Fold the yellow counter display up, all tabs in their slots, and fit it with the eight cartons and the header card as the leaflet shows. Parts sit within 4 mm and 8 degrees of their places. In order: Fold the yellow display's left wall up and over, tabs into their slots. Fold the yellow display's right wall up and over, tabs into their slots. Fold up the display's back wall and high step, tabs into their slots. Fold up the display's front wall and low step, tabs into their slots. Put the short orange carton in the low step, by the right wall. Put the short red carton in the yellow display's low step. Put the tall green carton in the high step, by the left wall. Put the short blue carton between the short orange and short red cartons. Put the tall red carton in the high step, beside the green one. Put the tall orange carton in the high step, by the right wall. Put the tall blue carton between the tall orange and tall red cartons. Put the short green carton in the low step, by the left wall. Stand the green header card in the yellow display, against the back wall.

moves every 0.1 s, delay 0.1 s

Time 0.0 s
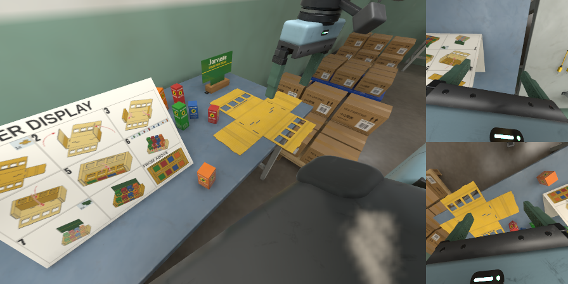C548 R545545333500600500414500450110e613496297 L382556251500600501414500449110e386492175

hold
R500497500 L500496500
R500489500e499487496 L500488500e495499498
R500480499501500500500e499476493 L500480500501500500500e494493497
R500475499e499472493 L500477500e496486497
R500478500e499474496 L500478499e498483499
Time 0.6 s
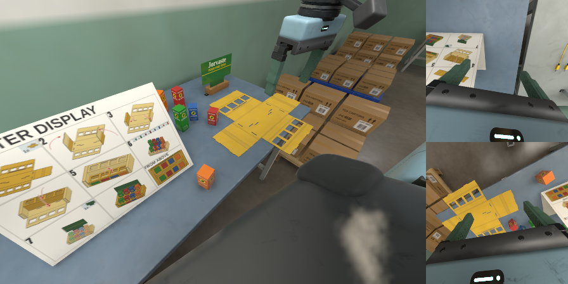C548 R544543335500600501414501450110e611494297 L382554253500600502414501449110e384495175

R500484501e499476498 L500484500e498482501
R500494501499500500500e499484499 L500494501499500500500e498489502
L500501501e498498503
hold
R499499500
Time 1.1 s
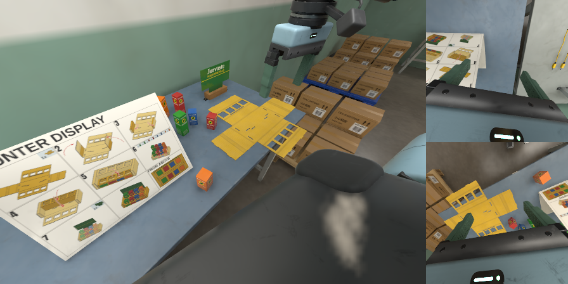C548 R543546337501600500414500450110e610493298 L380557255500600500414500449110e382498178

hold
hold
L500496500
L500490500
L500483500
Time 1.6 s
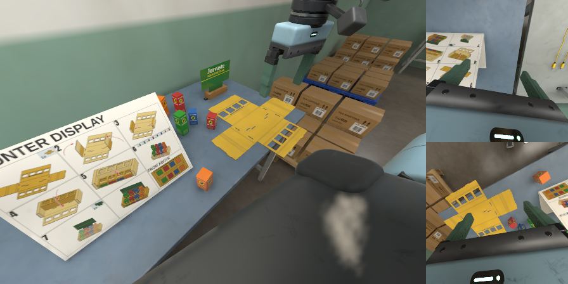C548 R543546337500600500413500450110e609493298 L380555255500600501414500449110e382497178

L500479500
L500481500
L500486500
L500491500
hold
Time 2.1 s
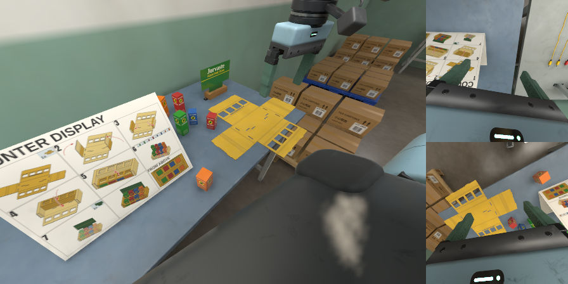C548 R543546337500600500413500450110e609493298 L380546255500600501414500449110e384494178

hold
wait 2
B500499500
B501496501
B501494501
B502492502
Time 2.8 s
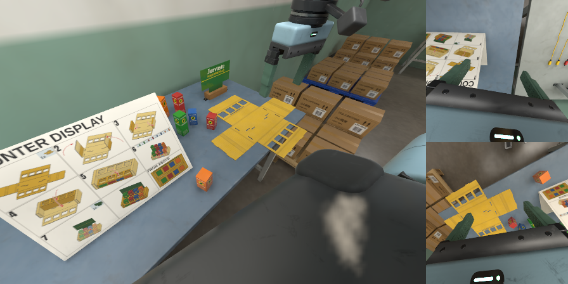C548 R543546337500600500413500450110e610493298 L380546255500600501414500449110e384494178

B502489502
B503487503
B503485503
B504483504
B504481504
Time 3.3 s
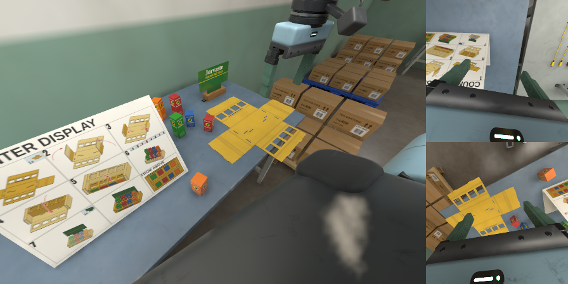C548 R543546337500600500413500450110e609493298 L380546255500600501414500449110e384494178

B504479505
B505477505
R501500500 B505475505
L500500501 B505473505
B506472506
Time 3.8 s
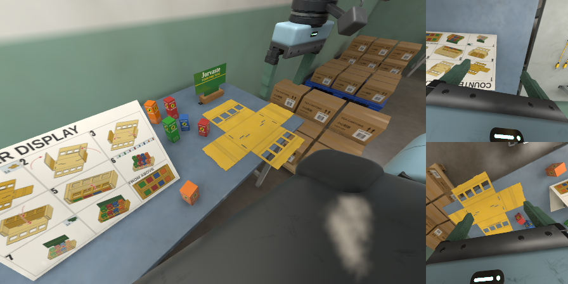C548 R543546337500600500413500450110e610493298 L380546255500600501414500449110e384494178

B507470507
B507469507
B507467507
B507466507
B507465508
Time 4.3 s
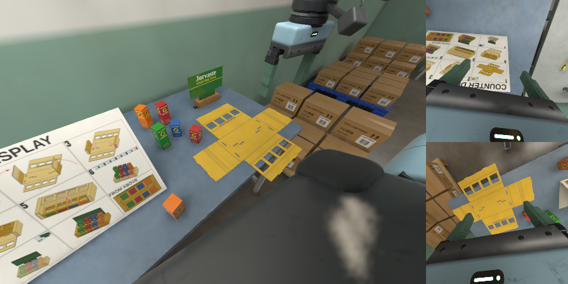C548 R543546337500600500413500450110e610493298 L380546255500600501414500449110e384494178

B507464508
B508463508
B508462508
B508461508
B509460508
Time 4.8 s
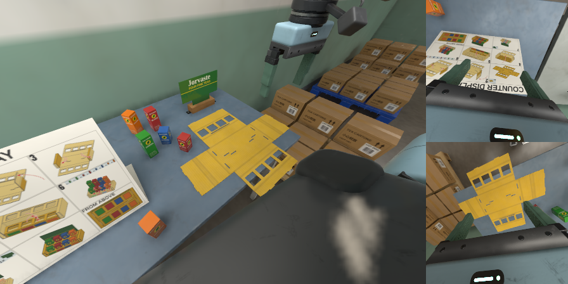C548 R543546337500600500413500450110e610493298 L380546255500600501414500449110e384494178

B509460509
B508460509
B508460509
B509460508
B509460508
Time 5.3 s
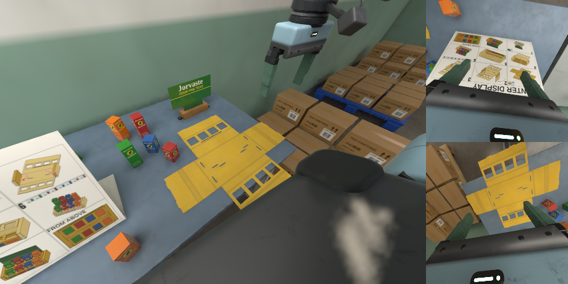C548 R543546337500600500413500450110e609493298 L380546255500600501414500449110e384494178

B508460509
B508461509
B508461508
B508462508
B508463508
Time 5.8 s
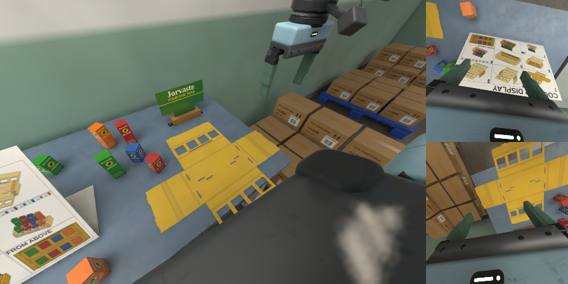C548 R543546337500600500413500450110e609493298 L380546255500600501414500449110e384494178

B508463508
B508464508
B508465508
B507467507
B506468507
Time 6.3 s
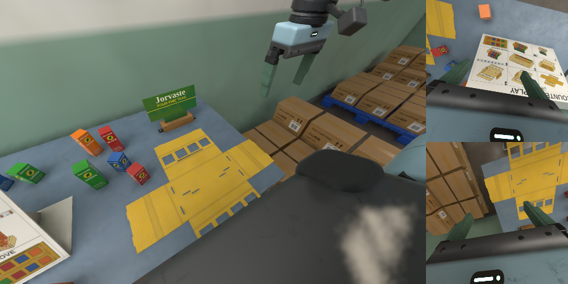C548 R543546337500600500413500450110e609493298 L380546255500600501414500449110e384494178

B506469507
B506471506
B506473505
B506474505
B505476506
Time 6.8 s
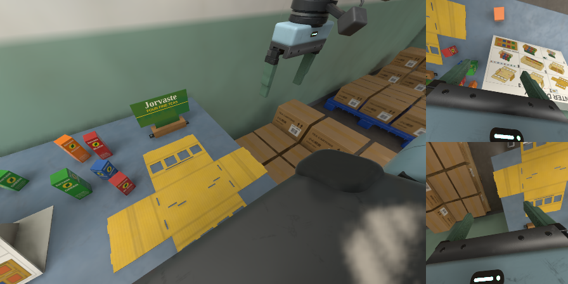C548 R543546337500600500413500450110e609493298 L380546255500600501414500449110e384494178

B504478505
B504480504
B504482504
B504484504
B503486503
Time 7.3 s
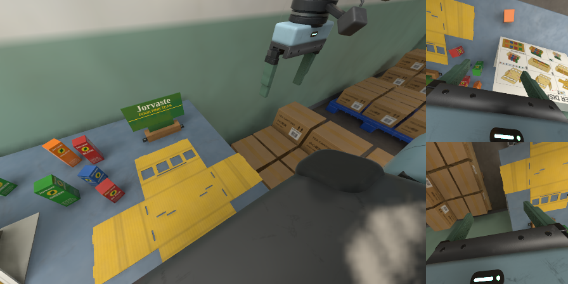C548 R543546337500600500413500450110e609493298 L380546255500600501414500449110e384494178

B502489502
B502491502
B502493502
B501495501
hold
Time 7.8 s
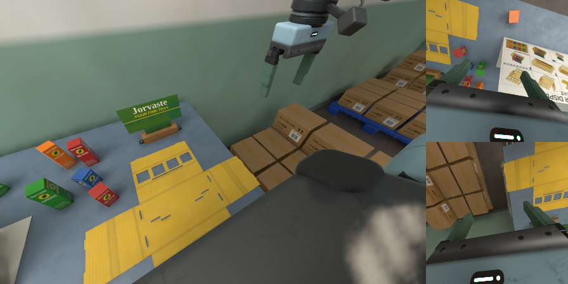C548 R543546337500600500413500450110e609493298 L380546255500600501414500449110e384494178

hold
hold
hold
hold
hold
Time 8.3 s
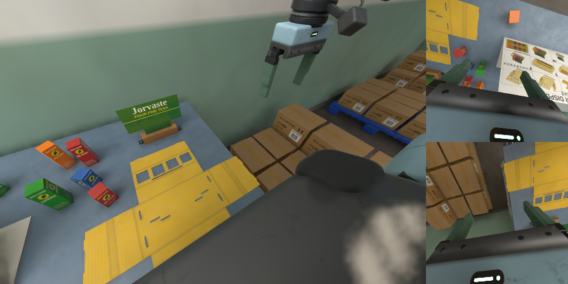C548 R543546337500600500413500450110e609493298 L380546255500600501414500449110e384494178

hold
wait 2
L501500500501499499500
L501500501502497498500
L502499501502495498500
L503499501503494497500
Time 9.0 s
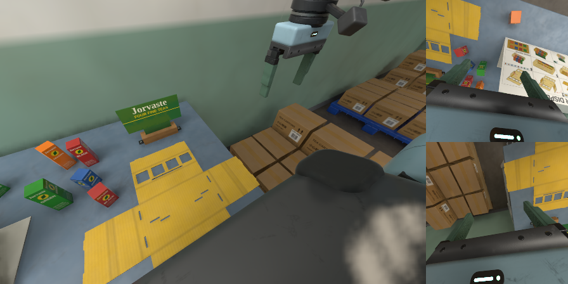C548 R543546337500600500413500450110e609493298 L381546255502600503416503447110e384495177

L505499502505492495500e501501492
L505498502506490493500e502501490
L506496502507488492500e501503489
L507496504508486491500e499505487
L508495505508484489500e499506487
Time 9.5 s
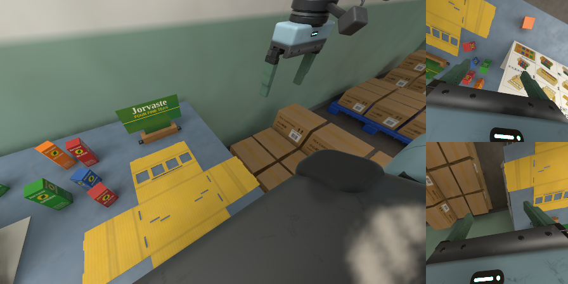C548 R543546337500600500413500450110e609493298 L383545256512598514428518433110e384496171

L509493506508482487500e500507486
L509491507509481485500e500508484
L509488507510480483500e499510483
L509486508510479480500e499511483
L510484509509478477500e499513483
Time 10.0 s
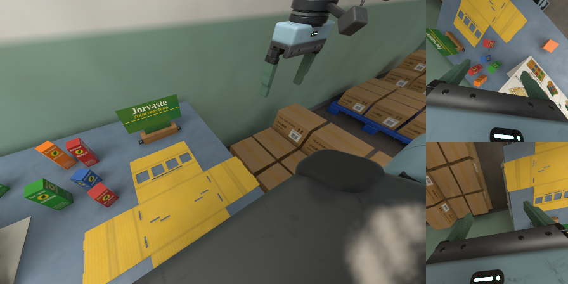C548 R543546337500600500413500450110e609493298 L388540260529588538464547419110e384501163

L509480510509477475500e499514483
L507477511508477472500e498516483
L506474510508477469500e498518484
L504472510507477466500e498520484
L502470510506478464500e497521486
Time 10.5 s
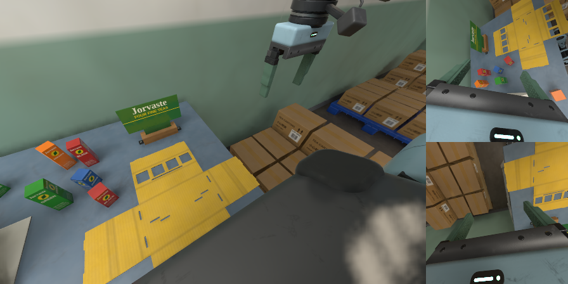C548 R543546337500600500413500450110e609493298 L393528265546559566530560426110e383510154

L499467509506480461500e497522488
L496466508505482457500
L493466506504484454500
L490466505503486452500
L488467505501489450500
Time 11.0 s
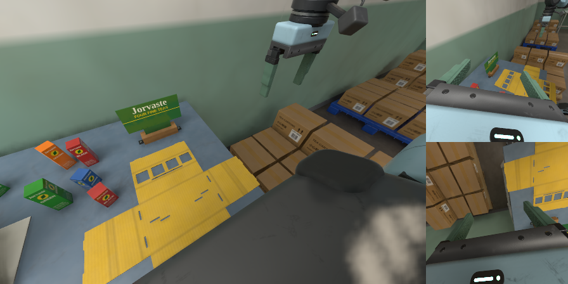C548 R543546337500600500413500450110e610493298 L391509269548513587586515451110e381522149

L485470505500493448500e493525501
L483474505500496446500e492528503
L482478506499498445500e492527506
L482483507498501444500e492525508
L484487510497505444500e492523512
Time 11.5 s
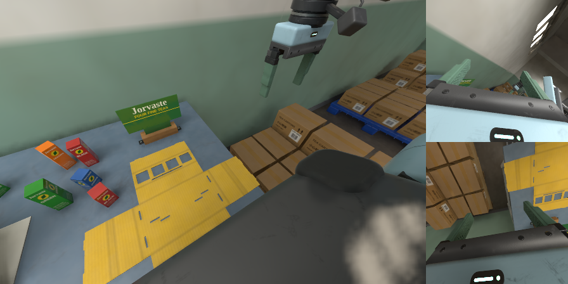C548 R543546337500600500413500450110e610493298 L382495273531472591561432459110e377536151

L486493513496508444500
L489499516494509444500
L494504519493511445500
L500507522492513446500
L507512525490514447500
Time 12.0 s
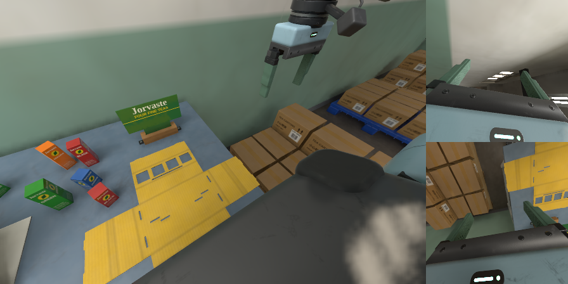C548 R543546337500600500413500450110e609493298 L377494281509461592462413467110e373546161

L514516526488514449500
L521520527485515451500e493502526
L527522526483514453500e493498524
L533524524481513456500e494496525
L539528522478512458500e495495528
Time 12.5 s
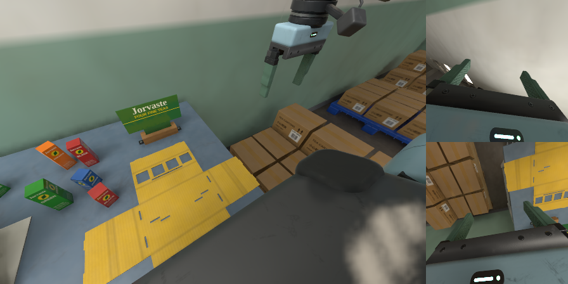C548 R543546337500600500413500450110e609493298 L388504296507482598402479503110e369547175

L543529519475510461500e496490529
L544535514471507465500e497488529
L542535508470504470500e498485526
L537535501469502477500e500480524
L530534495468500484500e501479523
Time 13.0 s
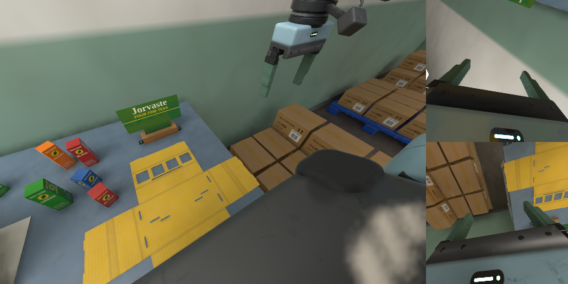C548 R543546337500600500413500450110e609493298 L410522303521524595413548508110e367540189

L523531489469499490500e502480521
L517528485471498495500e502480517
Re500500500 L511524481473498498500e504478513
L507519478474499501500e504479511
L504515476476499503500e505478510
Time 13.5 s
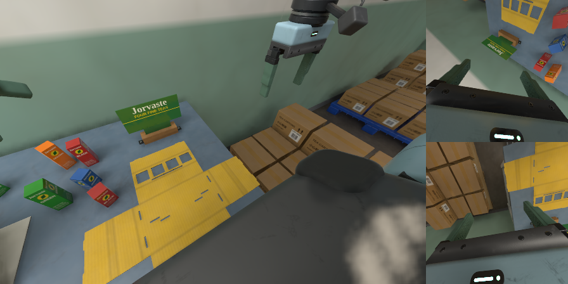C548 R543546337500600500413500450110e609493298 L421537296524567570420555475110e369529198

L502512476478499504500e505480508
L501508475480500504500e505482506
L499505475481500504500e505483505
L498501475482501505500e505483505
L498501476484501505500e505485504
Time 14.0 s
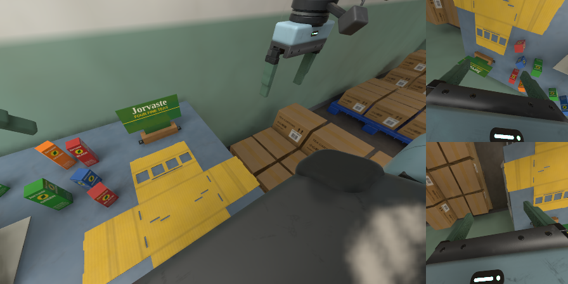C548 R543546337500600500413500450110e609493298 L421542282517590539417535456110e372519201

L499499478486501504500e505486503
L498497480487500503500e505487502
L498496481488500503500e505488502
L498496483490501503500e504491502
L498496486492501503500e503492501
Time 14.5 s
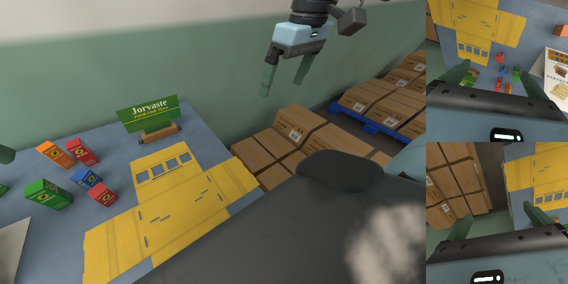C548 R543546337500600500413500450110e609493298 L420541271511598515415517450110e374513201

L498497489493500502500e503493501
L499497491494500501500e503494501
L500498493496500501500
L500498496498500501500
hold
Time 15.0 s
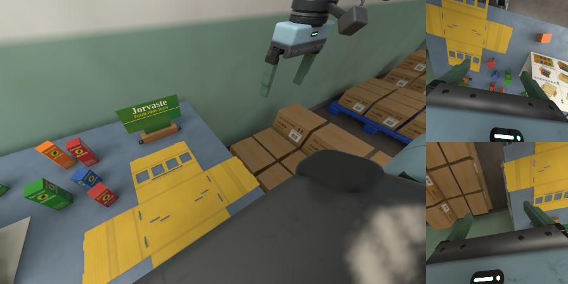C548 R543546337500600500413500450110e609493298 L419539265508600505414509449110e375510201

hold
hold
R501500500
R504501501500501500500
R508503502500503501500
R512505503500505501500
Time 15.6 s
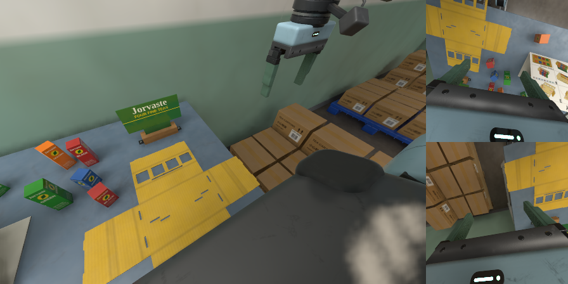C548 R545547337500600500412500452110e611495298 L419539265508600505414509449110e375510202

R515507504500507501500
R518509505500508502500
R521512505500509503500
R522516505499510503500e520522495
R521520504498511503500
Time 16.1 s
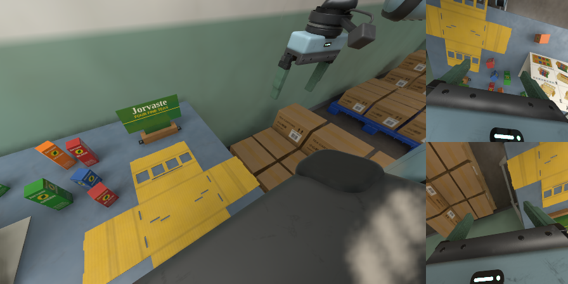C548 R555553340495600500406495466110e620505296 L419539265508600505414509449110e375510201

R518524503498511503500
R515528502498510504500
R511530501497509504500
R504533499496508504500e510542505
R496535498496507503500e506546509
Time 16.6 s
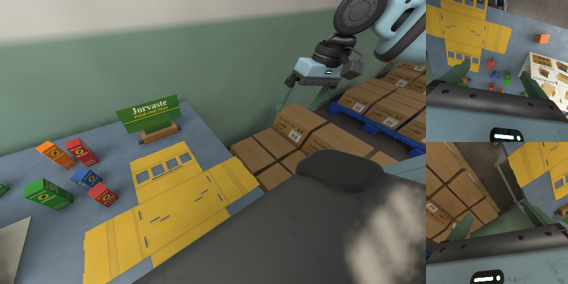C548 R561568340487599496402487484110e629525296 L419539265508600505414509449110e375510202

R487536497496505503500e499547514
R479535495496503503500e494546516 Le501500500
R471533494497502503500e488546519
R463529493499499502500e482542522
R458526491500497502500e474539525
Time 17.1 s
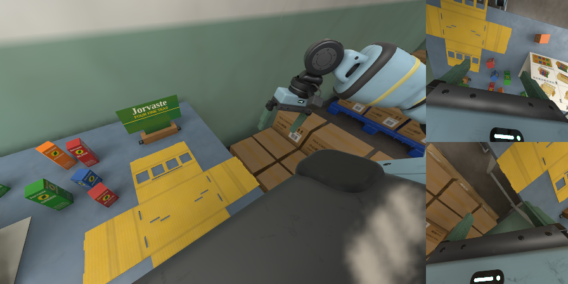C548 R548586337481598491402481490110e624550306 L419539265508600504414509449110e375510202

R453520490501496501500e469533527
R450516488502495500500e464527528
R449510486504493500500e460520528
R449506484506492500500e458513527
R451502484508492499500e456507526
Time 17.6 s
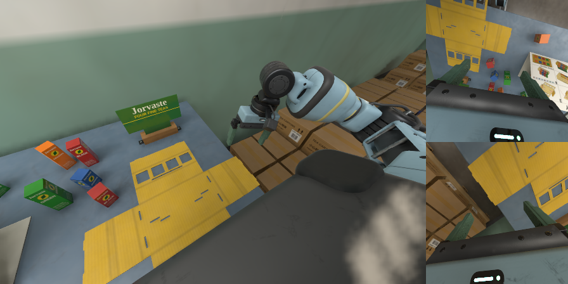C548 R521594330482598495404481478110e604563321 L419539265508600504414509449110e375510202

R454499483509492499500e455501523
R457497483509492499500e456498520
R462496483510493499500e458493518
R466495483511493499500e460490515
R470494485511493500500e464487512 L500500500
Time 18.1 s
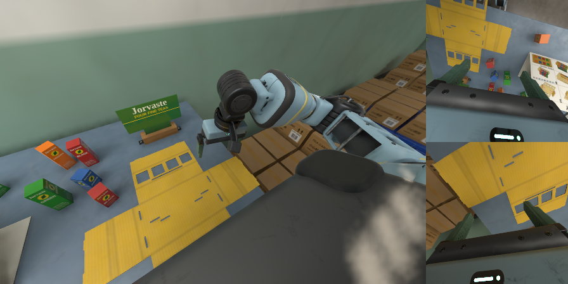C548 R499593321485598511408490461110e579561332 L419539265508600504414509449110e375510202

R475493486510494500500e468486509
R479495488509495500500e470487506
R483495490509495500500e476487505
R487496491507496500500e480488503
R490496493506497500500e484490502
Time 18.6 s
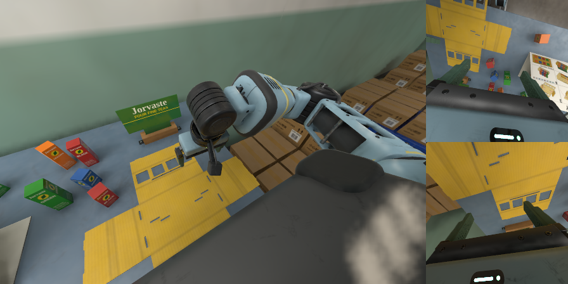C548 R488590315483595526413498452110e564554336 L419539265508600505414509449110e375510202

R493497496504498500500e488493501
R496499498502499500500e492496500
R498500499
hold
hold
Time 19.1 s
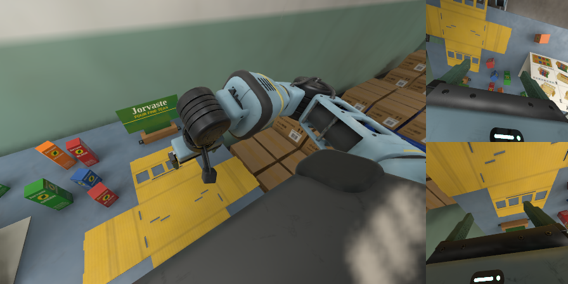C548 R486589314483594529413500450110e561552336 L419539265508600505414509449110e375510202

hold
R499505496500500500497e498496500 L500506500
R497512492500500500489e494494500 L500513500500500500496
R495521486e490502500 L500524500
R494528482500499500490 L499534500500500500496
R493535478 L499544499e493517495
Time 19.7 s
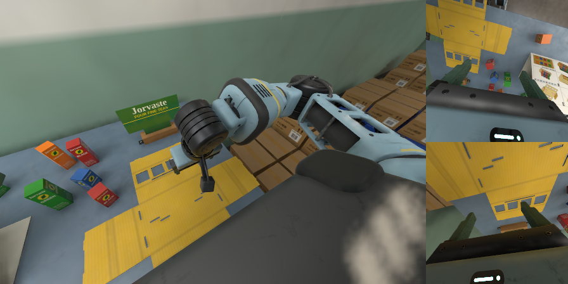C548 R485596309483594529414500450092e557553336 L419547265507600504414509449102e373515201

R492538475500500500494 L500551500500500500496e493519496
R493535477 L501554500e493520497
R495529481500500500497 L501555500500500500496
R496521486 L500555499
R497514491 L500555499500500500497
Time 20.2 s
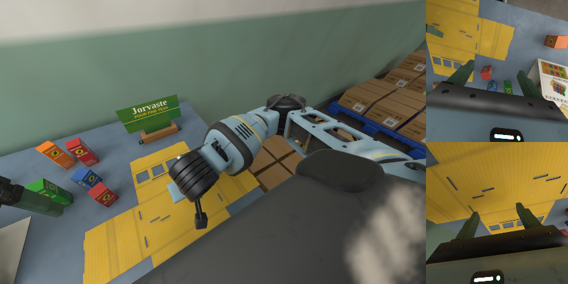C548 R481614298483594529414500449080e548565333 L419576265507600504414508449094e370526200

R498506496 L500555500
L500555500501500500496e497521502
L501553500e499520505
L501550500e500521507
R500500500 L500543500500500499500e500518505
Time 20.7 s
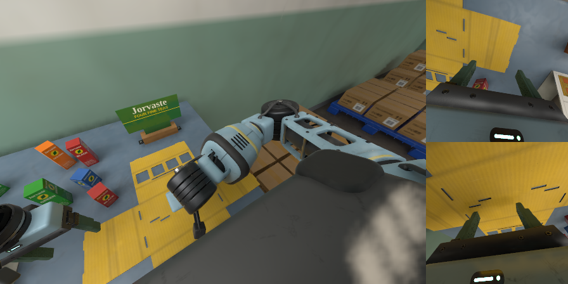C548 R480616296483594529414500449080e547566332 L419605265507600504414508450087e369539203

L500534499500500499497
L499521500
L500511500
L500505500
hold
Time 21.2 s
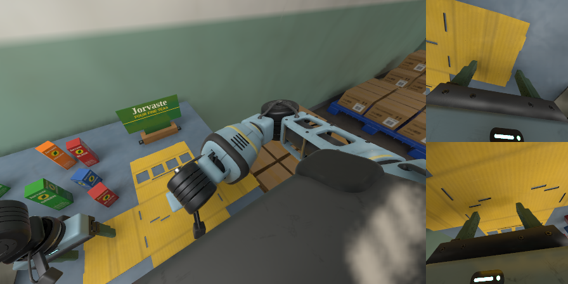C548 R480616296483594529414500449080e547566332 L419619265508600504414509450084e369544204

hold
hold
R501508499 L499497503500502501500
R501516498500499500500 L497496505
R501517498 L498497504500501500500
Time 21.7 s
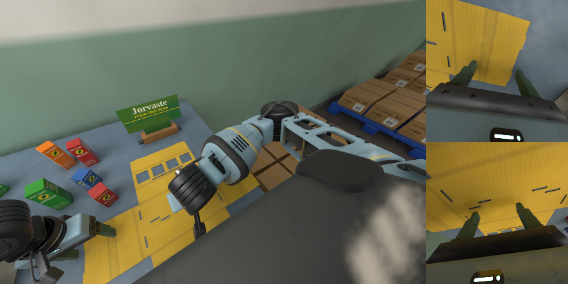C548 R481620296483594529414500449080e547568332 L419618266507600504413508451084e369543205

R500512501
R496507507500501500500
R492504514500503500500
R491506517500503500500
R492507515500503500500e500498501
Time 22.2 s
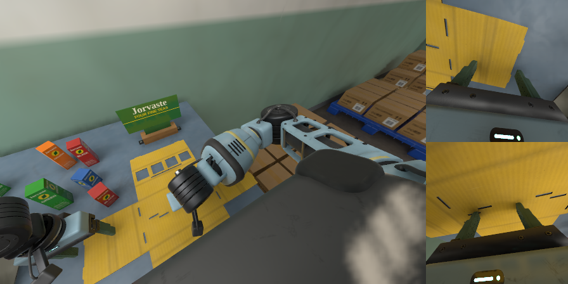C548 R478622300483594529413500451080e548569332 L418618267507600504413509451084e369543205

R495508510
hold
hold
hold
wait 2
L498501502
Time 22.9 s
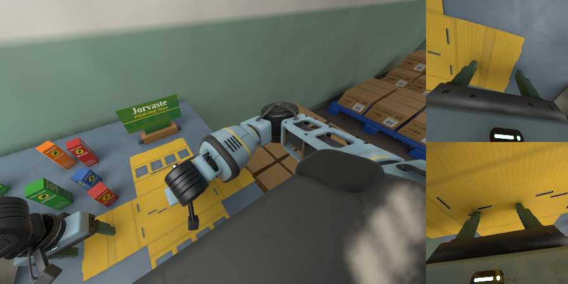C548 R477622301484594529412500452080e547568332 L418618267507600504413509451084e369543205

hold
hold
hold
L498506502500501500492
L497511502
L498511502501500500500
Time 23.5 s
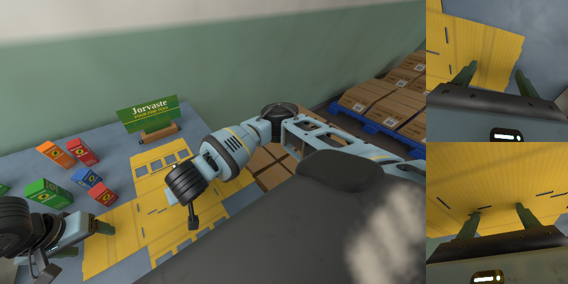C548 R477622301484594530412500452080e547568332 L418620267507600504413509452076e369545206

L500507503
L503504503
L504502504
L504498504
L502494502500500499500
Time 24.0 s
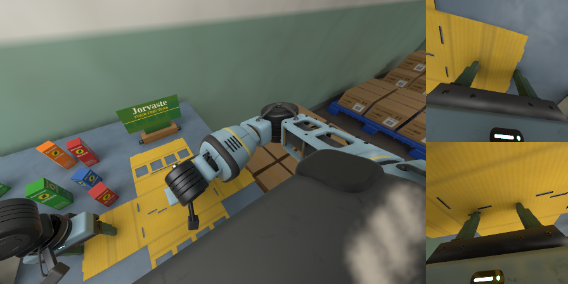C548 R477622301484594530412500452080e547568332 L418622268507600505413508452077e369545207

L499494501
L497499500
L497504500
L499507500
L502506502
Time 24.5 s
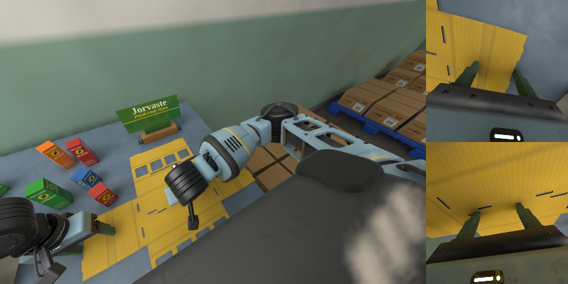C548 R477622301484594530412500452080e547568332 L418621268507600505413509452076e369545206

L503501504
L503495503
L501488502501500499500e499492497
L503482503502500498500e499489496
L505479504501500498497
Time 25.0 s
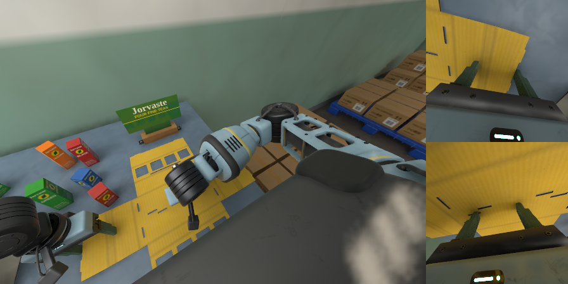C548 R477622301484594530412500452080e547568332 L419618268507600505413509452077e369543206

L508475506
L511475508500501500484
L516481510497501505500
L519491512495500509484
L517502511494500510500
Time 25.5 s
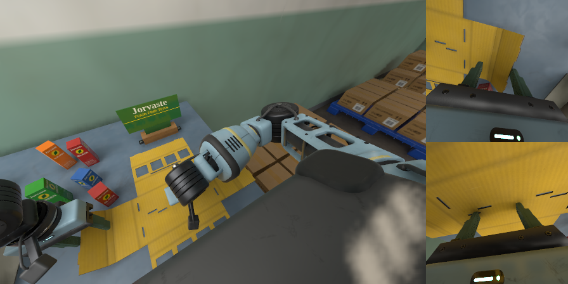C548 R477622302484594530412500452080e548568332 L424607271503600503412504452054e372537217

L512510508494500510478
L506512504495500509500
L501510501497500507476e509497518
L498508500498500504500
L497508499498501503488
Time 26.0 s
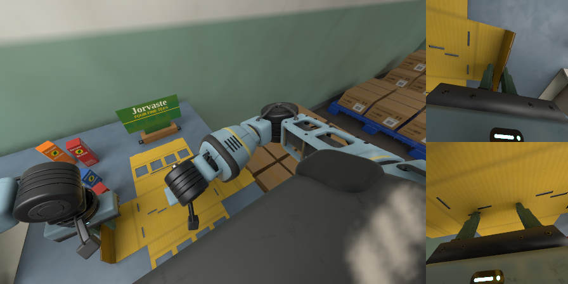C548 R477622301484594530412500452080e547568332 L428610273486599494414485452006e378536230

L497507500498500503500
L499507501498500503500
hold
hold
hold
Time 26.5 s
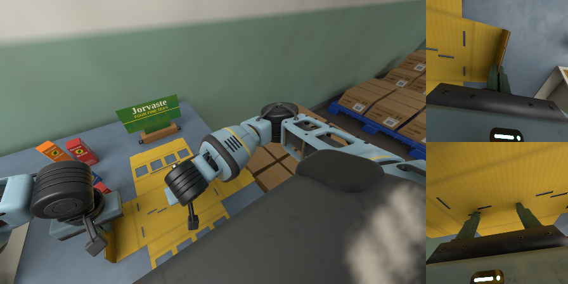C548 R477622302484594530412500452080e547568332 L427611273481598491415479452002e379535232

L500505501496500506500
L501503502492500513500
L500504501490500516500
L497506500490500516500
L495509499490500516500
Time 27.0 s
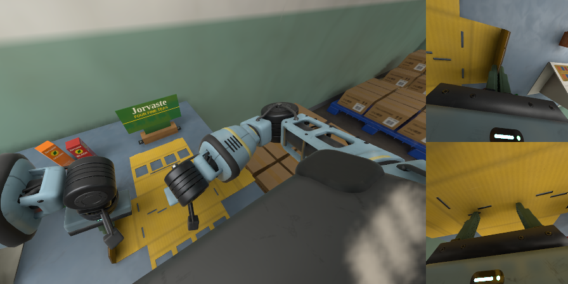C548 R477622301484594530412500452080e547568332 L428612273461590480422456456002e388535245

L495511499491500515500
L496510499494500510500
L497506500
L501492502501500498500
L506477505502500496500e500481497
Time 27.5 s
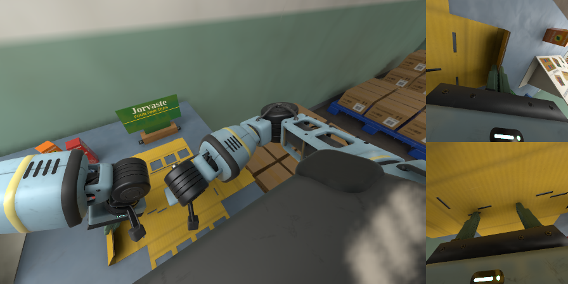C548 R477622301484594530412500452080e547568332 L427614273448581472429441460002e395536252

L512470508501500497500e507469501
L518472511500500498500e515471507
L521479512500500500500e518482511
L520485512499500501500
L513492508
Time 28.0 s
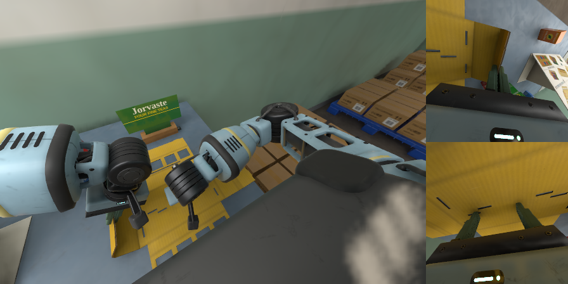C548 R477622302484594530412500452080e547568332 L435600277451583473428444459002e402525256

L505498503500501500512
hold
hold
hold
L499500501501500498514
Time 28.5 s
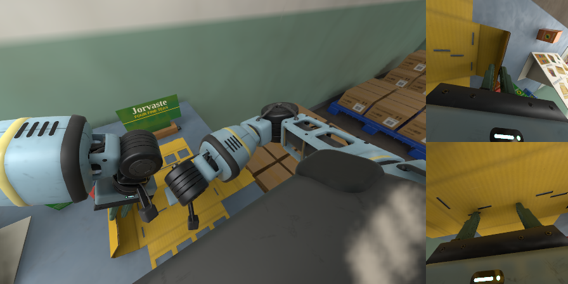C548 R477622302484594530412500452080e547568332 L438599278450583474428444460014e403525256

L496497500504500494500
L493493498506500489516
L489489495507500486500
L484487492508500485516
L474490487508500485500
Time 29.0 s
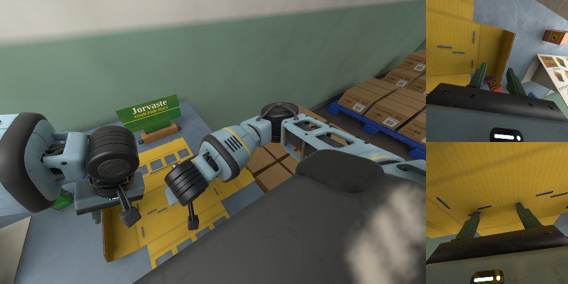C548 R477622302484594530412500452080e547568332 L434595277465592482419461456051e389523243

L465496482508500485508e456505436
L463501481508499484500e460510429
L465504482508500484500e467516427
L472508485507500487500e479518441
L479511489505500492500
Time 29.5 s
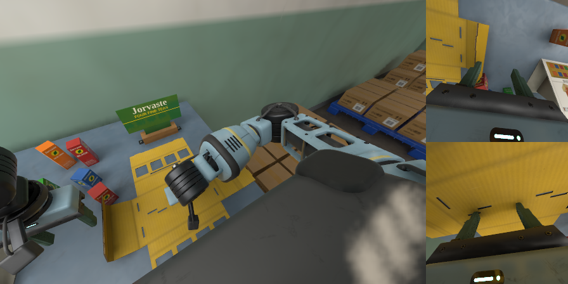C548 R477622302484594530412500452080e548568332 L417594267494600498412493452066e370529207

L488509495502500496500
hold
hold
L500500501
L500501501500499499500
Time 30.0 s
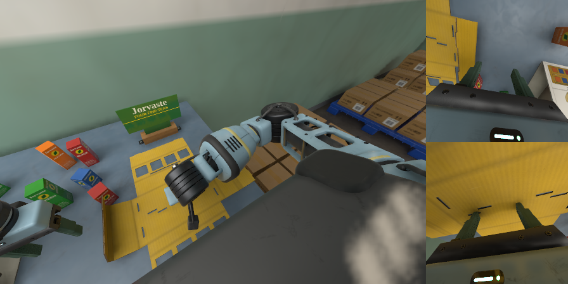C548 R477622302484594530412500452080e547568332 L413597265500600501412500452066e369532202

L501506502502499496500
L501511504504499492500
L503515505505500491500
L506516505504500492500
L511512507501500498500
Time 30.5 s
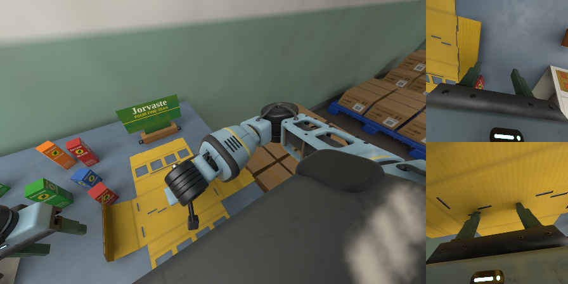C548 R477622302484594530412500452080e547568332 L414602266511599506413512452066e368537198

L514507509498500504500
L518504512497500505500
L520503513498500502505e507494531
L518504512502500497500
L515505510505500492505
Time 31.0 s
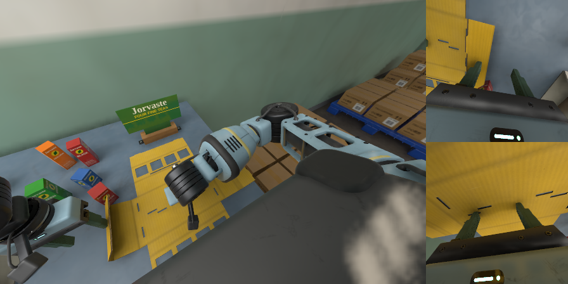C548 R477622302484594530412500452080e547568332 L423605271508600504413509452070e370536211

L515507509507500487500
L516508509508500485500
L514507509507500486500
L512505508506500488488
L509505506507500489500
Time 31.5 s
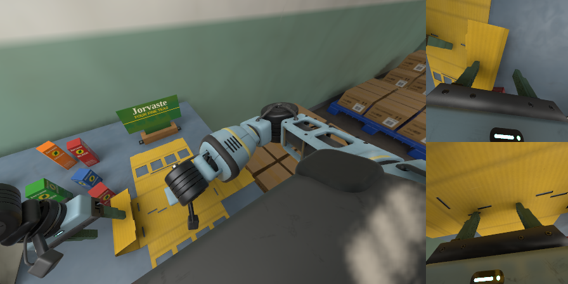C548 R477622302484594530412500452080e547568332 L431609276530594517418535454074e369543206

L506505505506500490500
L505507504502500496500
L505507504499500502494
L505505504497500506500
L504503503495500508487
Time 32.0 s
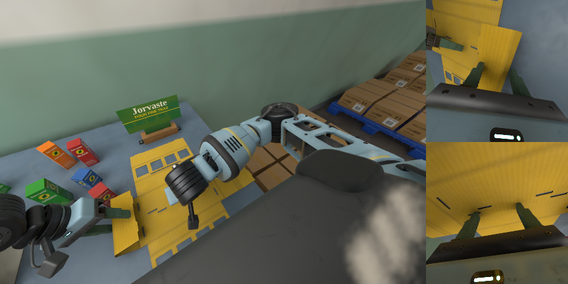C548 R477622302484594530412500452080e547568332 L435612278537590521421543456056e369546207

L507500505493500511500e507487532
L510498507493500512481
L510498507498500503500
L508500506503500494490
L504503504501500497490
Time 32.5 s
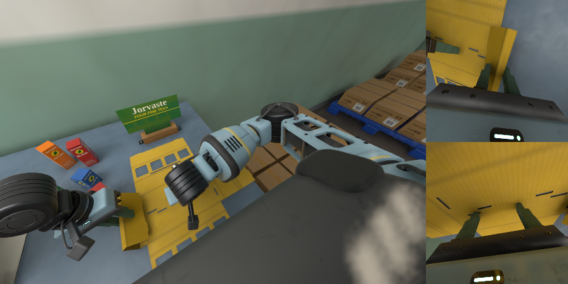C548 R477622302484594530412500452080e547568332 L439610280526595515417530454024e371542217

L503507503497500505490
L502509502495500509500
L500511501494500510490
L499512501494500510490
L501514502495500509491
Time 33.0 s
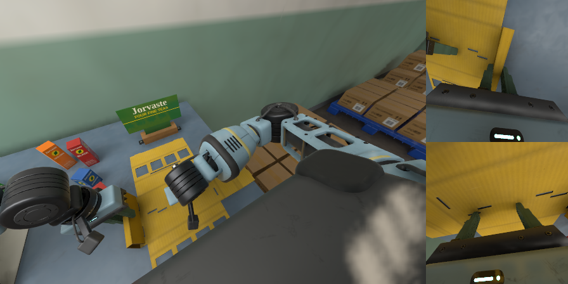C548 R477622302484594530412500452080e547568332 L439611281514599508414516452018e376539227

L502518502498500502500
L503522502502500495497
L503525502502500494500e498513497
L504520503501500496490e500511500
L504512503501500498491e500508500
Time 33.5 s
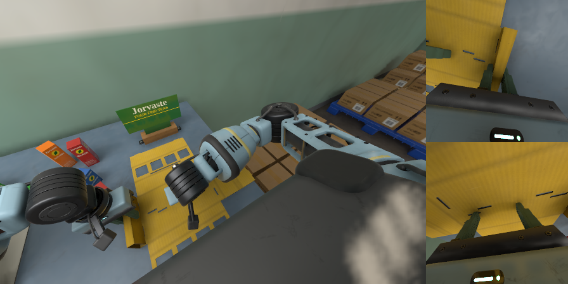C548 R477622302484594530412500452080e548568332 L440617281513599507414515452018e376542228

L504511503e501506502
L503513502498500502500
L501514501496500506500
L500515501495500508500
L499517500494500509500
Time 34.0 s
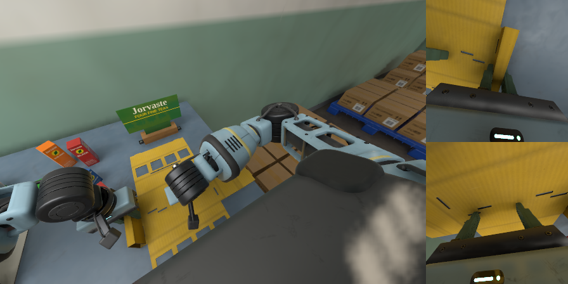C548 R477622302484594530412500452080e547568333 L440617281507600505413509452019e379541233

L499517500494500509500
L500518501494500507500
L502521501498500500500
L502523501503499493506
L499523499504499491500
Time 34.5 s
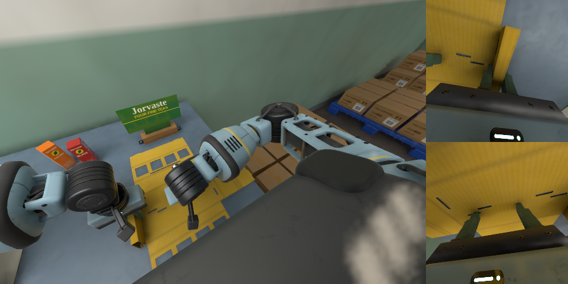C548 R477622302484594530412500452080e547568332 L440619282498600500413499451019e381541237

L496521497502500494490
L496510498497500503500
L497508498493500510500
hold
L497508498496500505521
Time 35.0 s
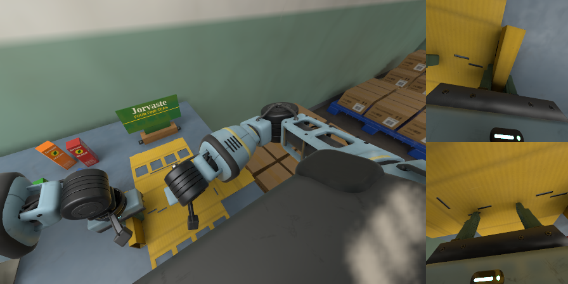C548 R477622302484594530412500452080e547568332 L440622281499600501413500451019e382543237

L498505499
L499503499497500503500
L503503502498500502500
hold
hold
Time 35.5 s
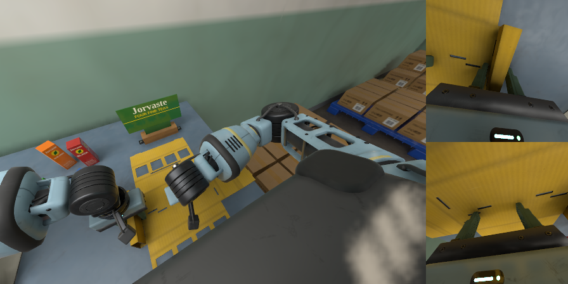C548 R477622302484594530412500452080e547568332 L440622281496600498413496451039e383542239

hold
L501503501499500500500
hold
hold
R500499502 L502495502500500499506e500494500
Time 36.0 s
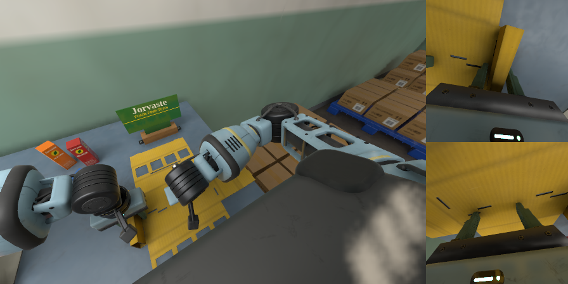C548 R477622302484594530412500452080e548568332 L440622281495600498413495451039e383542239

R501492502 L504485502501500497500e498489497
R504486503499500500500 L502472502
R509486503498500500500 L501465499501500499500
R519492509496499499500 L501467500
R529499515494499498500 L502475501500500499505
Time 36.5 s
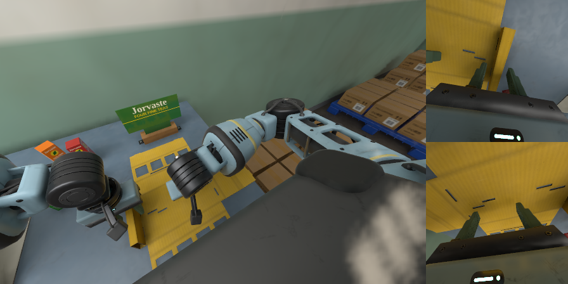C548 R482616304485595527412499452080e554565334 L441607281498600500413499451045e382534236

R537503520492499498500e553490502 L507486503503500501500
R542503522491499497503 L514494505507500503509
R545502522490498497500 L521499507510500505500
R545503522490498497500 L525500508511500506506e520491523
R544502523490499497500 L524502508511500506500e520494523
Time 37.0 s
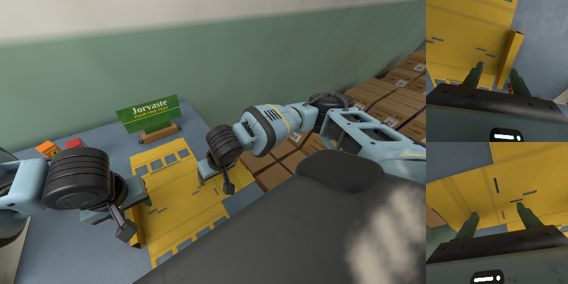C548 R504618315489599510414495450083e585559331 L450603284492599513413500451065e387530242

R541502521491499497500 L519504507510500505505e519499520
R535502518492499498500 L516508505507500504500
R528501515494499498500 L516510506507500504507
R519502510496500498500 L519519506508500504500
R512501506498500499500 L521525507509500504504
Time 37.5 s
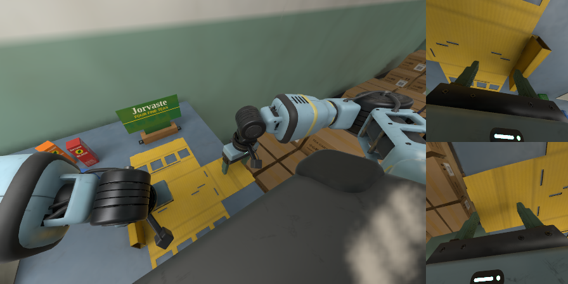C548 R521618324492600496414492450083e602555324 L460609287483594529413500451077e398532253

R506500502 L518526505508500504500
L512523504506500503500e520514515
L506519502
R499501500 L502516501
R499501500499500500500 L500514500500500500500
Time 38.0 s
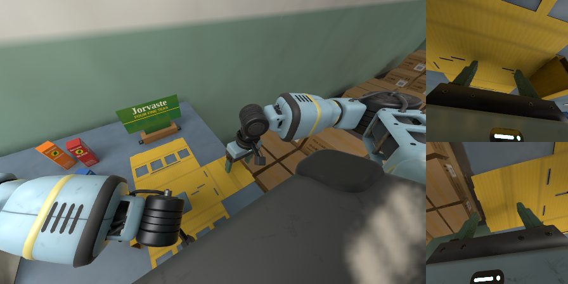C548 R523619325493600496414492449083e604555323 L466621289479591537413500451081e406540260

L499511501
L499509501
R500501501
hold
hold
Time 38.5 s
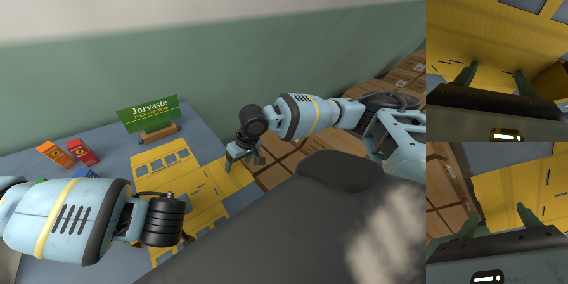C548 R523619325492600495414491450083e603555324 L466621290479590537413500451081e407541261

hold
hold
R500500502
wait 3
R498507501500501500493
R498513501
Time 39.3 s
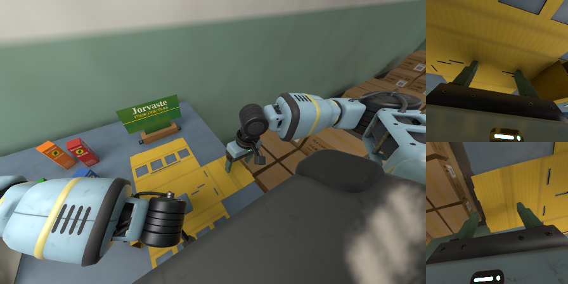C548 R523620325492600495414491450078e603555324 L466621290479590537413500451081e407541261

R498512500
R498507500
R497504499
R496501498
R496496499
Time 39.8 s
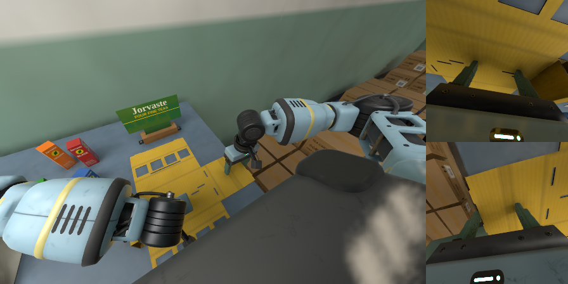C548 R521623325493600495414491450077e602557324 L466621290479590537413500451081e407541261

R498492500
R500494501
R502499502
R502504502
R501507502
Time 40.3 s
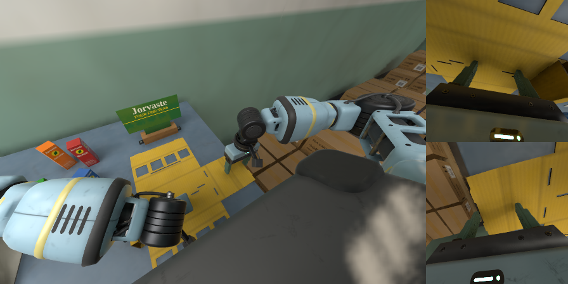C548 R522622325492600495414491450076e602556324 L466621290479590537413500451081e407541261

R498506500
R495501498
R496494499
R498487500499500501500e501492501
R497482499499500502500
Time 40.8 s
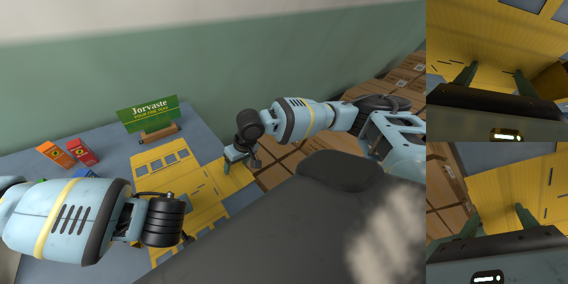C548 R521620324492600495414491451077e602556324 L466621290479590537413500451081e407541261

R495479498499500502497
R492476496
R488474493500500500485
R483481491503500495500
R480492489505499491483
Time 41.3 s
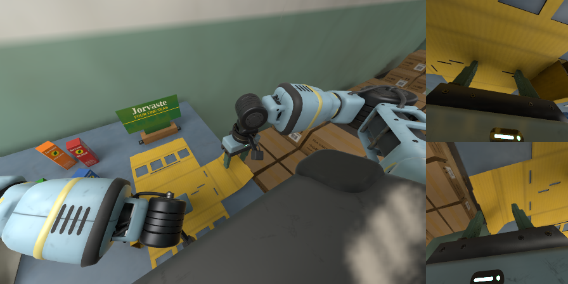C548 R517608322495600497413494451061e597552328 L465621290478590537413500451081e406541261

R482503490506499489500
R488510494506500490478
R494512497505500492500e475501508
R498510500503500493477e483501505
R501508502502500495500e490502502
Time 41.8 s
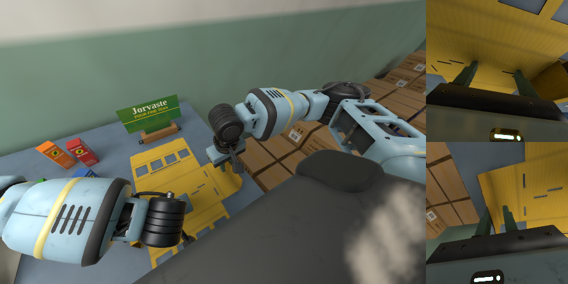C548 R512611319512599507414514451012e580553334 L466621290479590537413500451081e407541261

R502508502502500497488
R502508502502500497500
R500507501501500497500
R500507501501500498500
hold
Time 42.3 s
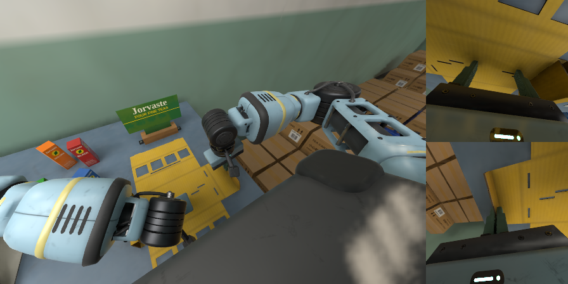C548 R513612320518598511415521452002e577554335 L466621290478590538413500451081e407541261

hold
R499506500503500494500
R498505500507500487500e467496506
R499506500508500484500e461490506
R502508502508500484500e462488503
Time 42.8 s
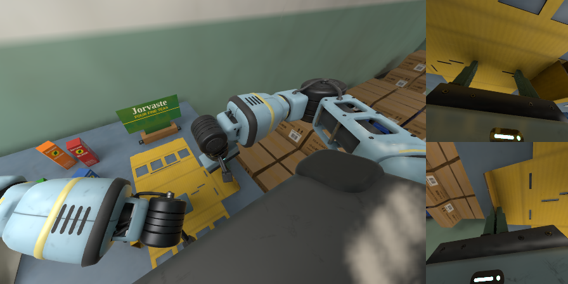C548 R512612319533593519419538454002e565551337 L466621290479590537413500451081e407541261

R504510503509500483500e462490501
R504512503508500484500e463492499
R503511502505500491500e478494499
Re494493500
R497493499498499502500e497479500
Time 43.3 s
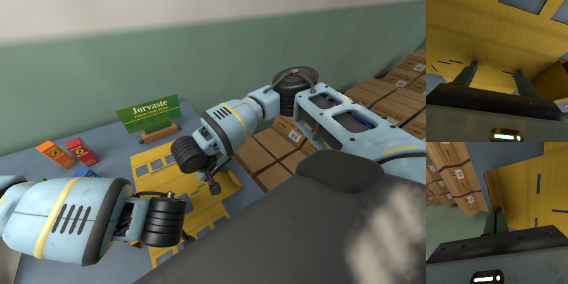C548 R513615320551581529430559460002e550546336 L466621290479590537413500451081e407541261

R492478496497499504500e494465498
R486470492498500503500e489459496
R481472489498500502500e480461492
R478479487e475466490
R479485488500499500500e473476489
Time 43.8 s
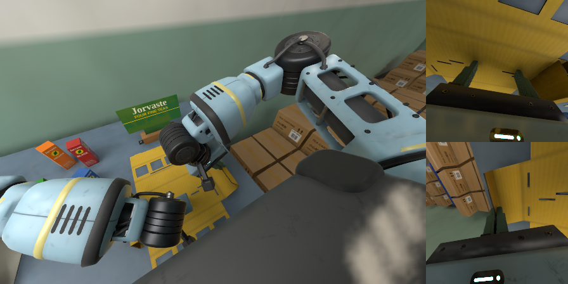C548 R506602316548583527428555459002e542527333 L466621290479590537413500451081e407541261

R487493492e483486492
R495498496500499500512e493496497
Re499501500
R499501500
hold
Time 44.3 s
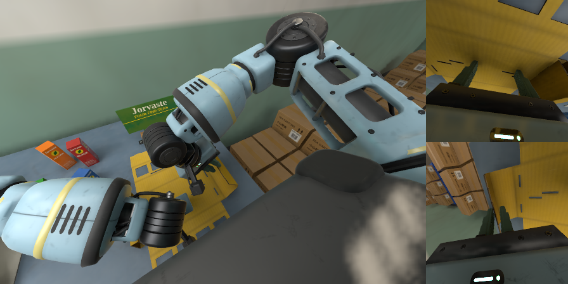C548 R502600313549583528428556459014e538523331 L466621290479590537413500451081e407541261

R500500502499500502514
R502496503496500506500
R505493505494500511516
R510489507493500514500
R515487510492500514516
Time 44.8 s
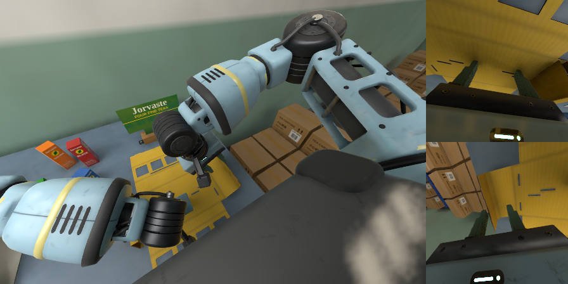C548 R505597315536591521421542455044e551522334 L466621290479590537413500451081e407541261

R525490516491500515500
R534496521490500515508e582509494
R537500523491500515500e583514486
R534503521491500515500e577518479
R528509517493500512500
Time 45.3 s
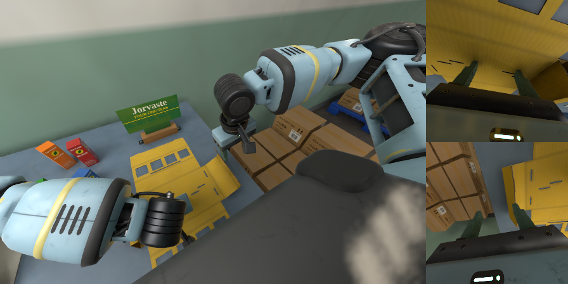C548 R521594324508600505414509450066e593527328 L466621290479590537413500451081e407541261

R521512513495500508500
R511508508497500504500
hold
R500501501500501500500
hold
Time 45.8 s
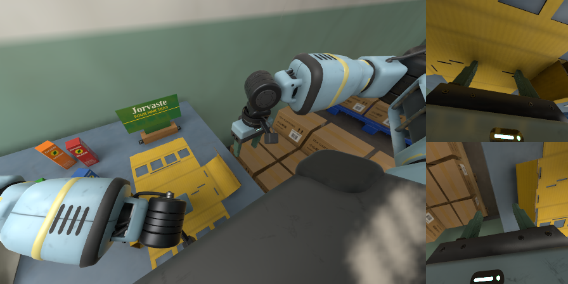C548 R527597327500600500413500450066e604532323 L466621289479590537413500451081e407541261

R499502501
R498506501498500504500
R498512500496501508500
R496515499495501509500
R493515497495500507500
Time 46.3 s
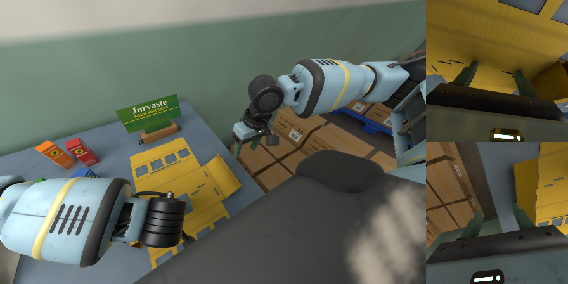C548 R526601327491599495413489451066e607535322 L466621289479590537413500451081e407541261

R489511495499500502500
R485507493502500497500
R480504490502500495500
R478503489501500497505
R480504490499500503500e483496508
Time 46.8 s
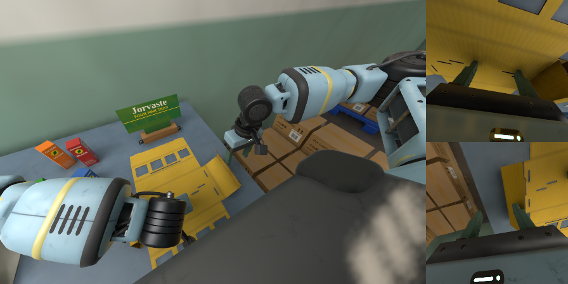C548 R518605322493600496413492451066e597535328 L466621289479590537413500451081e407541261

R483505491496500508507e498502501
R483506492493500512500e506508498
R482508492491500515500
R485508492492500514500
R487504494494500512492
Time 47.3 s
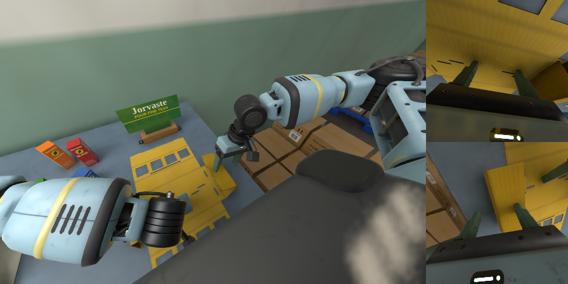C548 R509608317472595484417468454073e599539327 L466621290479590537413500451081e407541261

R490506495494500511500
R493507498494500510500
R495507499497500505500
R495507498501500498494
R495506498503500494500
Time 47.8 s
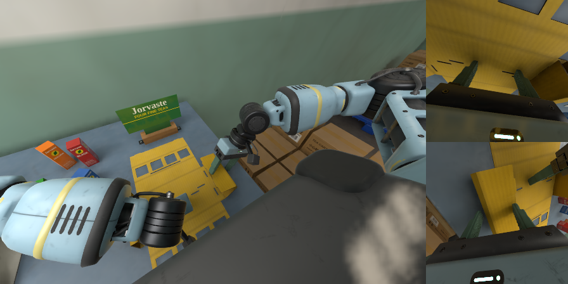C548 R505612315462590479422456456059e600543326 L466621290479590537413500451081e407541261

R495503498504500492486
R492500496506500489500
R489499494507500488478
R490499495502500497500
R493500497497500506486e504502498
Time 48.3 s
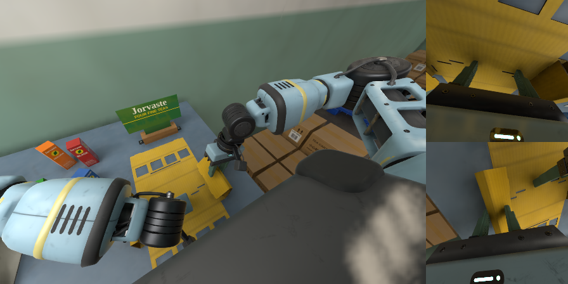C548 R501611313475596486416472453027e589540332 L466621290479590537413500451081e407541261

R496503499498500503500e499500500
R496506499502500495490
R497508499505500490490
R498510500505500489500
R499512500505500490500
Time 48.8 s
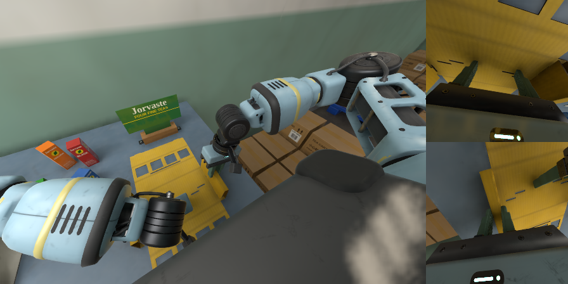C548 R500612313484598491414482452018e581537334 L465621290478590538413500451081e407541261

R499513500504500491500
R497516499501500498500
R497521499497500504509
R496522498496500505500
R495521497496500504492
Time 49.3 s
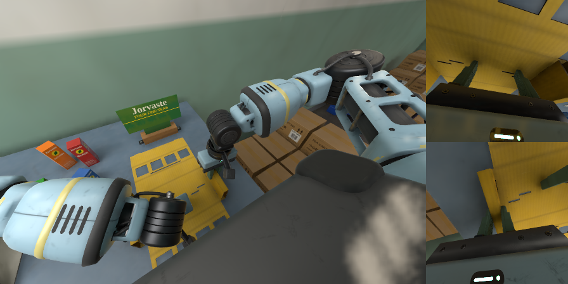C548 R500616313488599494414487451019e577538335 L465621290478590538413500451081e406541261

R494518498497500503494
R496510499
R496511499501500498492
R498511499503500494490e480499503
R499511500504500492491e479497504
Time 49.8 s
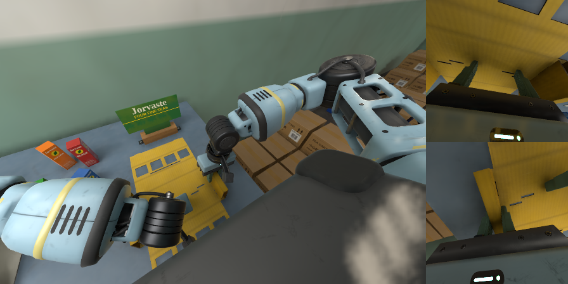C548 R499619312492600496413491451018e573539336 L465621290478590538413500451081e406541261

R500512501504500491500e476500503
R499513500504500491500e475500503
R498514499504500492500e475503502
R497518499499500500500e494509501
R497522499494500507507e513516500
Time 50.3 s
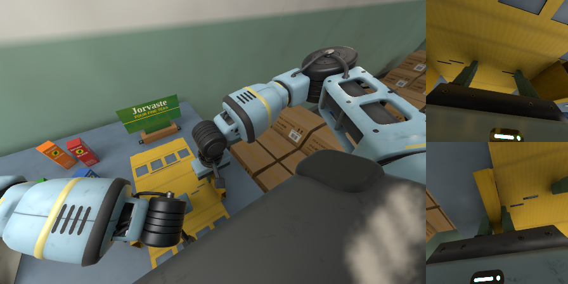C548 R499620313502600502413503451019e565537337 L465621290478590538413500451081e407541261

R500522500494500508500
R503514502497500505490
R503510502502500496500
R502508501505500490500
hold
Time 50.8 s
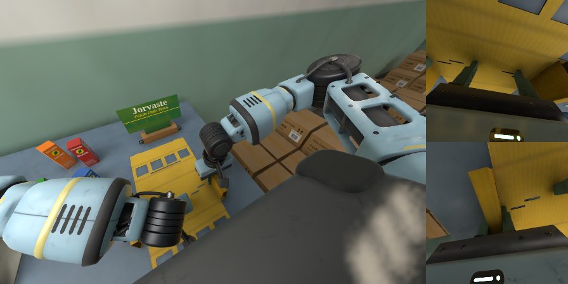C548 R499623312499600500413499451019e567540337 L466621290478590538413500451081e407541261

R502508501502500495521
R502506501
R499504499501500497500
R496503498501500497500
hold
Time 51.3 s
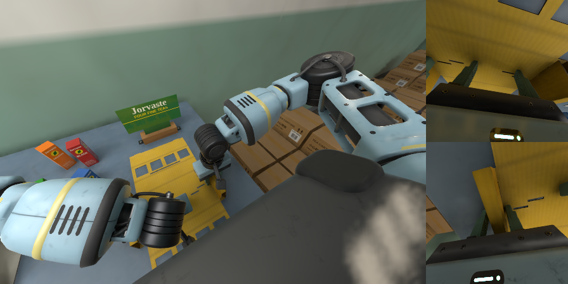C548 R500622312504600502413505451038e565539337 L466621290479590537413500451081e407541261

hold
hold
R498495499499500501505
R498484499499500503500
R499471501499500502500e510483498
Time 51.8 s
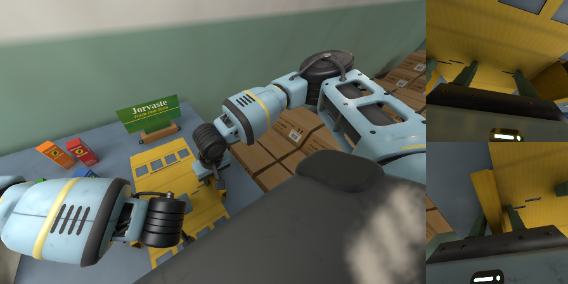C548 R500619312502600502413503451044e566538336 L466621290479590537413500451081e407541261

R500464501499500501500e509478497
R499468502
R497477503499498500503
R493488506499494500500
R488495510499490500504
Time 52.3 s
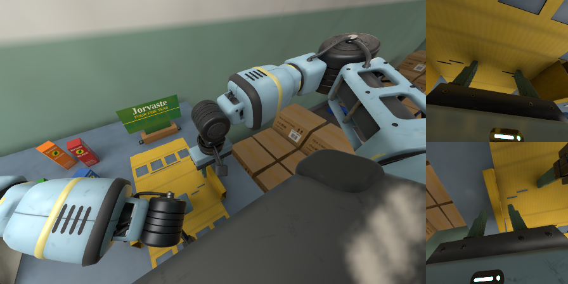C548 R498605313501600501415501447047e568530336 L466621290479590537413500451081e407541261

R483500513499486500500
R480501515499483501504
R479501517499482501500
R479501517498482500504e484502501
R478502516498482500500e481500500
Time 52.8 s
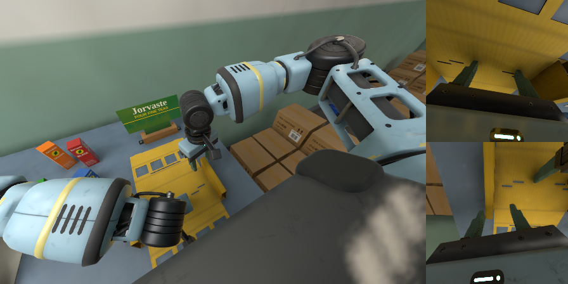C548 R488604321501600498435499424059e561531336 L466621290479590537413500451081e407541261

R478502517499482501504
R478503517499482501500
R479505515499482500504
R478505515499482500500
R478505515499482501505
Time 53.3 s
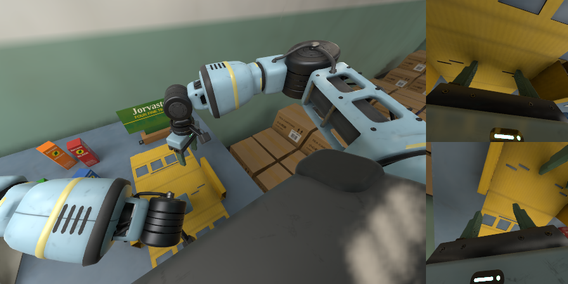C548 R476606330501600496464497407067e550534336 L466622290479590537413500451081e407542261

R478507514499482501500
R478508514499482501504
R477510513499482501500
R477510513499482500504
R478511513499482500500
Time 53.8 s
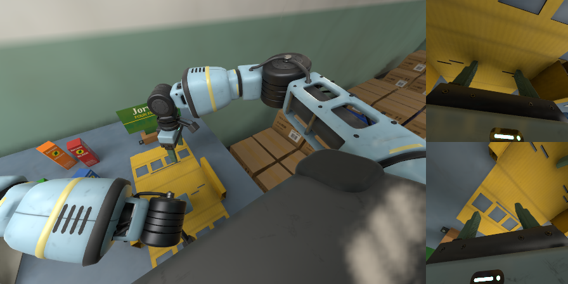C548 R463611337502600494498494400080e537540334 L466622290479590537413500451081e407542261

R477511513499482501504e475507492
R477511513499482501500
R477510513500482501504
R478511512499482501500
R479511512499483501500
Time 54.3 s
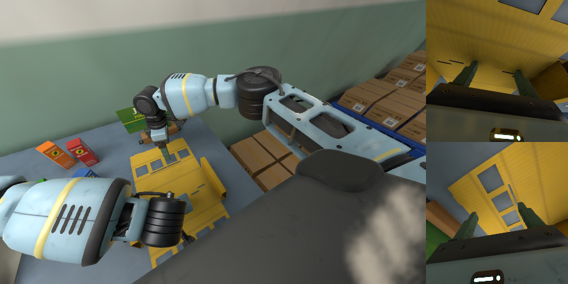C548 R451616343503600492532492406088e523546328 L466621290479590537413500451081e407541261

R483509510500486501500
R487507507500489500500
R491504506500493500500
R494503504500496500503
hold
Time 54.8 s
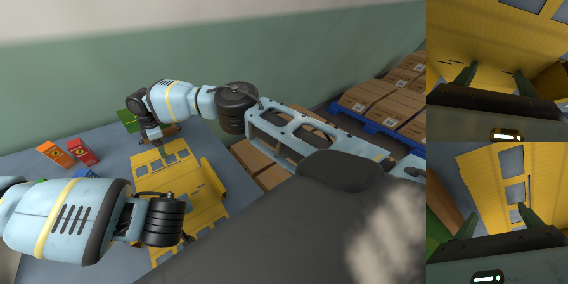C548 R445619347504600492549491413091e512550322 L466621290479590537413500451081e407541261

hold
R500501501
hold
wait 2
R499507503500499500493
R499513504
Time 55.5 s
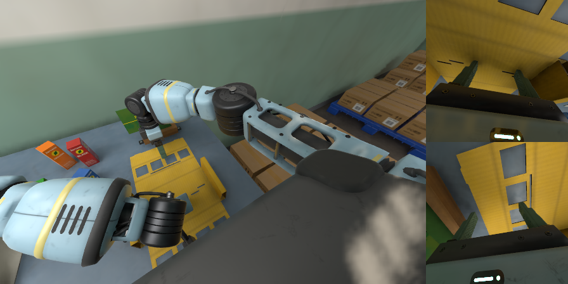C548 R445619347504600493549491413091e512551322 L466621290479590537413500451081e407541261

R499512502
R500508499
R502504497
R503502496
R502498497
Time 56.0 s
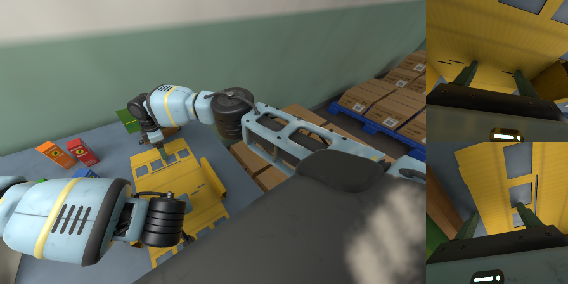C548 R445623347504600493550492414084e513552322 L466621290479590537413500451081e407541261

R501495499
R499495502
R498499504
R498504503
R500508501
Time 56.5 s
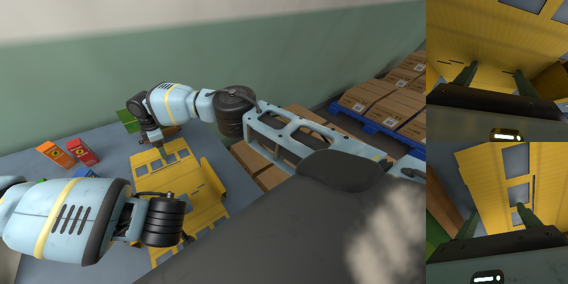C548 R445621347504600493549492413084e512552321 L466621290479590537413500451081e407541261

R501506499
R502501498
R502497497
R501492499499500499500
R501485499499500500500e504488504
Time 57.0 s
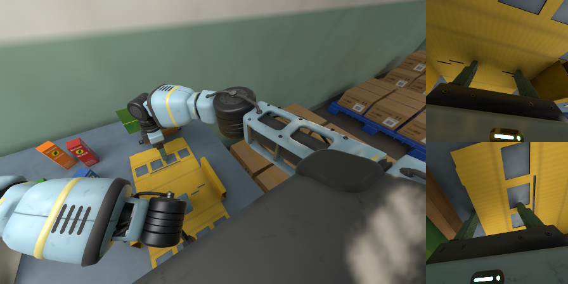C548 R445622346504600493550492414085e513551322 L466621290479590537413500451081e407541261

R502479498501500501500e509483508
R503472495e511481509
R505467493499500499492e510478506
R507467489497500498500e509481505
R509471485496500498485e510485506
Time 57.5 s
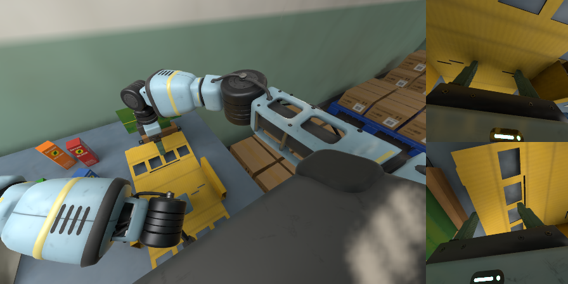C548 R447607344504600494550493413078e518541326 L466621289479590537413500451081e407541261

R511483481500500500500e518486509
R513494476505500502478
R513495476508499504500
R512495479510499505475
R509495484510500506500
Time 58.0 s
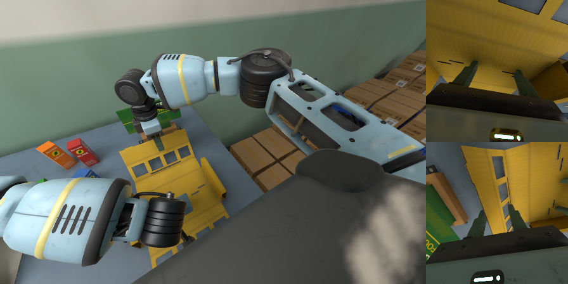C548 R452599335499600503550504413039e530533331 L466622290479590537413500451081e407541261

R507498488508500505477
R505504493
R502509497498500499486
R501509499
R500505500
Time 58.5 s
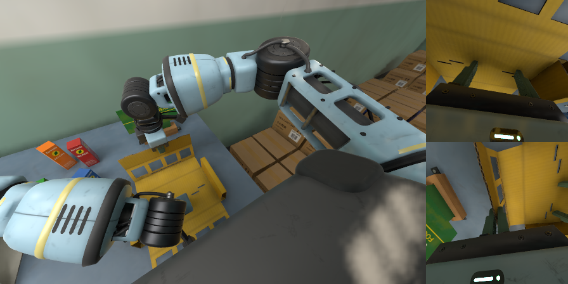C548 R455599330494599511549513414003e534532332 L466622290479590537413500451081e407541261

hold
R500503501
hold
hold
R496505507507500504500
R493507513514500507500e502495500
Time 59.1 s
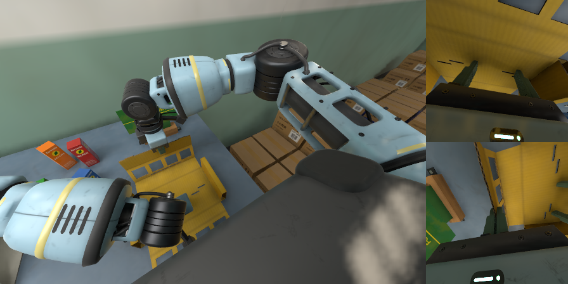C548 R455600330493599512549513414002e534532332 L466622290479590537413500451081e407541261

R492511516516500509500e501496500
R491514516516499508500
R492516515515499508500
R493518513515500508500
R494519511516500508500
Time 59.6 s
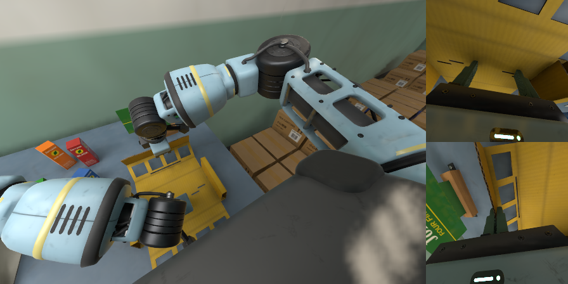C548 R451605336478590538545544422002e534532332 L466621290479590537413500451081e407541261

R495519510516500509500
R496519509516500509500
R497517507516500508500
R497511505510500505500e493509498
R498502504e497499499
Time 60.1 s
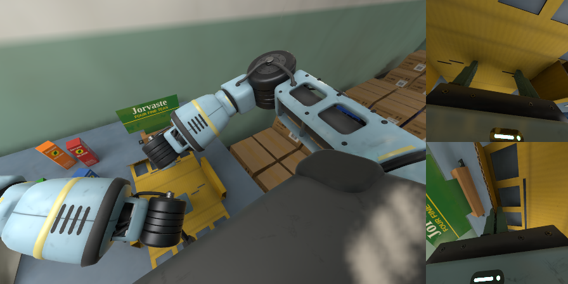C548 R450614338465572560536569438002e532539332 L466621290479590537413500451081e407541261

R501483500497500498500e503485500
R504465494492500495500e511472501
R509456485490500494500e511467499
R514457478492500495500e513469499
R518463471497500498500e511473498 Le497506499
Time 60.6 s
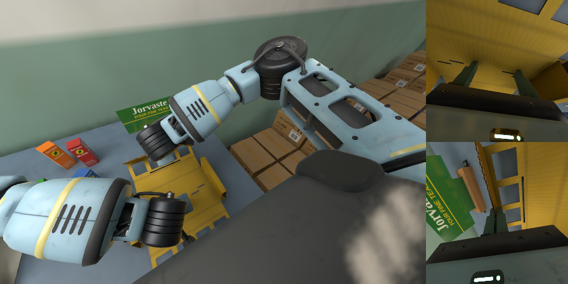C548 R453600332471581550541558429002e536527332 L466621290479590538413500451081e407541261

R520468467503500501500e508477497
R520477467505500503500e503483496
R517486472506500503500e498488496
R510493484e497494497
R503497496501499500512e500496499
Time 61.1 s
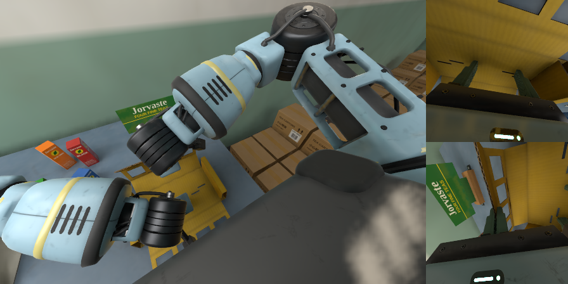C548 R463588316469578555538563432002e537519330 L466621290479590538413500451081e407541261

R501499500499499499500
R500499501497500499520
R496494507492500495500
R492488513487500492509 L499508500
R491488514486500493500 L499502499
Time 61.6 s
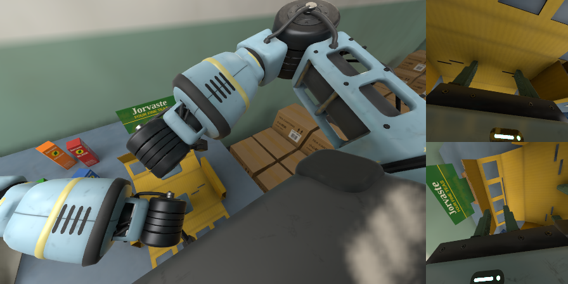C548 R462586317473583548542555428034e540518330 L466621290479590538413500451081e407541261

R493491512488499494508 L500497495
R494492511490499494500 L507496476495500497500e498497499
R493492511490500494514 L513497460493500495500e498501499
R489496518487500493500 L509501470495500497500e499504500
R485500526485500492512 L503506490
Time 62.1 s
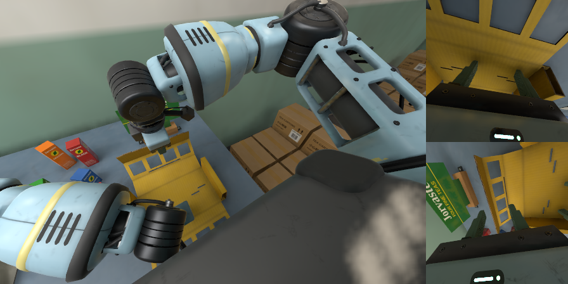C548 R457580326485595526548530417058e539519331 L469620278483594531413500451081e406541261

R483503531486500492500 L500508500
R481502532487500492500e471511493 L499508501
R482504531489500494500 L499508501
R482509531492500496500e468523492
R484513530494500496500 L499508501499499499500
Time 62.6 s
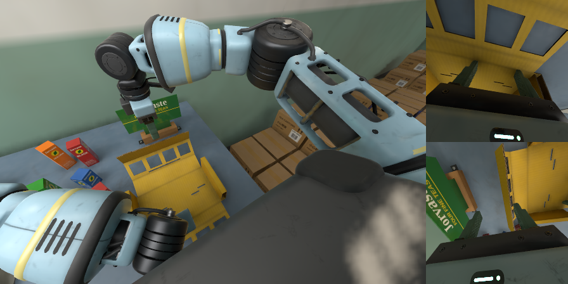C548 R448582341497600504550505414070e524528328 L470621278483594531413500451081e407543261

R490510519
R496502507500501500500
hold
hold
R499514503498500498506
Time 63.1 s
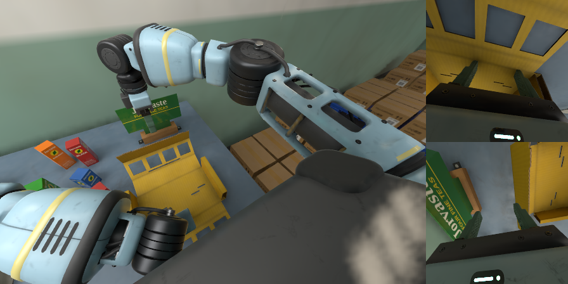C548 R445584346500600500550500413070e519531325 L470621277483594530413500451081e406542260

R499528504495500496511
R498534504493500496500
R499530503494501497500
R503520497497501498500
R506510492499500499500
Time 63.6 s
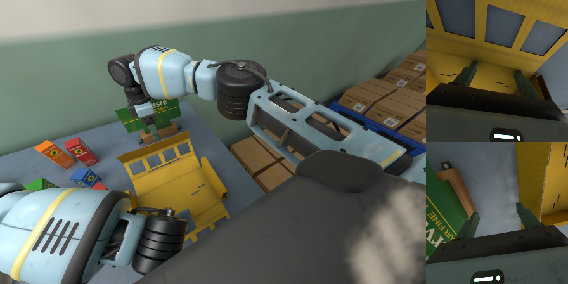C548 R445597347506599490549489413081e513540322 L470621277483594530413500451081e407542260

R506505491
R506502489500500500506
R512492479498500499500e519490510
R519484467496500498512
R519488466495500497500
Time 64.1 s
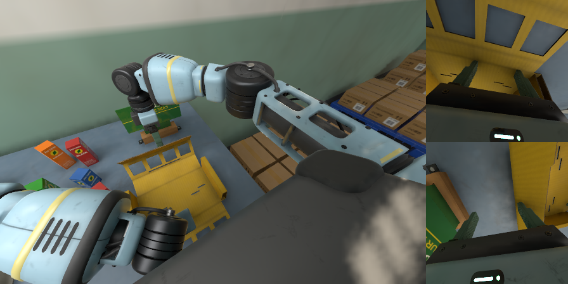C548 R450597339507599489549487414094e523538328 L470622278483594530413500451081e407542261

R517501470494500496508
R515508475493500496500
R513512477492500496500
R511518481491500495500e500512501
R509525485489500494500e495516499
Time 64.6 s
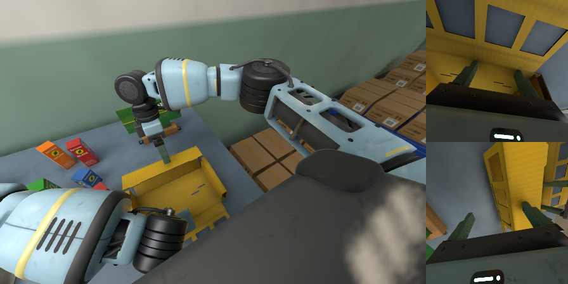C548 R458599324513596477547473416104e528542330 L469622278483594530413500451081e406543261

R506527489488500493500
R505527491489499493500
R505522492
R505518492502500501500
R505512493508501504500
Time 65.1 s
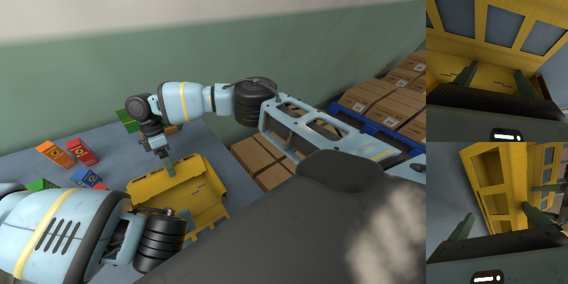C548 R462611317523590462544456422105e526550329 L470621278483594530413500451081e407542261

R505507493511500506490
R505502491514500508500
R506499489516500509476e518484507
R508499485515500509500e517483506
R511502480513499507490
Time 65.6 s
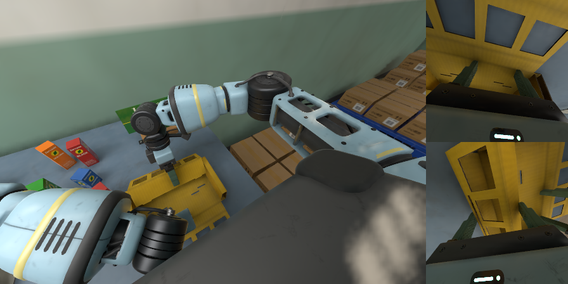C548 R465613313509599485548483414083e536544333 L469622278483594530413500451081e406543261

R510506482508499505500
R507510488503500502497
R504508494500500500495
hold
hold
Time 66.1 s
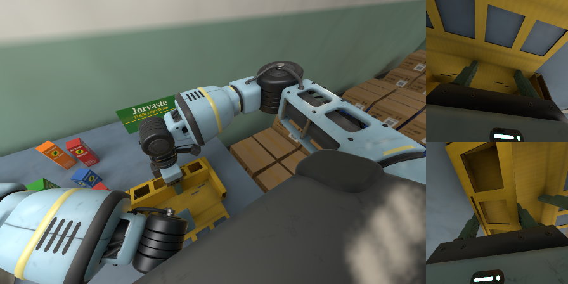C548 R468614306501600497549497413073e538543334 L470622278483594530413500451081e407543261

R500505500500500499500
R500509501
R500512501501499500500
R500517500501499500500
R499515502
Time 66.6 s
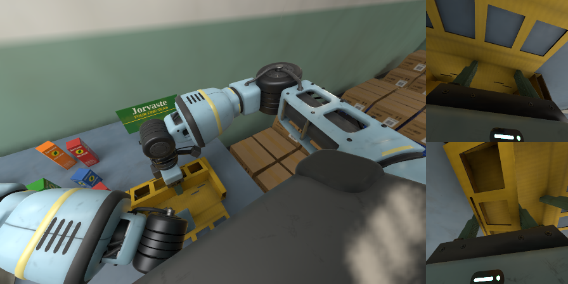C548 R468617307500600500549500413073e538545334 L469622278483594530413500451081e406543261

R498513503498500499496
R499511501498500498508
R501510498499500499500
R503513495
R504516494500500499490
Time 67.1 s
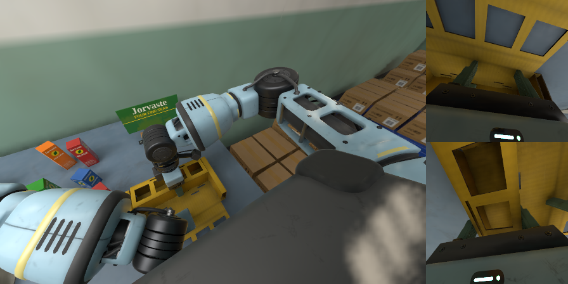C548 R468621307500600500549500413075e538547334 L469622278483594530413500451080e406543261

R502517497501500500500
R500515500502500501500
R499514502
R499512503
R499511503499500498500
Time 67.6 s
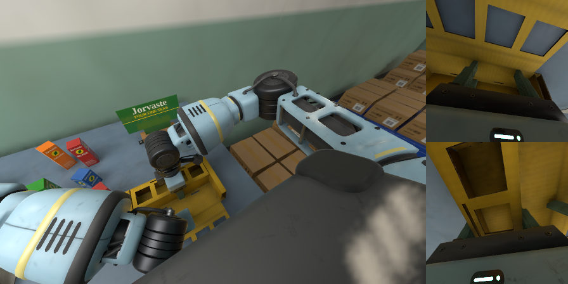C548 R468622307498600502549503413074e537548334 L469622278483594531413500451080e406543261

R499510502497500498514
R499507502498500498500e497500499
R500502501
hold
hold
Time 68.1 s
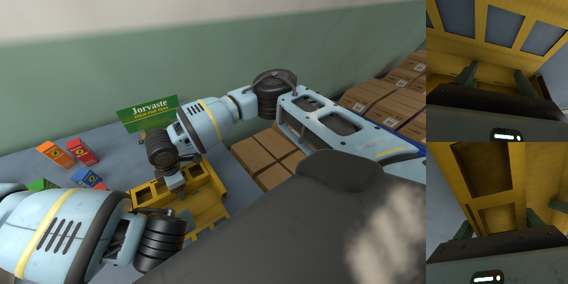C548 R468623307500600500549500413088e537547334 L469622278483594530413500451080e406543261

hold
hold
R499491500500500500510 L499499501
R499480500 L499490501500500500500
R499468501 L500484501500502500500
R500464501 L502484500499504501497
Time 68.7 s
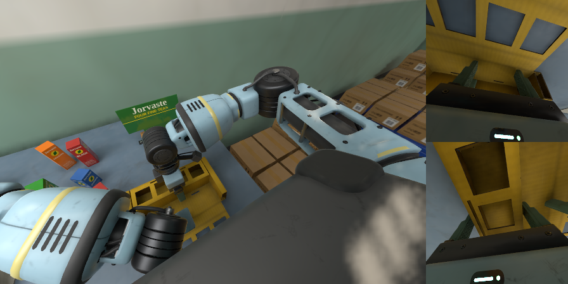C548 R468617306500600500549500413098e538543334 L469619278483594530413500451081e406540260

R501469503500499501500 L503489501498509502500
R502477509499500502488 L503495501497514503500
R503487521497500505500e521494505 L503497502497516504500e504489501
R504493534495500508474 L504498502497517504496
R507496544493500511500 L505499501496518504500
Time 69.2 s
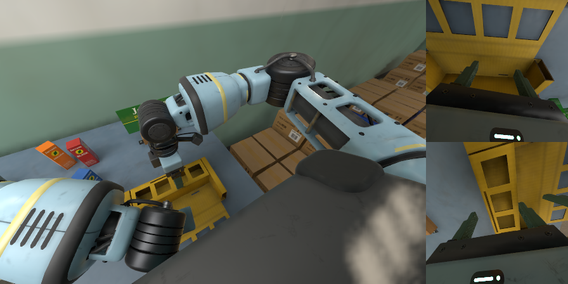C548 R469604313494600497550501413079e548538336 L471614278485594529404493472074e407535260

R508495550493500513486 L504498501496517504500
R508495553493500513500 L504498502497517504500
R507495551493500513490 L504499502497518504497e506489502
R506495545494500511500e521508499 L504499501497518504500e505490502
R506495537495500509497e513505499 L504498501496517504500e504493501
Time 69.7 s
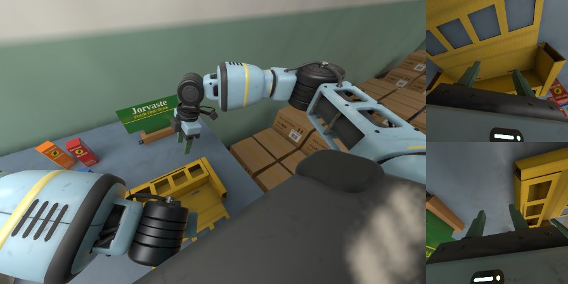C548 R473601340472595484549500413048e565545336 L473613279487595528401485506071e410530261

R504496526496500507500 L503498501496517504500e505493501
R502499516498500505500 L504499501496517504496
R501500508 L504499501497517504500
L504498501497517504500
L504498501497518504500
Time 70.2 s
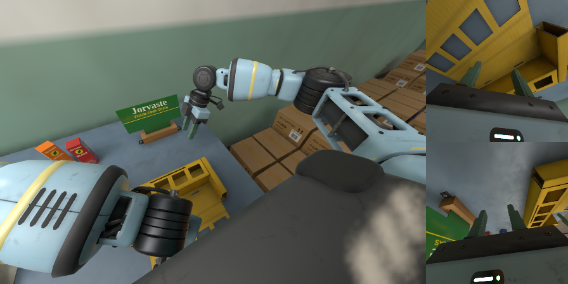C548 R474599350463591480550501413045e568547336 L475612279488596526410478538067e412527262

L504498502497518504496
L503499501496517504500
L504499501496517504500
L504498502497517504500e506492501
L504498501497517504496e505491501
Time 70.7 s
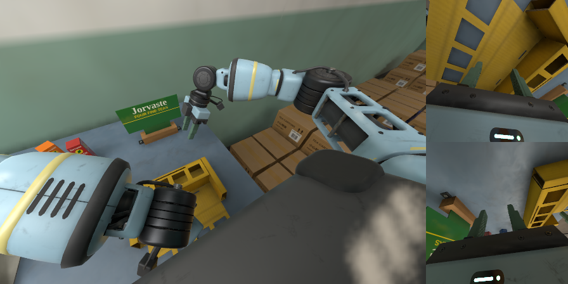C548 R474600350463591480550501413045e568547336 L478611280488597523430475567063e415524262

L503498501497515503500
L503499501497513503500
L502500501498509502500
L501499501499506501500
L500499500499504501500
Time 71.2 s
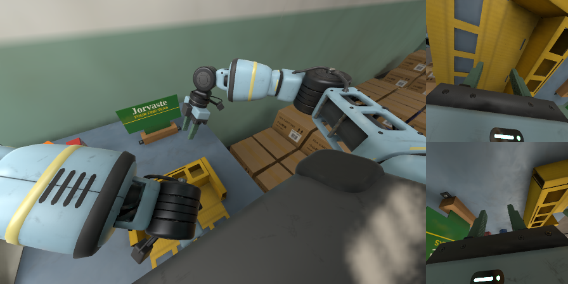C548 R474600350463591480550501413045e568547336 L479611281488597521449476582059e416522263

L500500500500503501500
hold
hold
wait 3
R500500499 L501500499
hold
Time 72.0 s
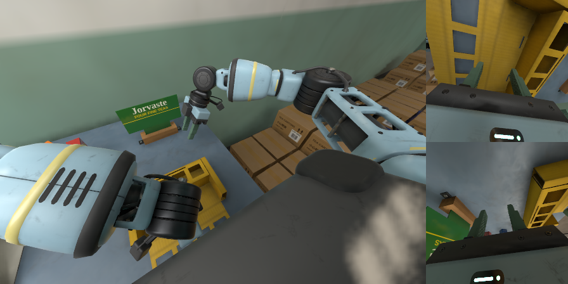C548 R474600350463591480550501413045e568547336 L479610281488597522452475584059e417522263

hold
hold
B497502500
B487507500
B473513500
R500497495500500500500 L500498496500500500500 B460520500
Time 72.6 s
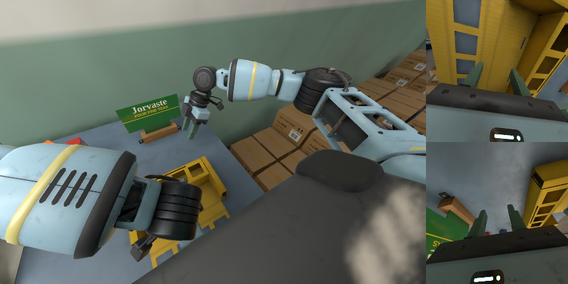C548 R474600349463591479550500413045e568546332 L479611280488597521452476584059e417522259

B452524500
B450525499
B452524499
B459521500
R500501502 B470516500
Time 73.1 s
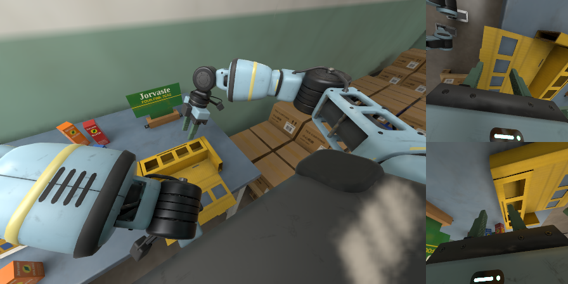C548 R474600350463591479550500413045e568547334 L479610281488597521452476584059e417522261

B483509500
hold
hold
hold
hold
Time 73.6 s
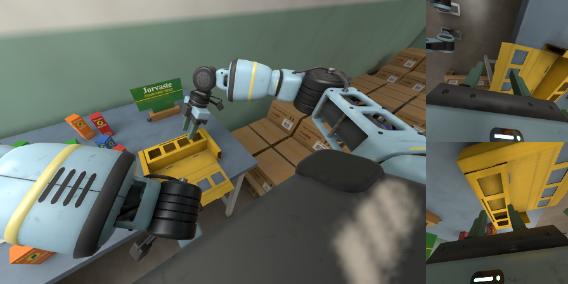C548 R474600350463591479549500413045e567547336 L479610281488597521452476584059e417522262

hold
hold
hold
R500507501 L504503505
R500513500 L508505510
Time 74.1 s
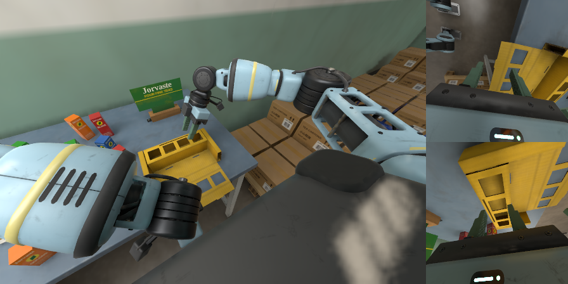C548 R474600350463591479550500413045e567547336 L479610281488597521452476584059e418522263

R501516500 L513508517
R501515501 L517511521
R500513500 L518512522
R498510500 L517510521
R498509499 L513508517
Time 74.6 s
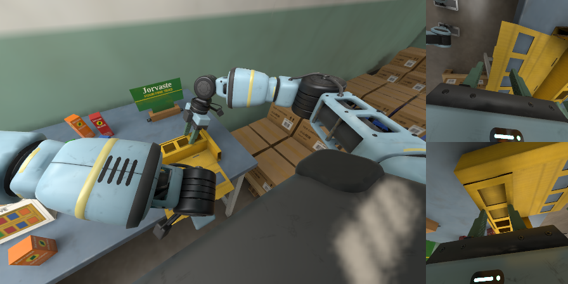C548 R474607350463591479550501413045e567551336 L487616291488597521452476585059e426529268

R499511499 L508506512
R499512499499500499500 L504503506
hold
hold
hold
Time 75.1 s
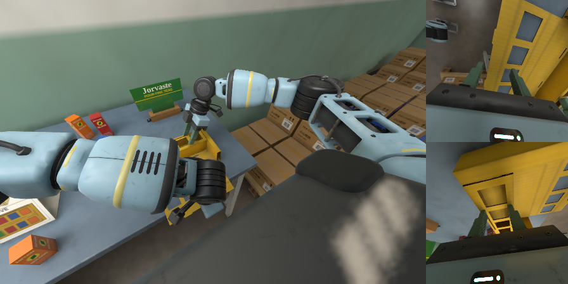C548 R474607350463590479550501413045e566551336 L490618295488597521452476584059e429531270

hold
hold
L498500503
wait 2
L499501502
hold
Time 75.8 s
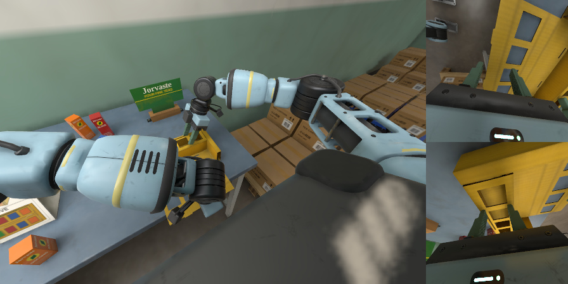C548 R474607350463590479550501413045e567551336 L490617296488597521452476584059e428531270

hold
L499509500498501499504e502504501
L499517501497501498500e499509501
L498518504499501499495e502511502
L496514507502500501489
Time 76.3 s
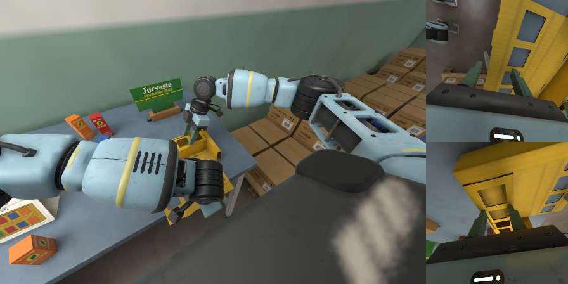C548 R474607350463590479550501413045e567551336 L490622296490598519453478585063e429534270

L495507508503500502500
L495503508501500501497
L496503506494500496500
L497503504488500493495
L498503504485500491500
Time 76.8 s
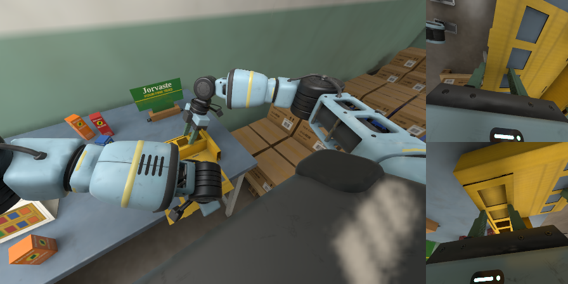C548 R474607351463590480550501413045e566551337 L489623298492598516453482586048e426536270

L498503503483500491500
L498502504482500490500
L497501505482500490506
L497501506483499490500
L496501507484499491490e499518499
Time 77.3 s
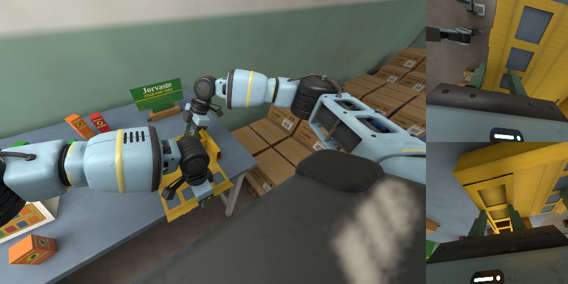C548 R474607351463591480550501413045e566551337 L489621298507599486453516587045e421544269

L496502507483499491500e502518499
L496504507483499491490
L496504507484499491500
L495504508486499492491
L495504509495499497500
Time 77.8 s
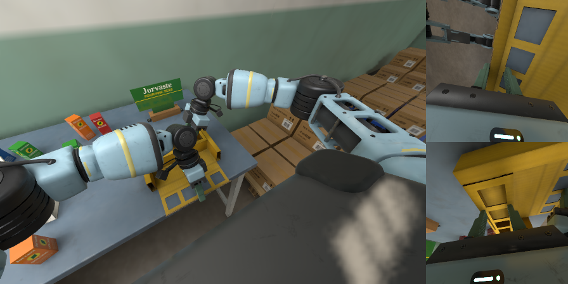C548 R474607351463590480549501413045e566551337 L488619299524587456459550576029e424555269

L494505511506499503493
L494504512514499507500
L494506511517499510500e492479499
L494508510518499510500e494478500
L493509511519499510507
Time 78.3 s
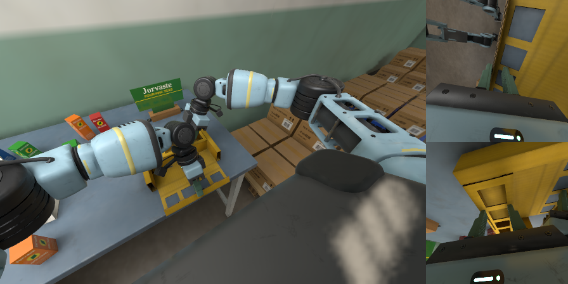C548 R474607351463590480549501413045e566551336 L487619302516594469455535582023e422547269

L492512513519500510500
L491515514518500510511
L494515510517500509500
L496511505515500509493
L498501502512500507500
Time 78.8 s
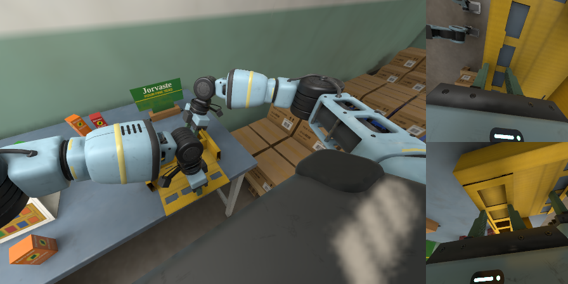C548 R474607351463590480549501413045e566551337 L485622306501600499452501588035e423539269

L499491499509500505511e505479500
L500484498509500505500e504477499
L503482494509500505540e506478499
L504487492507500504531
L503497494504500502528
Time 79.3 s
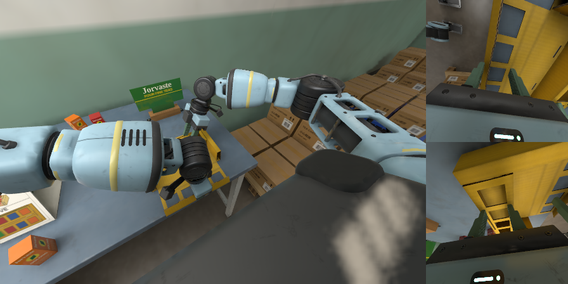C548 R474607350463590479549501413045e567551336 L486615304491598516453482586068e425529268

L500516500504500502500
L496530507506500503488
L494529512506500504500
L492519514505500504500
L493508512501500500500
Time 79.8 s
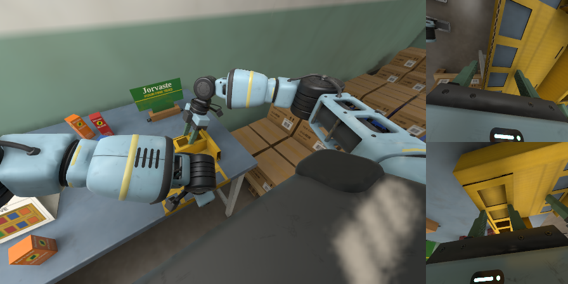C548 R474607351463590480549501413045e567551336 L484625306485595526454470584076e429534270

L495501508495500497500e493501498
L497499505488500493500e489504497
L499499502484500491500
L499499501483500490497
L499499501482500490500
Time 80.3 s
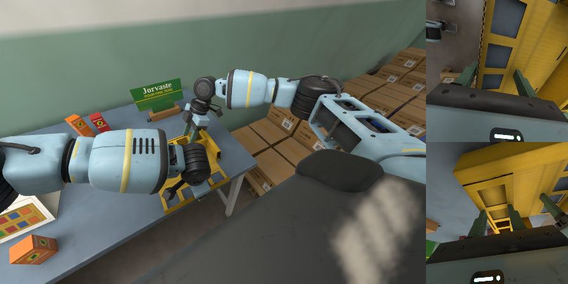C548 R474608351463590480549501413045e566551337 L484623308494599510452488587077e424537269

L499499502481500490500
L498500503481500489493
L498501504481499489500
L498501503481499489500
L498500503481499489500
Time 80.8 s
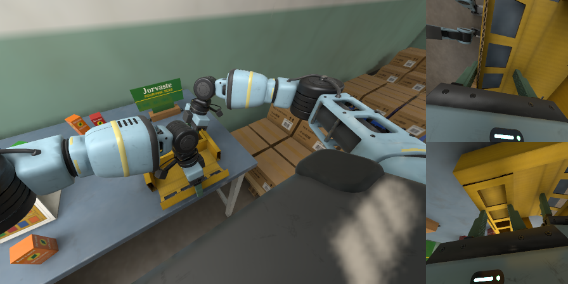C548 R474608351463590480549501413045e566551337 L483620308512597479454524585074e423547269

L498497503483499491487
L496489507492499496500e508501503
L492481514503499501484e500484502
L490484519511499505500e496477500
L487493523515499508493
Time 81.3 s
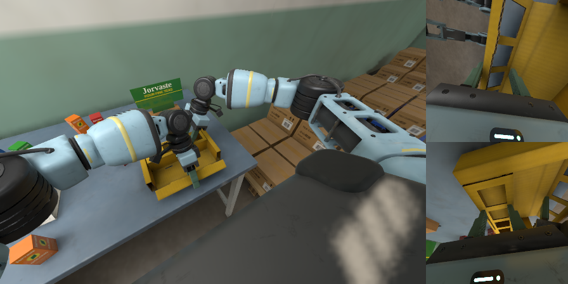C548 R474607351462590480549501413045e566551337 L481612312517594469455535582049e425545270

L486496526517499509500
L486496526518499509500
L487496523518499506500
L489497517517500502500
L495499505509500497500
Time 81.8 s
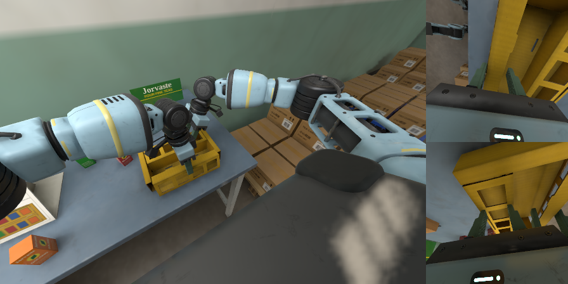C548 R474608351462590480549501413045e566551336 L476610322506600497452506588043e421537268

L501501494500499493500
L505502489495499491500
L504502489496500492481e489503495
L503502491504500495500e485498493
L501501494511499498500e483493491
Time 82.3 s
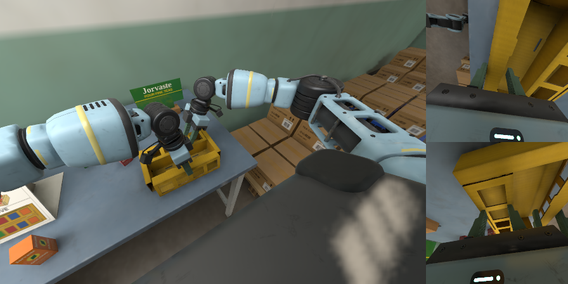C548 R474607351462590480549501413045e566551336 L477610318518598498452511587031e414538265

R500512497 L499500497509499499500
L497500499
hold
L497501501500500499490
hold
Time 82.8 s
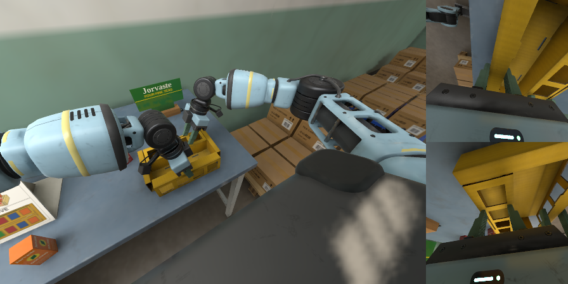C548 R473608351462590480549501413045e566551336 L478609316519598508452503588030e411536263

hold
L495501504493500496500
L493500508487500493500
L492498510484499491500
L492497511484499492500
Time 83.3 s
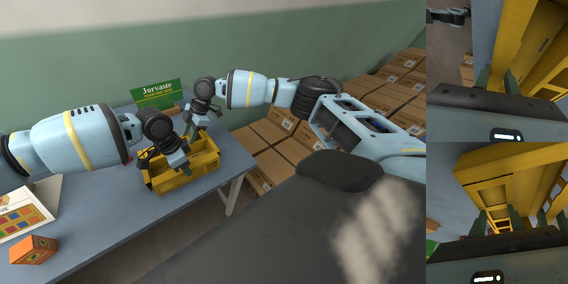C548 R473607351462590480549501413045e567551336 L477609318527596494453518587030e413543265

L492496512486499492500
L493495513487499493500
L493493512492498495500
L494492511
L494492512
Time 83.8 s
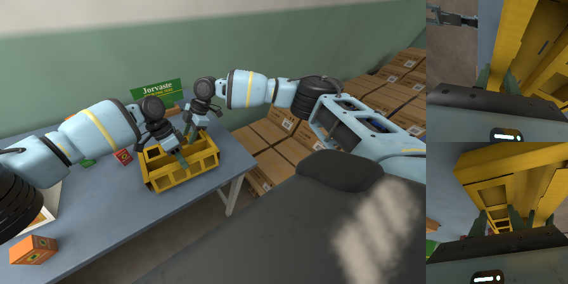C548 R473607351462590480549501413045e567551336 L474608322537589472458543580030e422549268

L494494512
L495496510
L497498506502498500513
L499499502504498502500e490491496
L502499496507498504522
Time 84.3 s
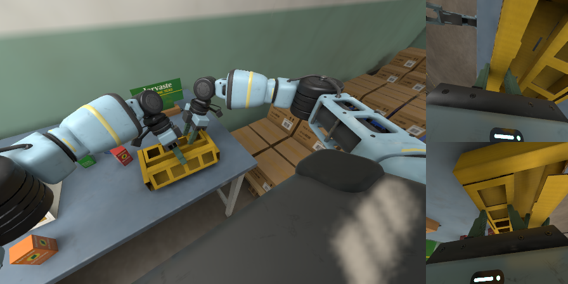C548 R473608351462590480549501413045e567551336 L472606325537589474457542580044e422547268

L505500491511499506500
L506500489515500507508
L507501489516500508500
L507499490515500509500
L506489491514500511500e497466495
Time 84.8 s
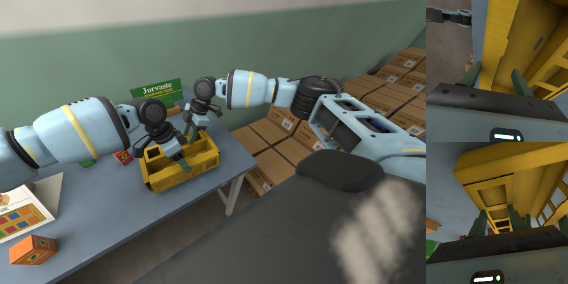C548 R473607351462590480549501413045e567551336 L476606320525597497453515587066e412538264

L506477492513500513500e505460497
L507470492509500514500e513460499
L509470488505500513476
L515481477503499512500
L521496466504499511460
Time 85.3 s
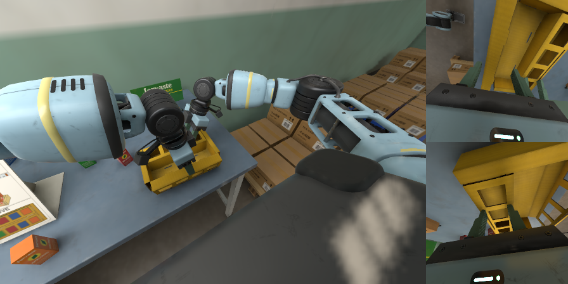C548 R473608351462590480549501413045e566552336 L480593314502599515452488587051e418519263

L522514464505499510472e526483504
L518528468505499508479
L511537482504499505500
L503537495503500503500
L500524500
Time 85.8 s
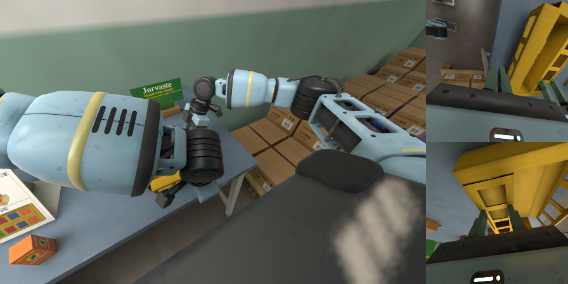C548 R473607351462590480549501413045e567551336 L489605298487596524453473584006e430517267

L500508501501500500500
hold
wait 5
L500501501
hold
hold
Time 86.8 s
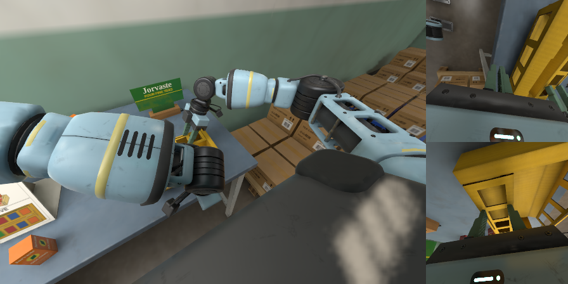C548 R473607351462590480549501413045e567551336 L489609298487596525454472584006e431518267

hold
L491506512500501501500e499501500
L482511522501502502504
L481510527503501502500
L484508526504500502519
L487507524505500502500
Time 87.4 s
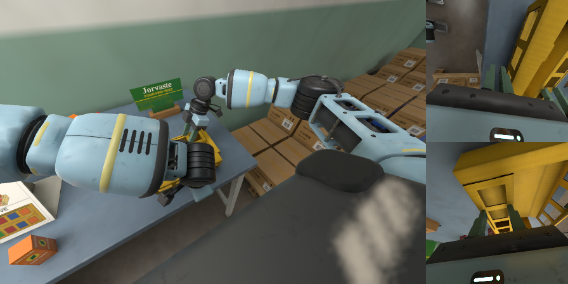C548 R473607350462590480549501413045e567551336 L482612307485595528456468584017e429521267

L488506522506500503525
L489507521506500503500e505502502
L490507520505500503515
L491505518504500503500
L492503516504500502497e498509502
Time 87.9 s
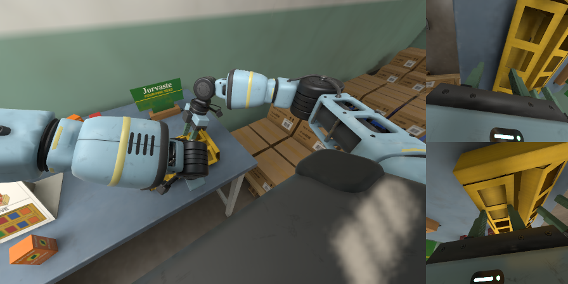C548 R473607351462590480549501413045e567551336 L477615318480591537458458580057e430523269

L492501514503500502500
L493500512502500501494
L495498509500500500500
L497498506498500499487
L497502505496500498500
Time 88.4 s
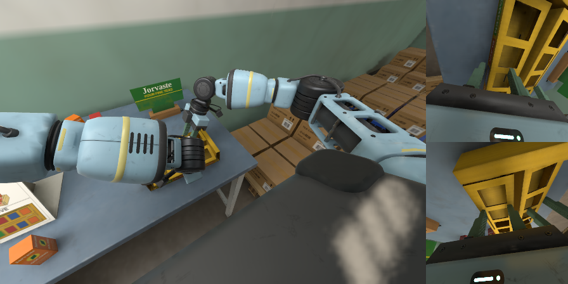C548 R473607351462590480549501413045e567551336 L474614323479589540459455579043e429524268

L497506505495499497500
L497508505494499497500
L498508503493500496500
L499506502495500497500
hold
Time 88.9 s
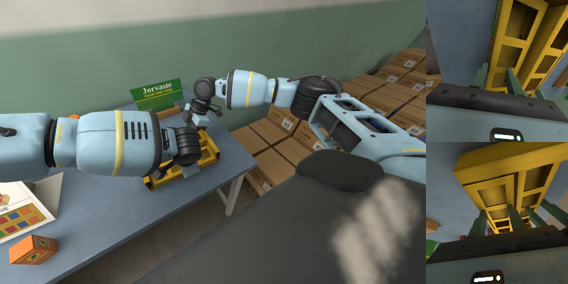C548 R473607351462590480549501413045e567551336 L473615324484594530457466583038e426528268

hold
L500505500
L500506499
L500506499
L500506500
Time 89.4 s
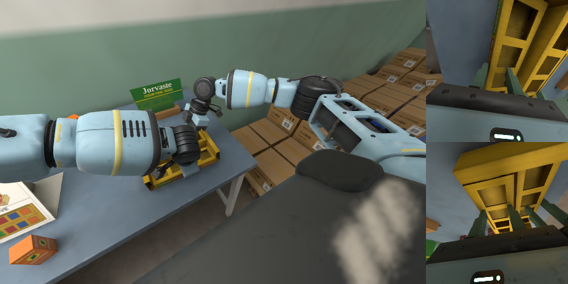C548 R473607351462590480549501413045e567551336 L474615324484594530456466583038e426528268

L499507501
L499507502
hold
L499507501
L498508502
L498509504
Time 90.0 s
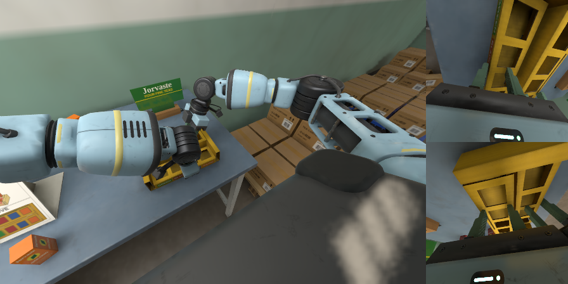C548 R473607351462590480549501413045e566551337 L473615324484594530456466583038e426528269

L497512505
L497514505
L499508501
L501502497
L501501497
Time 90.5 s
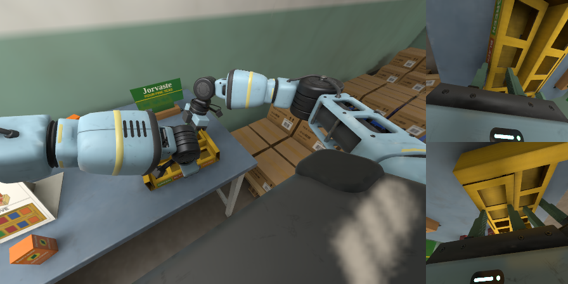C548 R473607350462590480549501413045e567551336 L473615324484594530456465583039e426528268

hold
hold
L500502500499500500500
hold
hold
L501502498e502497500
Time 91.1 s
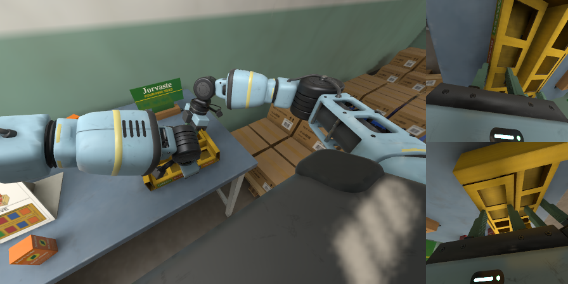C548 R473607351462590480549501413045e567551336 L473615324484594530457466583038e426528268

L502503496
hold
L501504498
L500505500
L499505501
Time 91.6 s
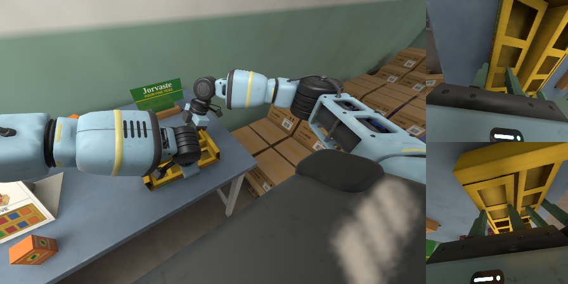C548 R473607351462590480549501413045e567551336 L474615324484594530457465583037e427527268

L500504500
hold
L499504501
L499506502
L498509504
L497510504
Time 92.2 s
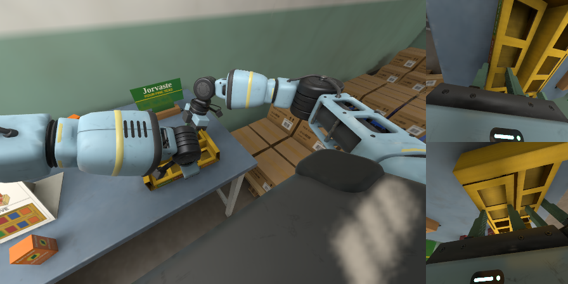C548 R473608351462590480549501413045e566551337 L474616324484594530457466583037e427528269

L498505502
L500498499
L500497499
hold
L501500500
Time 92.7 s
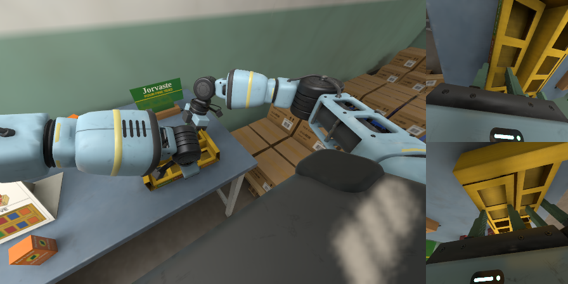C548 R473607350462590480549501413045e567551336 L474615324484594530456466583037e426527268

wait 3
L500501500
hold
L500501500
hold
hold
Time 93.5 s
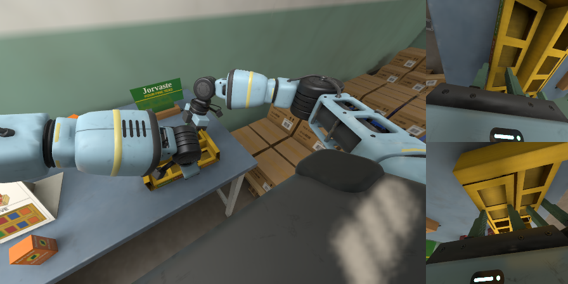C548 R473607351462590480549501413045e567551336 L474615323484594530456466584037e426527268

hold
R502505498 L501498499497500498500
R502497498 L502496497494500497500
R502488499 L502494496492500496500
R501479500e501488501 L503493494491500495500
R501479500e501487501 L502494495492500495500
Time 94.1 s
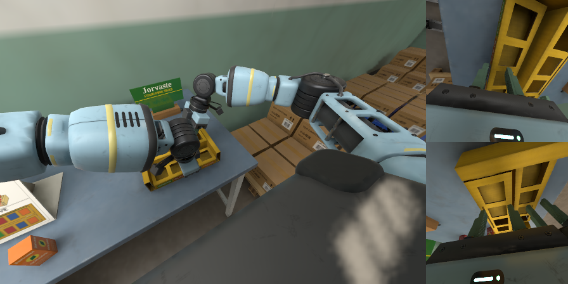C548 R474602350463591479549500413045e567548336 L475612321490598519455478586037e424528267

R500484500 L501496497493500496500
R500491500 L496496496493498497500e497500499
L492495491494495497500
L483491483496489497500
L475488474498484498500
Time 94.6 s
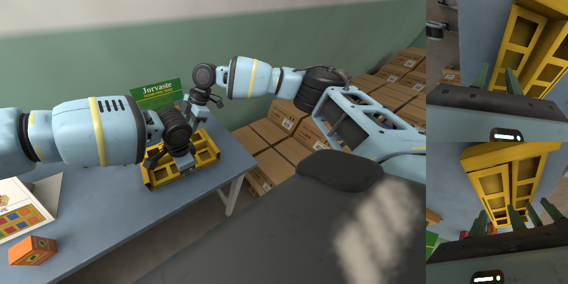C548 R474598350463591479549500413045e567546336 L471609316495600507446491584037e418527265

Re500499500 L470485471500482499500e469480479
L470485470500482500500e470479477
L471485470499482500500e470482475
L471486470499482499500e472484474
L470486470499482499500e473483471
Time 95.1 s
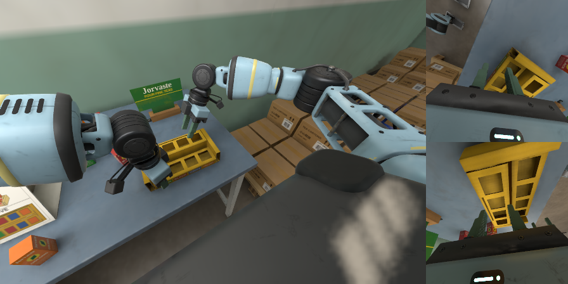C548 R474598350463591479550500413045e567546336 L455601300495600506421492561037e402517252

L471485471500482499500
L471485470499481499500
L471485470499481500500
L471485471499482500500e478488464
L471485471499483499500e479489461
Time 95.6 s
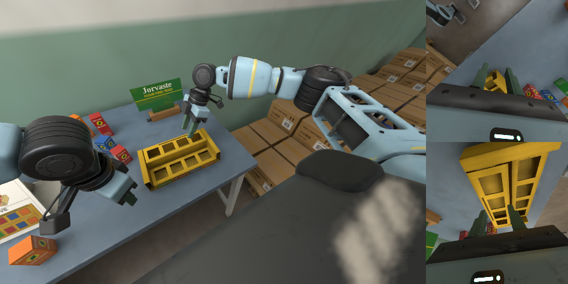C548 R474598350463591479550500413045e567546336 L439592284495600504405494530037e388510234

L471485471499482499500e480492459
L471486470500482500500e480497457
L471485470500482500500e478508456
L471485471499482499500e479513455
L470486471499482499500e481518454
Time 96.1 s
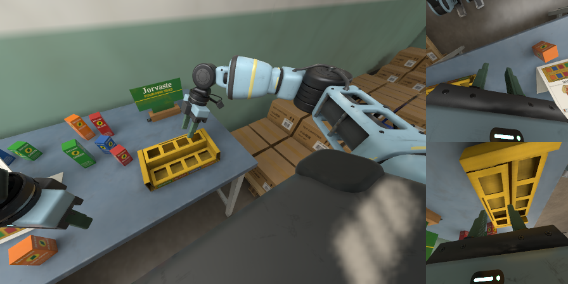C548 R474598350463591479550500413045e567546336 L423584268496600502400496496037e376511209

L470485471499482499500e485519454
L471485471499482499500e488521455
L471485471499482500500e492519456
L471485471499482500500e496517457
L471485471500481500500e498521457
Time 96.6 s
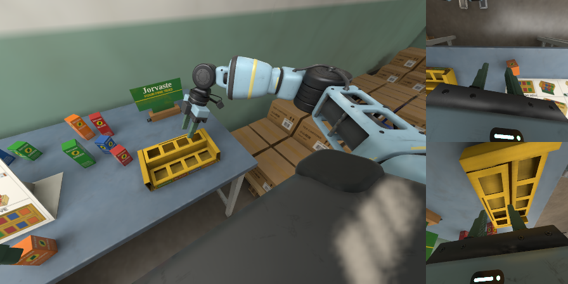C548 R474598350463591479550500413045e567546336 L407575252498600501407498462037e370522184

L470485471500481500500
L470485471499482499500
L472485472499483499500
L473486473499483500500
L477488477499486500500
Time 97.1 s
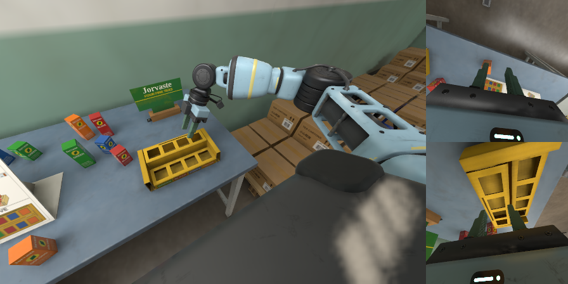C548 R474598350463591479550500413045e567546336 L392567236499600500425499434037e372532164

L482491483500489500500
L488494489500493500500
L492496494499496500500
L495497496499497500500
L496498496500497500500
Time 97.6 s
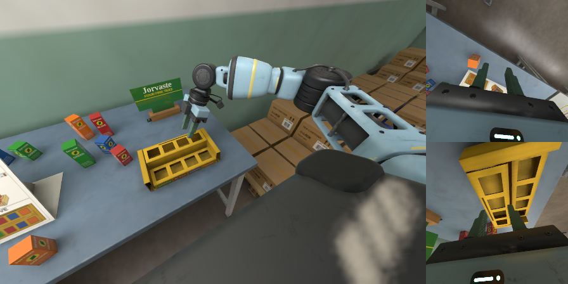C548 R474598350463591479550500413045e567546336 L385564230500600500435500424037e374536158

L497499497
hold
L500500500
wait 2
B501502500
B502506500
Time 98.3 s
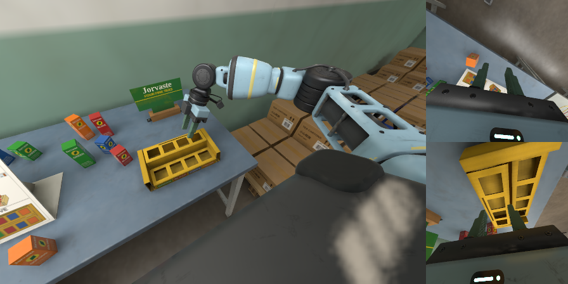C548 R474598350463591479550500413045e567546336 L384564229500600500436500423037e374537157

B503511500
B504515500
B506519500
B507523500
B508526500
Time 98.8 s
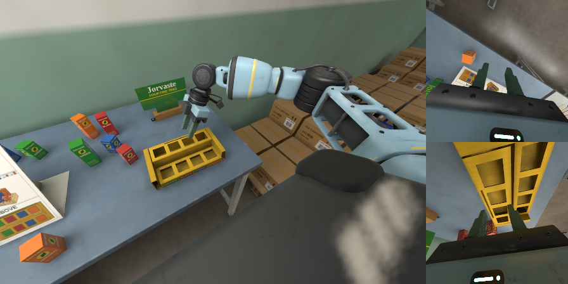C548 R474598350463591479550500413045e566546336 L384564229500600500436500423037e372536157

B508529501
B509531501
B510534500
B510536500
B511537500
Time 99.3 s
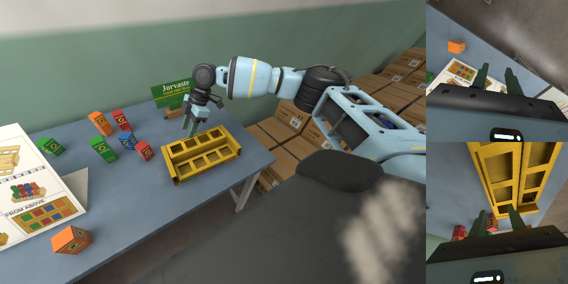C548 R474598350463591479550500413045e565546336 L384564229500600500436500423037e372536157

B511537500
B511537500
B511537501
B511536501
B510535500
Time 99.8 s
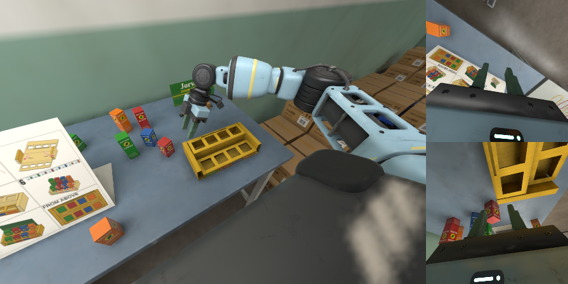C548 R474598350463591479550500413045e565546336 L385564229500600500436500423037e372536157

B509533500
B509531500
B508528500
B507525500
B506521501
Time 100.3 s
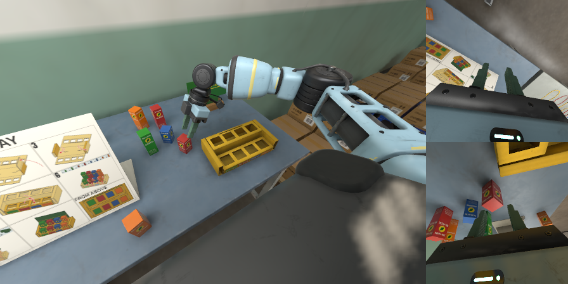C548 R474598350464591479550500413045e566546336 L385564229500600500436500423037e373536157

B505518501
B504514500
B503509499
B502504500
hold
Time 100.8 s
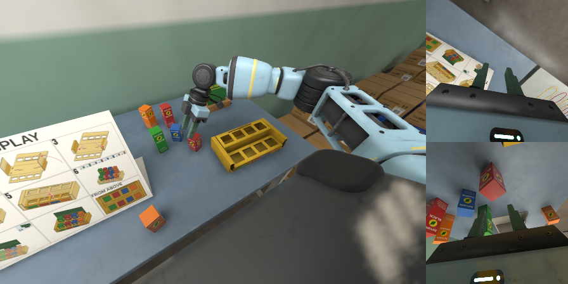C548 R474598350464591479549500413045e568546336 L385564229500600500436500423037e374536158

hold
hold
hold
hold
hold
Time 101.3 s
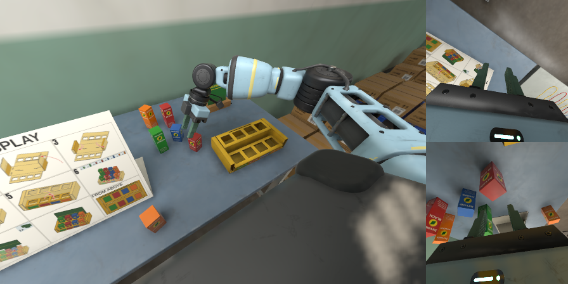C548 R474598350463591479550500413045e567546336 L385564229500600500436500423037e374536157

hold
R501500495500502499500
R503500488500505498504
R505499480500509497500
R506499474499512496507
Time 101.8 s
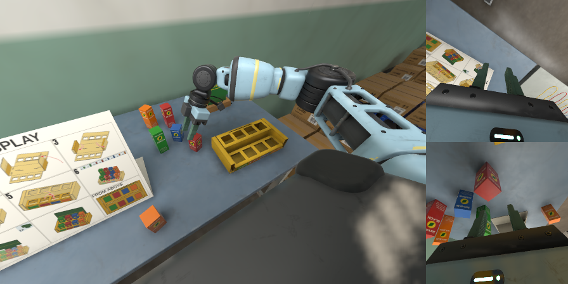C548 R475598345464592482543499410049e570545336 L385564229500600500436500423037e374536157

R507499469499514495500
R507499466499516494504
R505499465499516494500e500489500
R503500466499516494504e495488500
R501500467499516493500
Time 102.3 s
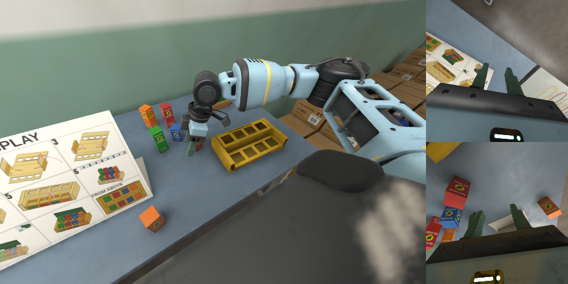C548 R478598327470595490515494401060e572540336 L385564229500600500436500423037e374536157

R498499467499517494503
R496502466498517494500
R494500467498517494503
R492500467499516493500
R490500468499516493500e465490499
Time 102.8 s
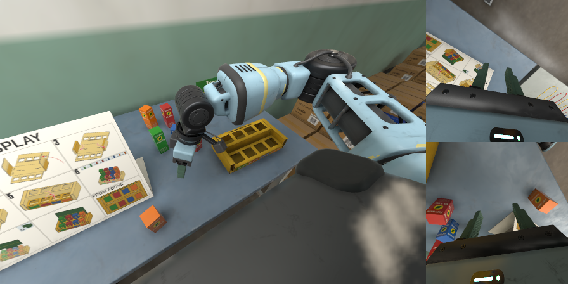C548 R476598309479598496483493402066e560537336 L384564229500600500436500423037e374537157

R488501469499517494500e463490497
R486501469499517494503
R484500470499516494500
R482501471499516494500
R480502471499516495500
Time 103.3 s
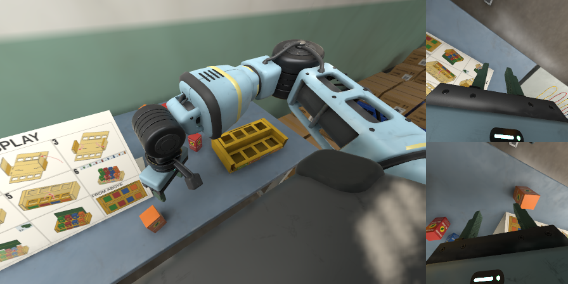C548 R468598292490600500452495412069e538532333 L385564229500600500436500423037e374536157

R478502471499516495500
R479502474499514495500
R482502479499512495500e469497485
R487501485499509497500
R492501490499506498500
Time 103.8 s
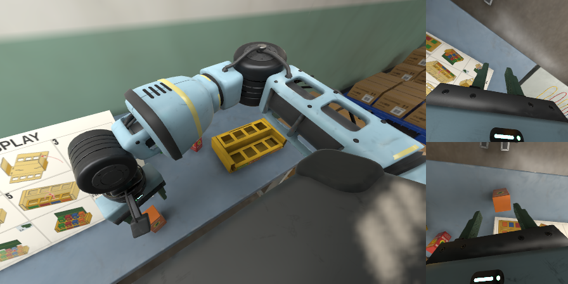C548 R458599280499600500432500427069e520532325 L385564229500600500436500423037e374536157

R497501495
R499500499
hold
hold
R500507500501500500497
R500514500501500501494
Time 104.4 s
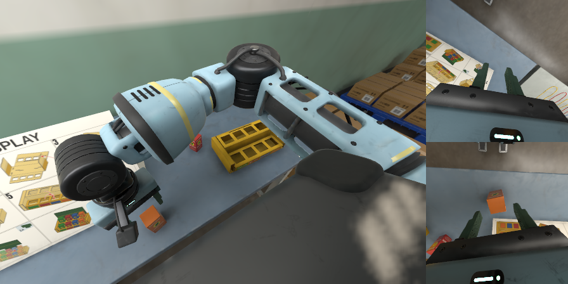C548 R457600279500600500430500428068e518533324 L385564229500600500436500423037e374537157

R500519500
R500520501500500500496
R500519501
R500515500
R500509500
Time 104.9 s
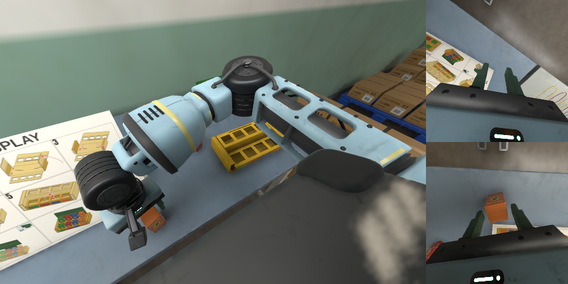C548 R457610279500600500430500428059e517538325 L385564229500600500436500423037e374536157

hold
hold
R500499500500500500475
hold
R500500500
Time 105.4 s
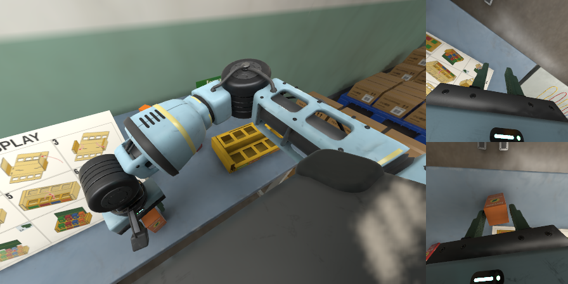C548 R457611279500600500430500428041e517539325 L385564229500600500436500423037e374537157

hold
hold
R500500500500500500492
hold
R500500500500500500504
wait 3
R502491502
R506483505
R518481513500502500500e521484510
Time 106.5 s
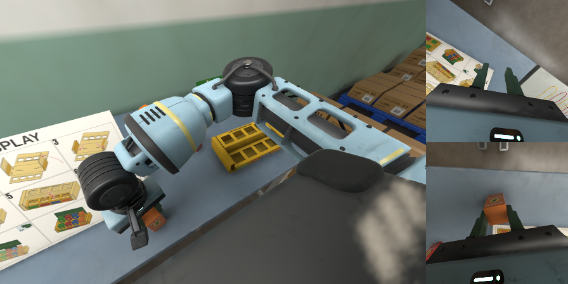C548 R458607280500600500430500428040e519537325 L385564229500600500436500423037e374537157

R530483520500503500500
R538484527500503500500
R542485530500504500500
R544485531500504500500
R544485531500503499500e557490510
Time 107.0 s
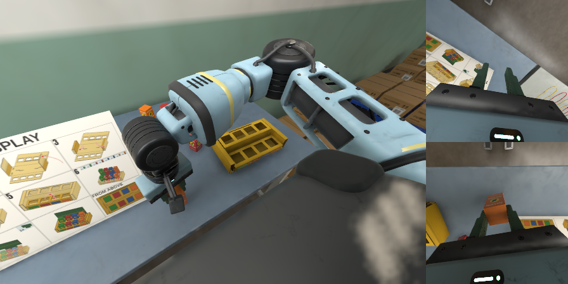C548 R478598294499600500426499433040e544531334 L384564229500600500436500423037e374537157

R544485531500504499500e557491505
R544486532500504499500e558494501
R544487532500504499500e560496498
R545489532500504499500e559501493
R545491532500503500500e558504488
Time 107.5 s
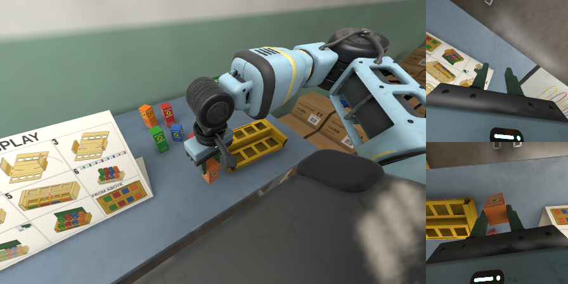C548 R502591311499600500421499438040e576529334 L384564229500600500436500423037e374537157

R545493532500503500500e555506484
R545496532501504499500e553508482
R545499532501504499500e549509479
R545500532500504499500e544511478
R546501532500504499500e540512476
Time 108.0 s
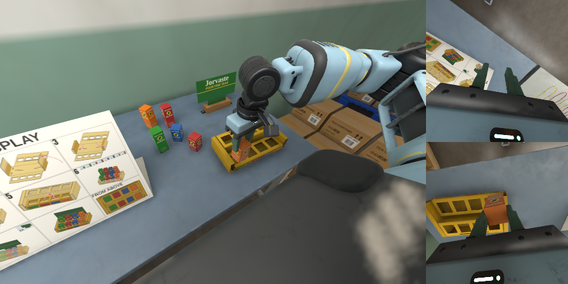C548 R527589328499600500417499444040e605533323 L385564229500600500436500423037e374537157

R545501533500504500500e535511476
R545500533500504500500e531509476
R545501532501504499500
R544501530501504499500
R537503526500504500500
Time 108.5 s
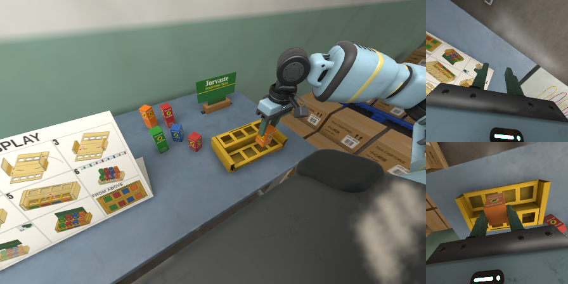C548 R552590346499600500413499450040e620539310 L384564229500600500436500423037e374537157

R530506522500503500500
R521511515
R513516510
R506518505
R503518502
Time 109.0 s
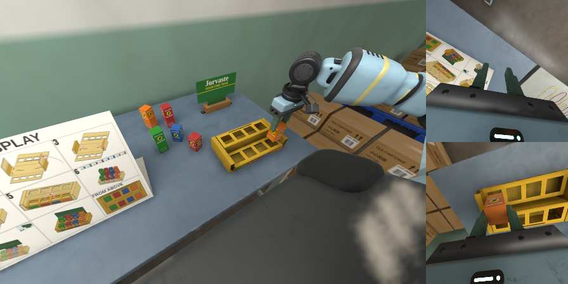C548 R562596353499600500412499452040e624542307 L384564229500600500436500423037e374537157

R501511501500501500500
hold
R499500500
hold
hold
R500504500
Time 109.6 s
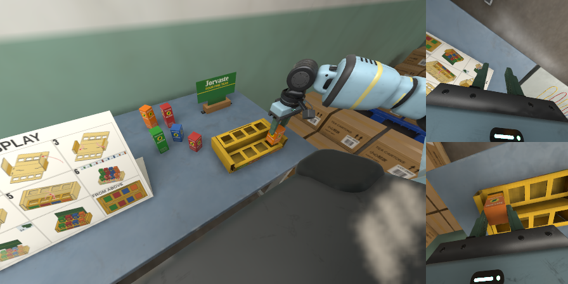C548 R562599353499600500412499453040e624542307 L384564229500600500436500423037e374537157

R499507499
R499509499500501499500
R500510500
R500513501
R499516502
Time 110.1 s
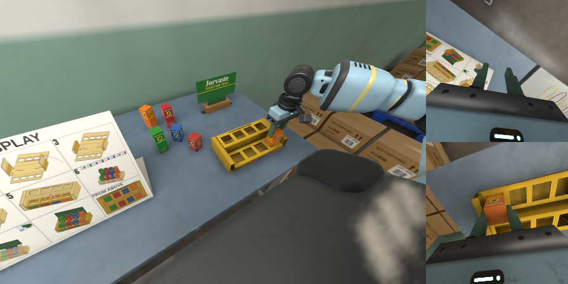C548 R562605353500600500411500454040e623543307 L384564229500600500436500423037e374537157

R499516501
R499514501
R500508501
hold
R500501500501500500500
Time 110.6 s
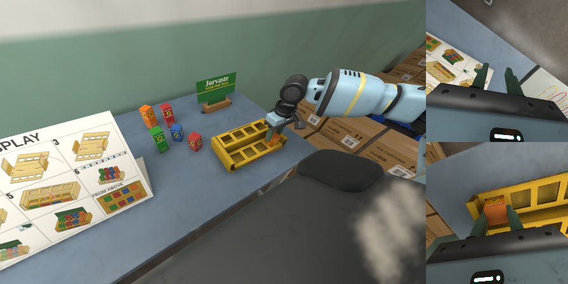C548 R562610354500600500411500454040e623543308 L384564229500600500436500423037e374537158

hold
hold
R500501501500500500510
R500501501500500500508
R500501500
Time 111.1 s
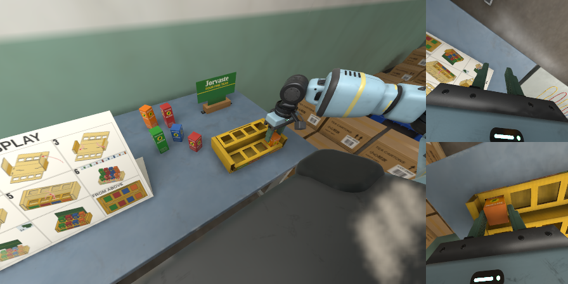C548 R562610354500600500411500454048e623543308 L384564229500600500436500423037e374537157

hold
R500499500
R500493500
R500485500
R500478500
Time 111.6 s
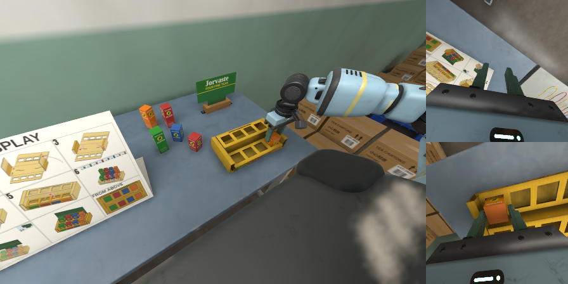C548 R562607354500600500411500454048e623543308 L384564229500600500436500423037e374537157

R500476500
R500479499
R500483500
R500491500
hold
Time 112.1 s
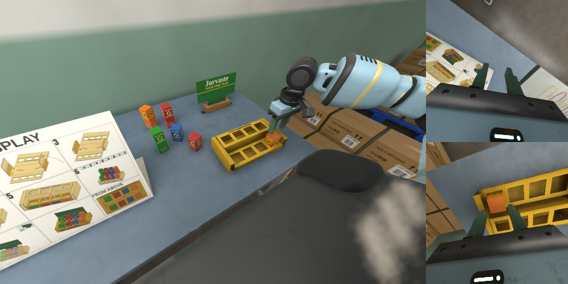C548 R562597354500600500411500454048e623542307 L384564229500600500436500423037e374537157

hold
hold
R500500500 B501502500
B503506500
B506510500
B508515500
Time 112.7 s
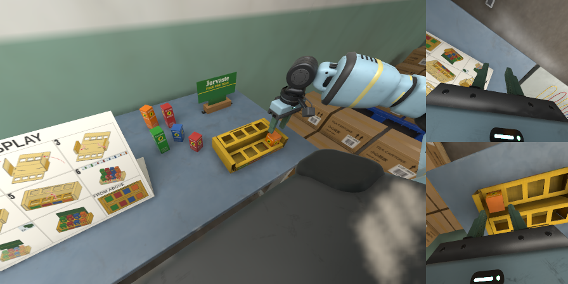C548 R562598354500600500411500454048e623542307 L384564229500600500436500423037e374537157

B510519500
B512523500
B514526499
B516529499
B517531500
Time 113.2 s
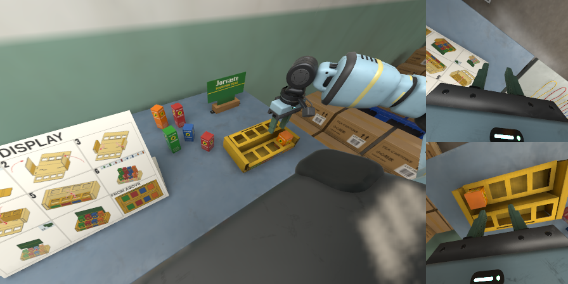C548 R562598354500600500411500454048e623542307 L384564229500600500436500423037e374537157

B518533500
B519535499
B520537499
B520538500
B520538500
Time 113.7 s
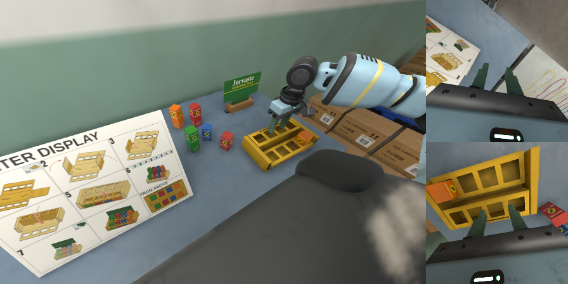C548 R562598354500600500411500454048e623542307 L384564229500600500436500423037e374537157

B520537499
B520536499
B519535500
B518534500
B517532500
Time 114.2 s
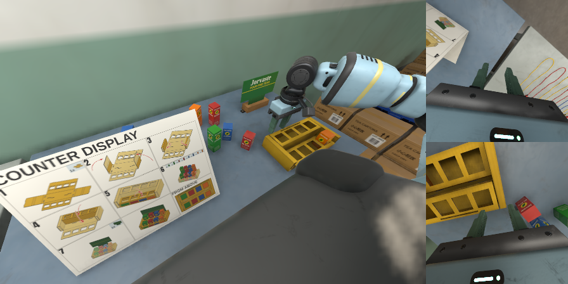C548 R562598354500600500411500454048e623542307 L384564229500600500436500423037e374537157

B516529499
B514526499
B512522500
B510519500
B508515500
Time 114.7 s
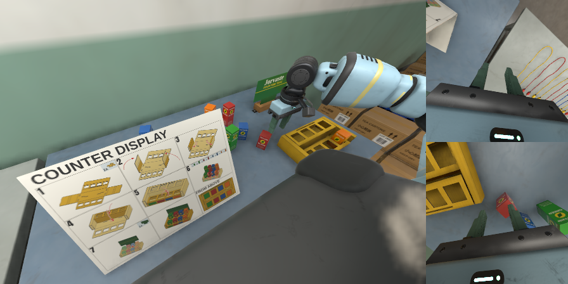C548 R562597354500600500411500454048e624542307 L385564229500600500436500423037e374537157

B506511500
B503506500
hold
hold
hold
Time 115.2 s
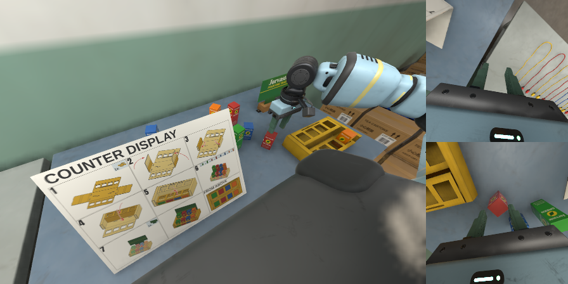C548 R562597354500600500411500454048e623542307 L384564229500600500436500423037e374537157

hold
hold
hold
hold
R500500500500498500503
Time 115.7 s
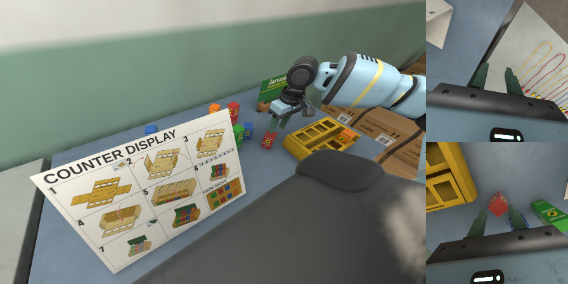C548 R562598354500600500411500454048e623542307 L384564229500600500436500423037e374537157

R499501501500495500506
R499501502500491500500
R499501502500488500506
R499502502500485500500
R498503503500483500505
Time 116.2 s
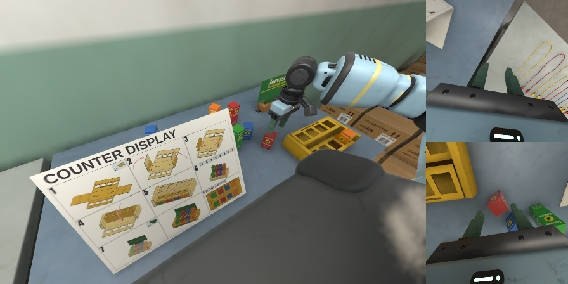C548 R561598355500600500421500438060e623542308 L384564229500600500436500423037e374537157

R498502503500482500500
R498502503500483500504
R499502503500485500500
R499502502500488500500
R499501501500492500500
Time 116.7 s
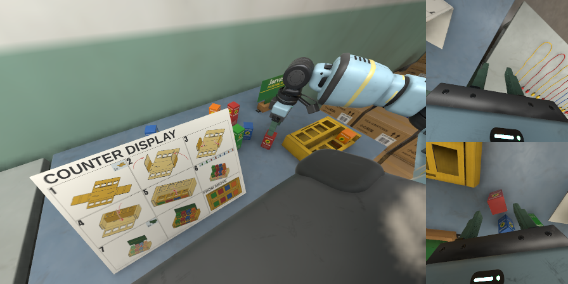C548 R560599356500600500443500418069e622542309 L384564229500600500436500423037e374537157

R499500501500495500500
hold
R500500500500499500500
hold
hold
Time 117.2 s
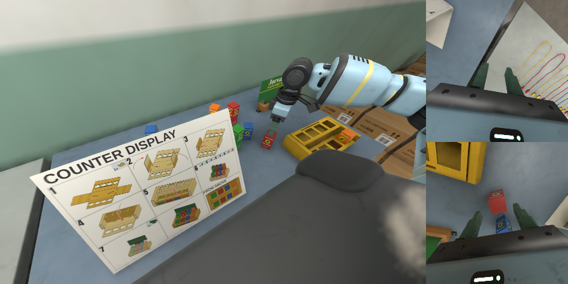C548 R560599356500600500447500415069e621542309 L384564229500600500436500423037e374537157

R500507500
R499514499500500500494
R499518499
R500519499500500500495
R500518500
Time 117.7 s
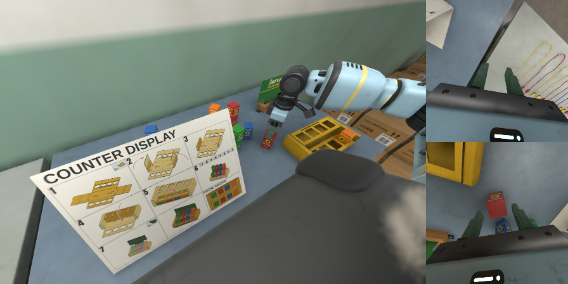C548 R560606356500600500447500415060e621543310 L384564229500600500436500423037e374537157

R500516500
R500509500
hold
hold
R500500500500500500475
hold
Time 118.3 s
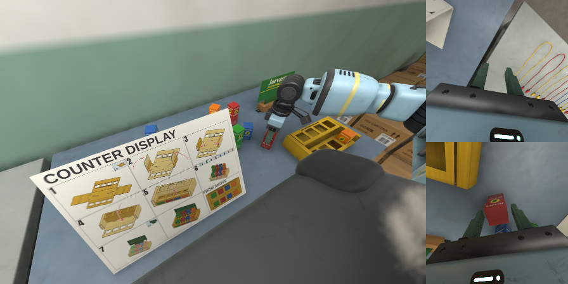C548 R560611356500600500447500415060e621544310 L384564229500600500436500423037e374537157

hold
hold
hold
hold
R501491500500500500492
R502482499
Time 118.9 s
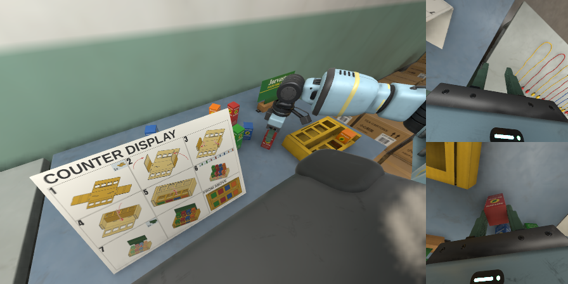C548 R560609356500600500447500415039e621544310 L384564229500600500436500423037e374537157

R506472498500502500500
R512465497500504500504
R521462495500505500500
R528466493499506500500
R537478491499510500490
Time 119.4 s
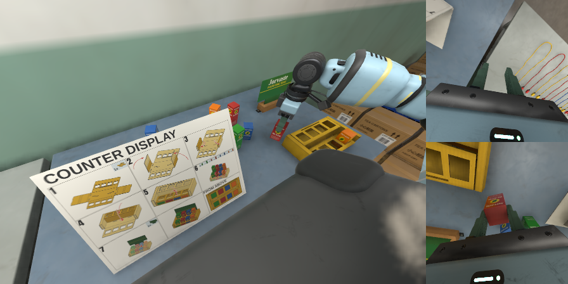C548 R569592354500600500441500419041e627542303 L384564229500600500436500423037e374537157

R544489490500513500500
R548496489500513500500e520509466 Le500499500
R549499488500513500504
R549500489500513500500
R549501488499513499500
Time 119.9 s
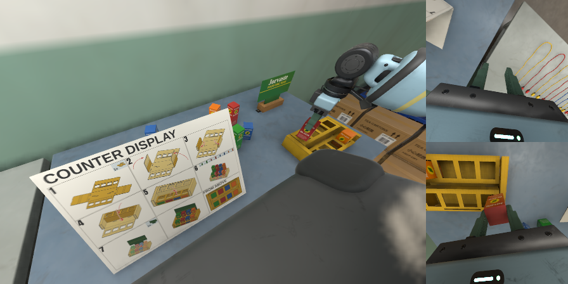C548 R594589348499600500423499436040e637546284 L384564229500600500436500423037e374536157

R546500489500512499500
R541500490500511499500e508506475
R531502493500508500500e505505483
R522505495500506500500e503504488
R514512497500504500500e503502491
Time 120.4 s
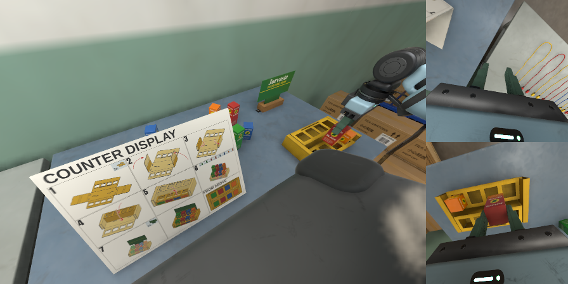C548 R614590343500600500413500451040e641549272 L384564229500600500436500423037e374536157

R509520498500502499500e502502493
R505521499500501499500e502501496
R502518500e501501497
R500510500e501500499
Re500501499
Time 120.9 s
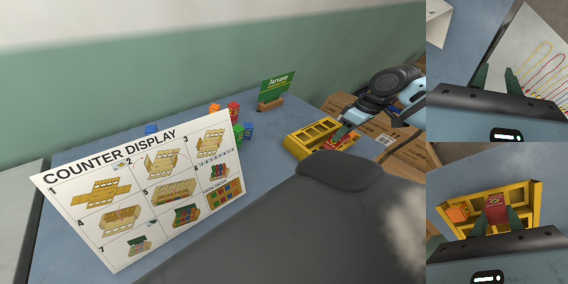C548 R617599342500600500412500453040e641549270 L384564229500600500436500423037e374536157

hold
hold
R500503502
R499508503
R499510502
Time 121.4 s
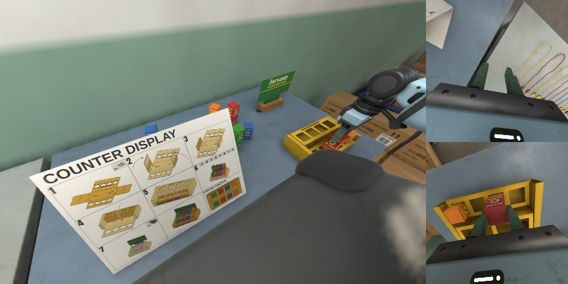C548 R616600343500600500412500453040e641549270 L384564229500600500436500423037e374536157

R500510501
R500513501
R499516501
R499517501
R500515501
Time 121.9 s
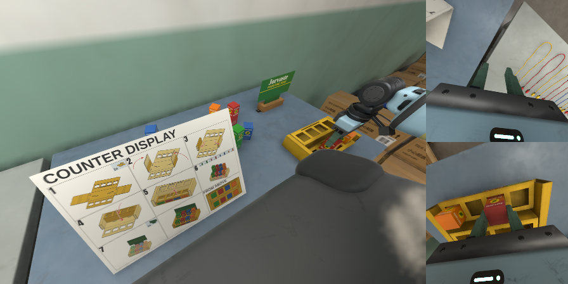C548 R616608343500600500412500453040e641549271 L384564229500600500436500423037e374536157

R500509501
hold
hold
hold
R500502500500499500510
R500502500500499500508
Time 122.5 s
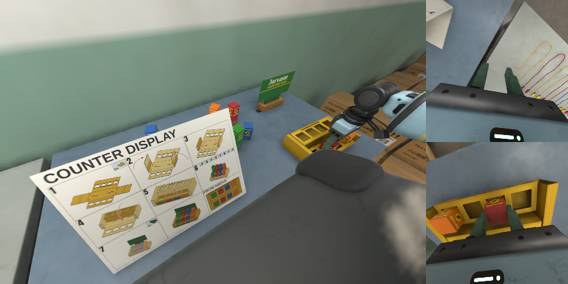C548 R616610344500600500412500452044e641549271 L385564229500600500436500423037e374536157

hold
hold
R500494500e500503500
R500486500e499503500
R499479500e500501500
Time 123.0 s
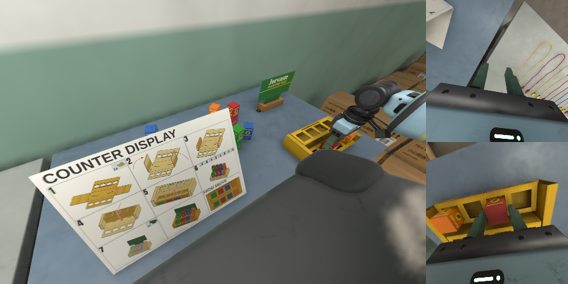C548 R616607344500600500412500452048e641549271 L385564229500600500436500423037e374536157

R498475500e500499502
R491478501499500500503
R478484503499499500500
R465487504500498500503
R455487505500497500500
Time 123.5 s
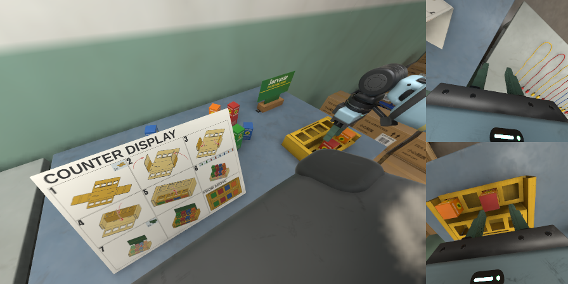C548 R607597345500600500413500451053e640548276 L384564229500600500436500423037e374536157

R449486506500497501503
R447485506500497501500
R448485506500497500503
R448485506500497500500
R447485506500497501503
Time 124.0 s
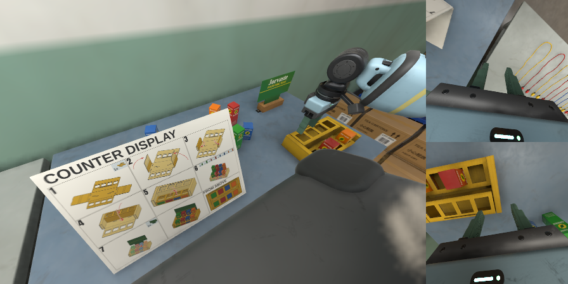C548 R579589348500600500416500446059e633544294 L384564229500600500436500423037e374536157

R447485506500497501500
R447486506500497500503
R447485506500497500500e469487537
R448485506500497501503e467485534
R449485506500497501500e464485531 Le500500499
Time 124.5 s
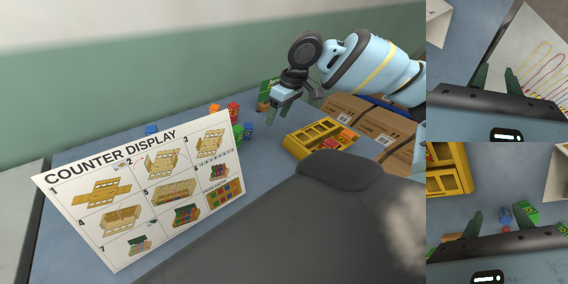C548 R550582352500600500419500441068e616538314 L384565229500600500436500423037e374537157

R453488505500497500500e464488528
R459490504500498500500e468490523
R464495504500498501500e471493518
R466502504500498501500e473496516
R473512503500498500500e479499512
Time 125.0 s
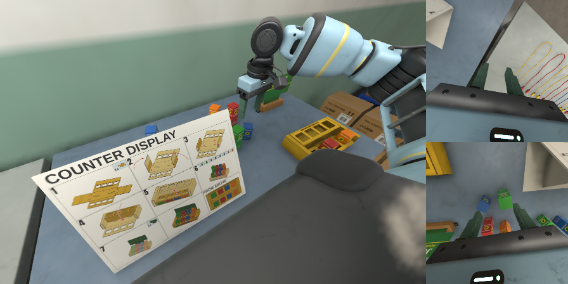C548 R528578354500600499422500438068e599533326 L384565229500600500436500423037e374536157

R485522502e489504506
R494526501
R499524500
R500516500
hold
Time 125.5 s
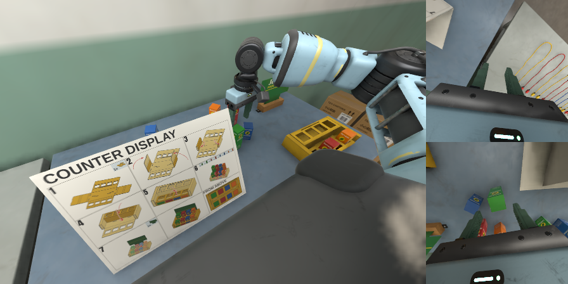C548 R524589354500600499422500437068e596536328 L384564229500600500436500423037e374536157

R500501500
hold
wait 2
R500507499500499500500
R500514499500497500495
R501519499500497500500
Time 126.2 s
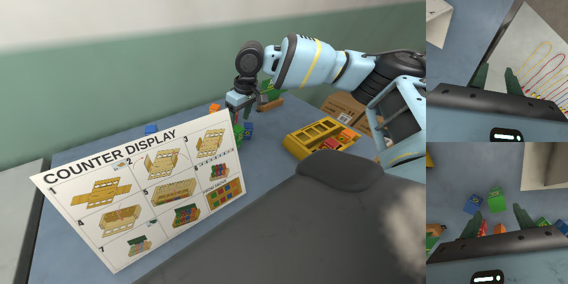C548 R524591354500600500423500436068e596537328 L384564229500600500436500423037e374536157

R500521499501498500496
R500520499
R500516500
R500509500
R500503501
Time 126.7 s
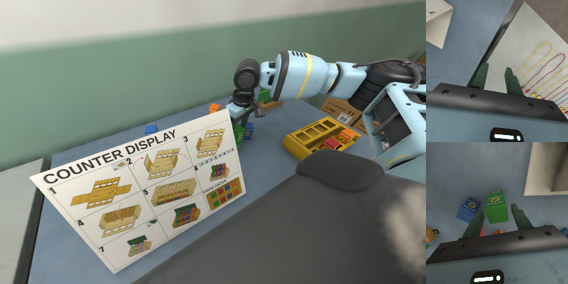C548 R524601354500600500425500434060e596540328 L384564229500600500436500423037e374536157

hold
R500500500500500500475
hold
hold
hold
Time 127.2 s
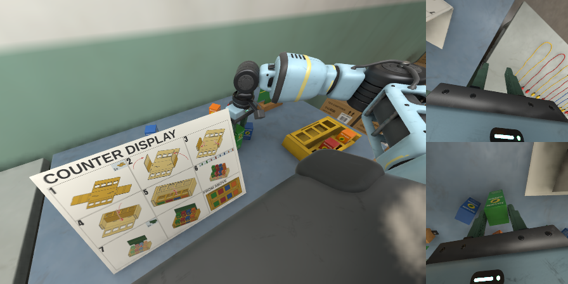C548 R524601354500600500425500434040e596540328 L384564229500600500436500423037e374536157

R500500500500500500492
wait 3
R500491500
R500481500500500500504e501490499
R500468500
R501459499
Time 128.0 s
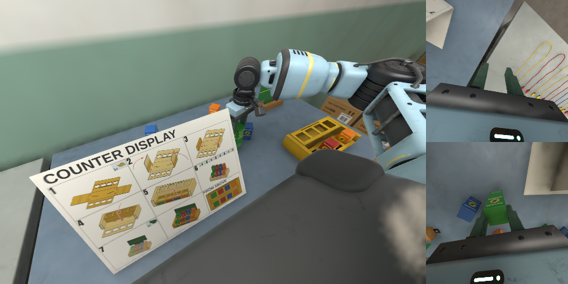C548 R524596354500600500425500434040e596537328 L384564229500600500436500423037e374536157

R507459499
R516463500500501500500
R531475500500503500500
R544487500499504500500
R552495500499505500500
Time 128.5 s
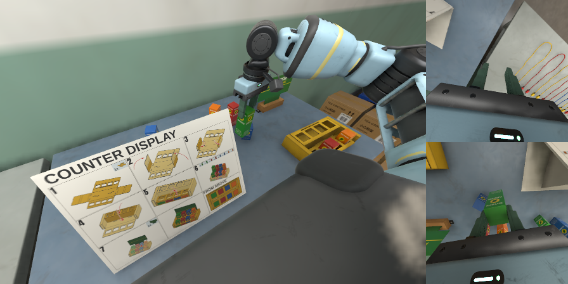C548 R534577354500600501423500436040e606534322 L384564229500600500436500423037e374536157

R555498500500505500500
R556500500500505500500
R556501500500505499500
R556502500500505499500
R556502500500505500500
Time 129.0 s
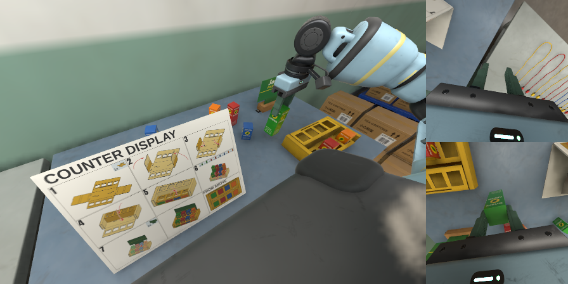C548 R563577354499600500417500444040e625540306 L384564229500600500436500423037e374536157

R554503500500505500500
R551502500500505499500
R542502500500504499500e513509480
R531504500500503500500e508509485 Le499502501
R519508501500502500500
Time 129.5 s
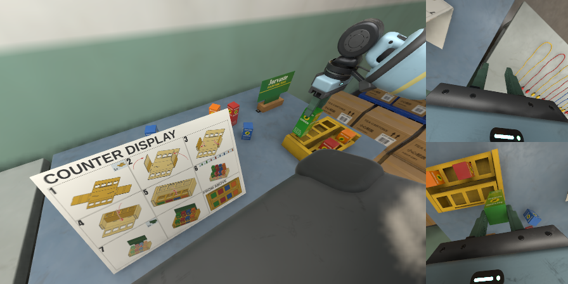C548 R590578353500600500413500451040e634544292 L385564229500600500436500423037e374536157

R509511501
R504509500
R501503500
hold
hold
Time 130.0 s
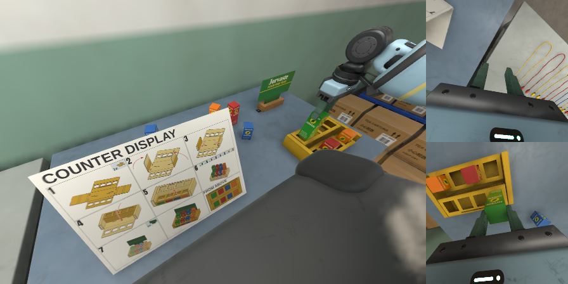C548 R594581354500600500412500452040e635544290 L385563229500600500436500423037e374536157

R499504501
R498508503500501500500
R498512503
R499517501
R500525500
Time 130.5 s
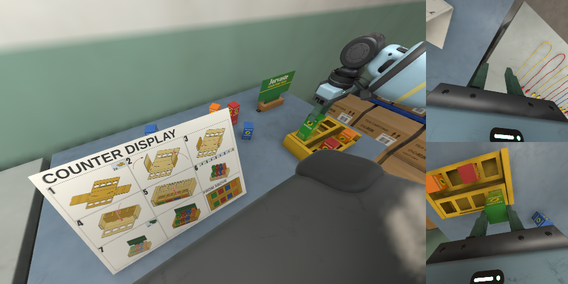C548 R593587355500600500412500453040e635544290 L385563229500600500436500423037e374536157

R500530500
R500527501
R500520501
R500510500
hold
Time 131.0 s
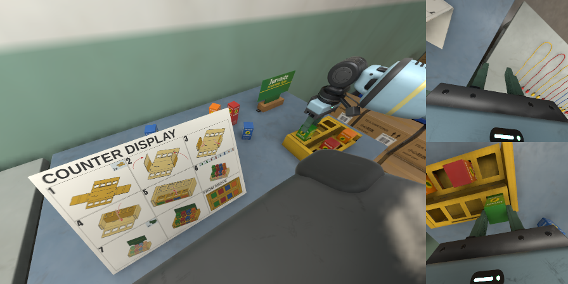C548 R593598355499600500412500453040e635545289 L385563229500600500436500423037e374536157

hold
R501501500500500500500
R501502500500500500510
R500502500500500500508
R500501500
hold
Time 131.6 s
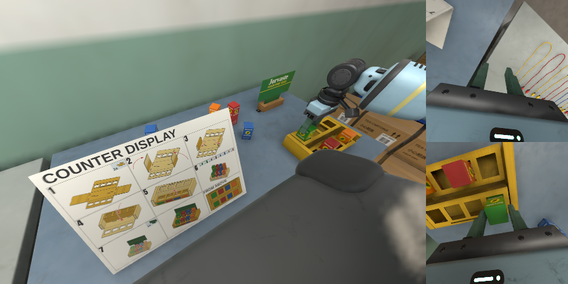C548 R593599355500600500412500453048e635545289 L385563229500600500436500423037e374536157

R500498500
R500491500
R500484500
R500479500
R498480500500501500503
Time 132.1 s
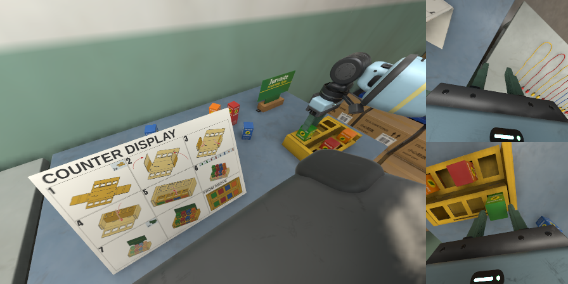C548 R593593355500600501412500453048e635544289 L385563229500600500436500423037e374536157

R490487503500503500500
R480494506499506500506
R469498509499509499500
R460500511500512499504
R454503512500514500500
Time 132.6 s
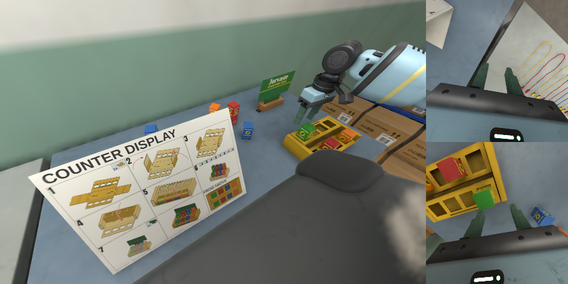C548 R581589358501600500406501465060e629542299 L385563229500600500436500423037e374536157

R452506513500515501504e476492533
R452510514500515501500e473490532
R452512514500515500503e470492532
R453514513500514500500e468494530
R455512512500514500500
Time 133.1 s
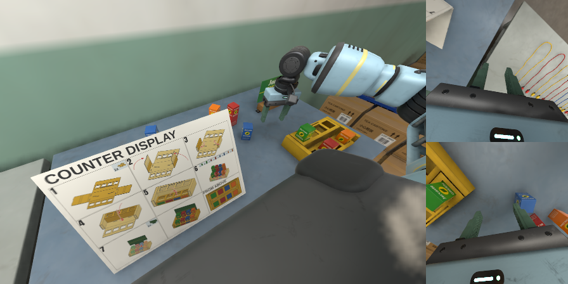C548 R555595366501600500400501493067e614539317 L384564229500600500436500423037e374536157

R460509511500512501500
R468510509500510501500
R477507506500507500500
R485504504501504500503
R493502502
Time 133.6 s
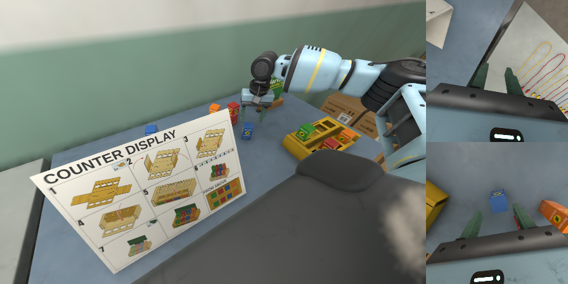C548 R539599370500600500400500509067e601539325 L384564229500600500436500423037e374536157

R499500501500501500500
hold
R500500500
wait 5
R501500500
hold
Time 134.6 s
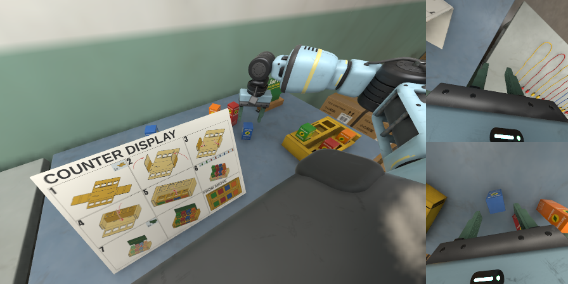C548 R539600370500600500401500510070e601539326 L384564229500600500436500423037e374536157

hold
hold
R500506499500499501497
R500513498500499501492
R501518499
R500520500
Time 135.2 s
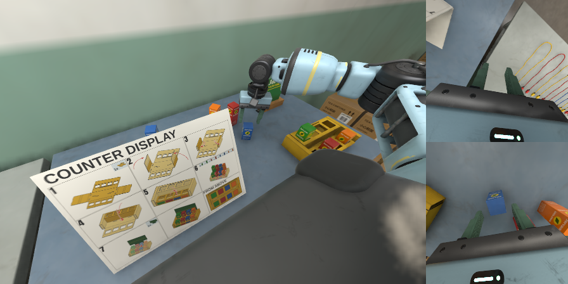C548 R539603370500600500400500509062e601541326 L384564229500600500436500423037e374536157

R500519500
R500515499
R500508500501500500500
R500503500501500500497
hold
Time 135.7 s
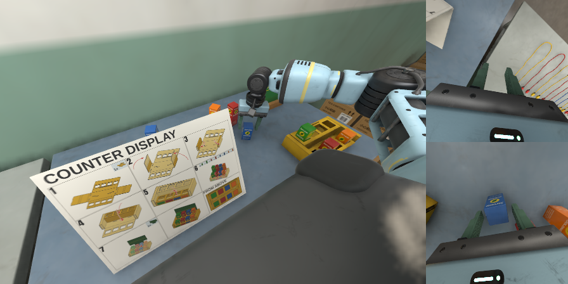C548 R539611370500600500400500509062e601543326 L384564229500600500436500423037e374536157

R500500500500500500476
hold
hold
R500500500500500500491
hold
hold
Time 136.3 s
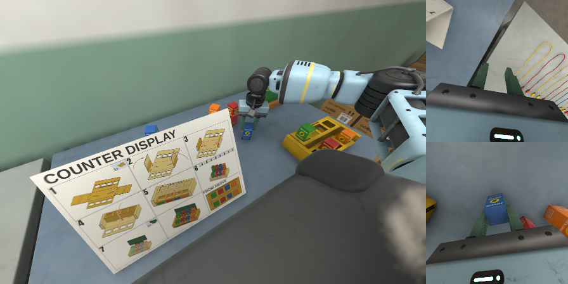C548 R539611370500600500400500509040e601543326 L384564229500600500436500423037e374536157

R500500500500500500504
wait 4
R502491499
R506481498e505491497
R518473496500497500500
R530470494500494500500
R538468492499492500500
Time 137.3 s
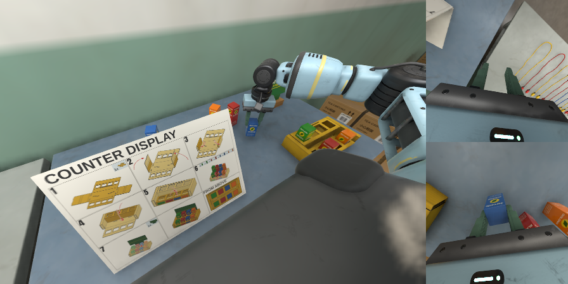C548 R546601368500600501400499505040e608540321 L384564229500600500436500423037e374536157

R542468491499492500500
R544468491500492500500
R544468490500492499500
R545469490500492499500
R546473490500491500500
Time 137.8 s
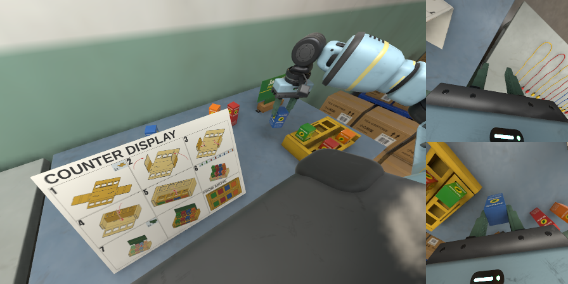C548 R570583363500600501401500490040e623540308 L384564229500600500436500423037e374536157

R549479490499491500500
R551484489499490499500
R552491489500490499500
R553496489500490500500e516512472
R554502489500490500500e514515473 Le499501501
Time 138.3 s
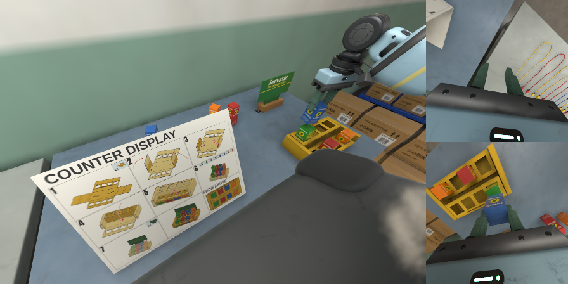C548 R598575357499600500404499471040e633544293 L384564229500600500436500423037e374536157

R553506489500490499500
R551514490500491499500
R548521490500491499500e511504473
R539525492500492500500
R530528494501494500500
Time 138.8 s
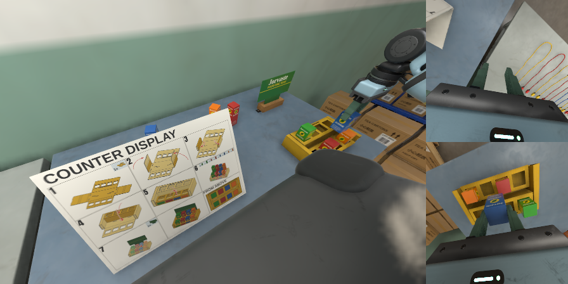C548 R624584352499600500411499455040e639548279 L384564229500600500436500423037e374536157

R518530497501496499500
R509529498500499499500
R503525500
R501520500
R500511500
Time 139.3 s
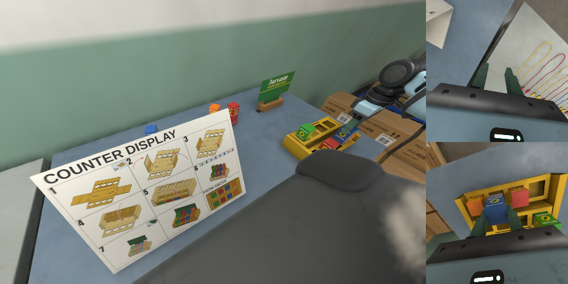C548 R629598351500600500412500452040e640549275 L384564229500600500436500423037e374536157

hold
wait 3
R499504499
R499508498e500504497
R500509499e500505498
R500509500
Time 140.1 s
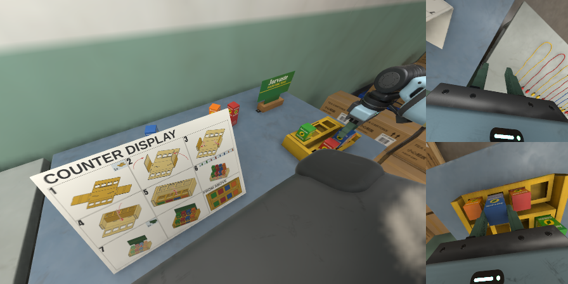C548 R629601350500600500412500452040e640550274 L384564229500600500436500423037e374536157

R500513501
R499516501
R499516502
R499514502
R499508501
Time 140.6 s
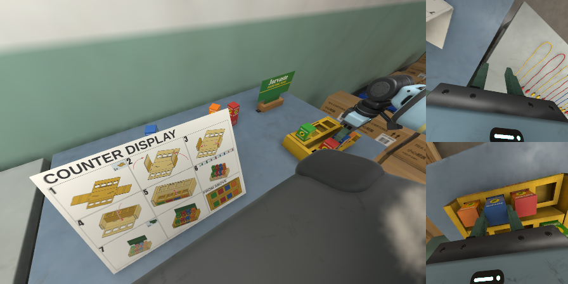C548 R629609351500600500412500452040e640550275 L384564229500600500436500423037e374536157

hold
hold
R500502500500500501510
R500502500500500501508
hold
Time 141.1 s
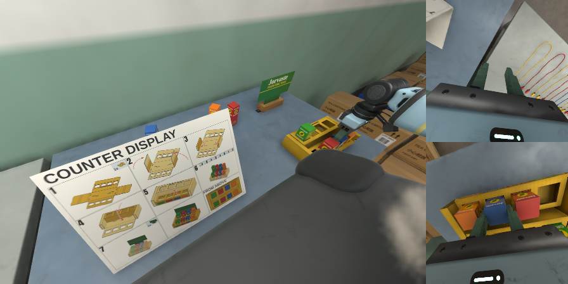C548 R628610351499600500412499452049e640550275 L384564229500600500436500423037e374536157

hold
R500494500
R500486500
R500479499
R499475500e500500499
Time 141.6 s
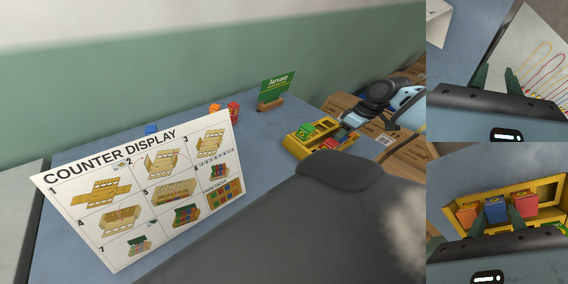C548 R628606351499600500412499452048e640550274 L384564229500600500436500423037e374536157

R493476502500500500503e499500504
R484479507e497498511
R474480511499499500504e495496518
R464478515500498500500e492494525
R458481517500498500500
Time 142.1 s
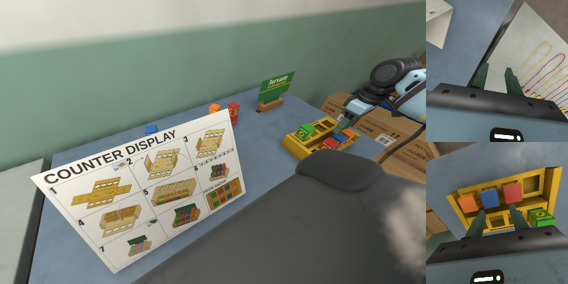C548 R620594354499600500412499452052e638548281 L384564229500600500436500423037e374536157

R454486519500498500500
R452493520500497500504
R451497521500497500500
R451499521500498500500
R451500521500498500500
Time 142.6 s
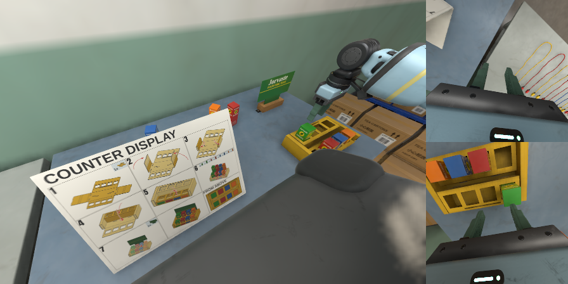C548 R594589365500600500415500448056e629543299 L384564229500600500436500423037e374536157

R451501520500497500505
R451500520
R451500520500498500500
R451500520500497500500e467489531
R451500520500497501504
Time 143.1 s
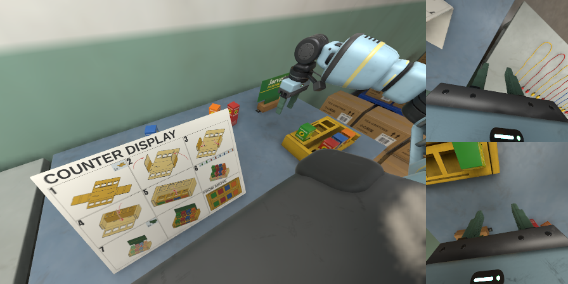C548 R567589376500600499417500444061e613538317 L384564229500600500436500423037e374536157

R451499521501498501500
R451501520501498500500
R451500520501498500500
R452500520500497500503
R455500519
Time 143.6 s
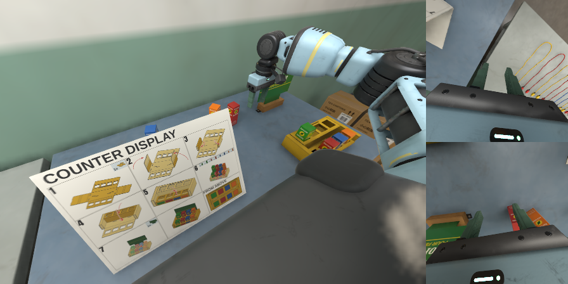C548 R541589387500600500420500440068e589536331 L384564229500600500436500423037e374536157

R463501515500498500500e460498512
R472500511e469496507
R481499508
R488499505501499501500
R494501503
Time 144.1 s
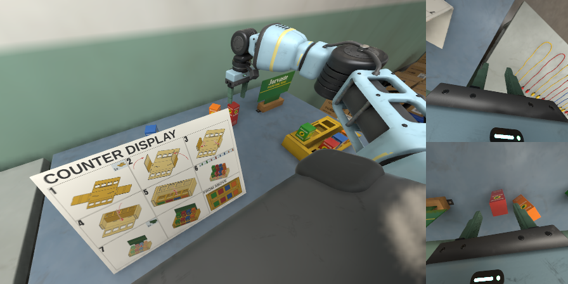C548 R525589394500600500421500438068e574535335 L384564229500600500436500423037e374536157

hold
hold
hold
R501507500
R501515501500499499495
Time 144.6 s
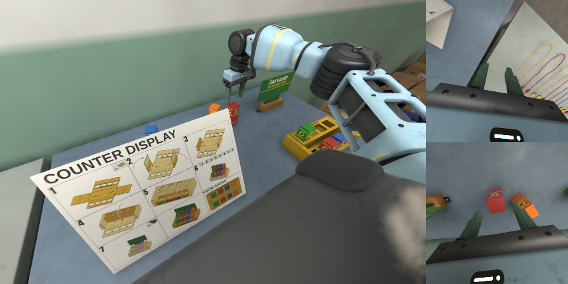C548 R524590395499600500422500438068e573536335 L384564229500600500436500423037e374536157

R501520501
R500520500500499500496
R501519500
R501515500
R500509500
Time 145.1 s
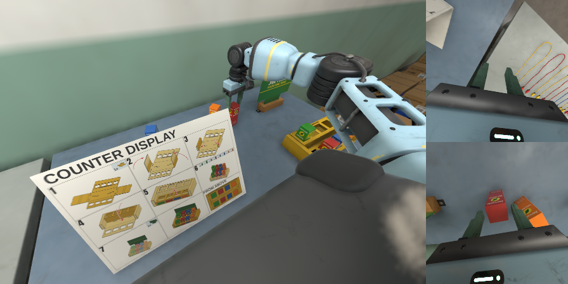C548 R524600395500600500423500437060e573540336 L384564229500600500436500423037e374536157

hold
hold
R500500500500500500475
hold
hold
hold
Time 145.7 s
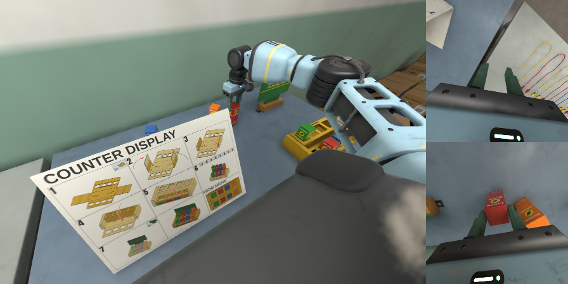C548 R524601395500600500423500437040e573541336 L384564229500600500436500423037e374536157

hold
hold
R500500500500500500492
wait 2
R502492499
R506483497
R517477493500501500500
R530478488500502500500e533488492
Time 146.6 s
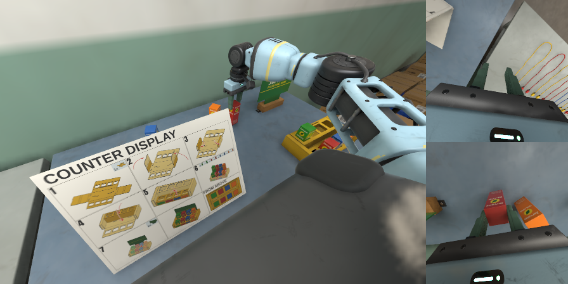C548 R526596394500600500423500437040e578538335 L384564229500600500436500423037e374536157

R540478485500503500500e541488488
R544478482499503500500
R544478482499503500500
R544479482499503500500
R545479482500503499500
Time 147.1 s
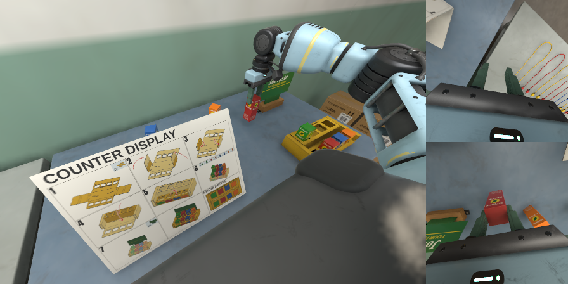C548 R548584385500600500419500441040e600534326 L384564229500600500436500423037e374536157

R545479482500503499500
R545479482499503500500
R545479482499503500500
R545479482500503500500
R544479481500503500500
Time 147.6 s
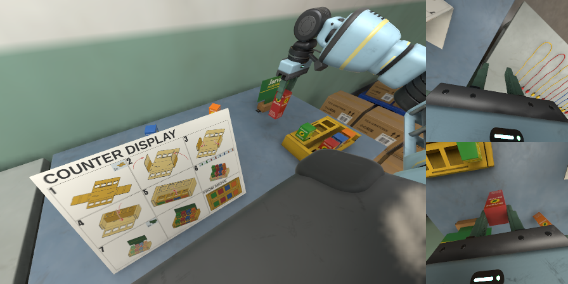C548 R572573375500600500416500446040e618536313 L384564229500600500436500423037e374536157

R545482481499503500500
R547487481499503499500
R547495482500503499500
R544502482500503500500
R535510486500503500500
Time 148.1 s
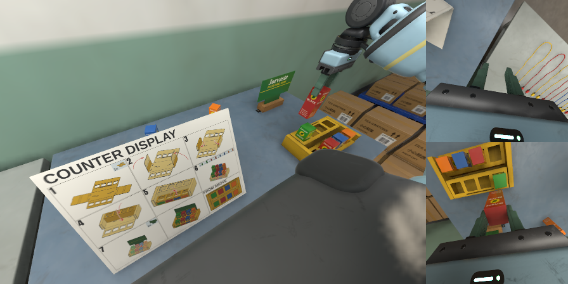C548 R597566365500600500413500451040e629541299 L384564229500600500436500423037e374536157

R524519490
R512525495
R505527499e505509491 Le500499500
R502524500
R500518500
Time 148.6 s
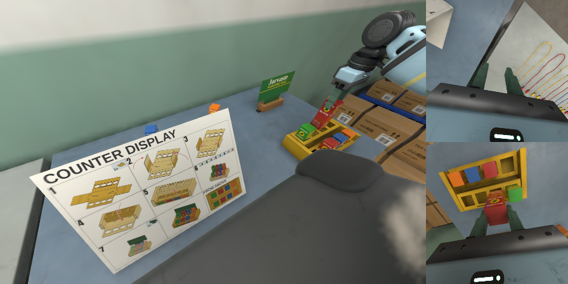C548 R607578361500600500412500452040e634545292 L384564229500600500436500423037e374536157

R500510499
R500503500500501500500
hold
hold
R500503502500499500500
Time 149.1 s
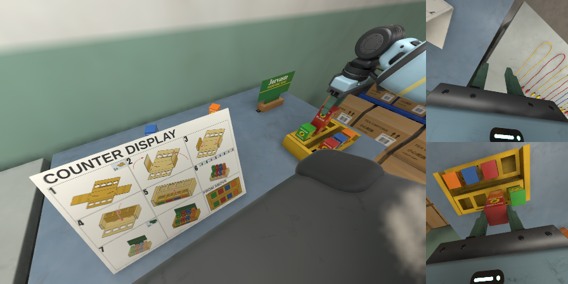C548 R607581361500600500412500453040e634546291 L384564229500600500436500423037e374536157

R500507503500498500500
R499510502
R499511500
R500514500
R500519500
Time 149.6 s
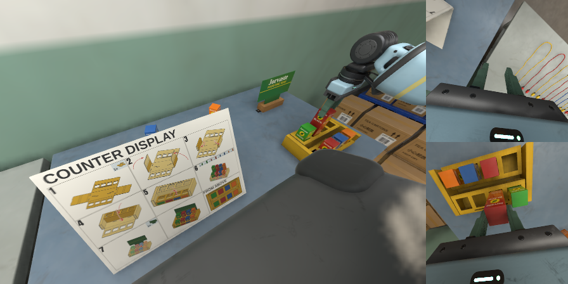C548 R606586362500600500413500451040e634546291 L384564229500600500436500423037e374536157

R500524501
R500527501
R500524501
R500518500
R500509500
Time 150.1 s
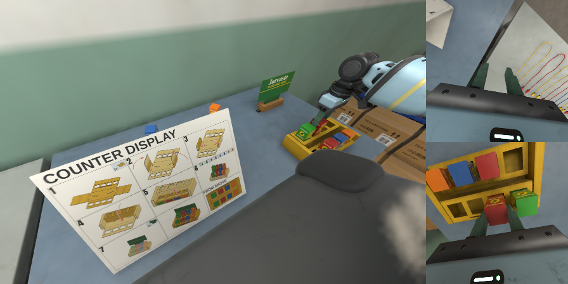C548 R606599362500600500413500451040e634546290 L384564229500600500436500423037e374536157

hold
hold
hold
R500501500500500500510
R500501500500500500508
hold
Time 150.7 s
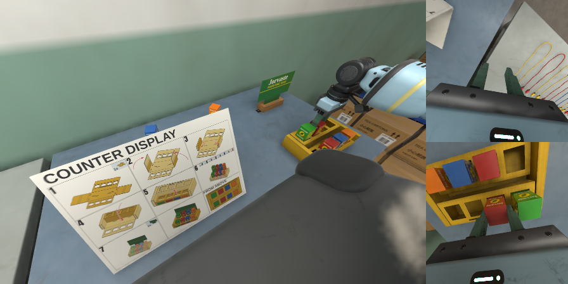C548 R606600362500600500413500451049e635546290 L384564229500600500436500423037e374536157

hold
R500494500
R500485500
R499479500
R498476500
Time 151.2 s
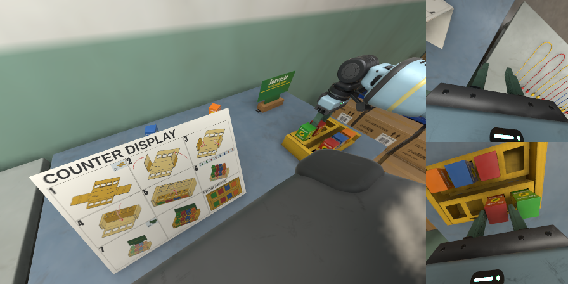C548 R606596362500600500413500451048e634546290 L384564229500600500436500423037e374536157

R491481502500499500503
R478490506500496500500
R464497511500493500500
R454500513500492500500
R449500514500491500504
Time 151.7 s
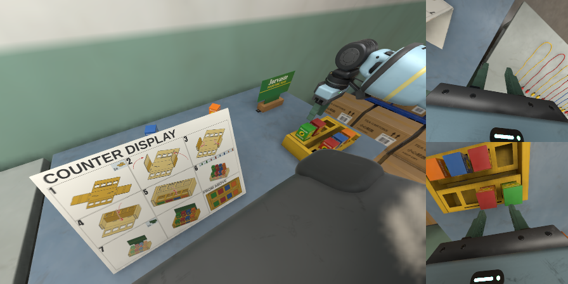C548 R595589365500600500416500445051e629543299 L384564229500600500436500423037e374536157

R447499514500491500500
R446499515500491500500e473486532 Le500501500
R447500515500491500500
R447499515500491501505
R447501514500491501500
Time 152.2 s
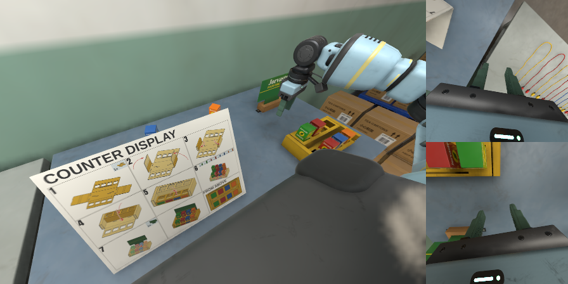C548 R566590373501600500427500432059e614537316 L384564229500600500436500423037e374536157

R447499514500491500500
R447499514500491500500
R446500514500491501505e457492523
R447500515501490501500e455491520
R447499514501490500500
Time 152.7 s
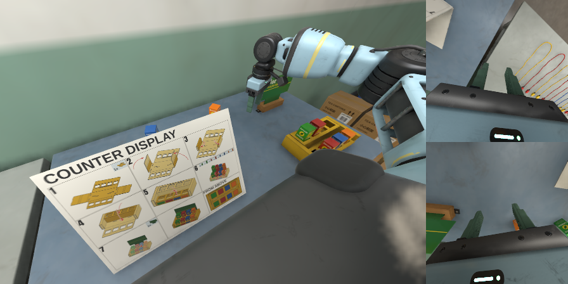C548 R537589381500600499440499420065e591533330 L384564229500600500436500423037e374536157

R447500514500491500500
R449500514500492500504
R452500513500492501500
R461500510501493501500
R472500508501495500500
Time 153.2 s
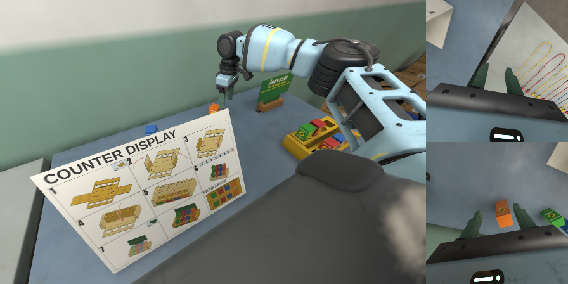C548 R509589389500600499454499411069e564533336 L384564229500600500436500423037e374536157

R482500506501497500500
R488500503500498500500
R493500502500498500500
R497500501
hold
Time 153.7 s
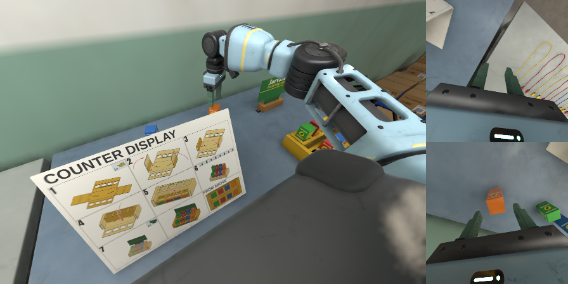C548 R501589391500600500459500409069e555534336 L384564229500600500436500423037e374536157

hold
R501506501
R501513501500501500494
R501519501
R501520501501500500492e503506500
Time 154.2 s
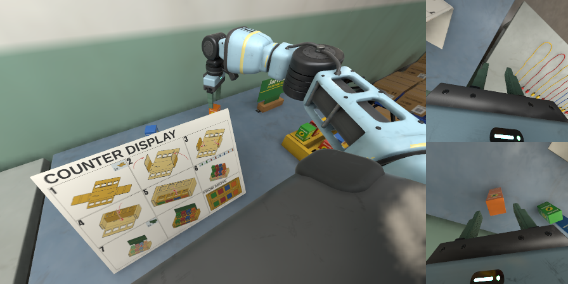C548 R502593391500600500458500409063e555537336 L384564229500600500436500423037e374536157

R501519500e503506500
R500515500e499505501
R500509501
hold
hold
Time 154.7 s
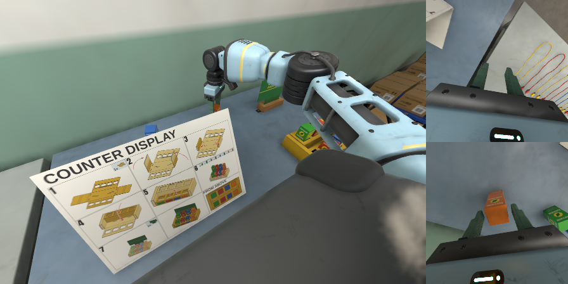C548 R502601392500600500458500409060e556539336 L384564229500600500436500423037e374536157

R500500499500500500475
hold
hold
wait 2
R500500500500500500492
hold
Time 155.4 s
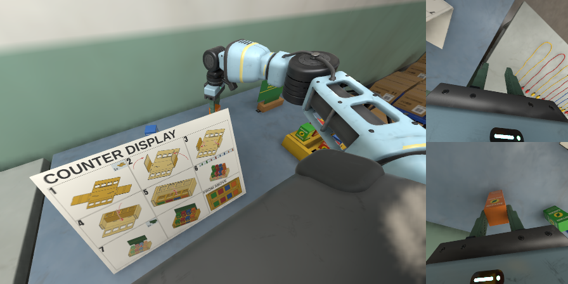C548 R502601391500600500458500409039e556539336 L384564229500600500436500423037e374536157

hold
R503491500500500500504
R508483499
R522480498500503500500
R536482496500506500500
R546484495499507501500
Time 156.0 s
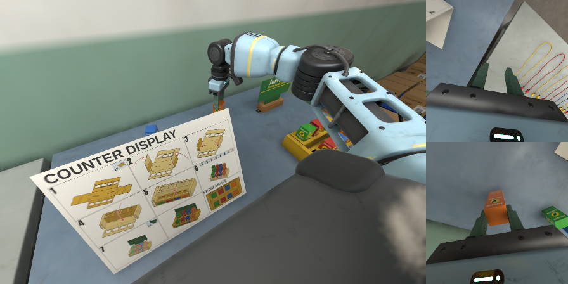C548 R511593390500600501454501411040e566535336 L384564229500600500436500423037e374536157

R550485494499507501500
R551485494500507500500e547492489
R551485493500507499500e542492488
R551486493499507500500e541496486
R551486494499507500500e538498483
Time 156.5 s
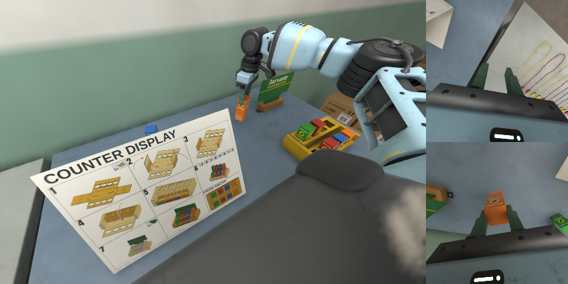C548 R539585387499600500443500418040e591532330 L384564229500600500436500423037e374537157

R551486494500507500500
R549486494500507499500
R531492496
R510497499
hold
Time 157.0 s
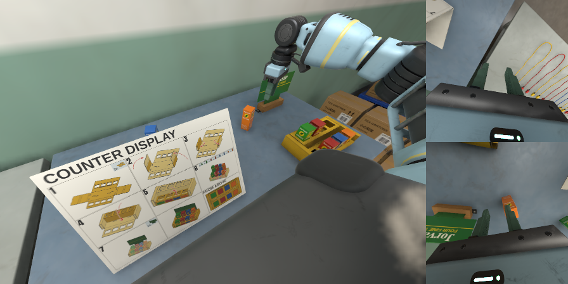C548 R558580384500600500436500424033e604532323 L384564229500600500436500423037e374536157

R499500500500500500508
R497502500
R492506501500499500513
R483510502500498500500
R477513503500498500512
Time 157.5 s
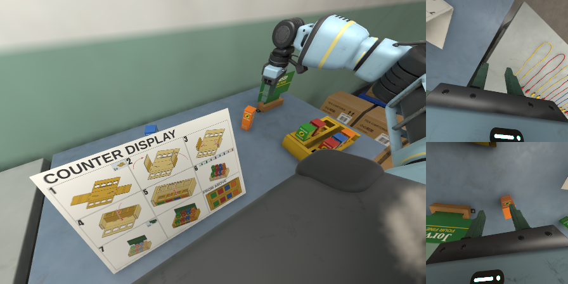C548 R554582385500600500437500423053e602532324 L384564229500600500436500423037e374536157

R475515503500498500500
R476515503500498500505
R480512502500498500500
R486508501
R492504501500499500500
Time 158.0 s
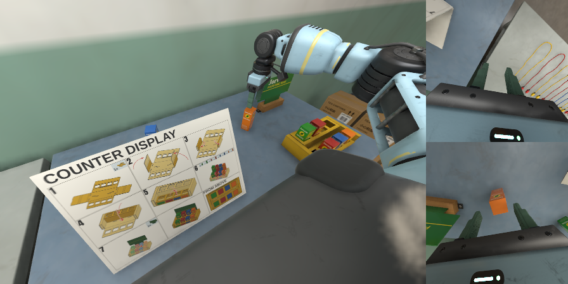C548 R543589386500600500439500421070e594534329 L384564229500600500436500423037e374536157

hold
R500500500
hold
R500500500500500500497
R500505500
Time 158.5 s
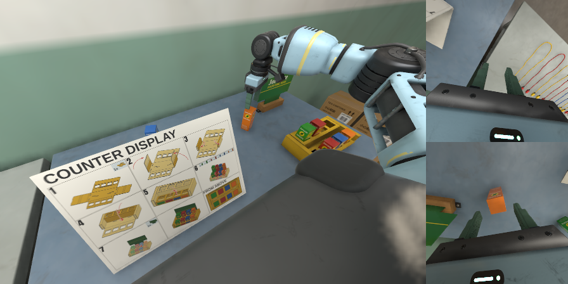C548 R542589386500600500440500420067e594534329 L384564229500600500436500423037e374536157

R501511500500499500496
R501517500
R501520500500499500497
R501519500e500502500
R500516500e500503500
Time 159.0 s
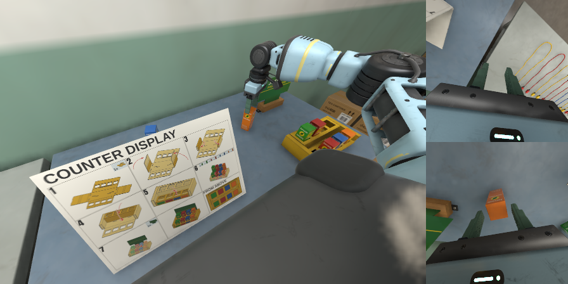C548 R542598386500600500441500419060e594537329 L384564229500600500436500423037e374536157

R499510500e499503501
hold
hold
R500499500500500500475
R500500500
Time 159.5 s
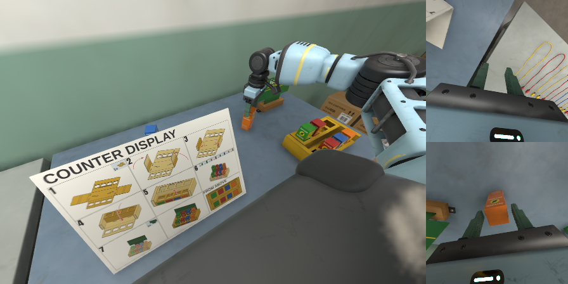C548 R542601386500600500441500419055e594537329 L384564229500600500436500423037e374536157

hold
hold
R500500500500500500492
hold
hold
R500500500500500500504
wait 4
R502491500
R507482499
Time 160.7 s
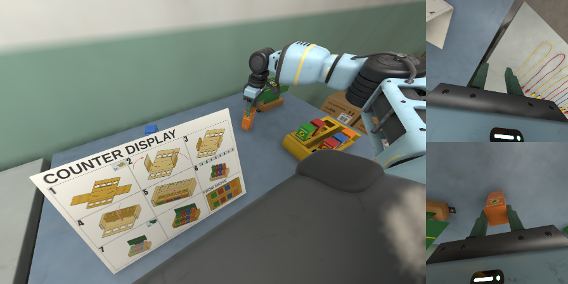C548 R543599386500600500441500419040e594537329 L384564229500600500436500423037e374536157

R520478497500503500500
R534478496500505500500
R543477495500506501500
R547477494499507500500
R549477494499507500500
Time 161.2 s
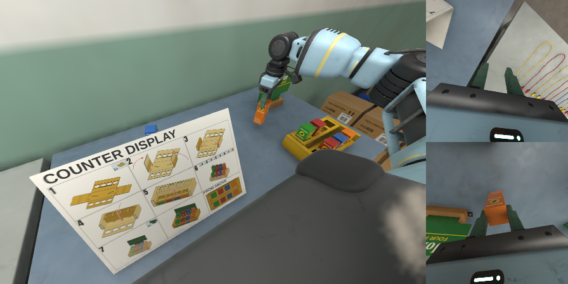C548 R561587384500600500434500425040e607535322 L384564229500600500436500423037e374536157

R548477495500507500500
R549478494500507499500
R549478494500507499500
R548477494500507500500
R548478494500507500500
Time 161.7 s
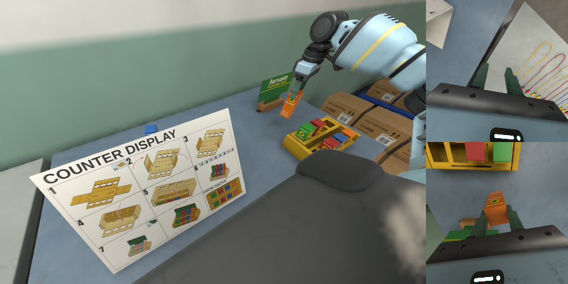C548 R587574381500600500424500434040e619536312 L384564229500600500436500423037e374536157

R545479495500506500500
R541481496499505499500
R534486496499505499500
R528492497500504500500
R530500497500504500500
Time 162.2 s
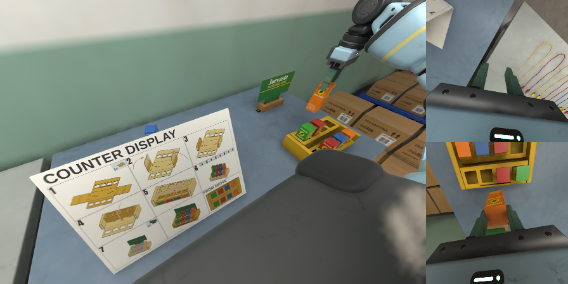C548 R608566378500600500418499442040e623537307 L384564229500600500436500423037e374536157

R535508496500505500500
R539518495500506499500
R539525495500506499500
R533525496500505500500
R525521497501504500500
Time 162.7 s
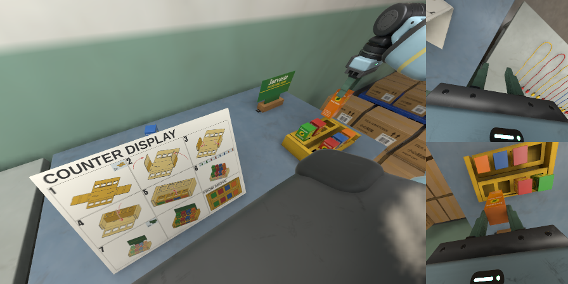C548 R629576375499600499413499451040e628540302 L384564229500600500436500423037e374536157

R515518499
R507515499
R502509500
R500503500
hold
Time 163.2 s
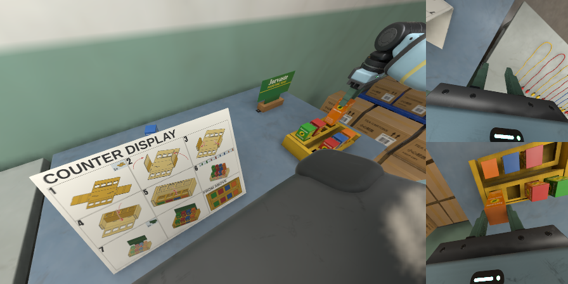C548 R632582375500600500412500452040e629542300 L384564229500600500436500423037e374536157

hold
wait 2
R500505501
R501510501500501500500
R501513501
R500517500
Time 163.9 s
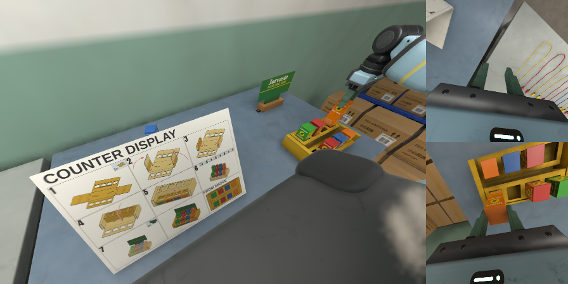C548 R632585375500600500412500453040e629542299 L384564229500600500436500423037e374536157

R500524500
R500530500
R500527501
R500520500
R500511500
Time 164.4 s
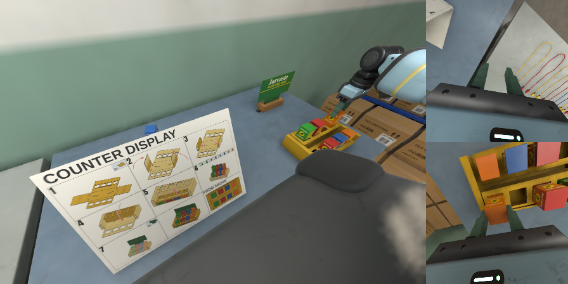C548 R632598376500600500412500453040e630544298 L384564229500600500436500423037e374536157

hold
hold
hold
R500502500500500500510
R500502500500500500508
hold
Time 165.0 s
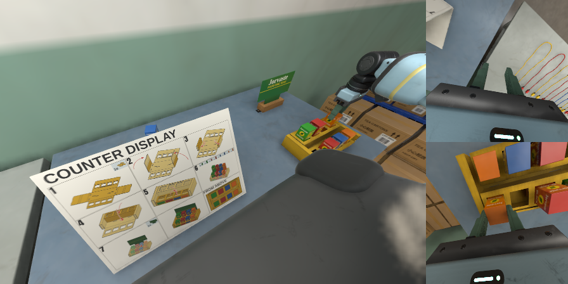C548 R632600376500600500412500453049e630544298 L384564229500600500436500423037e374536157

hold
R500498500
R500490500
R500482500
R499478500
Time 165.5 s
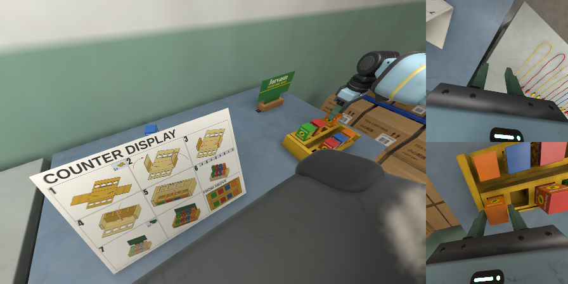C548 R632597376500600500412500453048e630543298 L384564229500600500436500423037e374536157

R496479499500500500503
R483484498
R469490497501501500500
R457491496502502501500
R451491494502503501503
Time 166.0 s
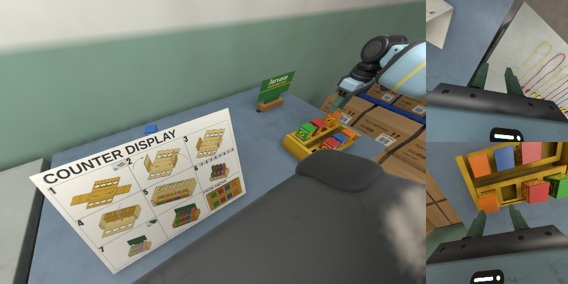C548 R622588375500600501411501454051e630543297 L384564229500600500436500423037e374536157

R448491494502503501500
R447491494503502501500
R446490494503502502500
R446490494502503502504
R447491495502503501500
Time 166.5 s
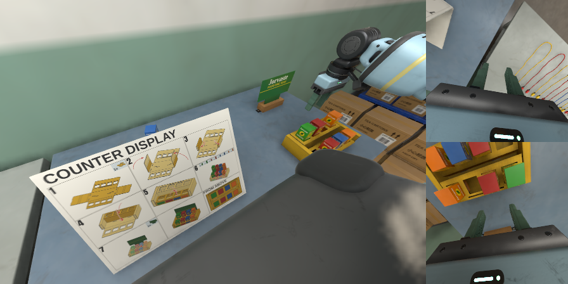C548 R594583371498600507409501458057e628542301 L384564229500600500436500423037e374536157

R447491495502502501500
R447491494502502502500
R447490494502502502504e484490519 Le500501500
R447490494502502501500e480488520
R446490494503502501500e478488521
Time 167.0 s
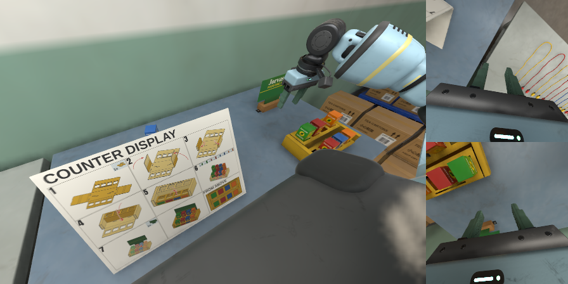C548 R565578368497599511407501463062e620538311 L384564229500600500436500423037e374537158

R446492494503502501500
R447490494502502501504
R447491494502503501500
R447491494503503502500
R447490494503502502500e464486519
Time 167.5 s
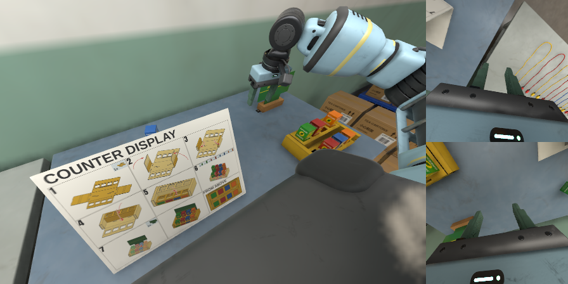C548 R535573365496599516405502467066e604532323 L384564229500600500436500423037e374537157

R447491494502502501503e461484518
R447492494502502501500
R446494494503502501500
R446497494503503501500
R446498494503503502500e456491509
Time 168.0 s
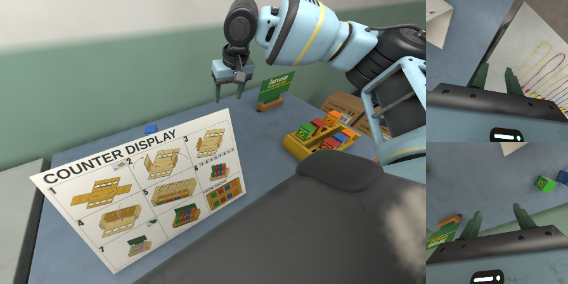C548 R506569362496598522404502472069e580526332 L385564229500600500436500423037e374537157

R447500494503502502500
R447501494502502501500
R447504493502502501500
R446504494503502501500
R446505494503502501500e451497494
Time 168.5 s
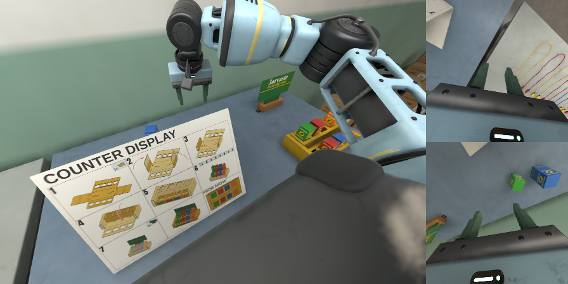C548 R477569359495596526403501476069e553524334 L384564229500600500436500423037e374537157

R447505493503503502500
R447504494503503502500
R449504494503502501500
R455505495502502501500
R464504496502501501500
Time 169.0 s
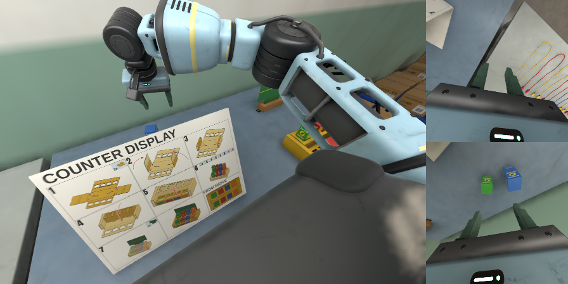C548 R448572355495595531402501481069e526525327 L385564229500600500436500423037e374537157

R475503498502501501500
R485501499
R493500500
R498500500
hold
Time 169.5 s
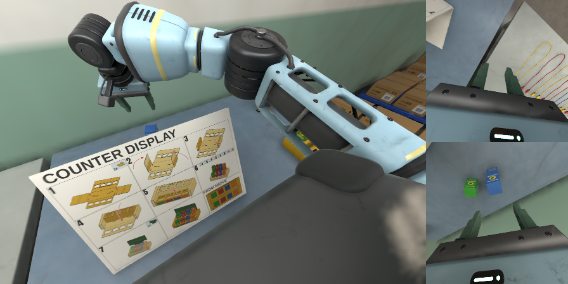C548 R438573354494594533402500483069e517526323 L385564229500600500436500423037e374537157

hold
Re501491499
R500500500e500484496 Le500499500
Re500482494
Re499483494 Le501500499
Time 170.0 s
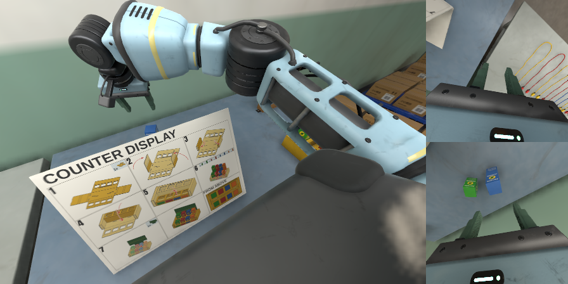C548 R438573354494594533402500483069e517521322 L384564229500600500436500423037e374537158

R499499499e498482492
Re497482491
Re497485491
Re497484490
hold
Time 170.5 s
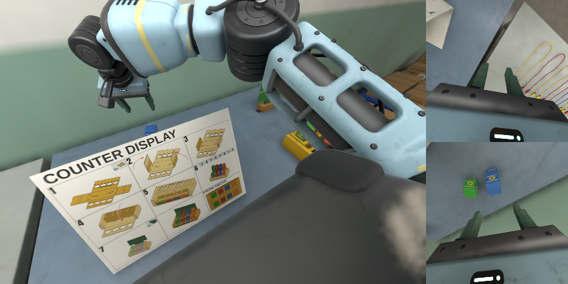C548 R438573354494594533402500483069e516512317 L385564229500600500436500423037e374537157

Re499496497
hold
hold
hold
R500509500
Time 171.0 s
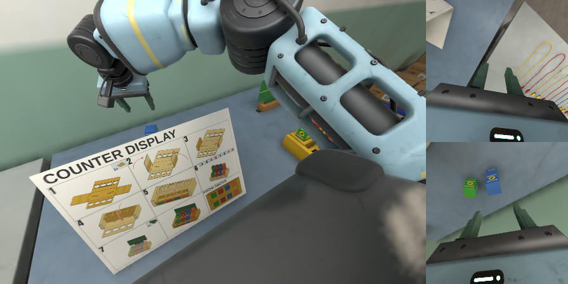C548 R438573354494594533402500483069e515511316 L385564229500600500436500423037e374537157

R500519500
R500528500501500500500
R500532500e498509502
R499528500
R499520500
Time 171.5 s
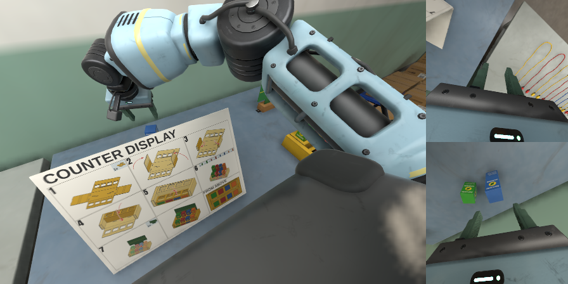C548 R438585354494594534402500483069e514516317 L385564229500600500436500423037e374537157

R500511500
hold
hold
R501506501500499500500
R502513502500498500494
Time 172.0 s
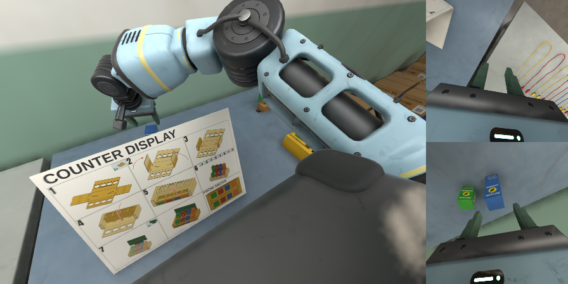C548 R438589354494594534402500482069e514518318 L384564229500600500436500423037e374537157

R502519502
R501520501500499501494
R500518500
R500515500
R500509500
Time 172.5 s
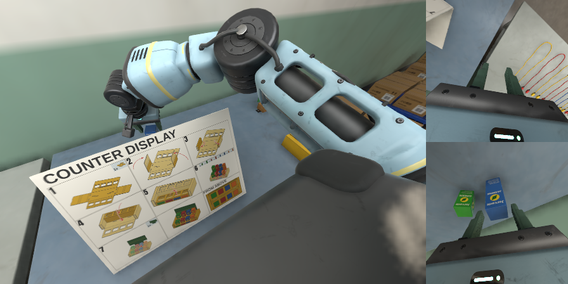C548 R439599355493594533402499480060e514523320 L385564229500600500436500423037e374537157

hold
hold
R500499500500500500475
hold
hold
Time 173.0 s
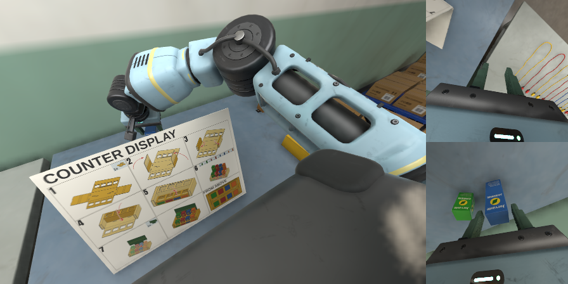C548 R439601355493594533402499480046e514523320 L384564229500600500436500423037e374537157

hold
hold
R500500500500500500492
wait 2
R500492500
R501482500
R502470501
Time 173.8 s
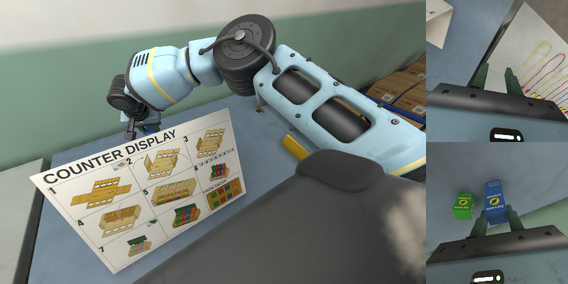C548 R439598355493594534402499480040e515521320 L385564229500600500436500423037e374537157

R503461501
R505456502
R508457503500499499500e511478497
R519466508500498500500e520479503
R531478513500498500500e531482509
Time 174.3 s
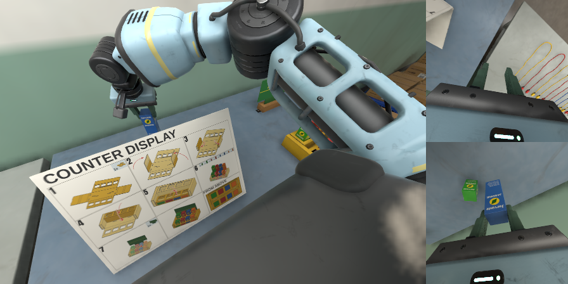C548 R442577356493594534402500479040e522511320 L385564229500600500436500423037e374537158

R541488517500498500500e540487513
R547492520500498500500e545489513
R550495521500498500500
R549494520500498500500e550502513
R550496518500498499500
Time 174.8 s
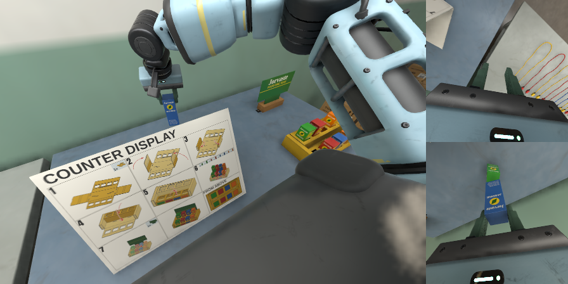C548 R466571366491594533403499475040e547506327 L384564229500600500436500423037e374537157

R551496517500498499500
R552495515500498500500
R553497512500497500500e552512503
R553497509500497500500
R553498507500498499500e550515496
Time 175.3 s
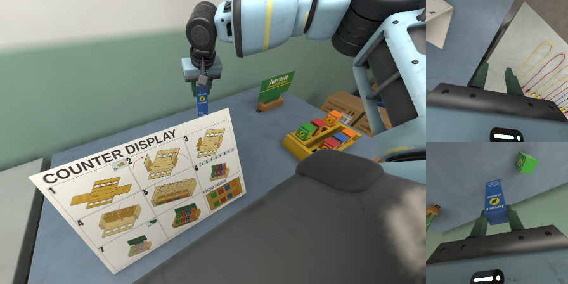C548 R494569374489594533404499471040e575511329 L384564229500600500436500423037e374537157

R553497504500498499500e550518493
R554498501500498500500e549518489
R554499499500497500500e549520485
R554499498e546523483
R554499498500498499500
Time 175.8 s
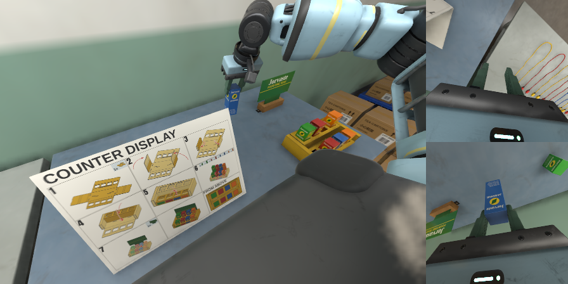C548 R524568374488594533406499466040e602522322 L385564229500600500436500423037e374537157

R554500498499497499500
R553499497499497500500
R554499497500498500500
R554499497500498499500
R554499498500498499500
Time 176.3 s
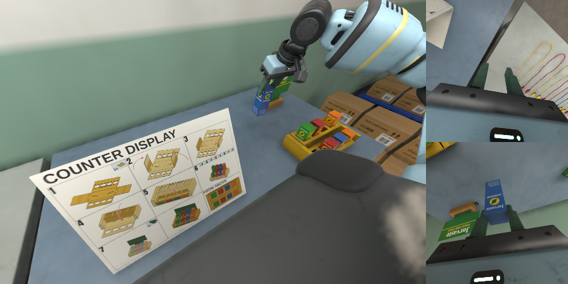C548 R553568373486594532408499462040e622534308 L384564229500600500436500423037e374537157

R553499498500498500500
R554499497500497500500
R554499497
R553500497500498500500
R553500498500497500500e513510479
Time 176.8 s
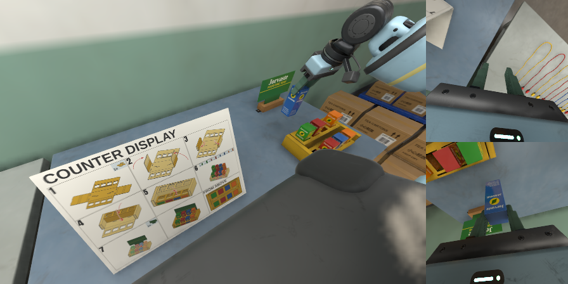C548 R582567371485594531410499457040e632546294 L385564229500600500436500423037e374537157

R554499498500497499500
R552499497500498499500
R549500497500498500500
R541502498500498500500
R531505499
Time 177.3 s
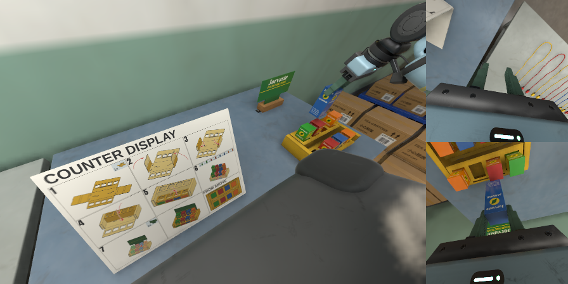C548 R610567370483594530412499452040e636550286 L384564229500600500436500423037e374537157

R521509499
R514514500
R508522500500499499500
R504527500e502509492
R501524500500500500500
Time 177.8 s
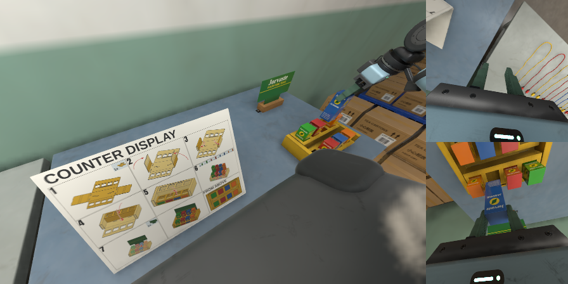C548 R619576370483594530413500451040e638552282 L384564229500600500436500423037e374537158

R500518500
R500510500
R500503500
hold
R500500500
R500501500
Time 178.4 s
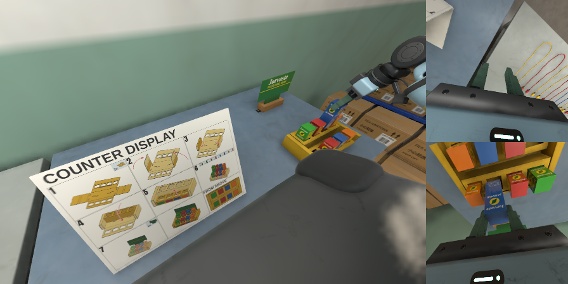C548 R620582370483594530413500451040e638553280 L385564229500600500436500423037e374537157

R499503498
R498506496501501500500
R499508497
R500510499
R499515500
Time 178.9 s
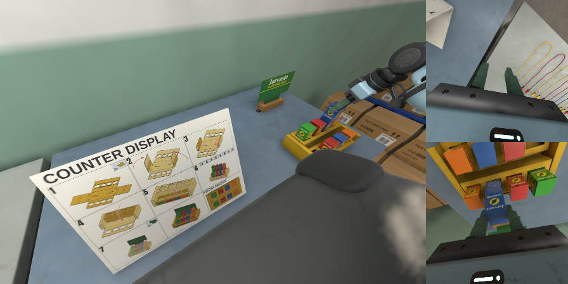C548 R619585369483594531412500452040e639554278 L385564229500600500436500423037e374537158

R499519501
R500524501
R500527500e500506497
R500524500
R500517501
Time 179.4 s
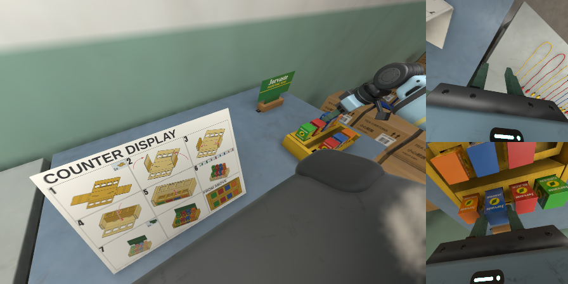C548 R619598369483594531412500452040e639556276 L384564229500600500436500423037e374537157

R500509500
hold
hold
hold
R500502500499500500510
R500502500499500500508
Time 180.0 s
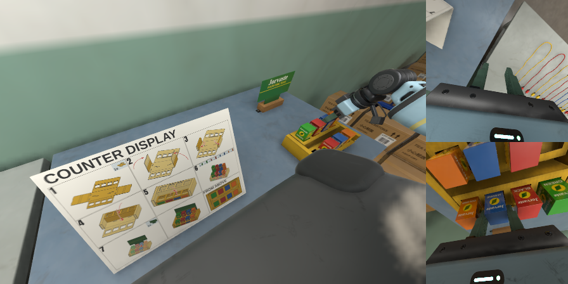C548 R619600369483594531412500452040e639556276 L384564229500600500436500423037e374537158

hold
hold
R500495500
R500486499
R499479500
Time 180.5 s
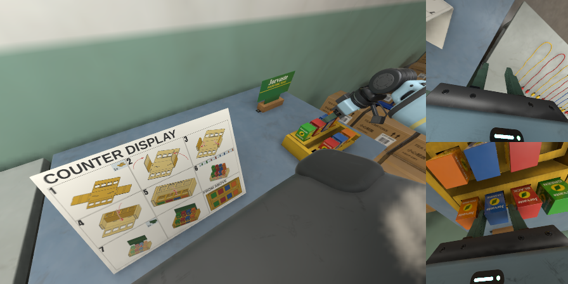C548 R619598369483594530412500452048e639556276 L384564229500600500436500423037e374537157

R499476500
R491479499500501500503
R477486499499503500500e498500506
R463490499497504499500
R453490499496505499500
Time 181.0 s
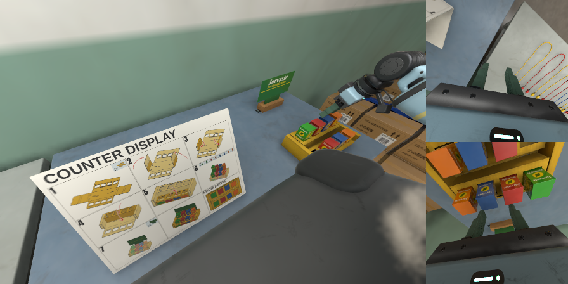C548 R609588369485594529410500455051e638554280 L384564229500600500436500423037e374537158

R448490498497506500503
R447490497497506500500
R447490497496506499503
R446490498496506499500
R446489498496506500500
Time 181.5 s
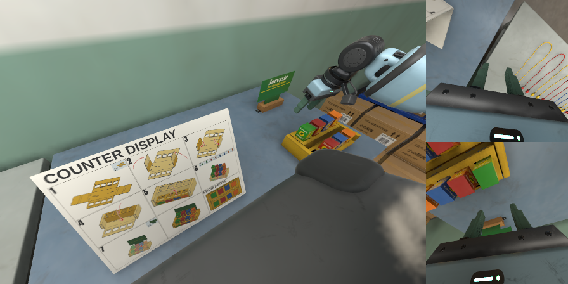C548 R578582367490597524406499467057e633545294 L384564229500600500436500423037e374537157

R446489497496506500500
R446490498497506500504
R446490498497506500500
R447489497496505500503e468478531
R447489497496505500500e465476530
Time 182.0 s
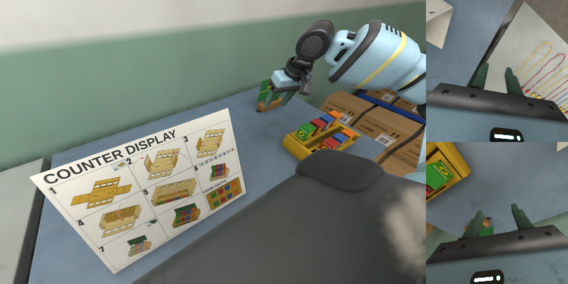C548 R551577366493598519403498477064e618535312 L384564229500600500436500423037e374537158

R446489497497506500500e462477528
R446490497497506500500
R446489498497506500504
R447489497496506500500
R447491497496506500500
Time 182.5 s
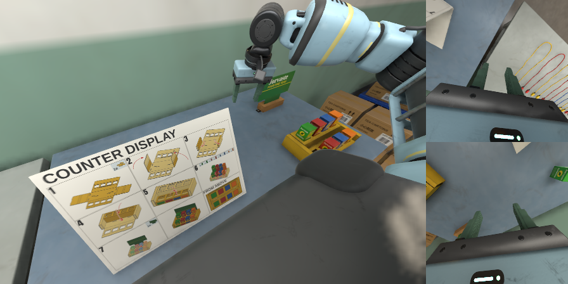C548 R522571364496599513401497489068e595524326 L385564229500600500436500423037e374537157

R447491497497506500500e452484514
R448495497497505499500e450486511
R447499497497505500500e449491509
R446507497496506500503
R447511498497506500500
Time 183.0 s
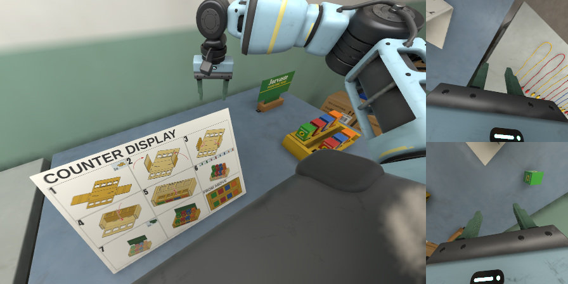C548 R493570363498600507400498500069e566519333 L384564229500600500436500423037e374537158

R448517498497506499500
R449518498497506500500
R452517497497505500500
R459514498498504500500e455509493
R468511498498504500500e464505491
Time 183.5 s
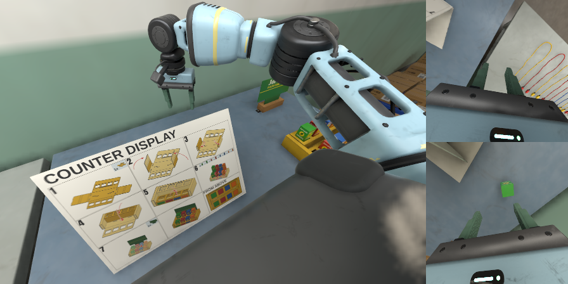C548 R467578362500600501401500511071e538525332 L384564229500600500436500423037e374537157

R479507499e476505493
R488504500500501500500
hold
hold
hold
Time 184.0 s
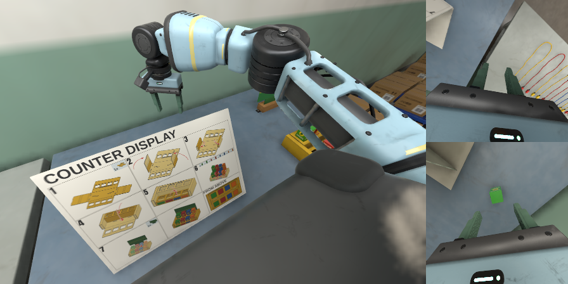C548 R460581362500600500401500513071e530526329 L384564229500600500436500423037e374537157

R500500500
Re500495499
Re499490498
Re498486495 Le500500500
R499499500e497483493
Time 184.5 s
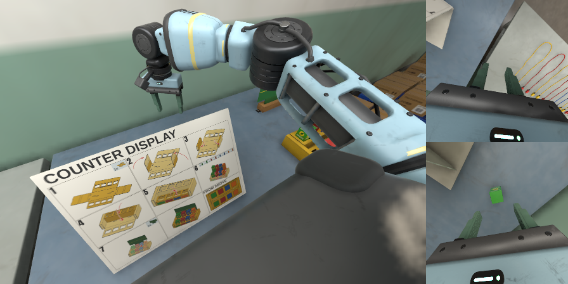C548 R460581362500600500401500513071e530522328 L384564229500600500436500423037e374537157

Re495485493
Re496486493
Re495487493
Re494486492
Re493486491
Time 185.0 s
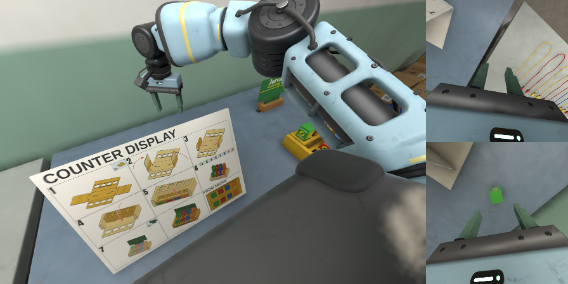C548 R460580362500600500401500513071e527514324 L384564229500600500436500423037e374537157

hold
Re498495496
R500500500
hold
hold
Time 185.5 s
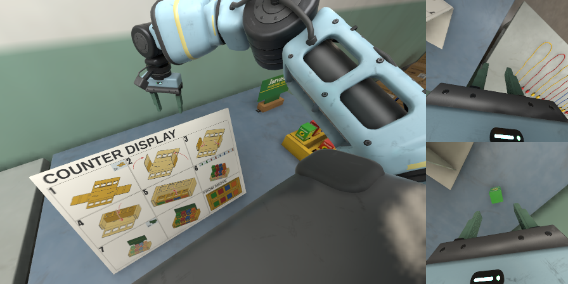C548 R460580362500600500401500513071e525512322 L385564229500600500436500423037e374537157

hold
R500507500
R500514500e504511506
R500522500e507519510
R500528501e506524511
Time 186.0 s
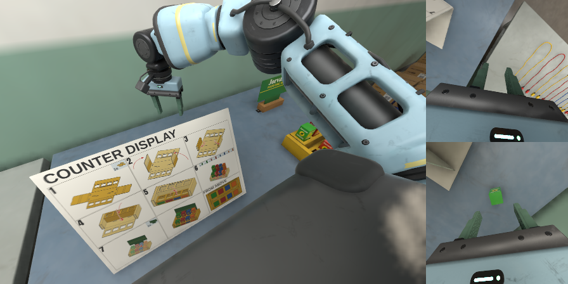C548 R460586362500600500401500513071e527516325 L385564229500600500436500423037e374537158

R500530501e503523509
R500528501500500501500
R500522500
R500515499
R500507500
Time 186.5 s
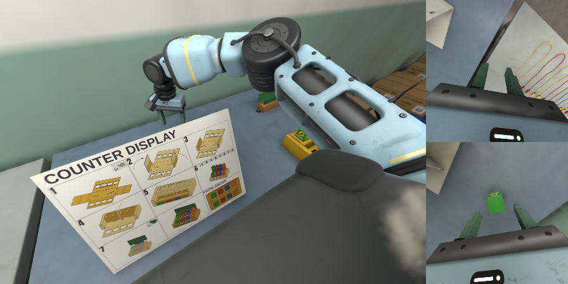C548 R460599362499600500401499513071e527525328 L384564229500600500436500423037e374537157

hold
hold
hold
R501506500500501500496
R502513500500501499492
R502518500
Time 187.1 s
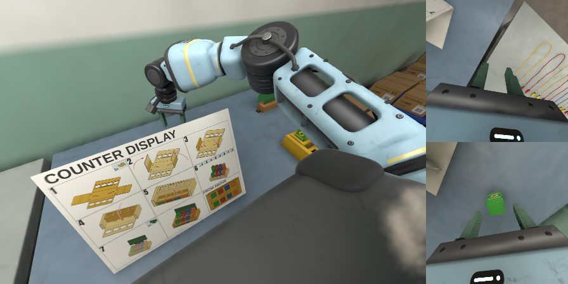C548 R461603362500600500401500514063e527527328 L384564229500600500436500423037e374537158

R500519501500500500497
R500519501
R500515500
R500508500
R500502500
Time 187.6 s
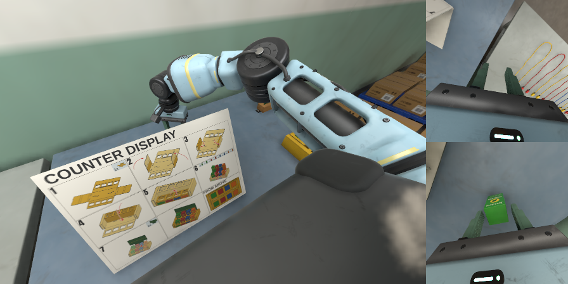C548 R461611362500600500401500514060e526532329 L384564229500600500436500423037e374537157

hold
R500500500500500500475
hold
hold
hold
hold
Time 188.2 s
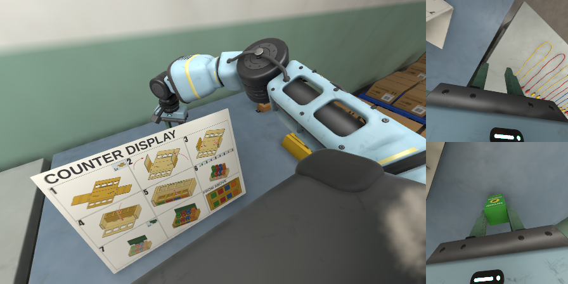C548 R461611362500600500401500514040e526532329 L384564229500600500436500423037e374537157

hold
R501491500500500500492
R503481500
R509469501500499500500
R516462502500498500504
R521456503500497500500
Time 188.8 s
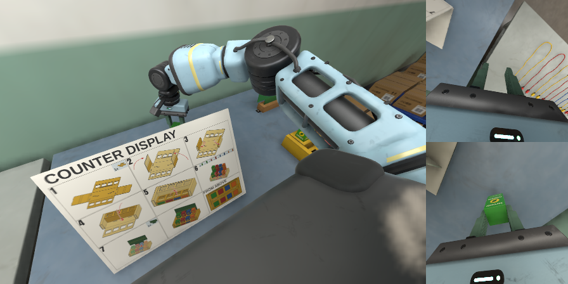C548 R465599363500600500401500513039e532525330 L384564229500600500436500423037e374537157

R524454503499497500500e526472500
R528455503499497500500e527472499
R532459503500497499500
R538465503500495499500
R544472503500494500500
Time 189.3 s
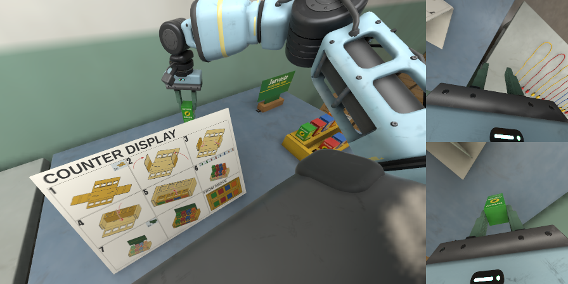C548 R481576364500600500400500506040e550511330 L385564229500600500436500423037e374537158

R549479502500494500500
R551484501500494500500e549500500
R552491500499493499500e548504498
R552497499499493499500e550510496
R553501497500494500500e551516495
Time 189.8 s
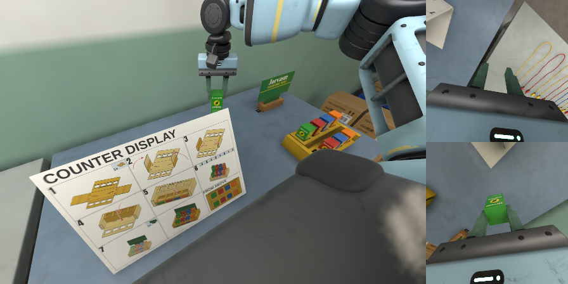C548 R509568364500600500400500493040e577511328 L384564229500600500436500423037e374537157

R553503495500494500500
R553503494500494499500
R552503492500493499500e545521486
R552504491500493499500
R552504490500494500500
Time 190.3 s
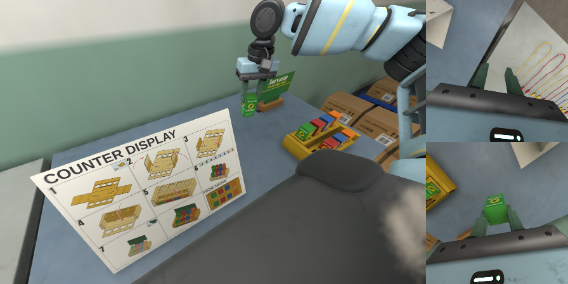C548 R537570360500600500402500481040e604522321 L384564229500600500436500423037e374537157

R552504488499494500500
R551504486499493499500
R551504485500493499500
R551503484500494500500
R550504483499494500500
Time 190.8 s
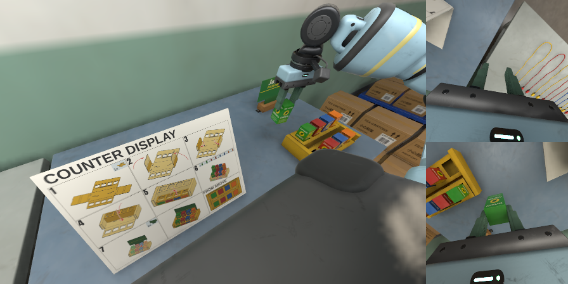C548 R565572352499600500405500469040e624536306 L384564229500600500436500423037e374537157

R550504482500493499500
R549504481500493499500e523524465 Le500501500
R548503480499494499500e522518463
R545504480499494499500e518511464
R540506482500494500500e516508463
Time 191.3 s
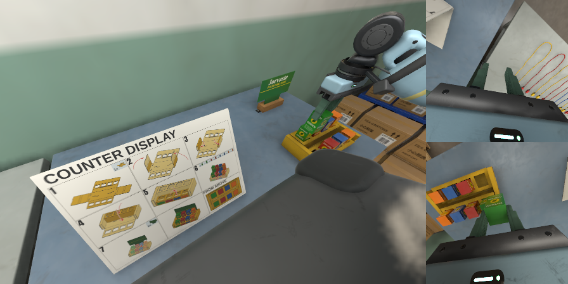C548 R591574342500600500410500457040e636548286 L385564229500600500436500423037e374537158

R531512486500496500500e513501467
R522520490500498499500e510495471 Le500500500
R514528493500498499500e507491476
R509532496e505494482
R505532498e503497488
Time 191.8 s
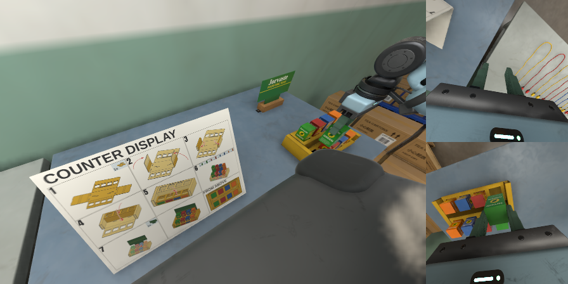C548 R603587337500600500412500452040e641547272 L384564229500600500436500423037e374537158

R502531499e501499494
R500525500
R500518500
R500510500
hold
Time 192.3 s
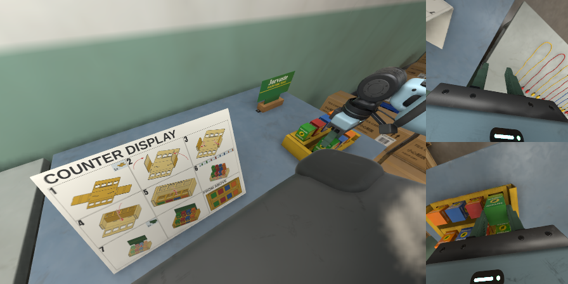C548 R603599336500600500412500452040e642546269 L384564229500600500436500423037e374537158

R500500500
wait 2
R499504501500501500500
R499508501
R499509501499501500500
R500510500
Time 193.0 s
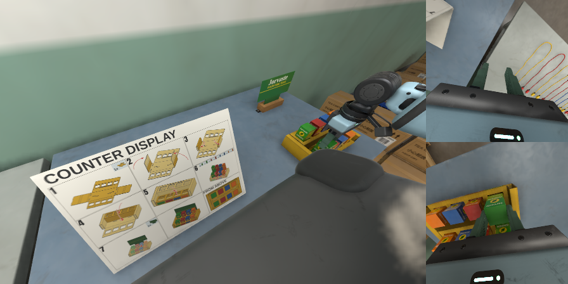C548 R603601337500600499411500454040e641546270 L384564229500600500436500423037e374537158

R500513500
R499516501
R499516502
R500514501
R500509500
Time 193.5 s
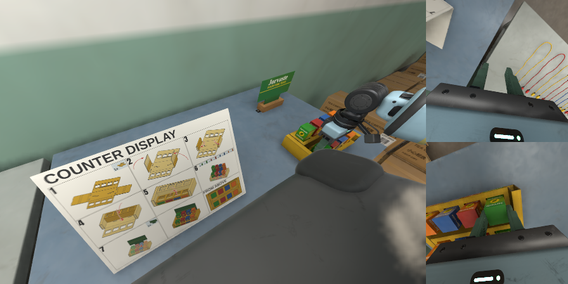C548 R603609337500600499411500454040e641545271 L384564229500600500436500423037e374537158

hold
hold
hold
R500501500500500500510
R500501500500500500508
R500500500
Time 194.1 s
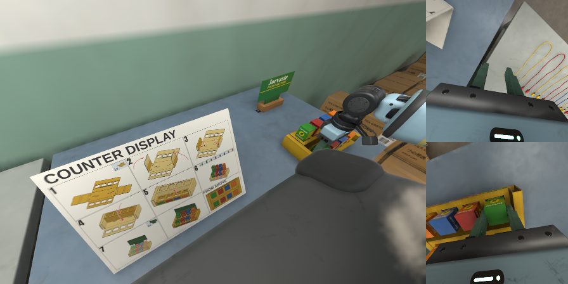C548 R603610337500600499411500454050e641545271 L384564229500600500436500423037e374537158

hold
R500495500
R500488500e501503497
R500480500e500503499
R500473500e500501499
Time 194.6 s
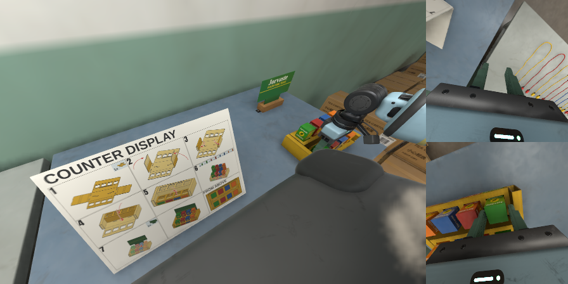C548 R603607337500600499411500454048e641546271 L384564229500600500436500423037e374537158

R500468500
R500466500
R499469500
R500478500
R500486500
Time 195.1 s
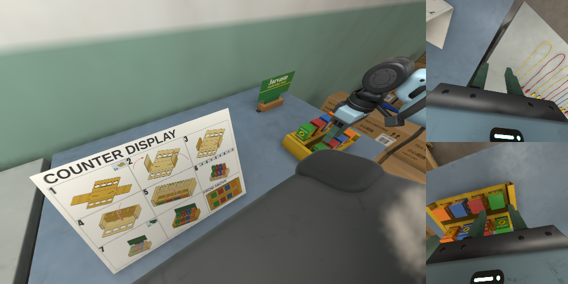C548 R603590337500600499411500454048e641545271 L385564229500600500436500423037e374537158

hold
hold
hold
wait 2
B500498500
B500496500
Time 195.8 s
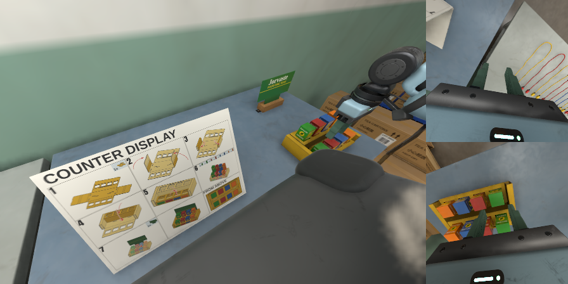C548 R603587337500600499411500454048e641545272 L385564229500600500436500423037e374537158

B500493500
B500490500
B500486500
B500483500
B500481500
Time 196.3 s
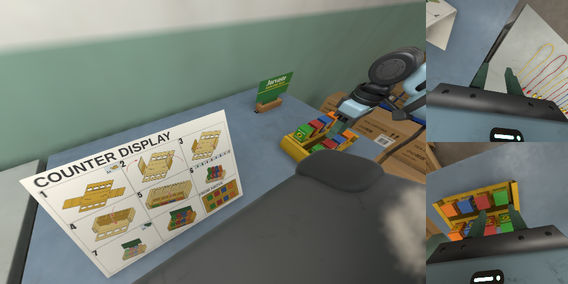C548 R603587337500600499411500454048e642545272 L385564229500600500436500423037e375537158

B499479500
B499476500
B500474500
B500471500
B500469501
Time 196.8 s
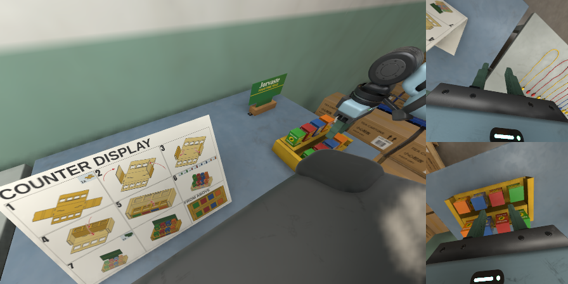C548 R603587337500600499411500454048e643545273 L385564229500600500436500423037e375537159

B500467501
B499466500
B499465500
B500464500
B500462500
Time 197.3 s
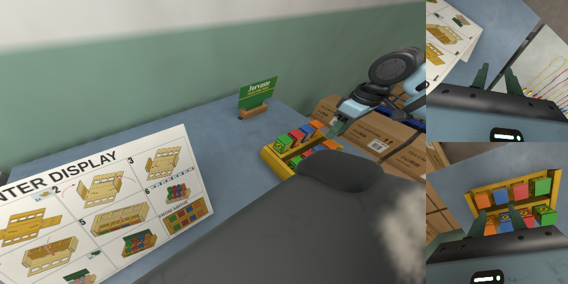C548 R603587337500600499411500454048e643545273 L384564229500600500436500423037e376537159

B500461500
B499461500
B499461500
B499461500
B500461501
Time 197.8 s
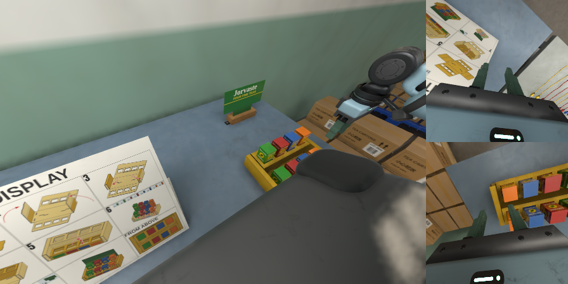C548 R603587337500600499411500454048e643545273 L385564229500600500436500423037e376537159

B500461501
B500462500
B500463500
B499464500
B499465500
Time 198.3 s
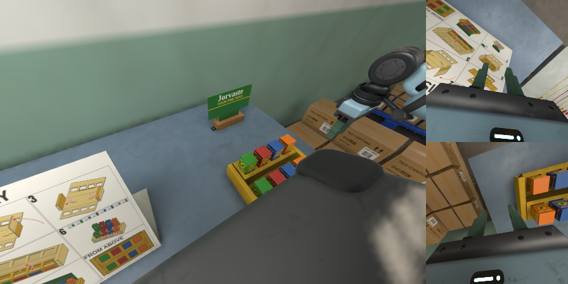C548 R603587337500600499411500454048e643545273 L384564229500600500436500423037e376537158

B500466500
B500468500
B500471500
B500473500
B499475500
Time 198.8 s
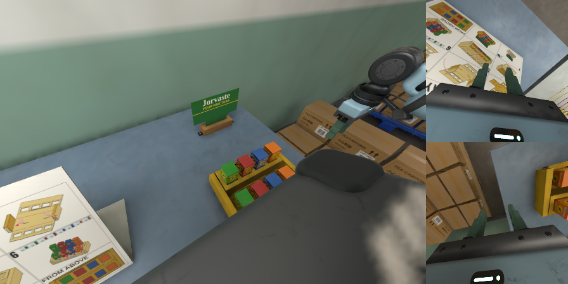C548 R603587337500600499411500454048e642545272 L384564229500600500436500423037e375537158

B499477500
B500480500
B500482500
B500485500
B500488501
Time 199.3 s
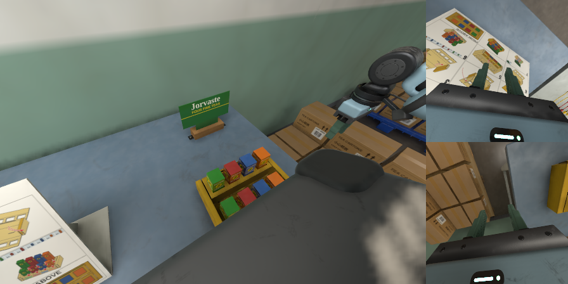C548 R603587337500600499411500454048e642545272 L385564229500600500436500423037e375537158

B500492501
B500495500
B500497499
hold
hold
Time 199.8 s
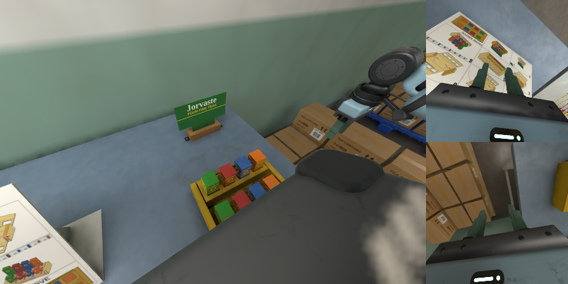C548 R603587337500600499411500454048e641545272 L385564229500600500436500423037e374537158

hold
R496499502500498500500
R493499504500497500500
R489499506500495501500
R484498508500492501500
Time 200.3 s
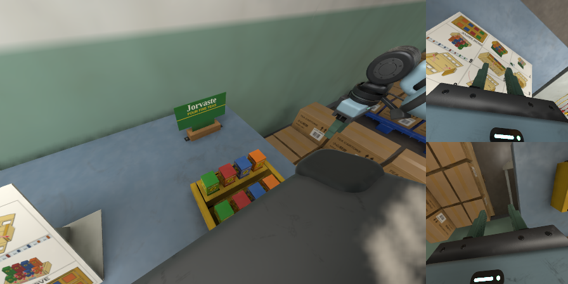C548 R601587338500600499413500451048e641544274 L385564229500600500436500423037e374537158

R476497512501489501500
R468496516501486502500
R463495519500483502500
R461494520501482502500
R461494520501482503500
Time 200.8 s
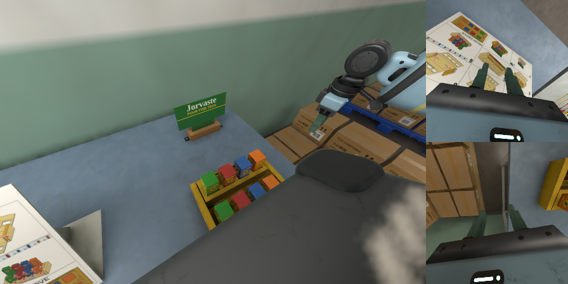C548 R585585346497600499428498431048e635542290 L385564229500600500436500423037e374537158

R461494520501482503500
R460494520501482502500
R460495520501482502500
R461495520501482502500
R461494520501482503500e474495530
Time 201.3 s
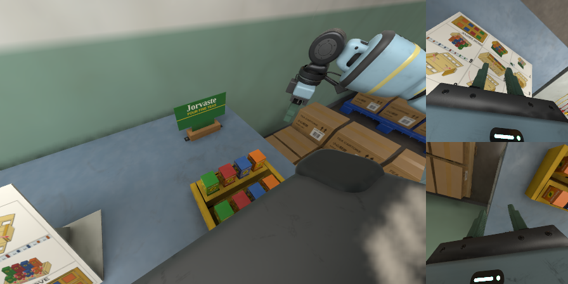C548 R564582357493600499456496410048e622541309 L385564229500600500436500423037e374537158

R461494519501482503500e472492528
R461494519501482503500e470494526
R461495519501482502500
R461495520501482502500
R461495520501482502500
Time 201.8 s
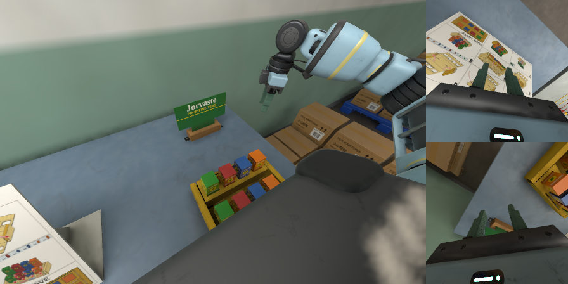C548 R542579368489599497489496401048e605538323 L384564229500600500436500423037e374537158

R461494519501482503500
R461494519501482503500
R461495519501482503503
R461495519502482502500e459493513
R462495519502482502500
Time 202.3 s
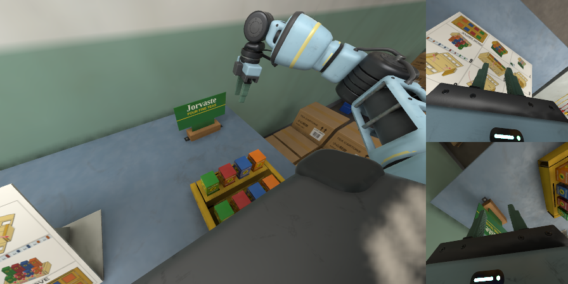C548 R521576379486599493524497403051e583536333 L385564229500600500436500423037e374537158

R466494517501484502500
R471497514501487502500
R480497510501491502500
R488498506501495501500
R492499504501497500500
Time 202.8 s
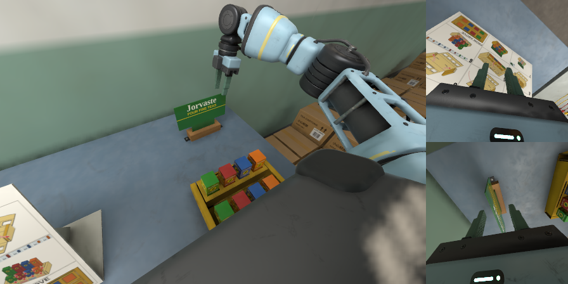C548 R506574386485598491547499412051e565535336 L385564229500600500436500423037e374537158

R494499503500497500500
R496500502
R499500501
hold
hold
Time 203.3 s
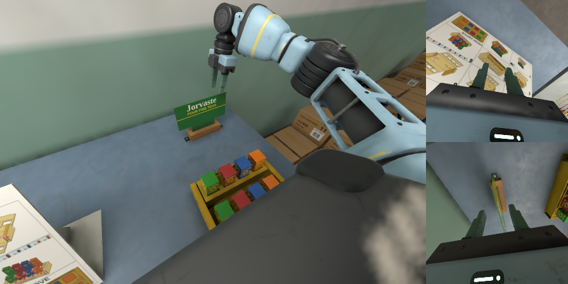C548 R503573387486599491550499413051e562534336 L384564229500600500436500423037e374537158

R500507500500500500484
R500514500499499500473
R500519501
R500520501499500500482
R500520500
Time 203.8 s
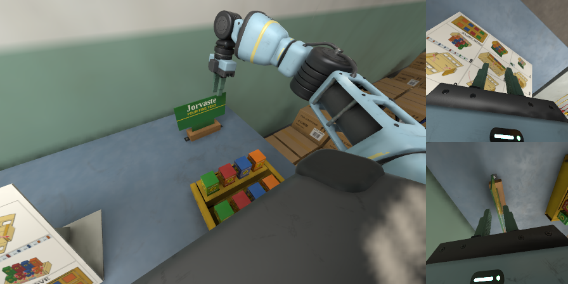C548 R503580388486598490551498414017e562538336 L384564229500600500436500423037e374537158

R500516499
R500509499
R500503500
hold
R500500500500500500484
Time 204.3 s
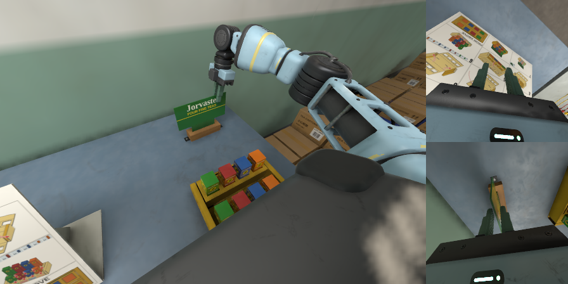C548 R503585387486598489551498414016e563541337 L384564229500600500436500423037e374537158

hold
hold
hold
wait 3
R500491501
R500482500e498488500
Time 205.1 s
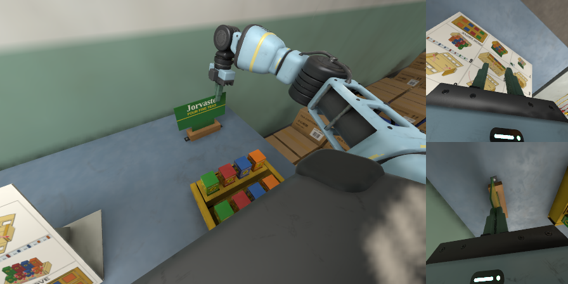C548 R503585387486598489551498414002e562540337 L384564229500600500436500423037e374537158

R500476498501500500500
R503474494
R507473484
R512474474
R516480463
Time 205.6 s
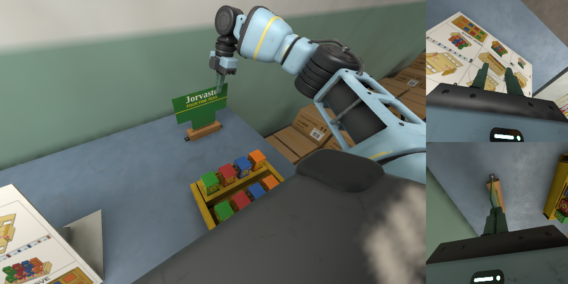C548 R505572383486599490551499414002e570534335 L384564229500600500436500423037e374537158

R519488455499501501500e546499491
R520496452499501502500e546500489
R520500451499501502500
R520502451
R520501452499501501500
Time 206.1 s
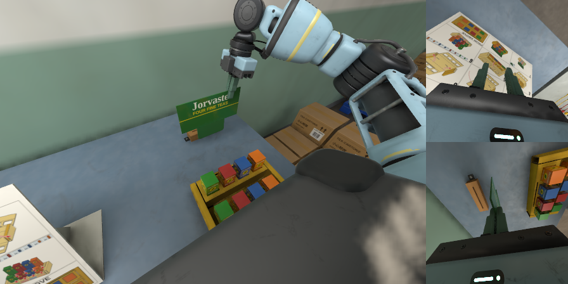C548 R515568358483598491549500413002e593535329 L384565229500600500436500423037e374537158

R520501452498502502500
R519501453
R517502460499501501500
R513502468499501501500
R509501478
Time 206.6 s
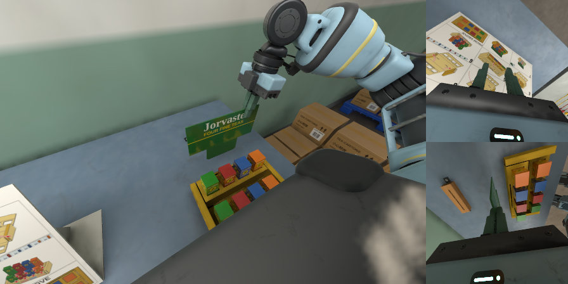C548 R525568335480598491547501412002e608538321 L384565229500600500436500423037e374537158

R505500486
R502500493
hold
hold
R503503496
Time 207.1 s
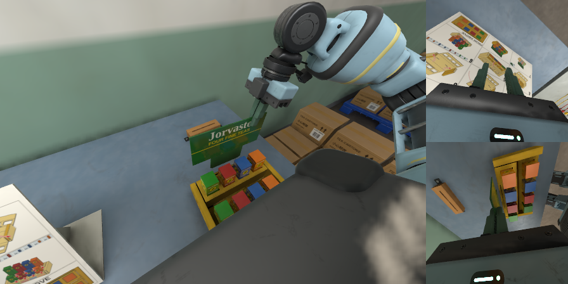C548 R527568329480597490547500412002e610538319 L384565229500600500436500423037e374537158

R506505492
R507505492499499501500
R505505494
R503506497
R501506499
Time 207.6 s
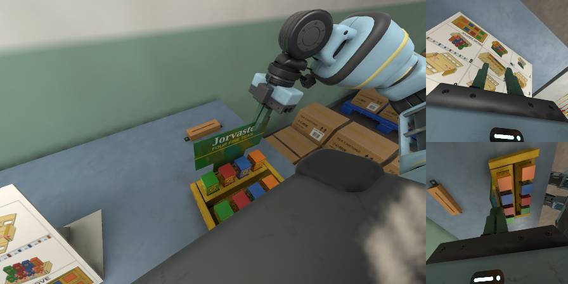C548 R530571326479597489547500412002e614539317 L384565229500600500436500423037e374537158

R500505500
R500504500
R500503500501500499500
R499503500501500498500
R497504499501500497500
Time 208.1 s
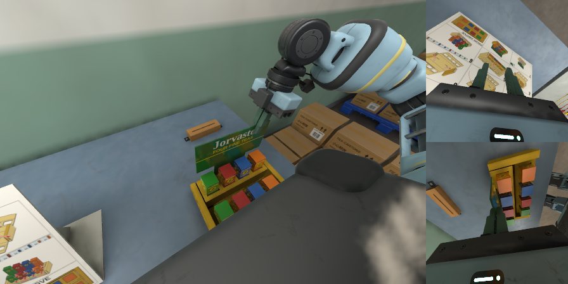C548 R530573326480597489548500412002e613540317 L384565229500600500436500423037e374537158

R497504498501500497500
Re498496502
R499500499501500500500
R500499500
hold
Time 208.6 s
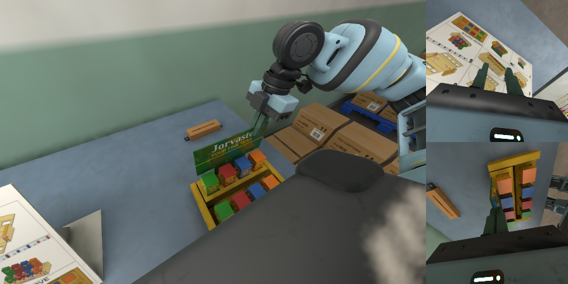C548 R529574325483598491548500412002e612538318 L385564229500600500436500423037e374537158

R500502500
R500509500
R500516500
R500522500
R500525500
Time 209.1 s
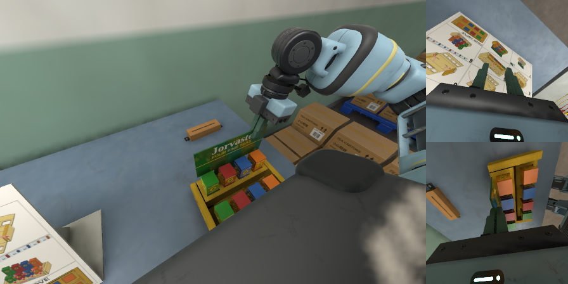C548 R529579325483598491548500412002e613540317 L385564229500600500436500423037e374537158

R500522500
R500516500
R499508500
hold
hold
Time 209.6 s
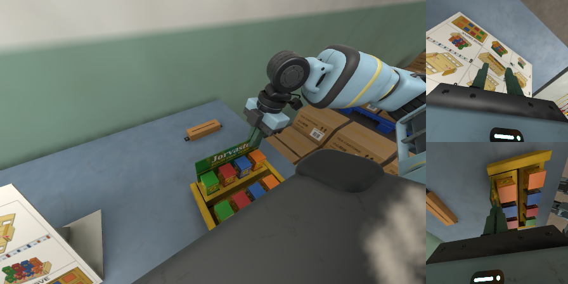C548 R529586325483598491548501412002e614542317 L384564229500600500436500423037e374537158

hold
R500503500500500500518
R500500500500500500522
R500491500
R500481500500500500506
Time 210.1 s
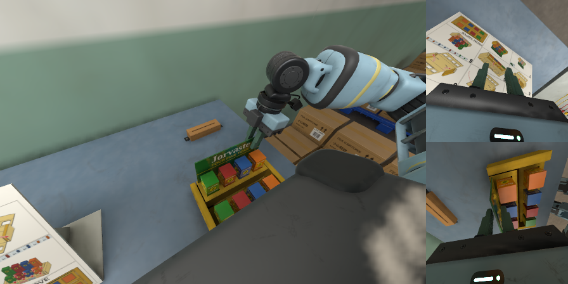C548 R529586325483598491548500412024e614541317 L385564229500600500436500423037e374537157

R501474499
R505471499500500500504
R516475497
R528481494500500500504
R534484493
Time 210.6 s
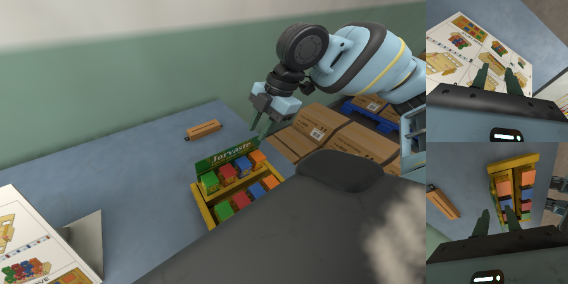C548 R534573324483598491547500412038e618539313 L385564229500600500436500423037e374537158

R534486493
R527490494
R518493496
R509497499
R503499500500500500503
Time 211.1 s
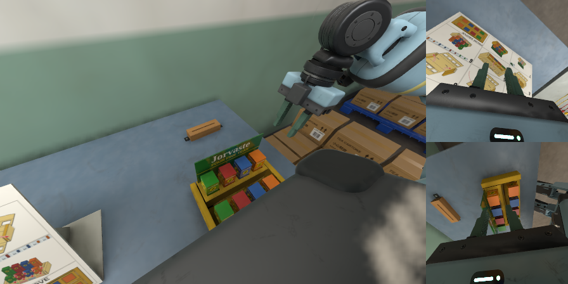C548 R548567321483598491547500412038e626539303 L385564229500600500436500423037e374537158

hold
hold
hold
hold
hold
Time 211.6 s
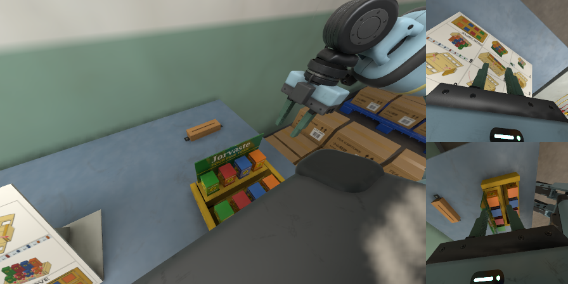C548 R548567321483598491547500412041e626539303 L385564229500600500436500423037e374537158

hold
hold
hold
hold
hold
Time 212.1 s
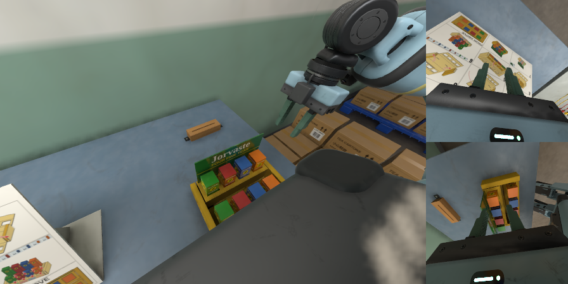C548 R548567321483598491547500412041e626539303 L385564229500600500436500423037e374537158

done
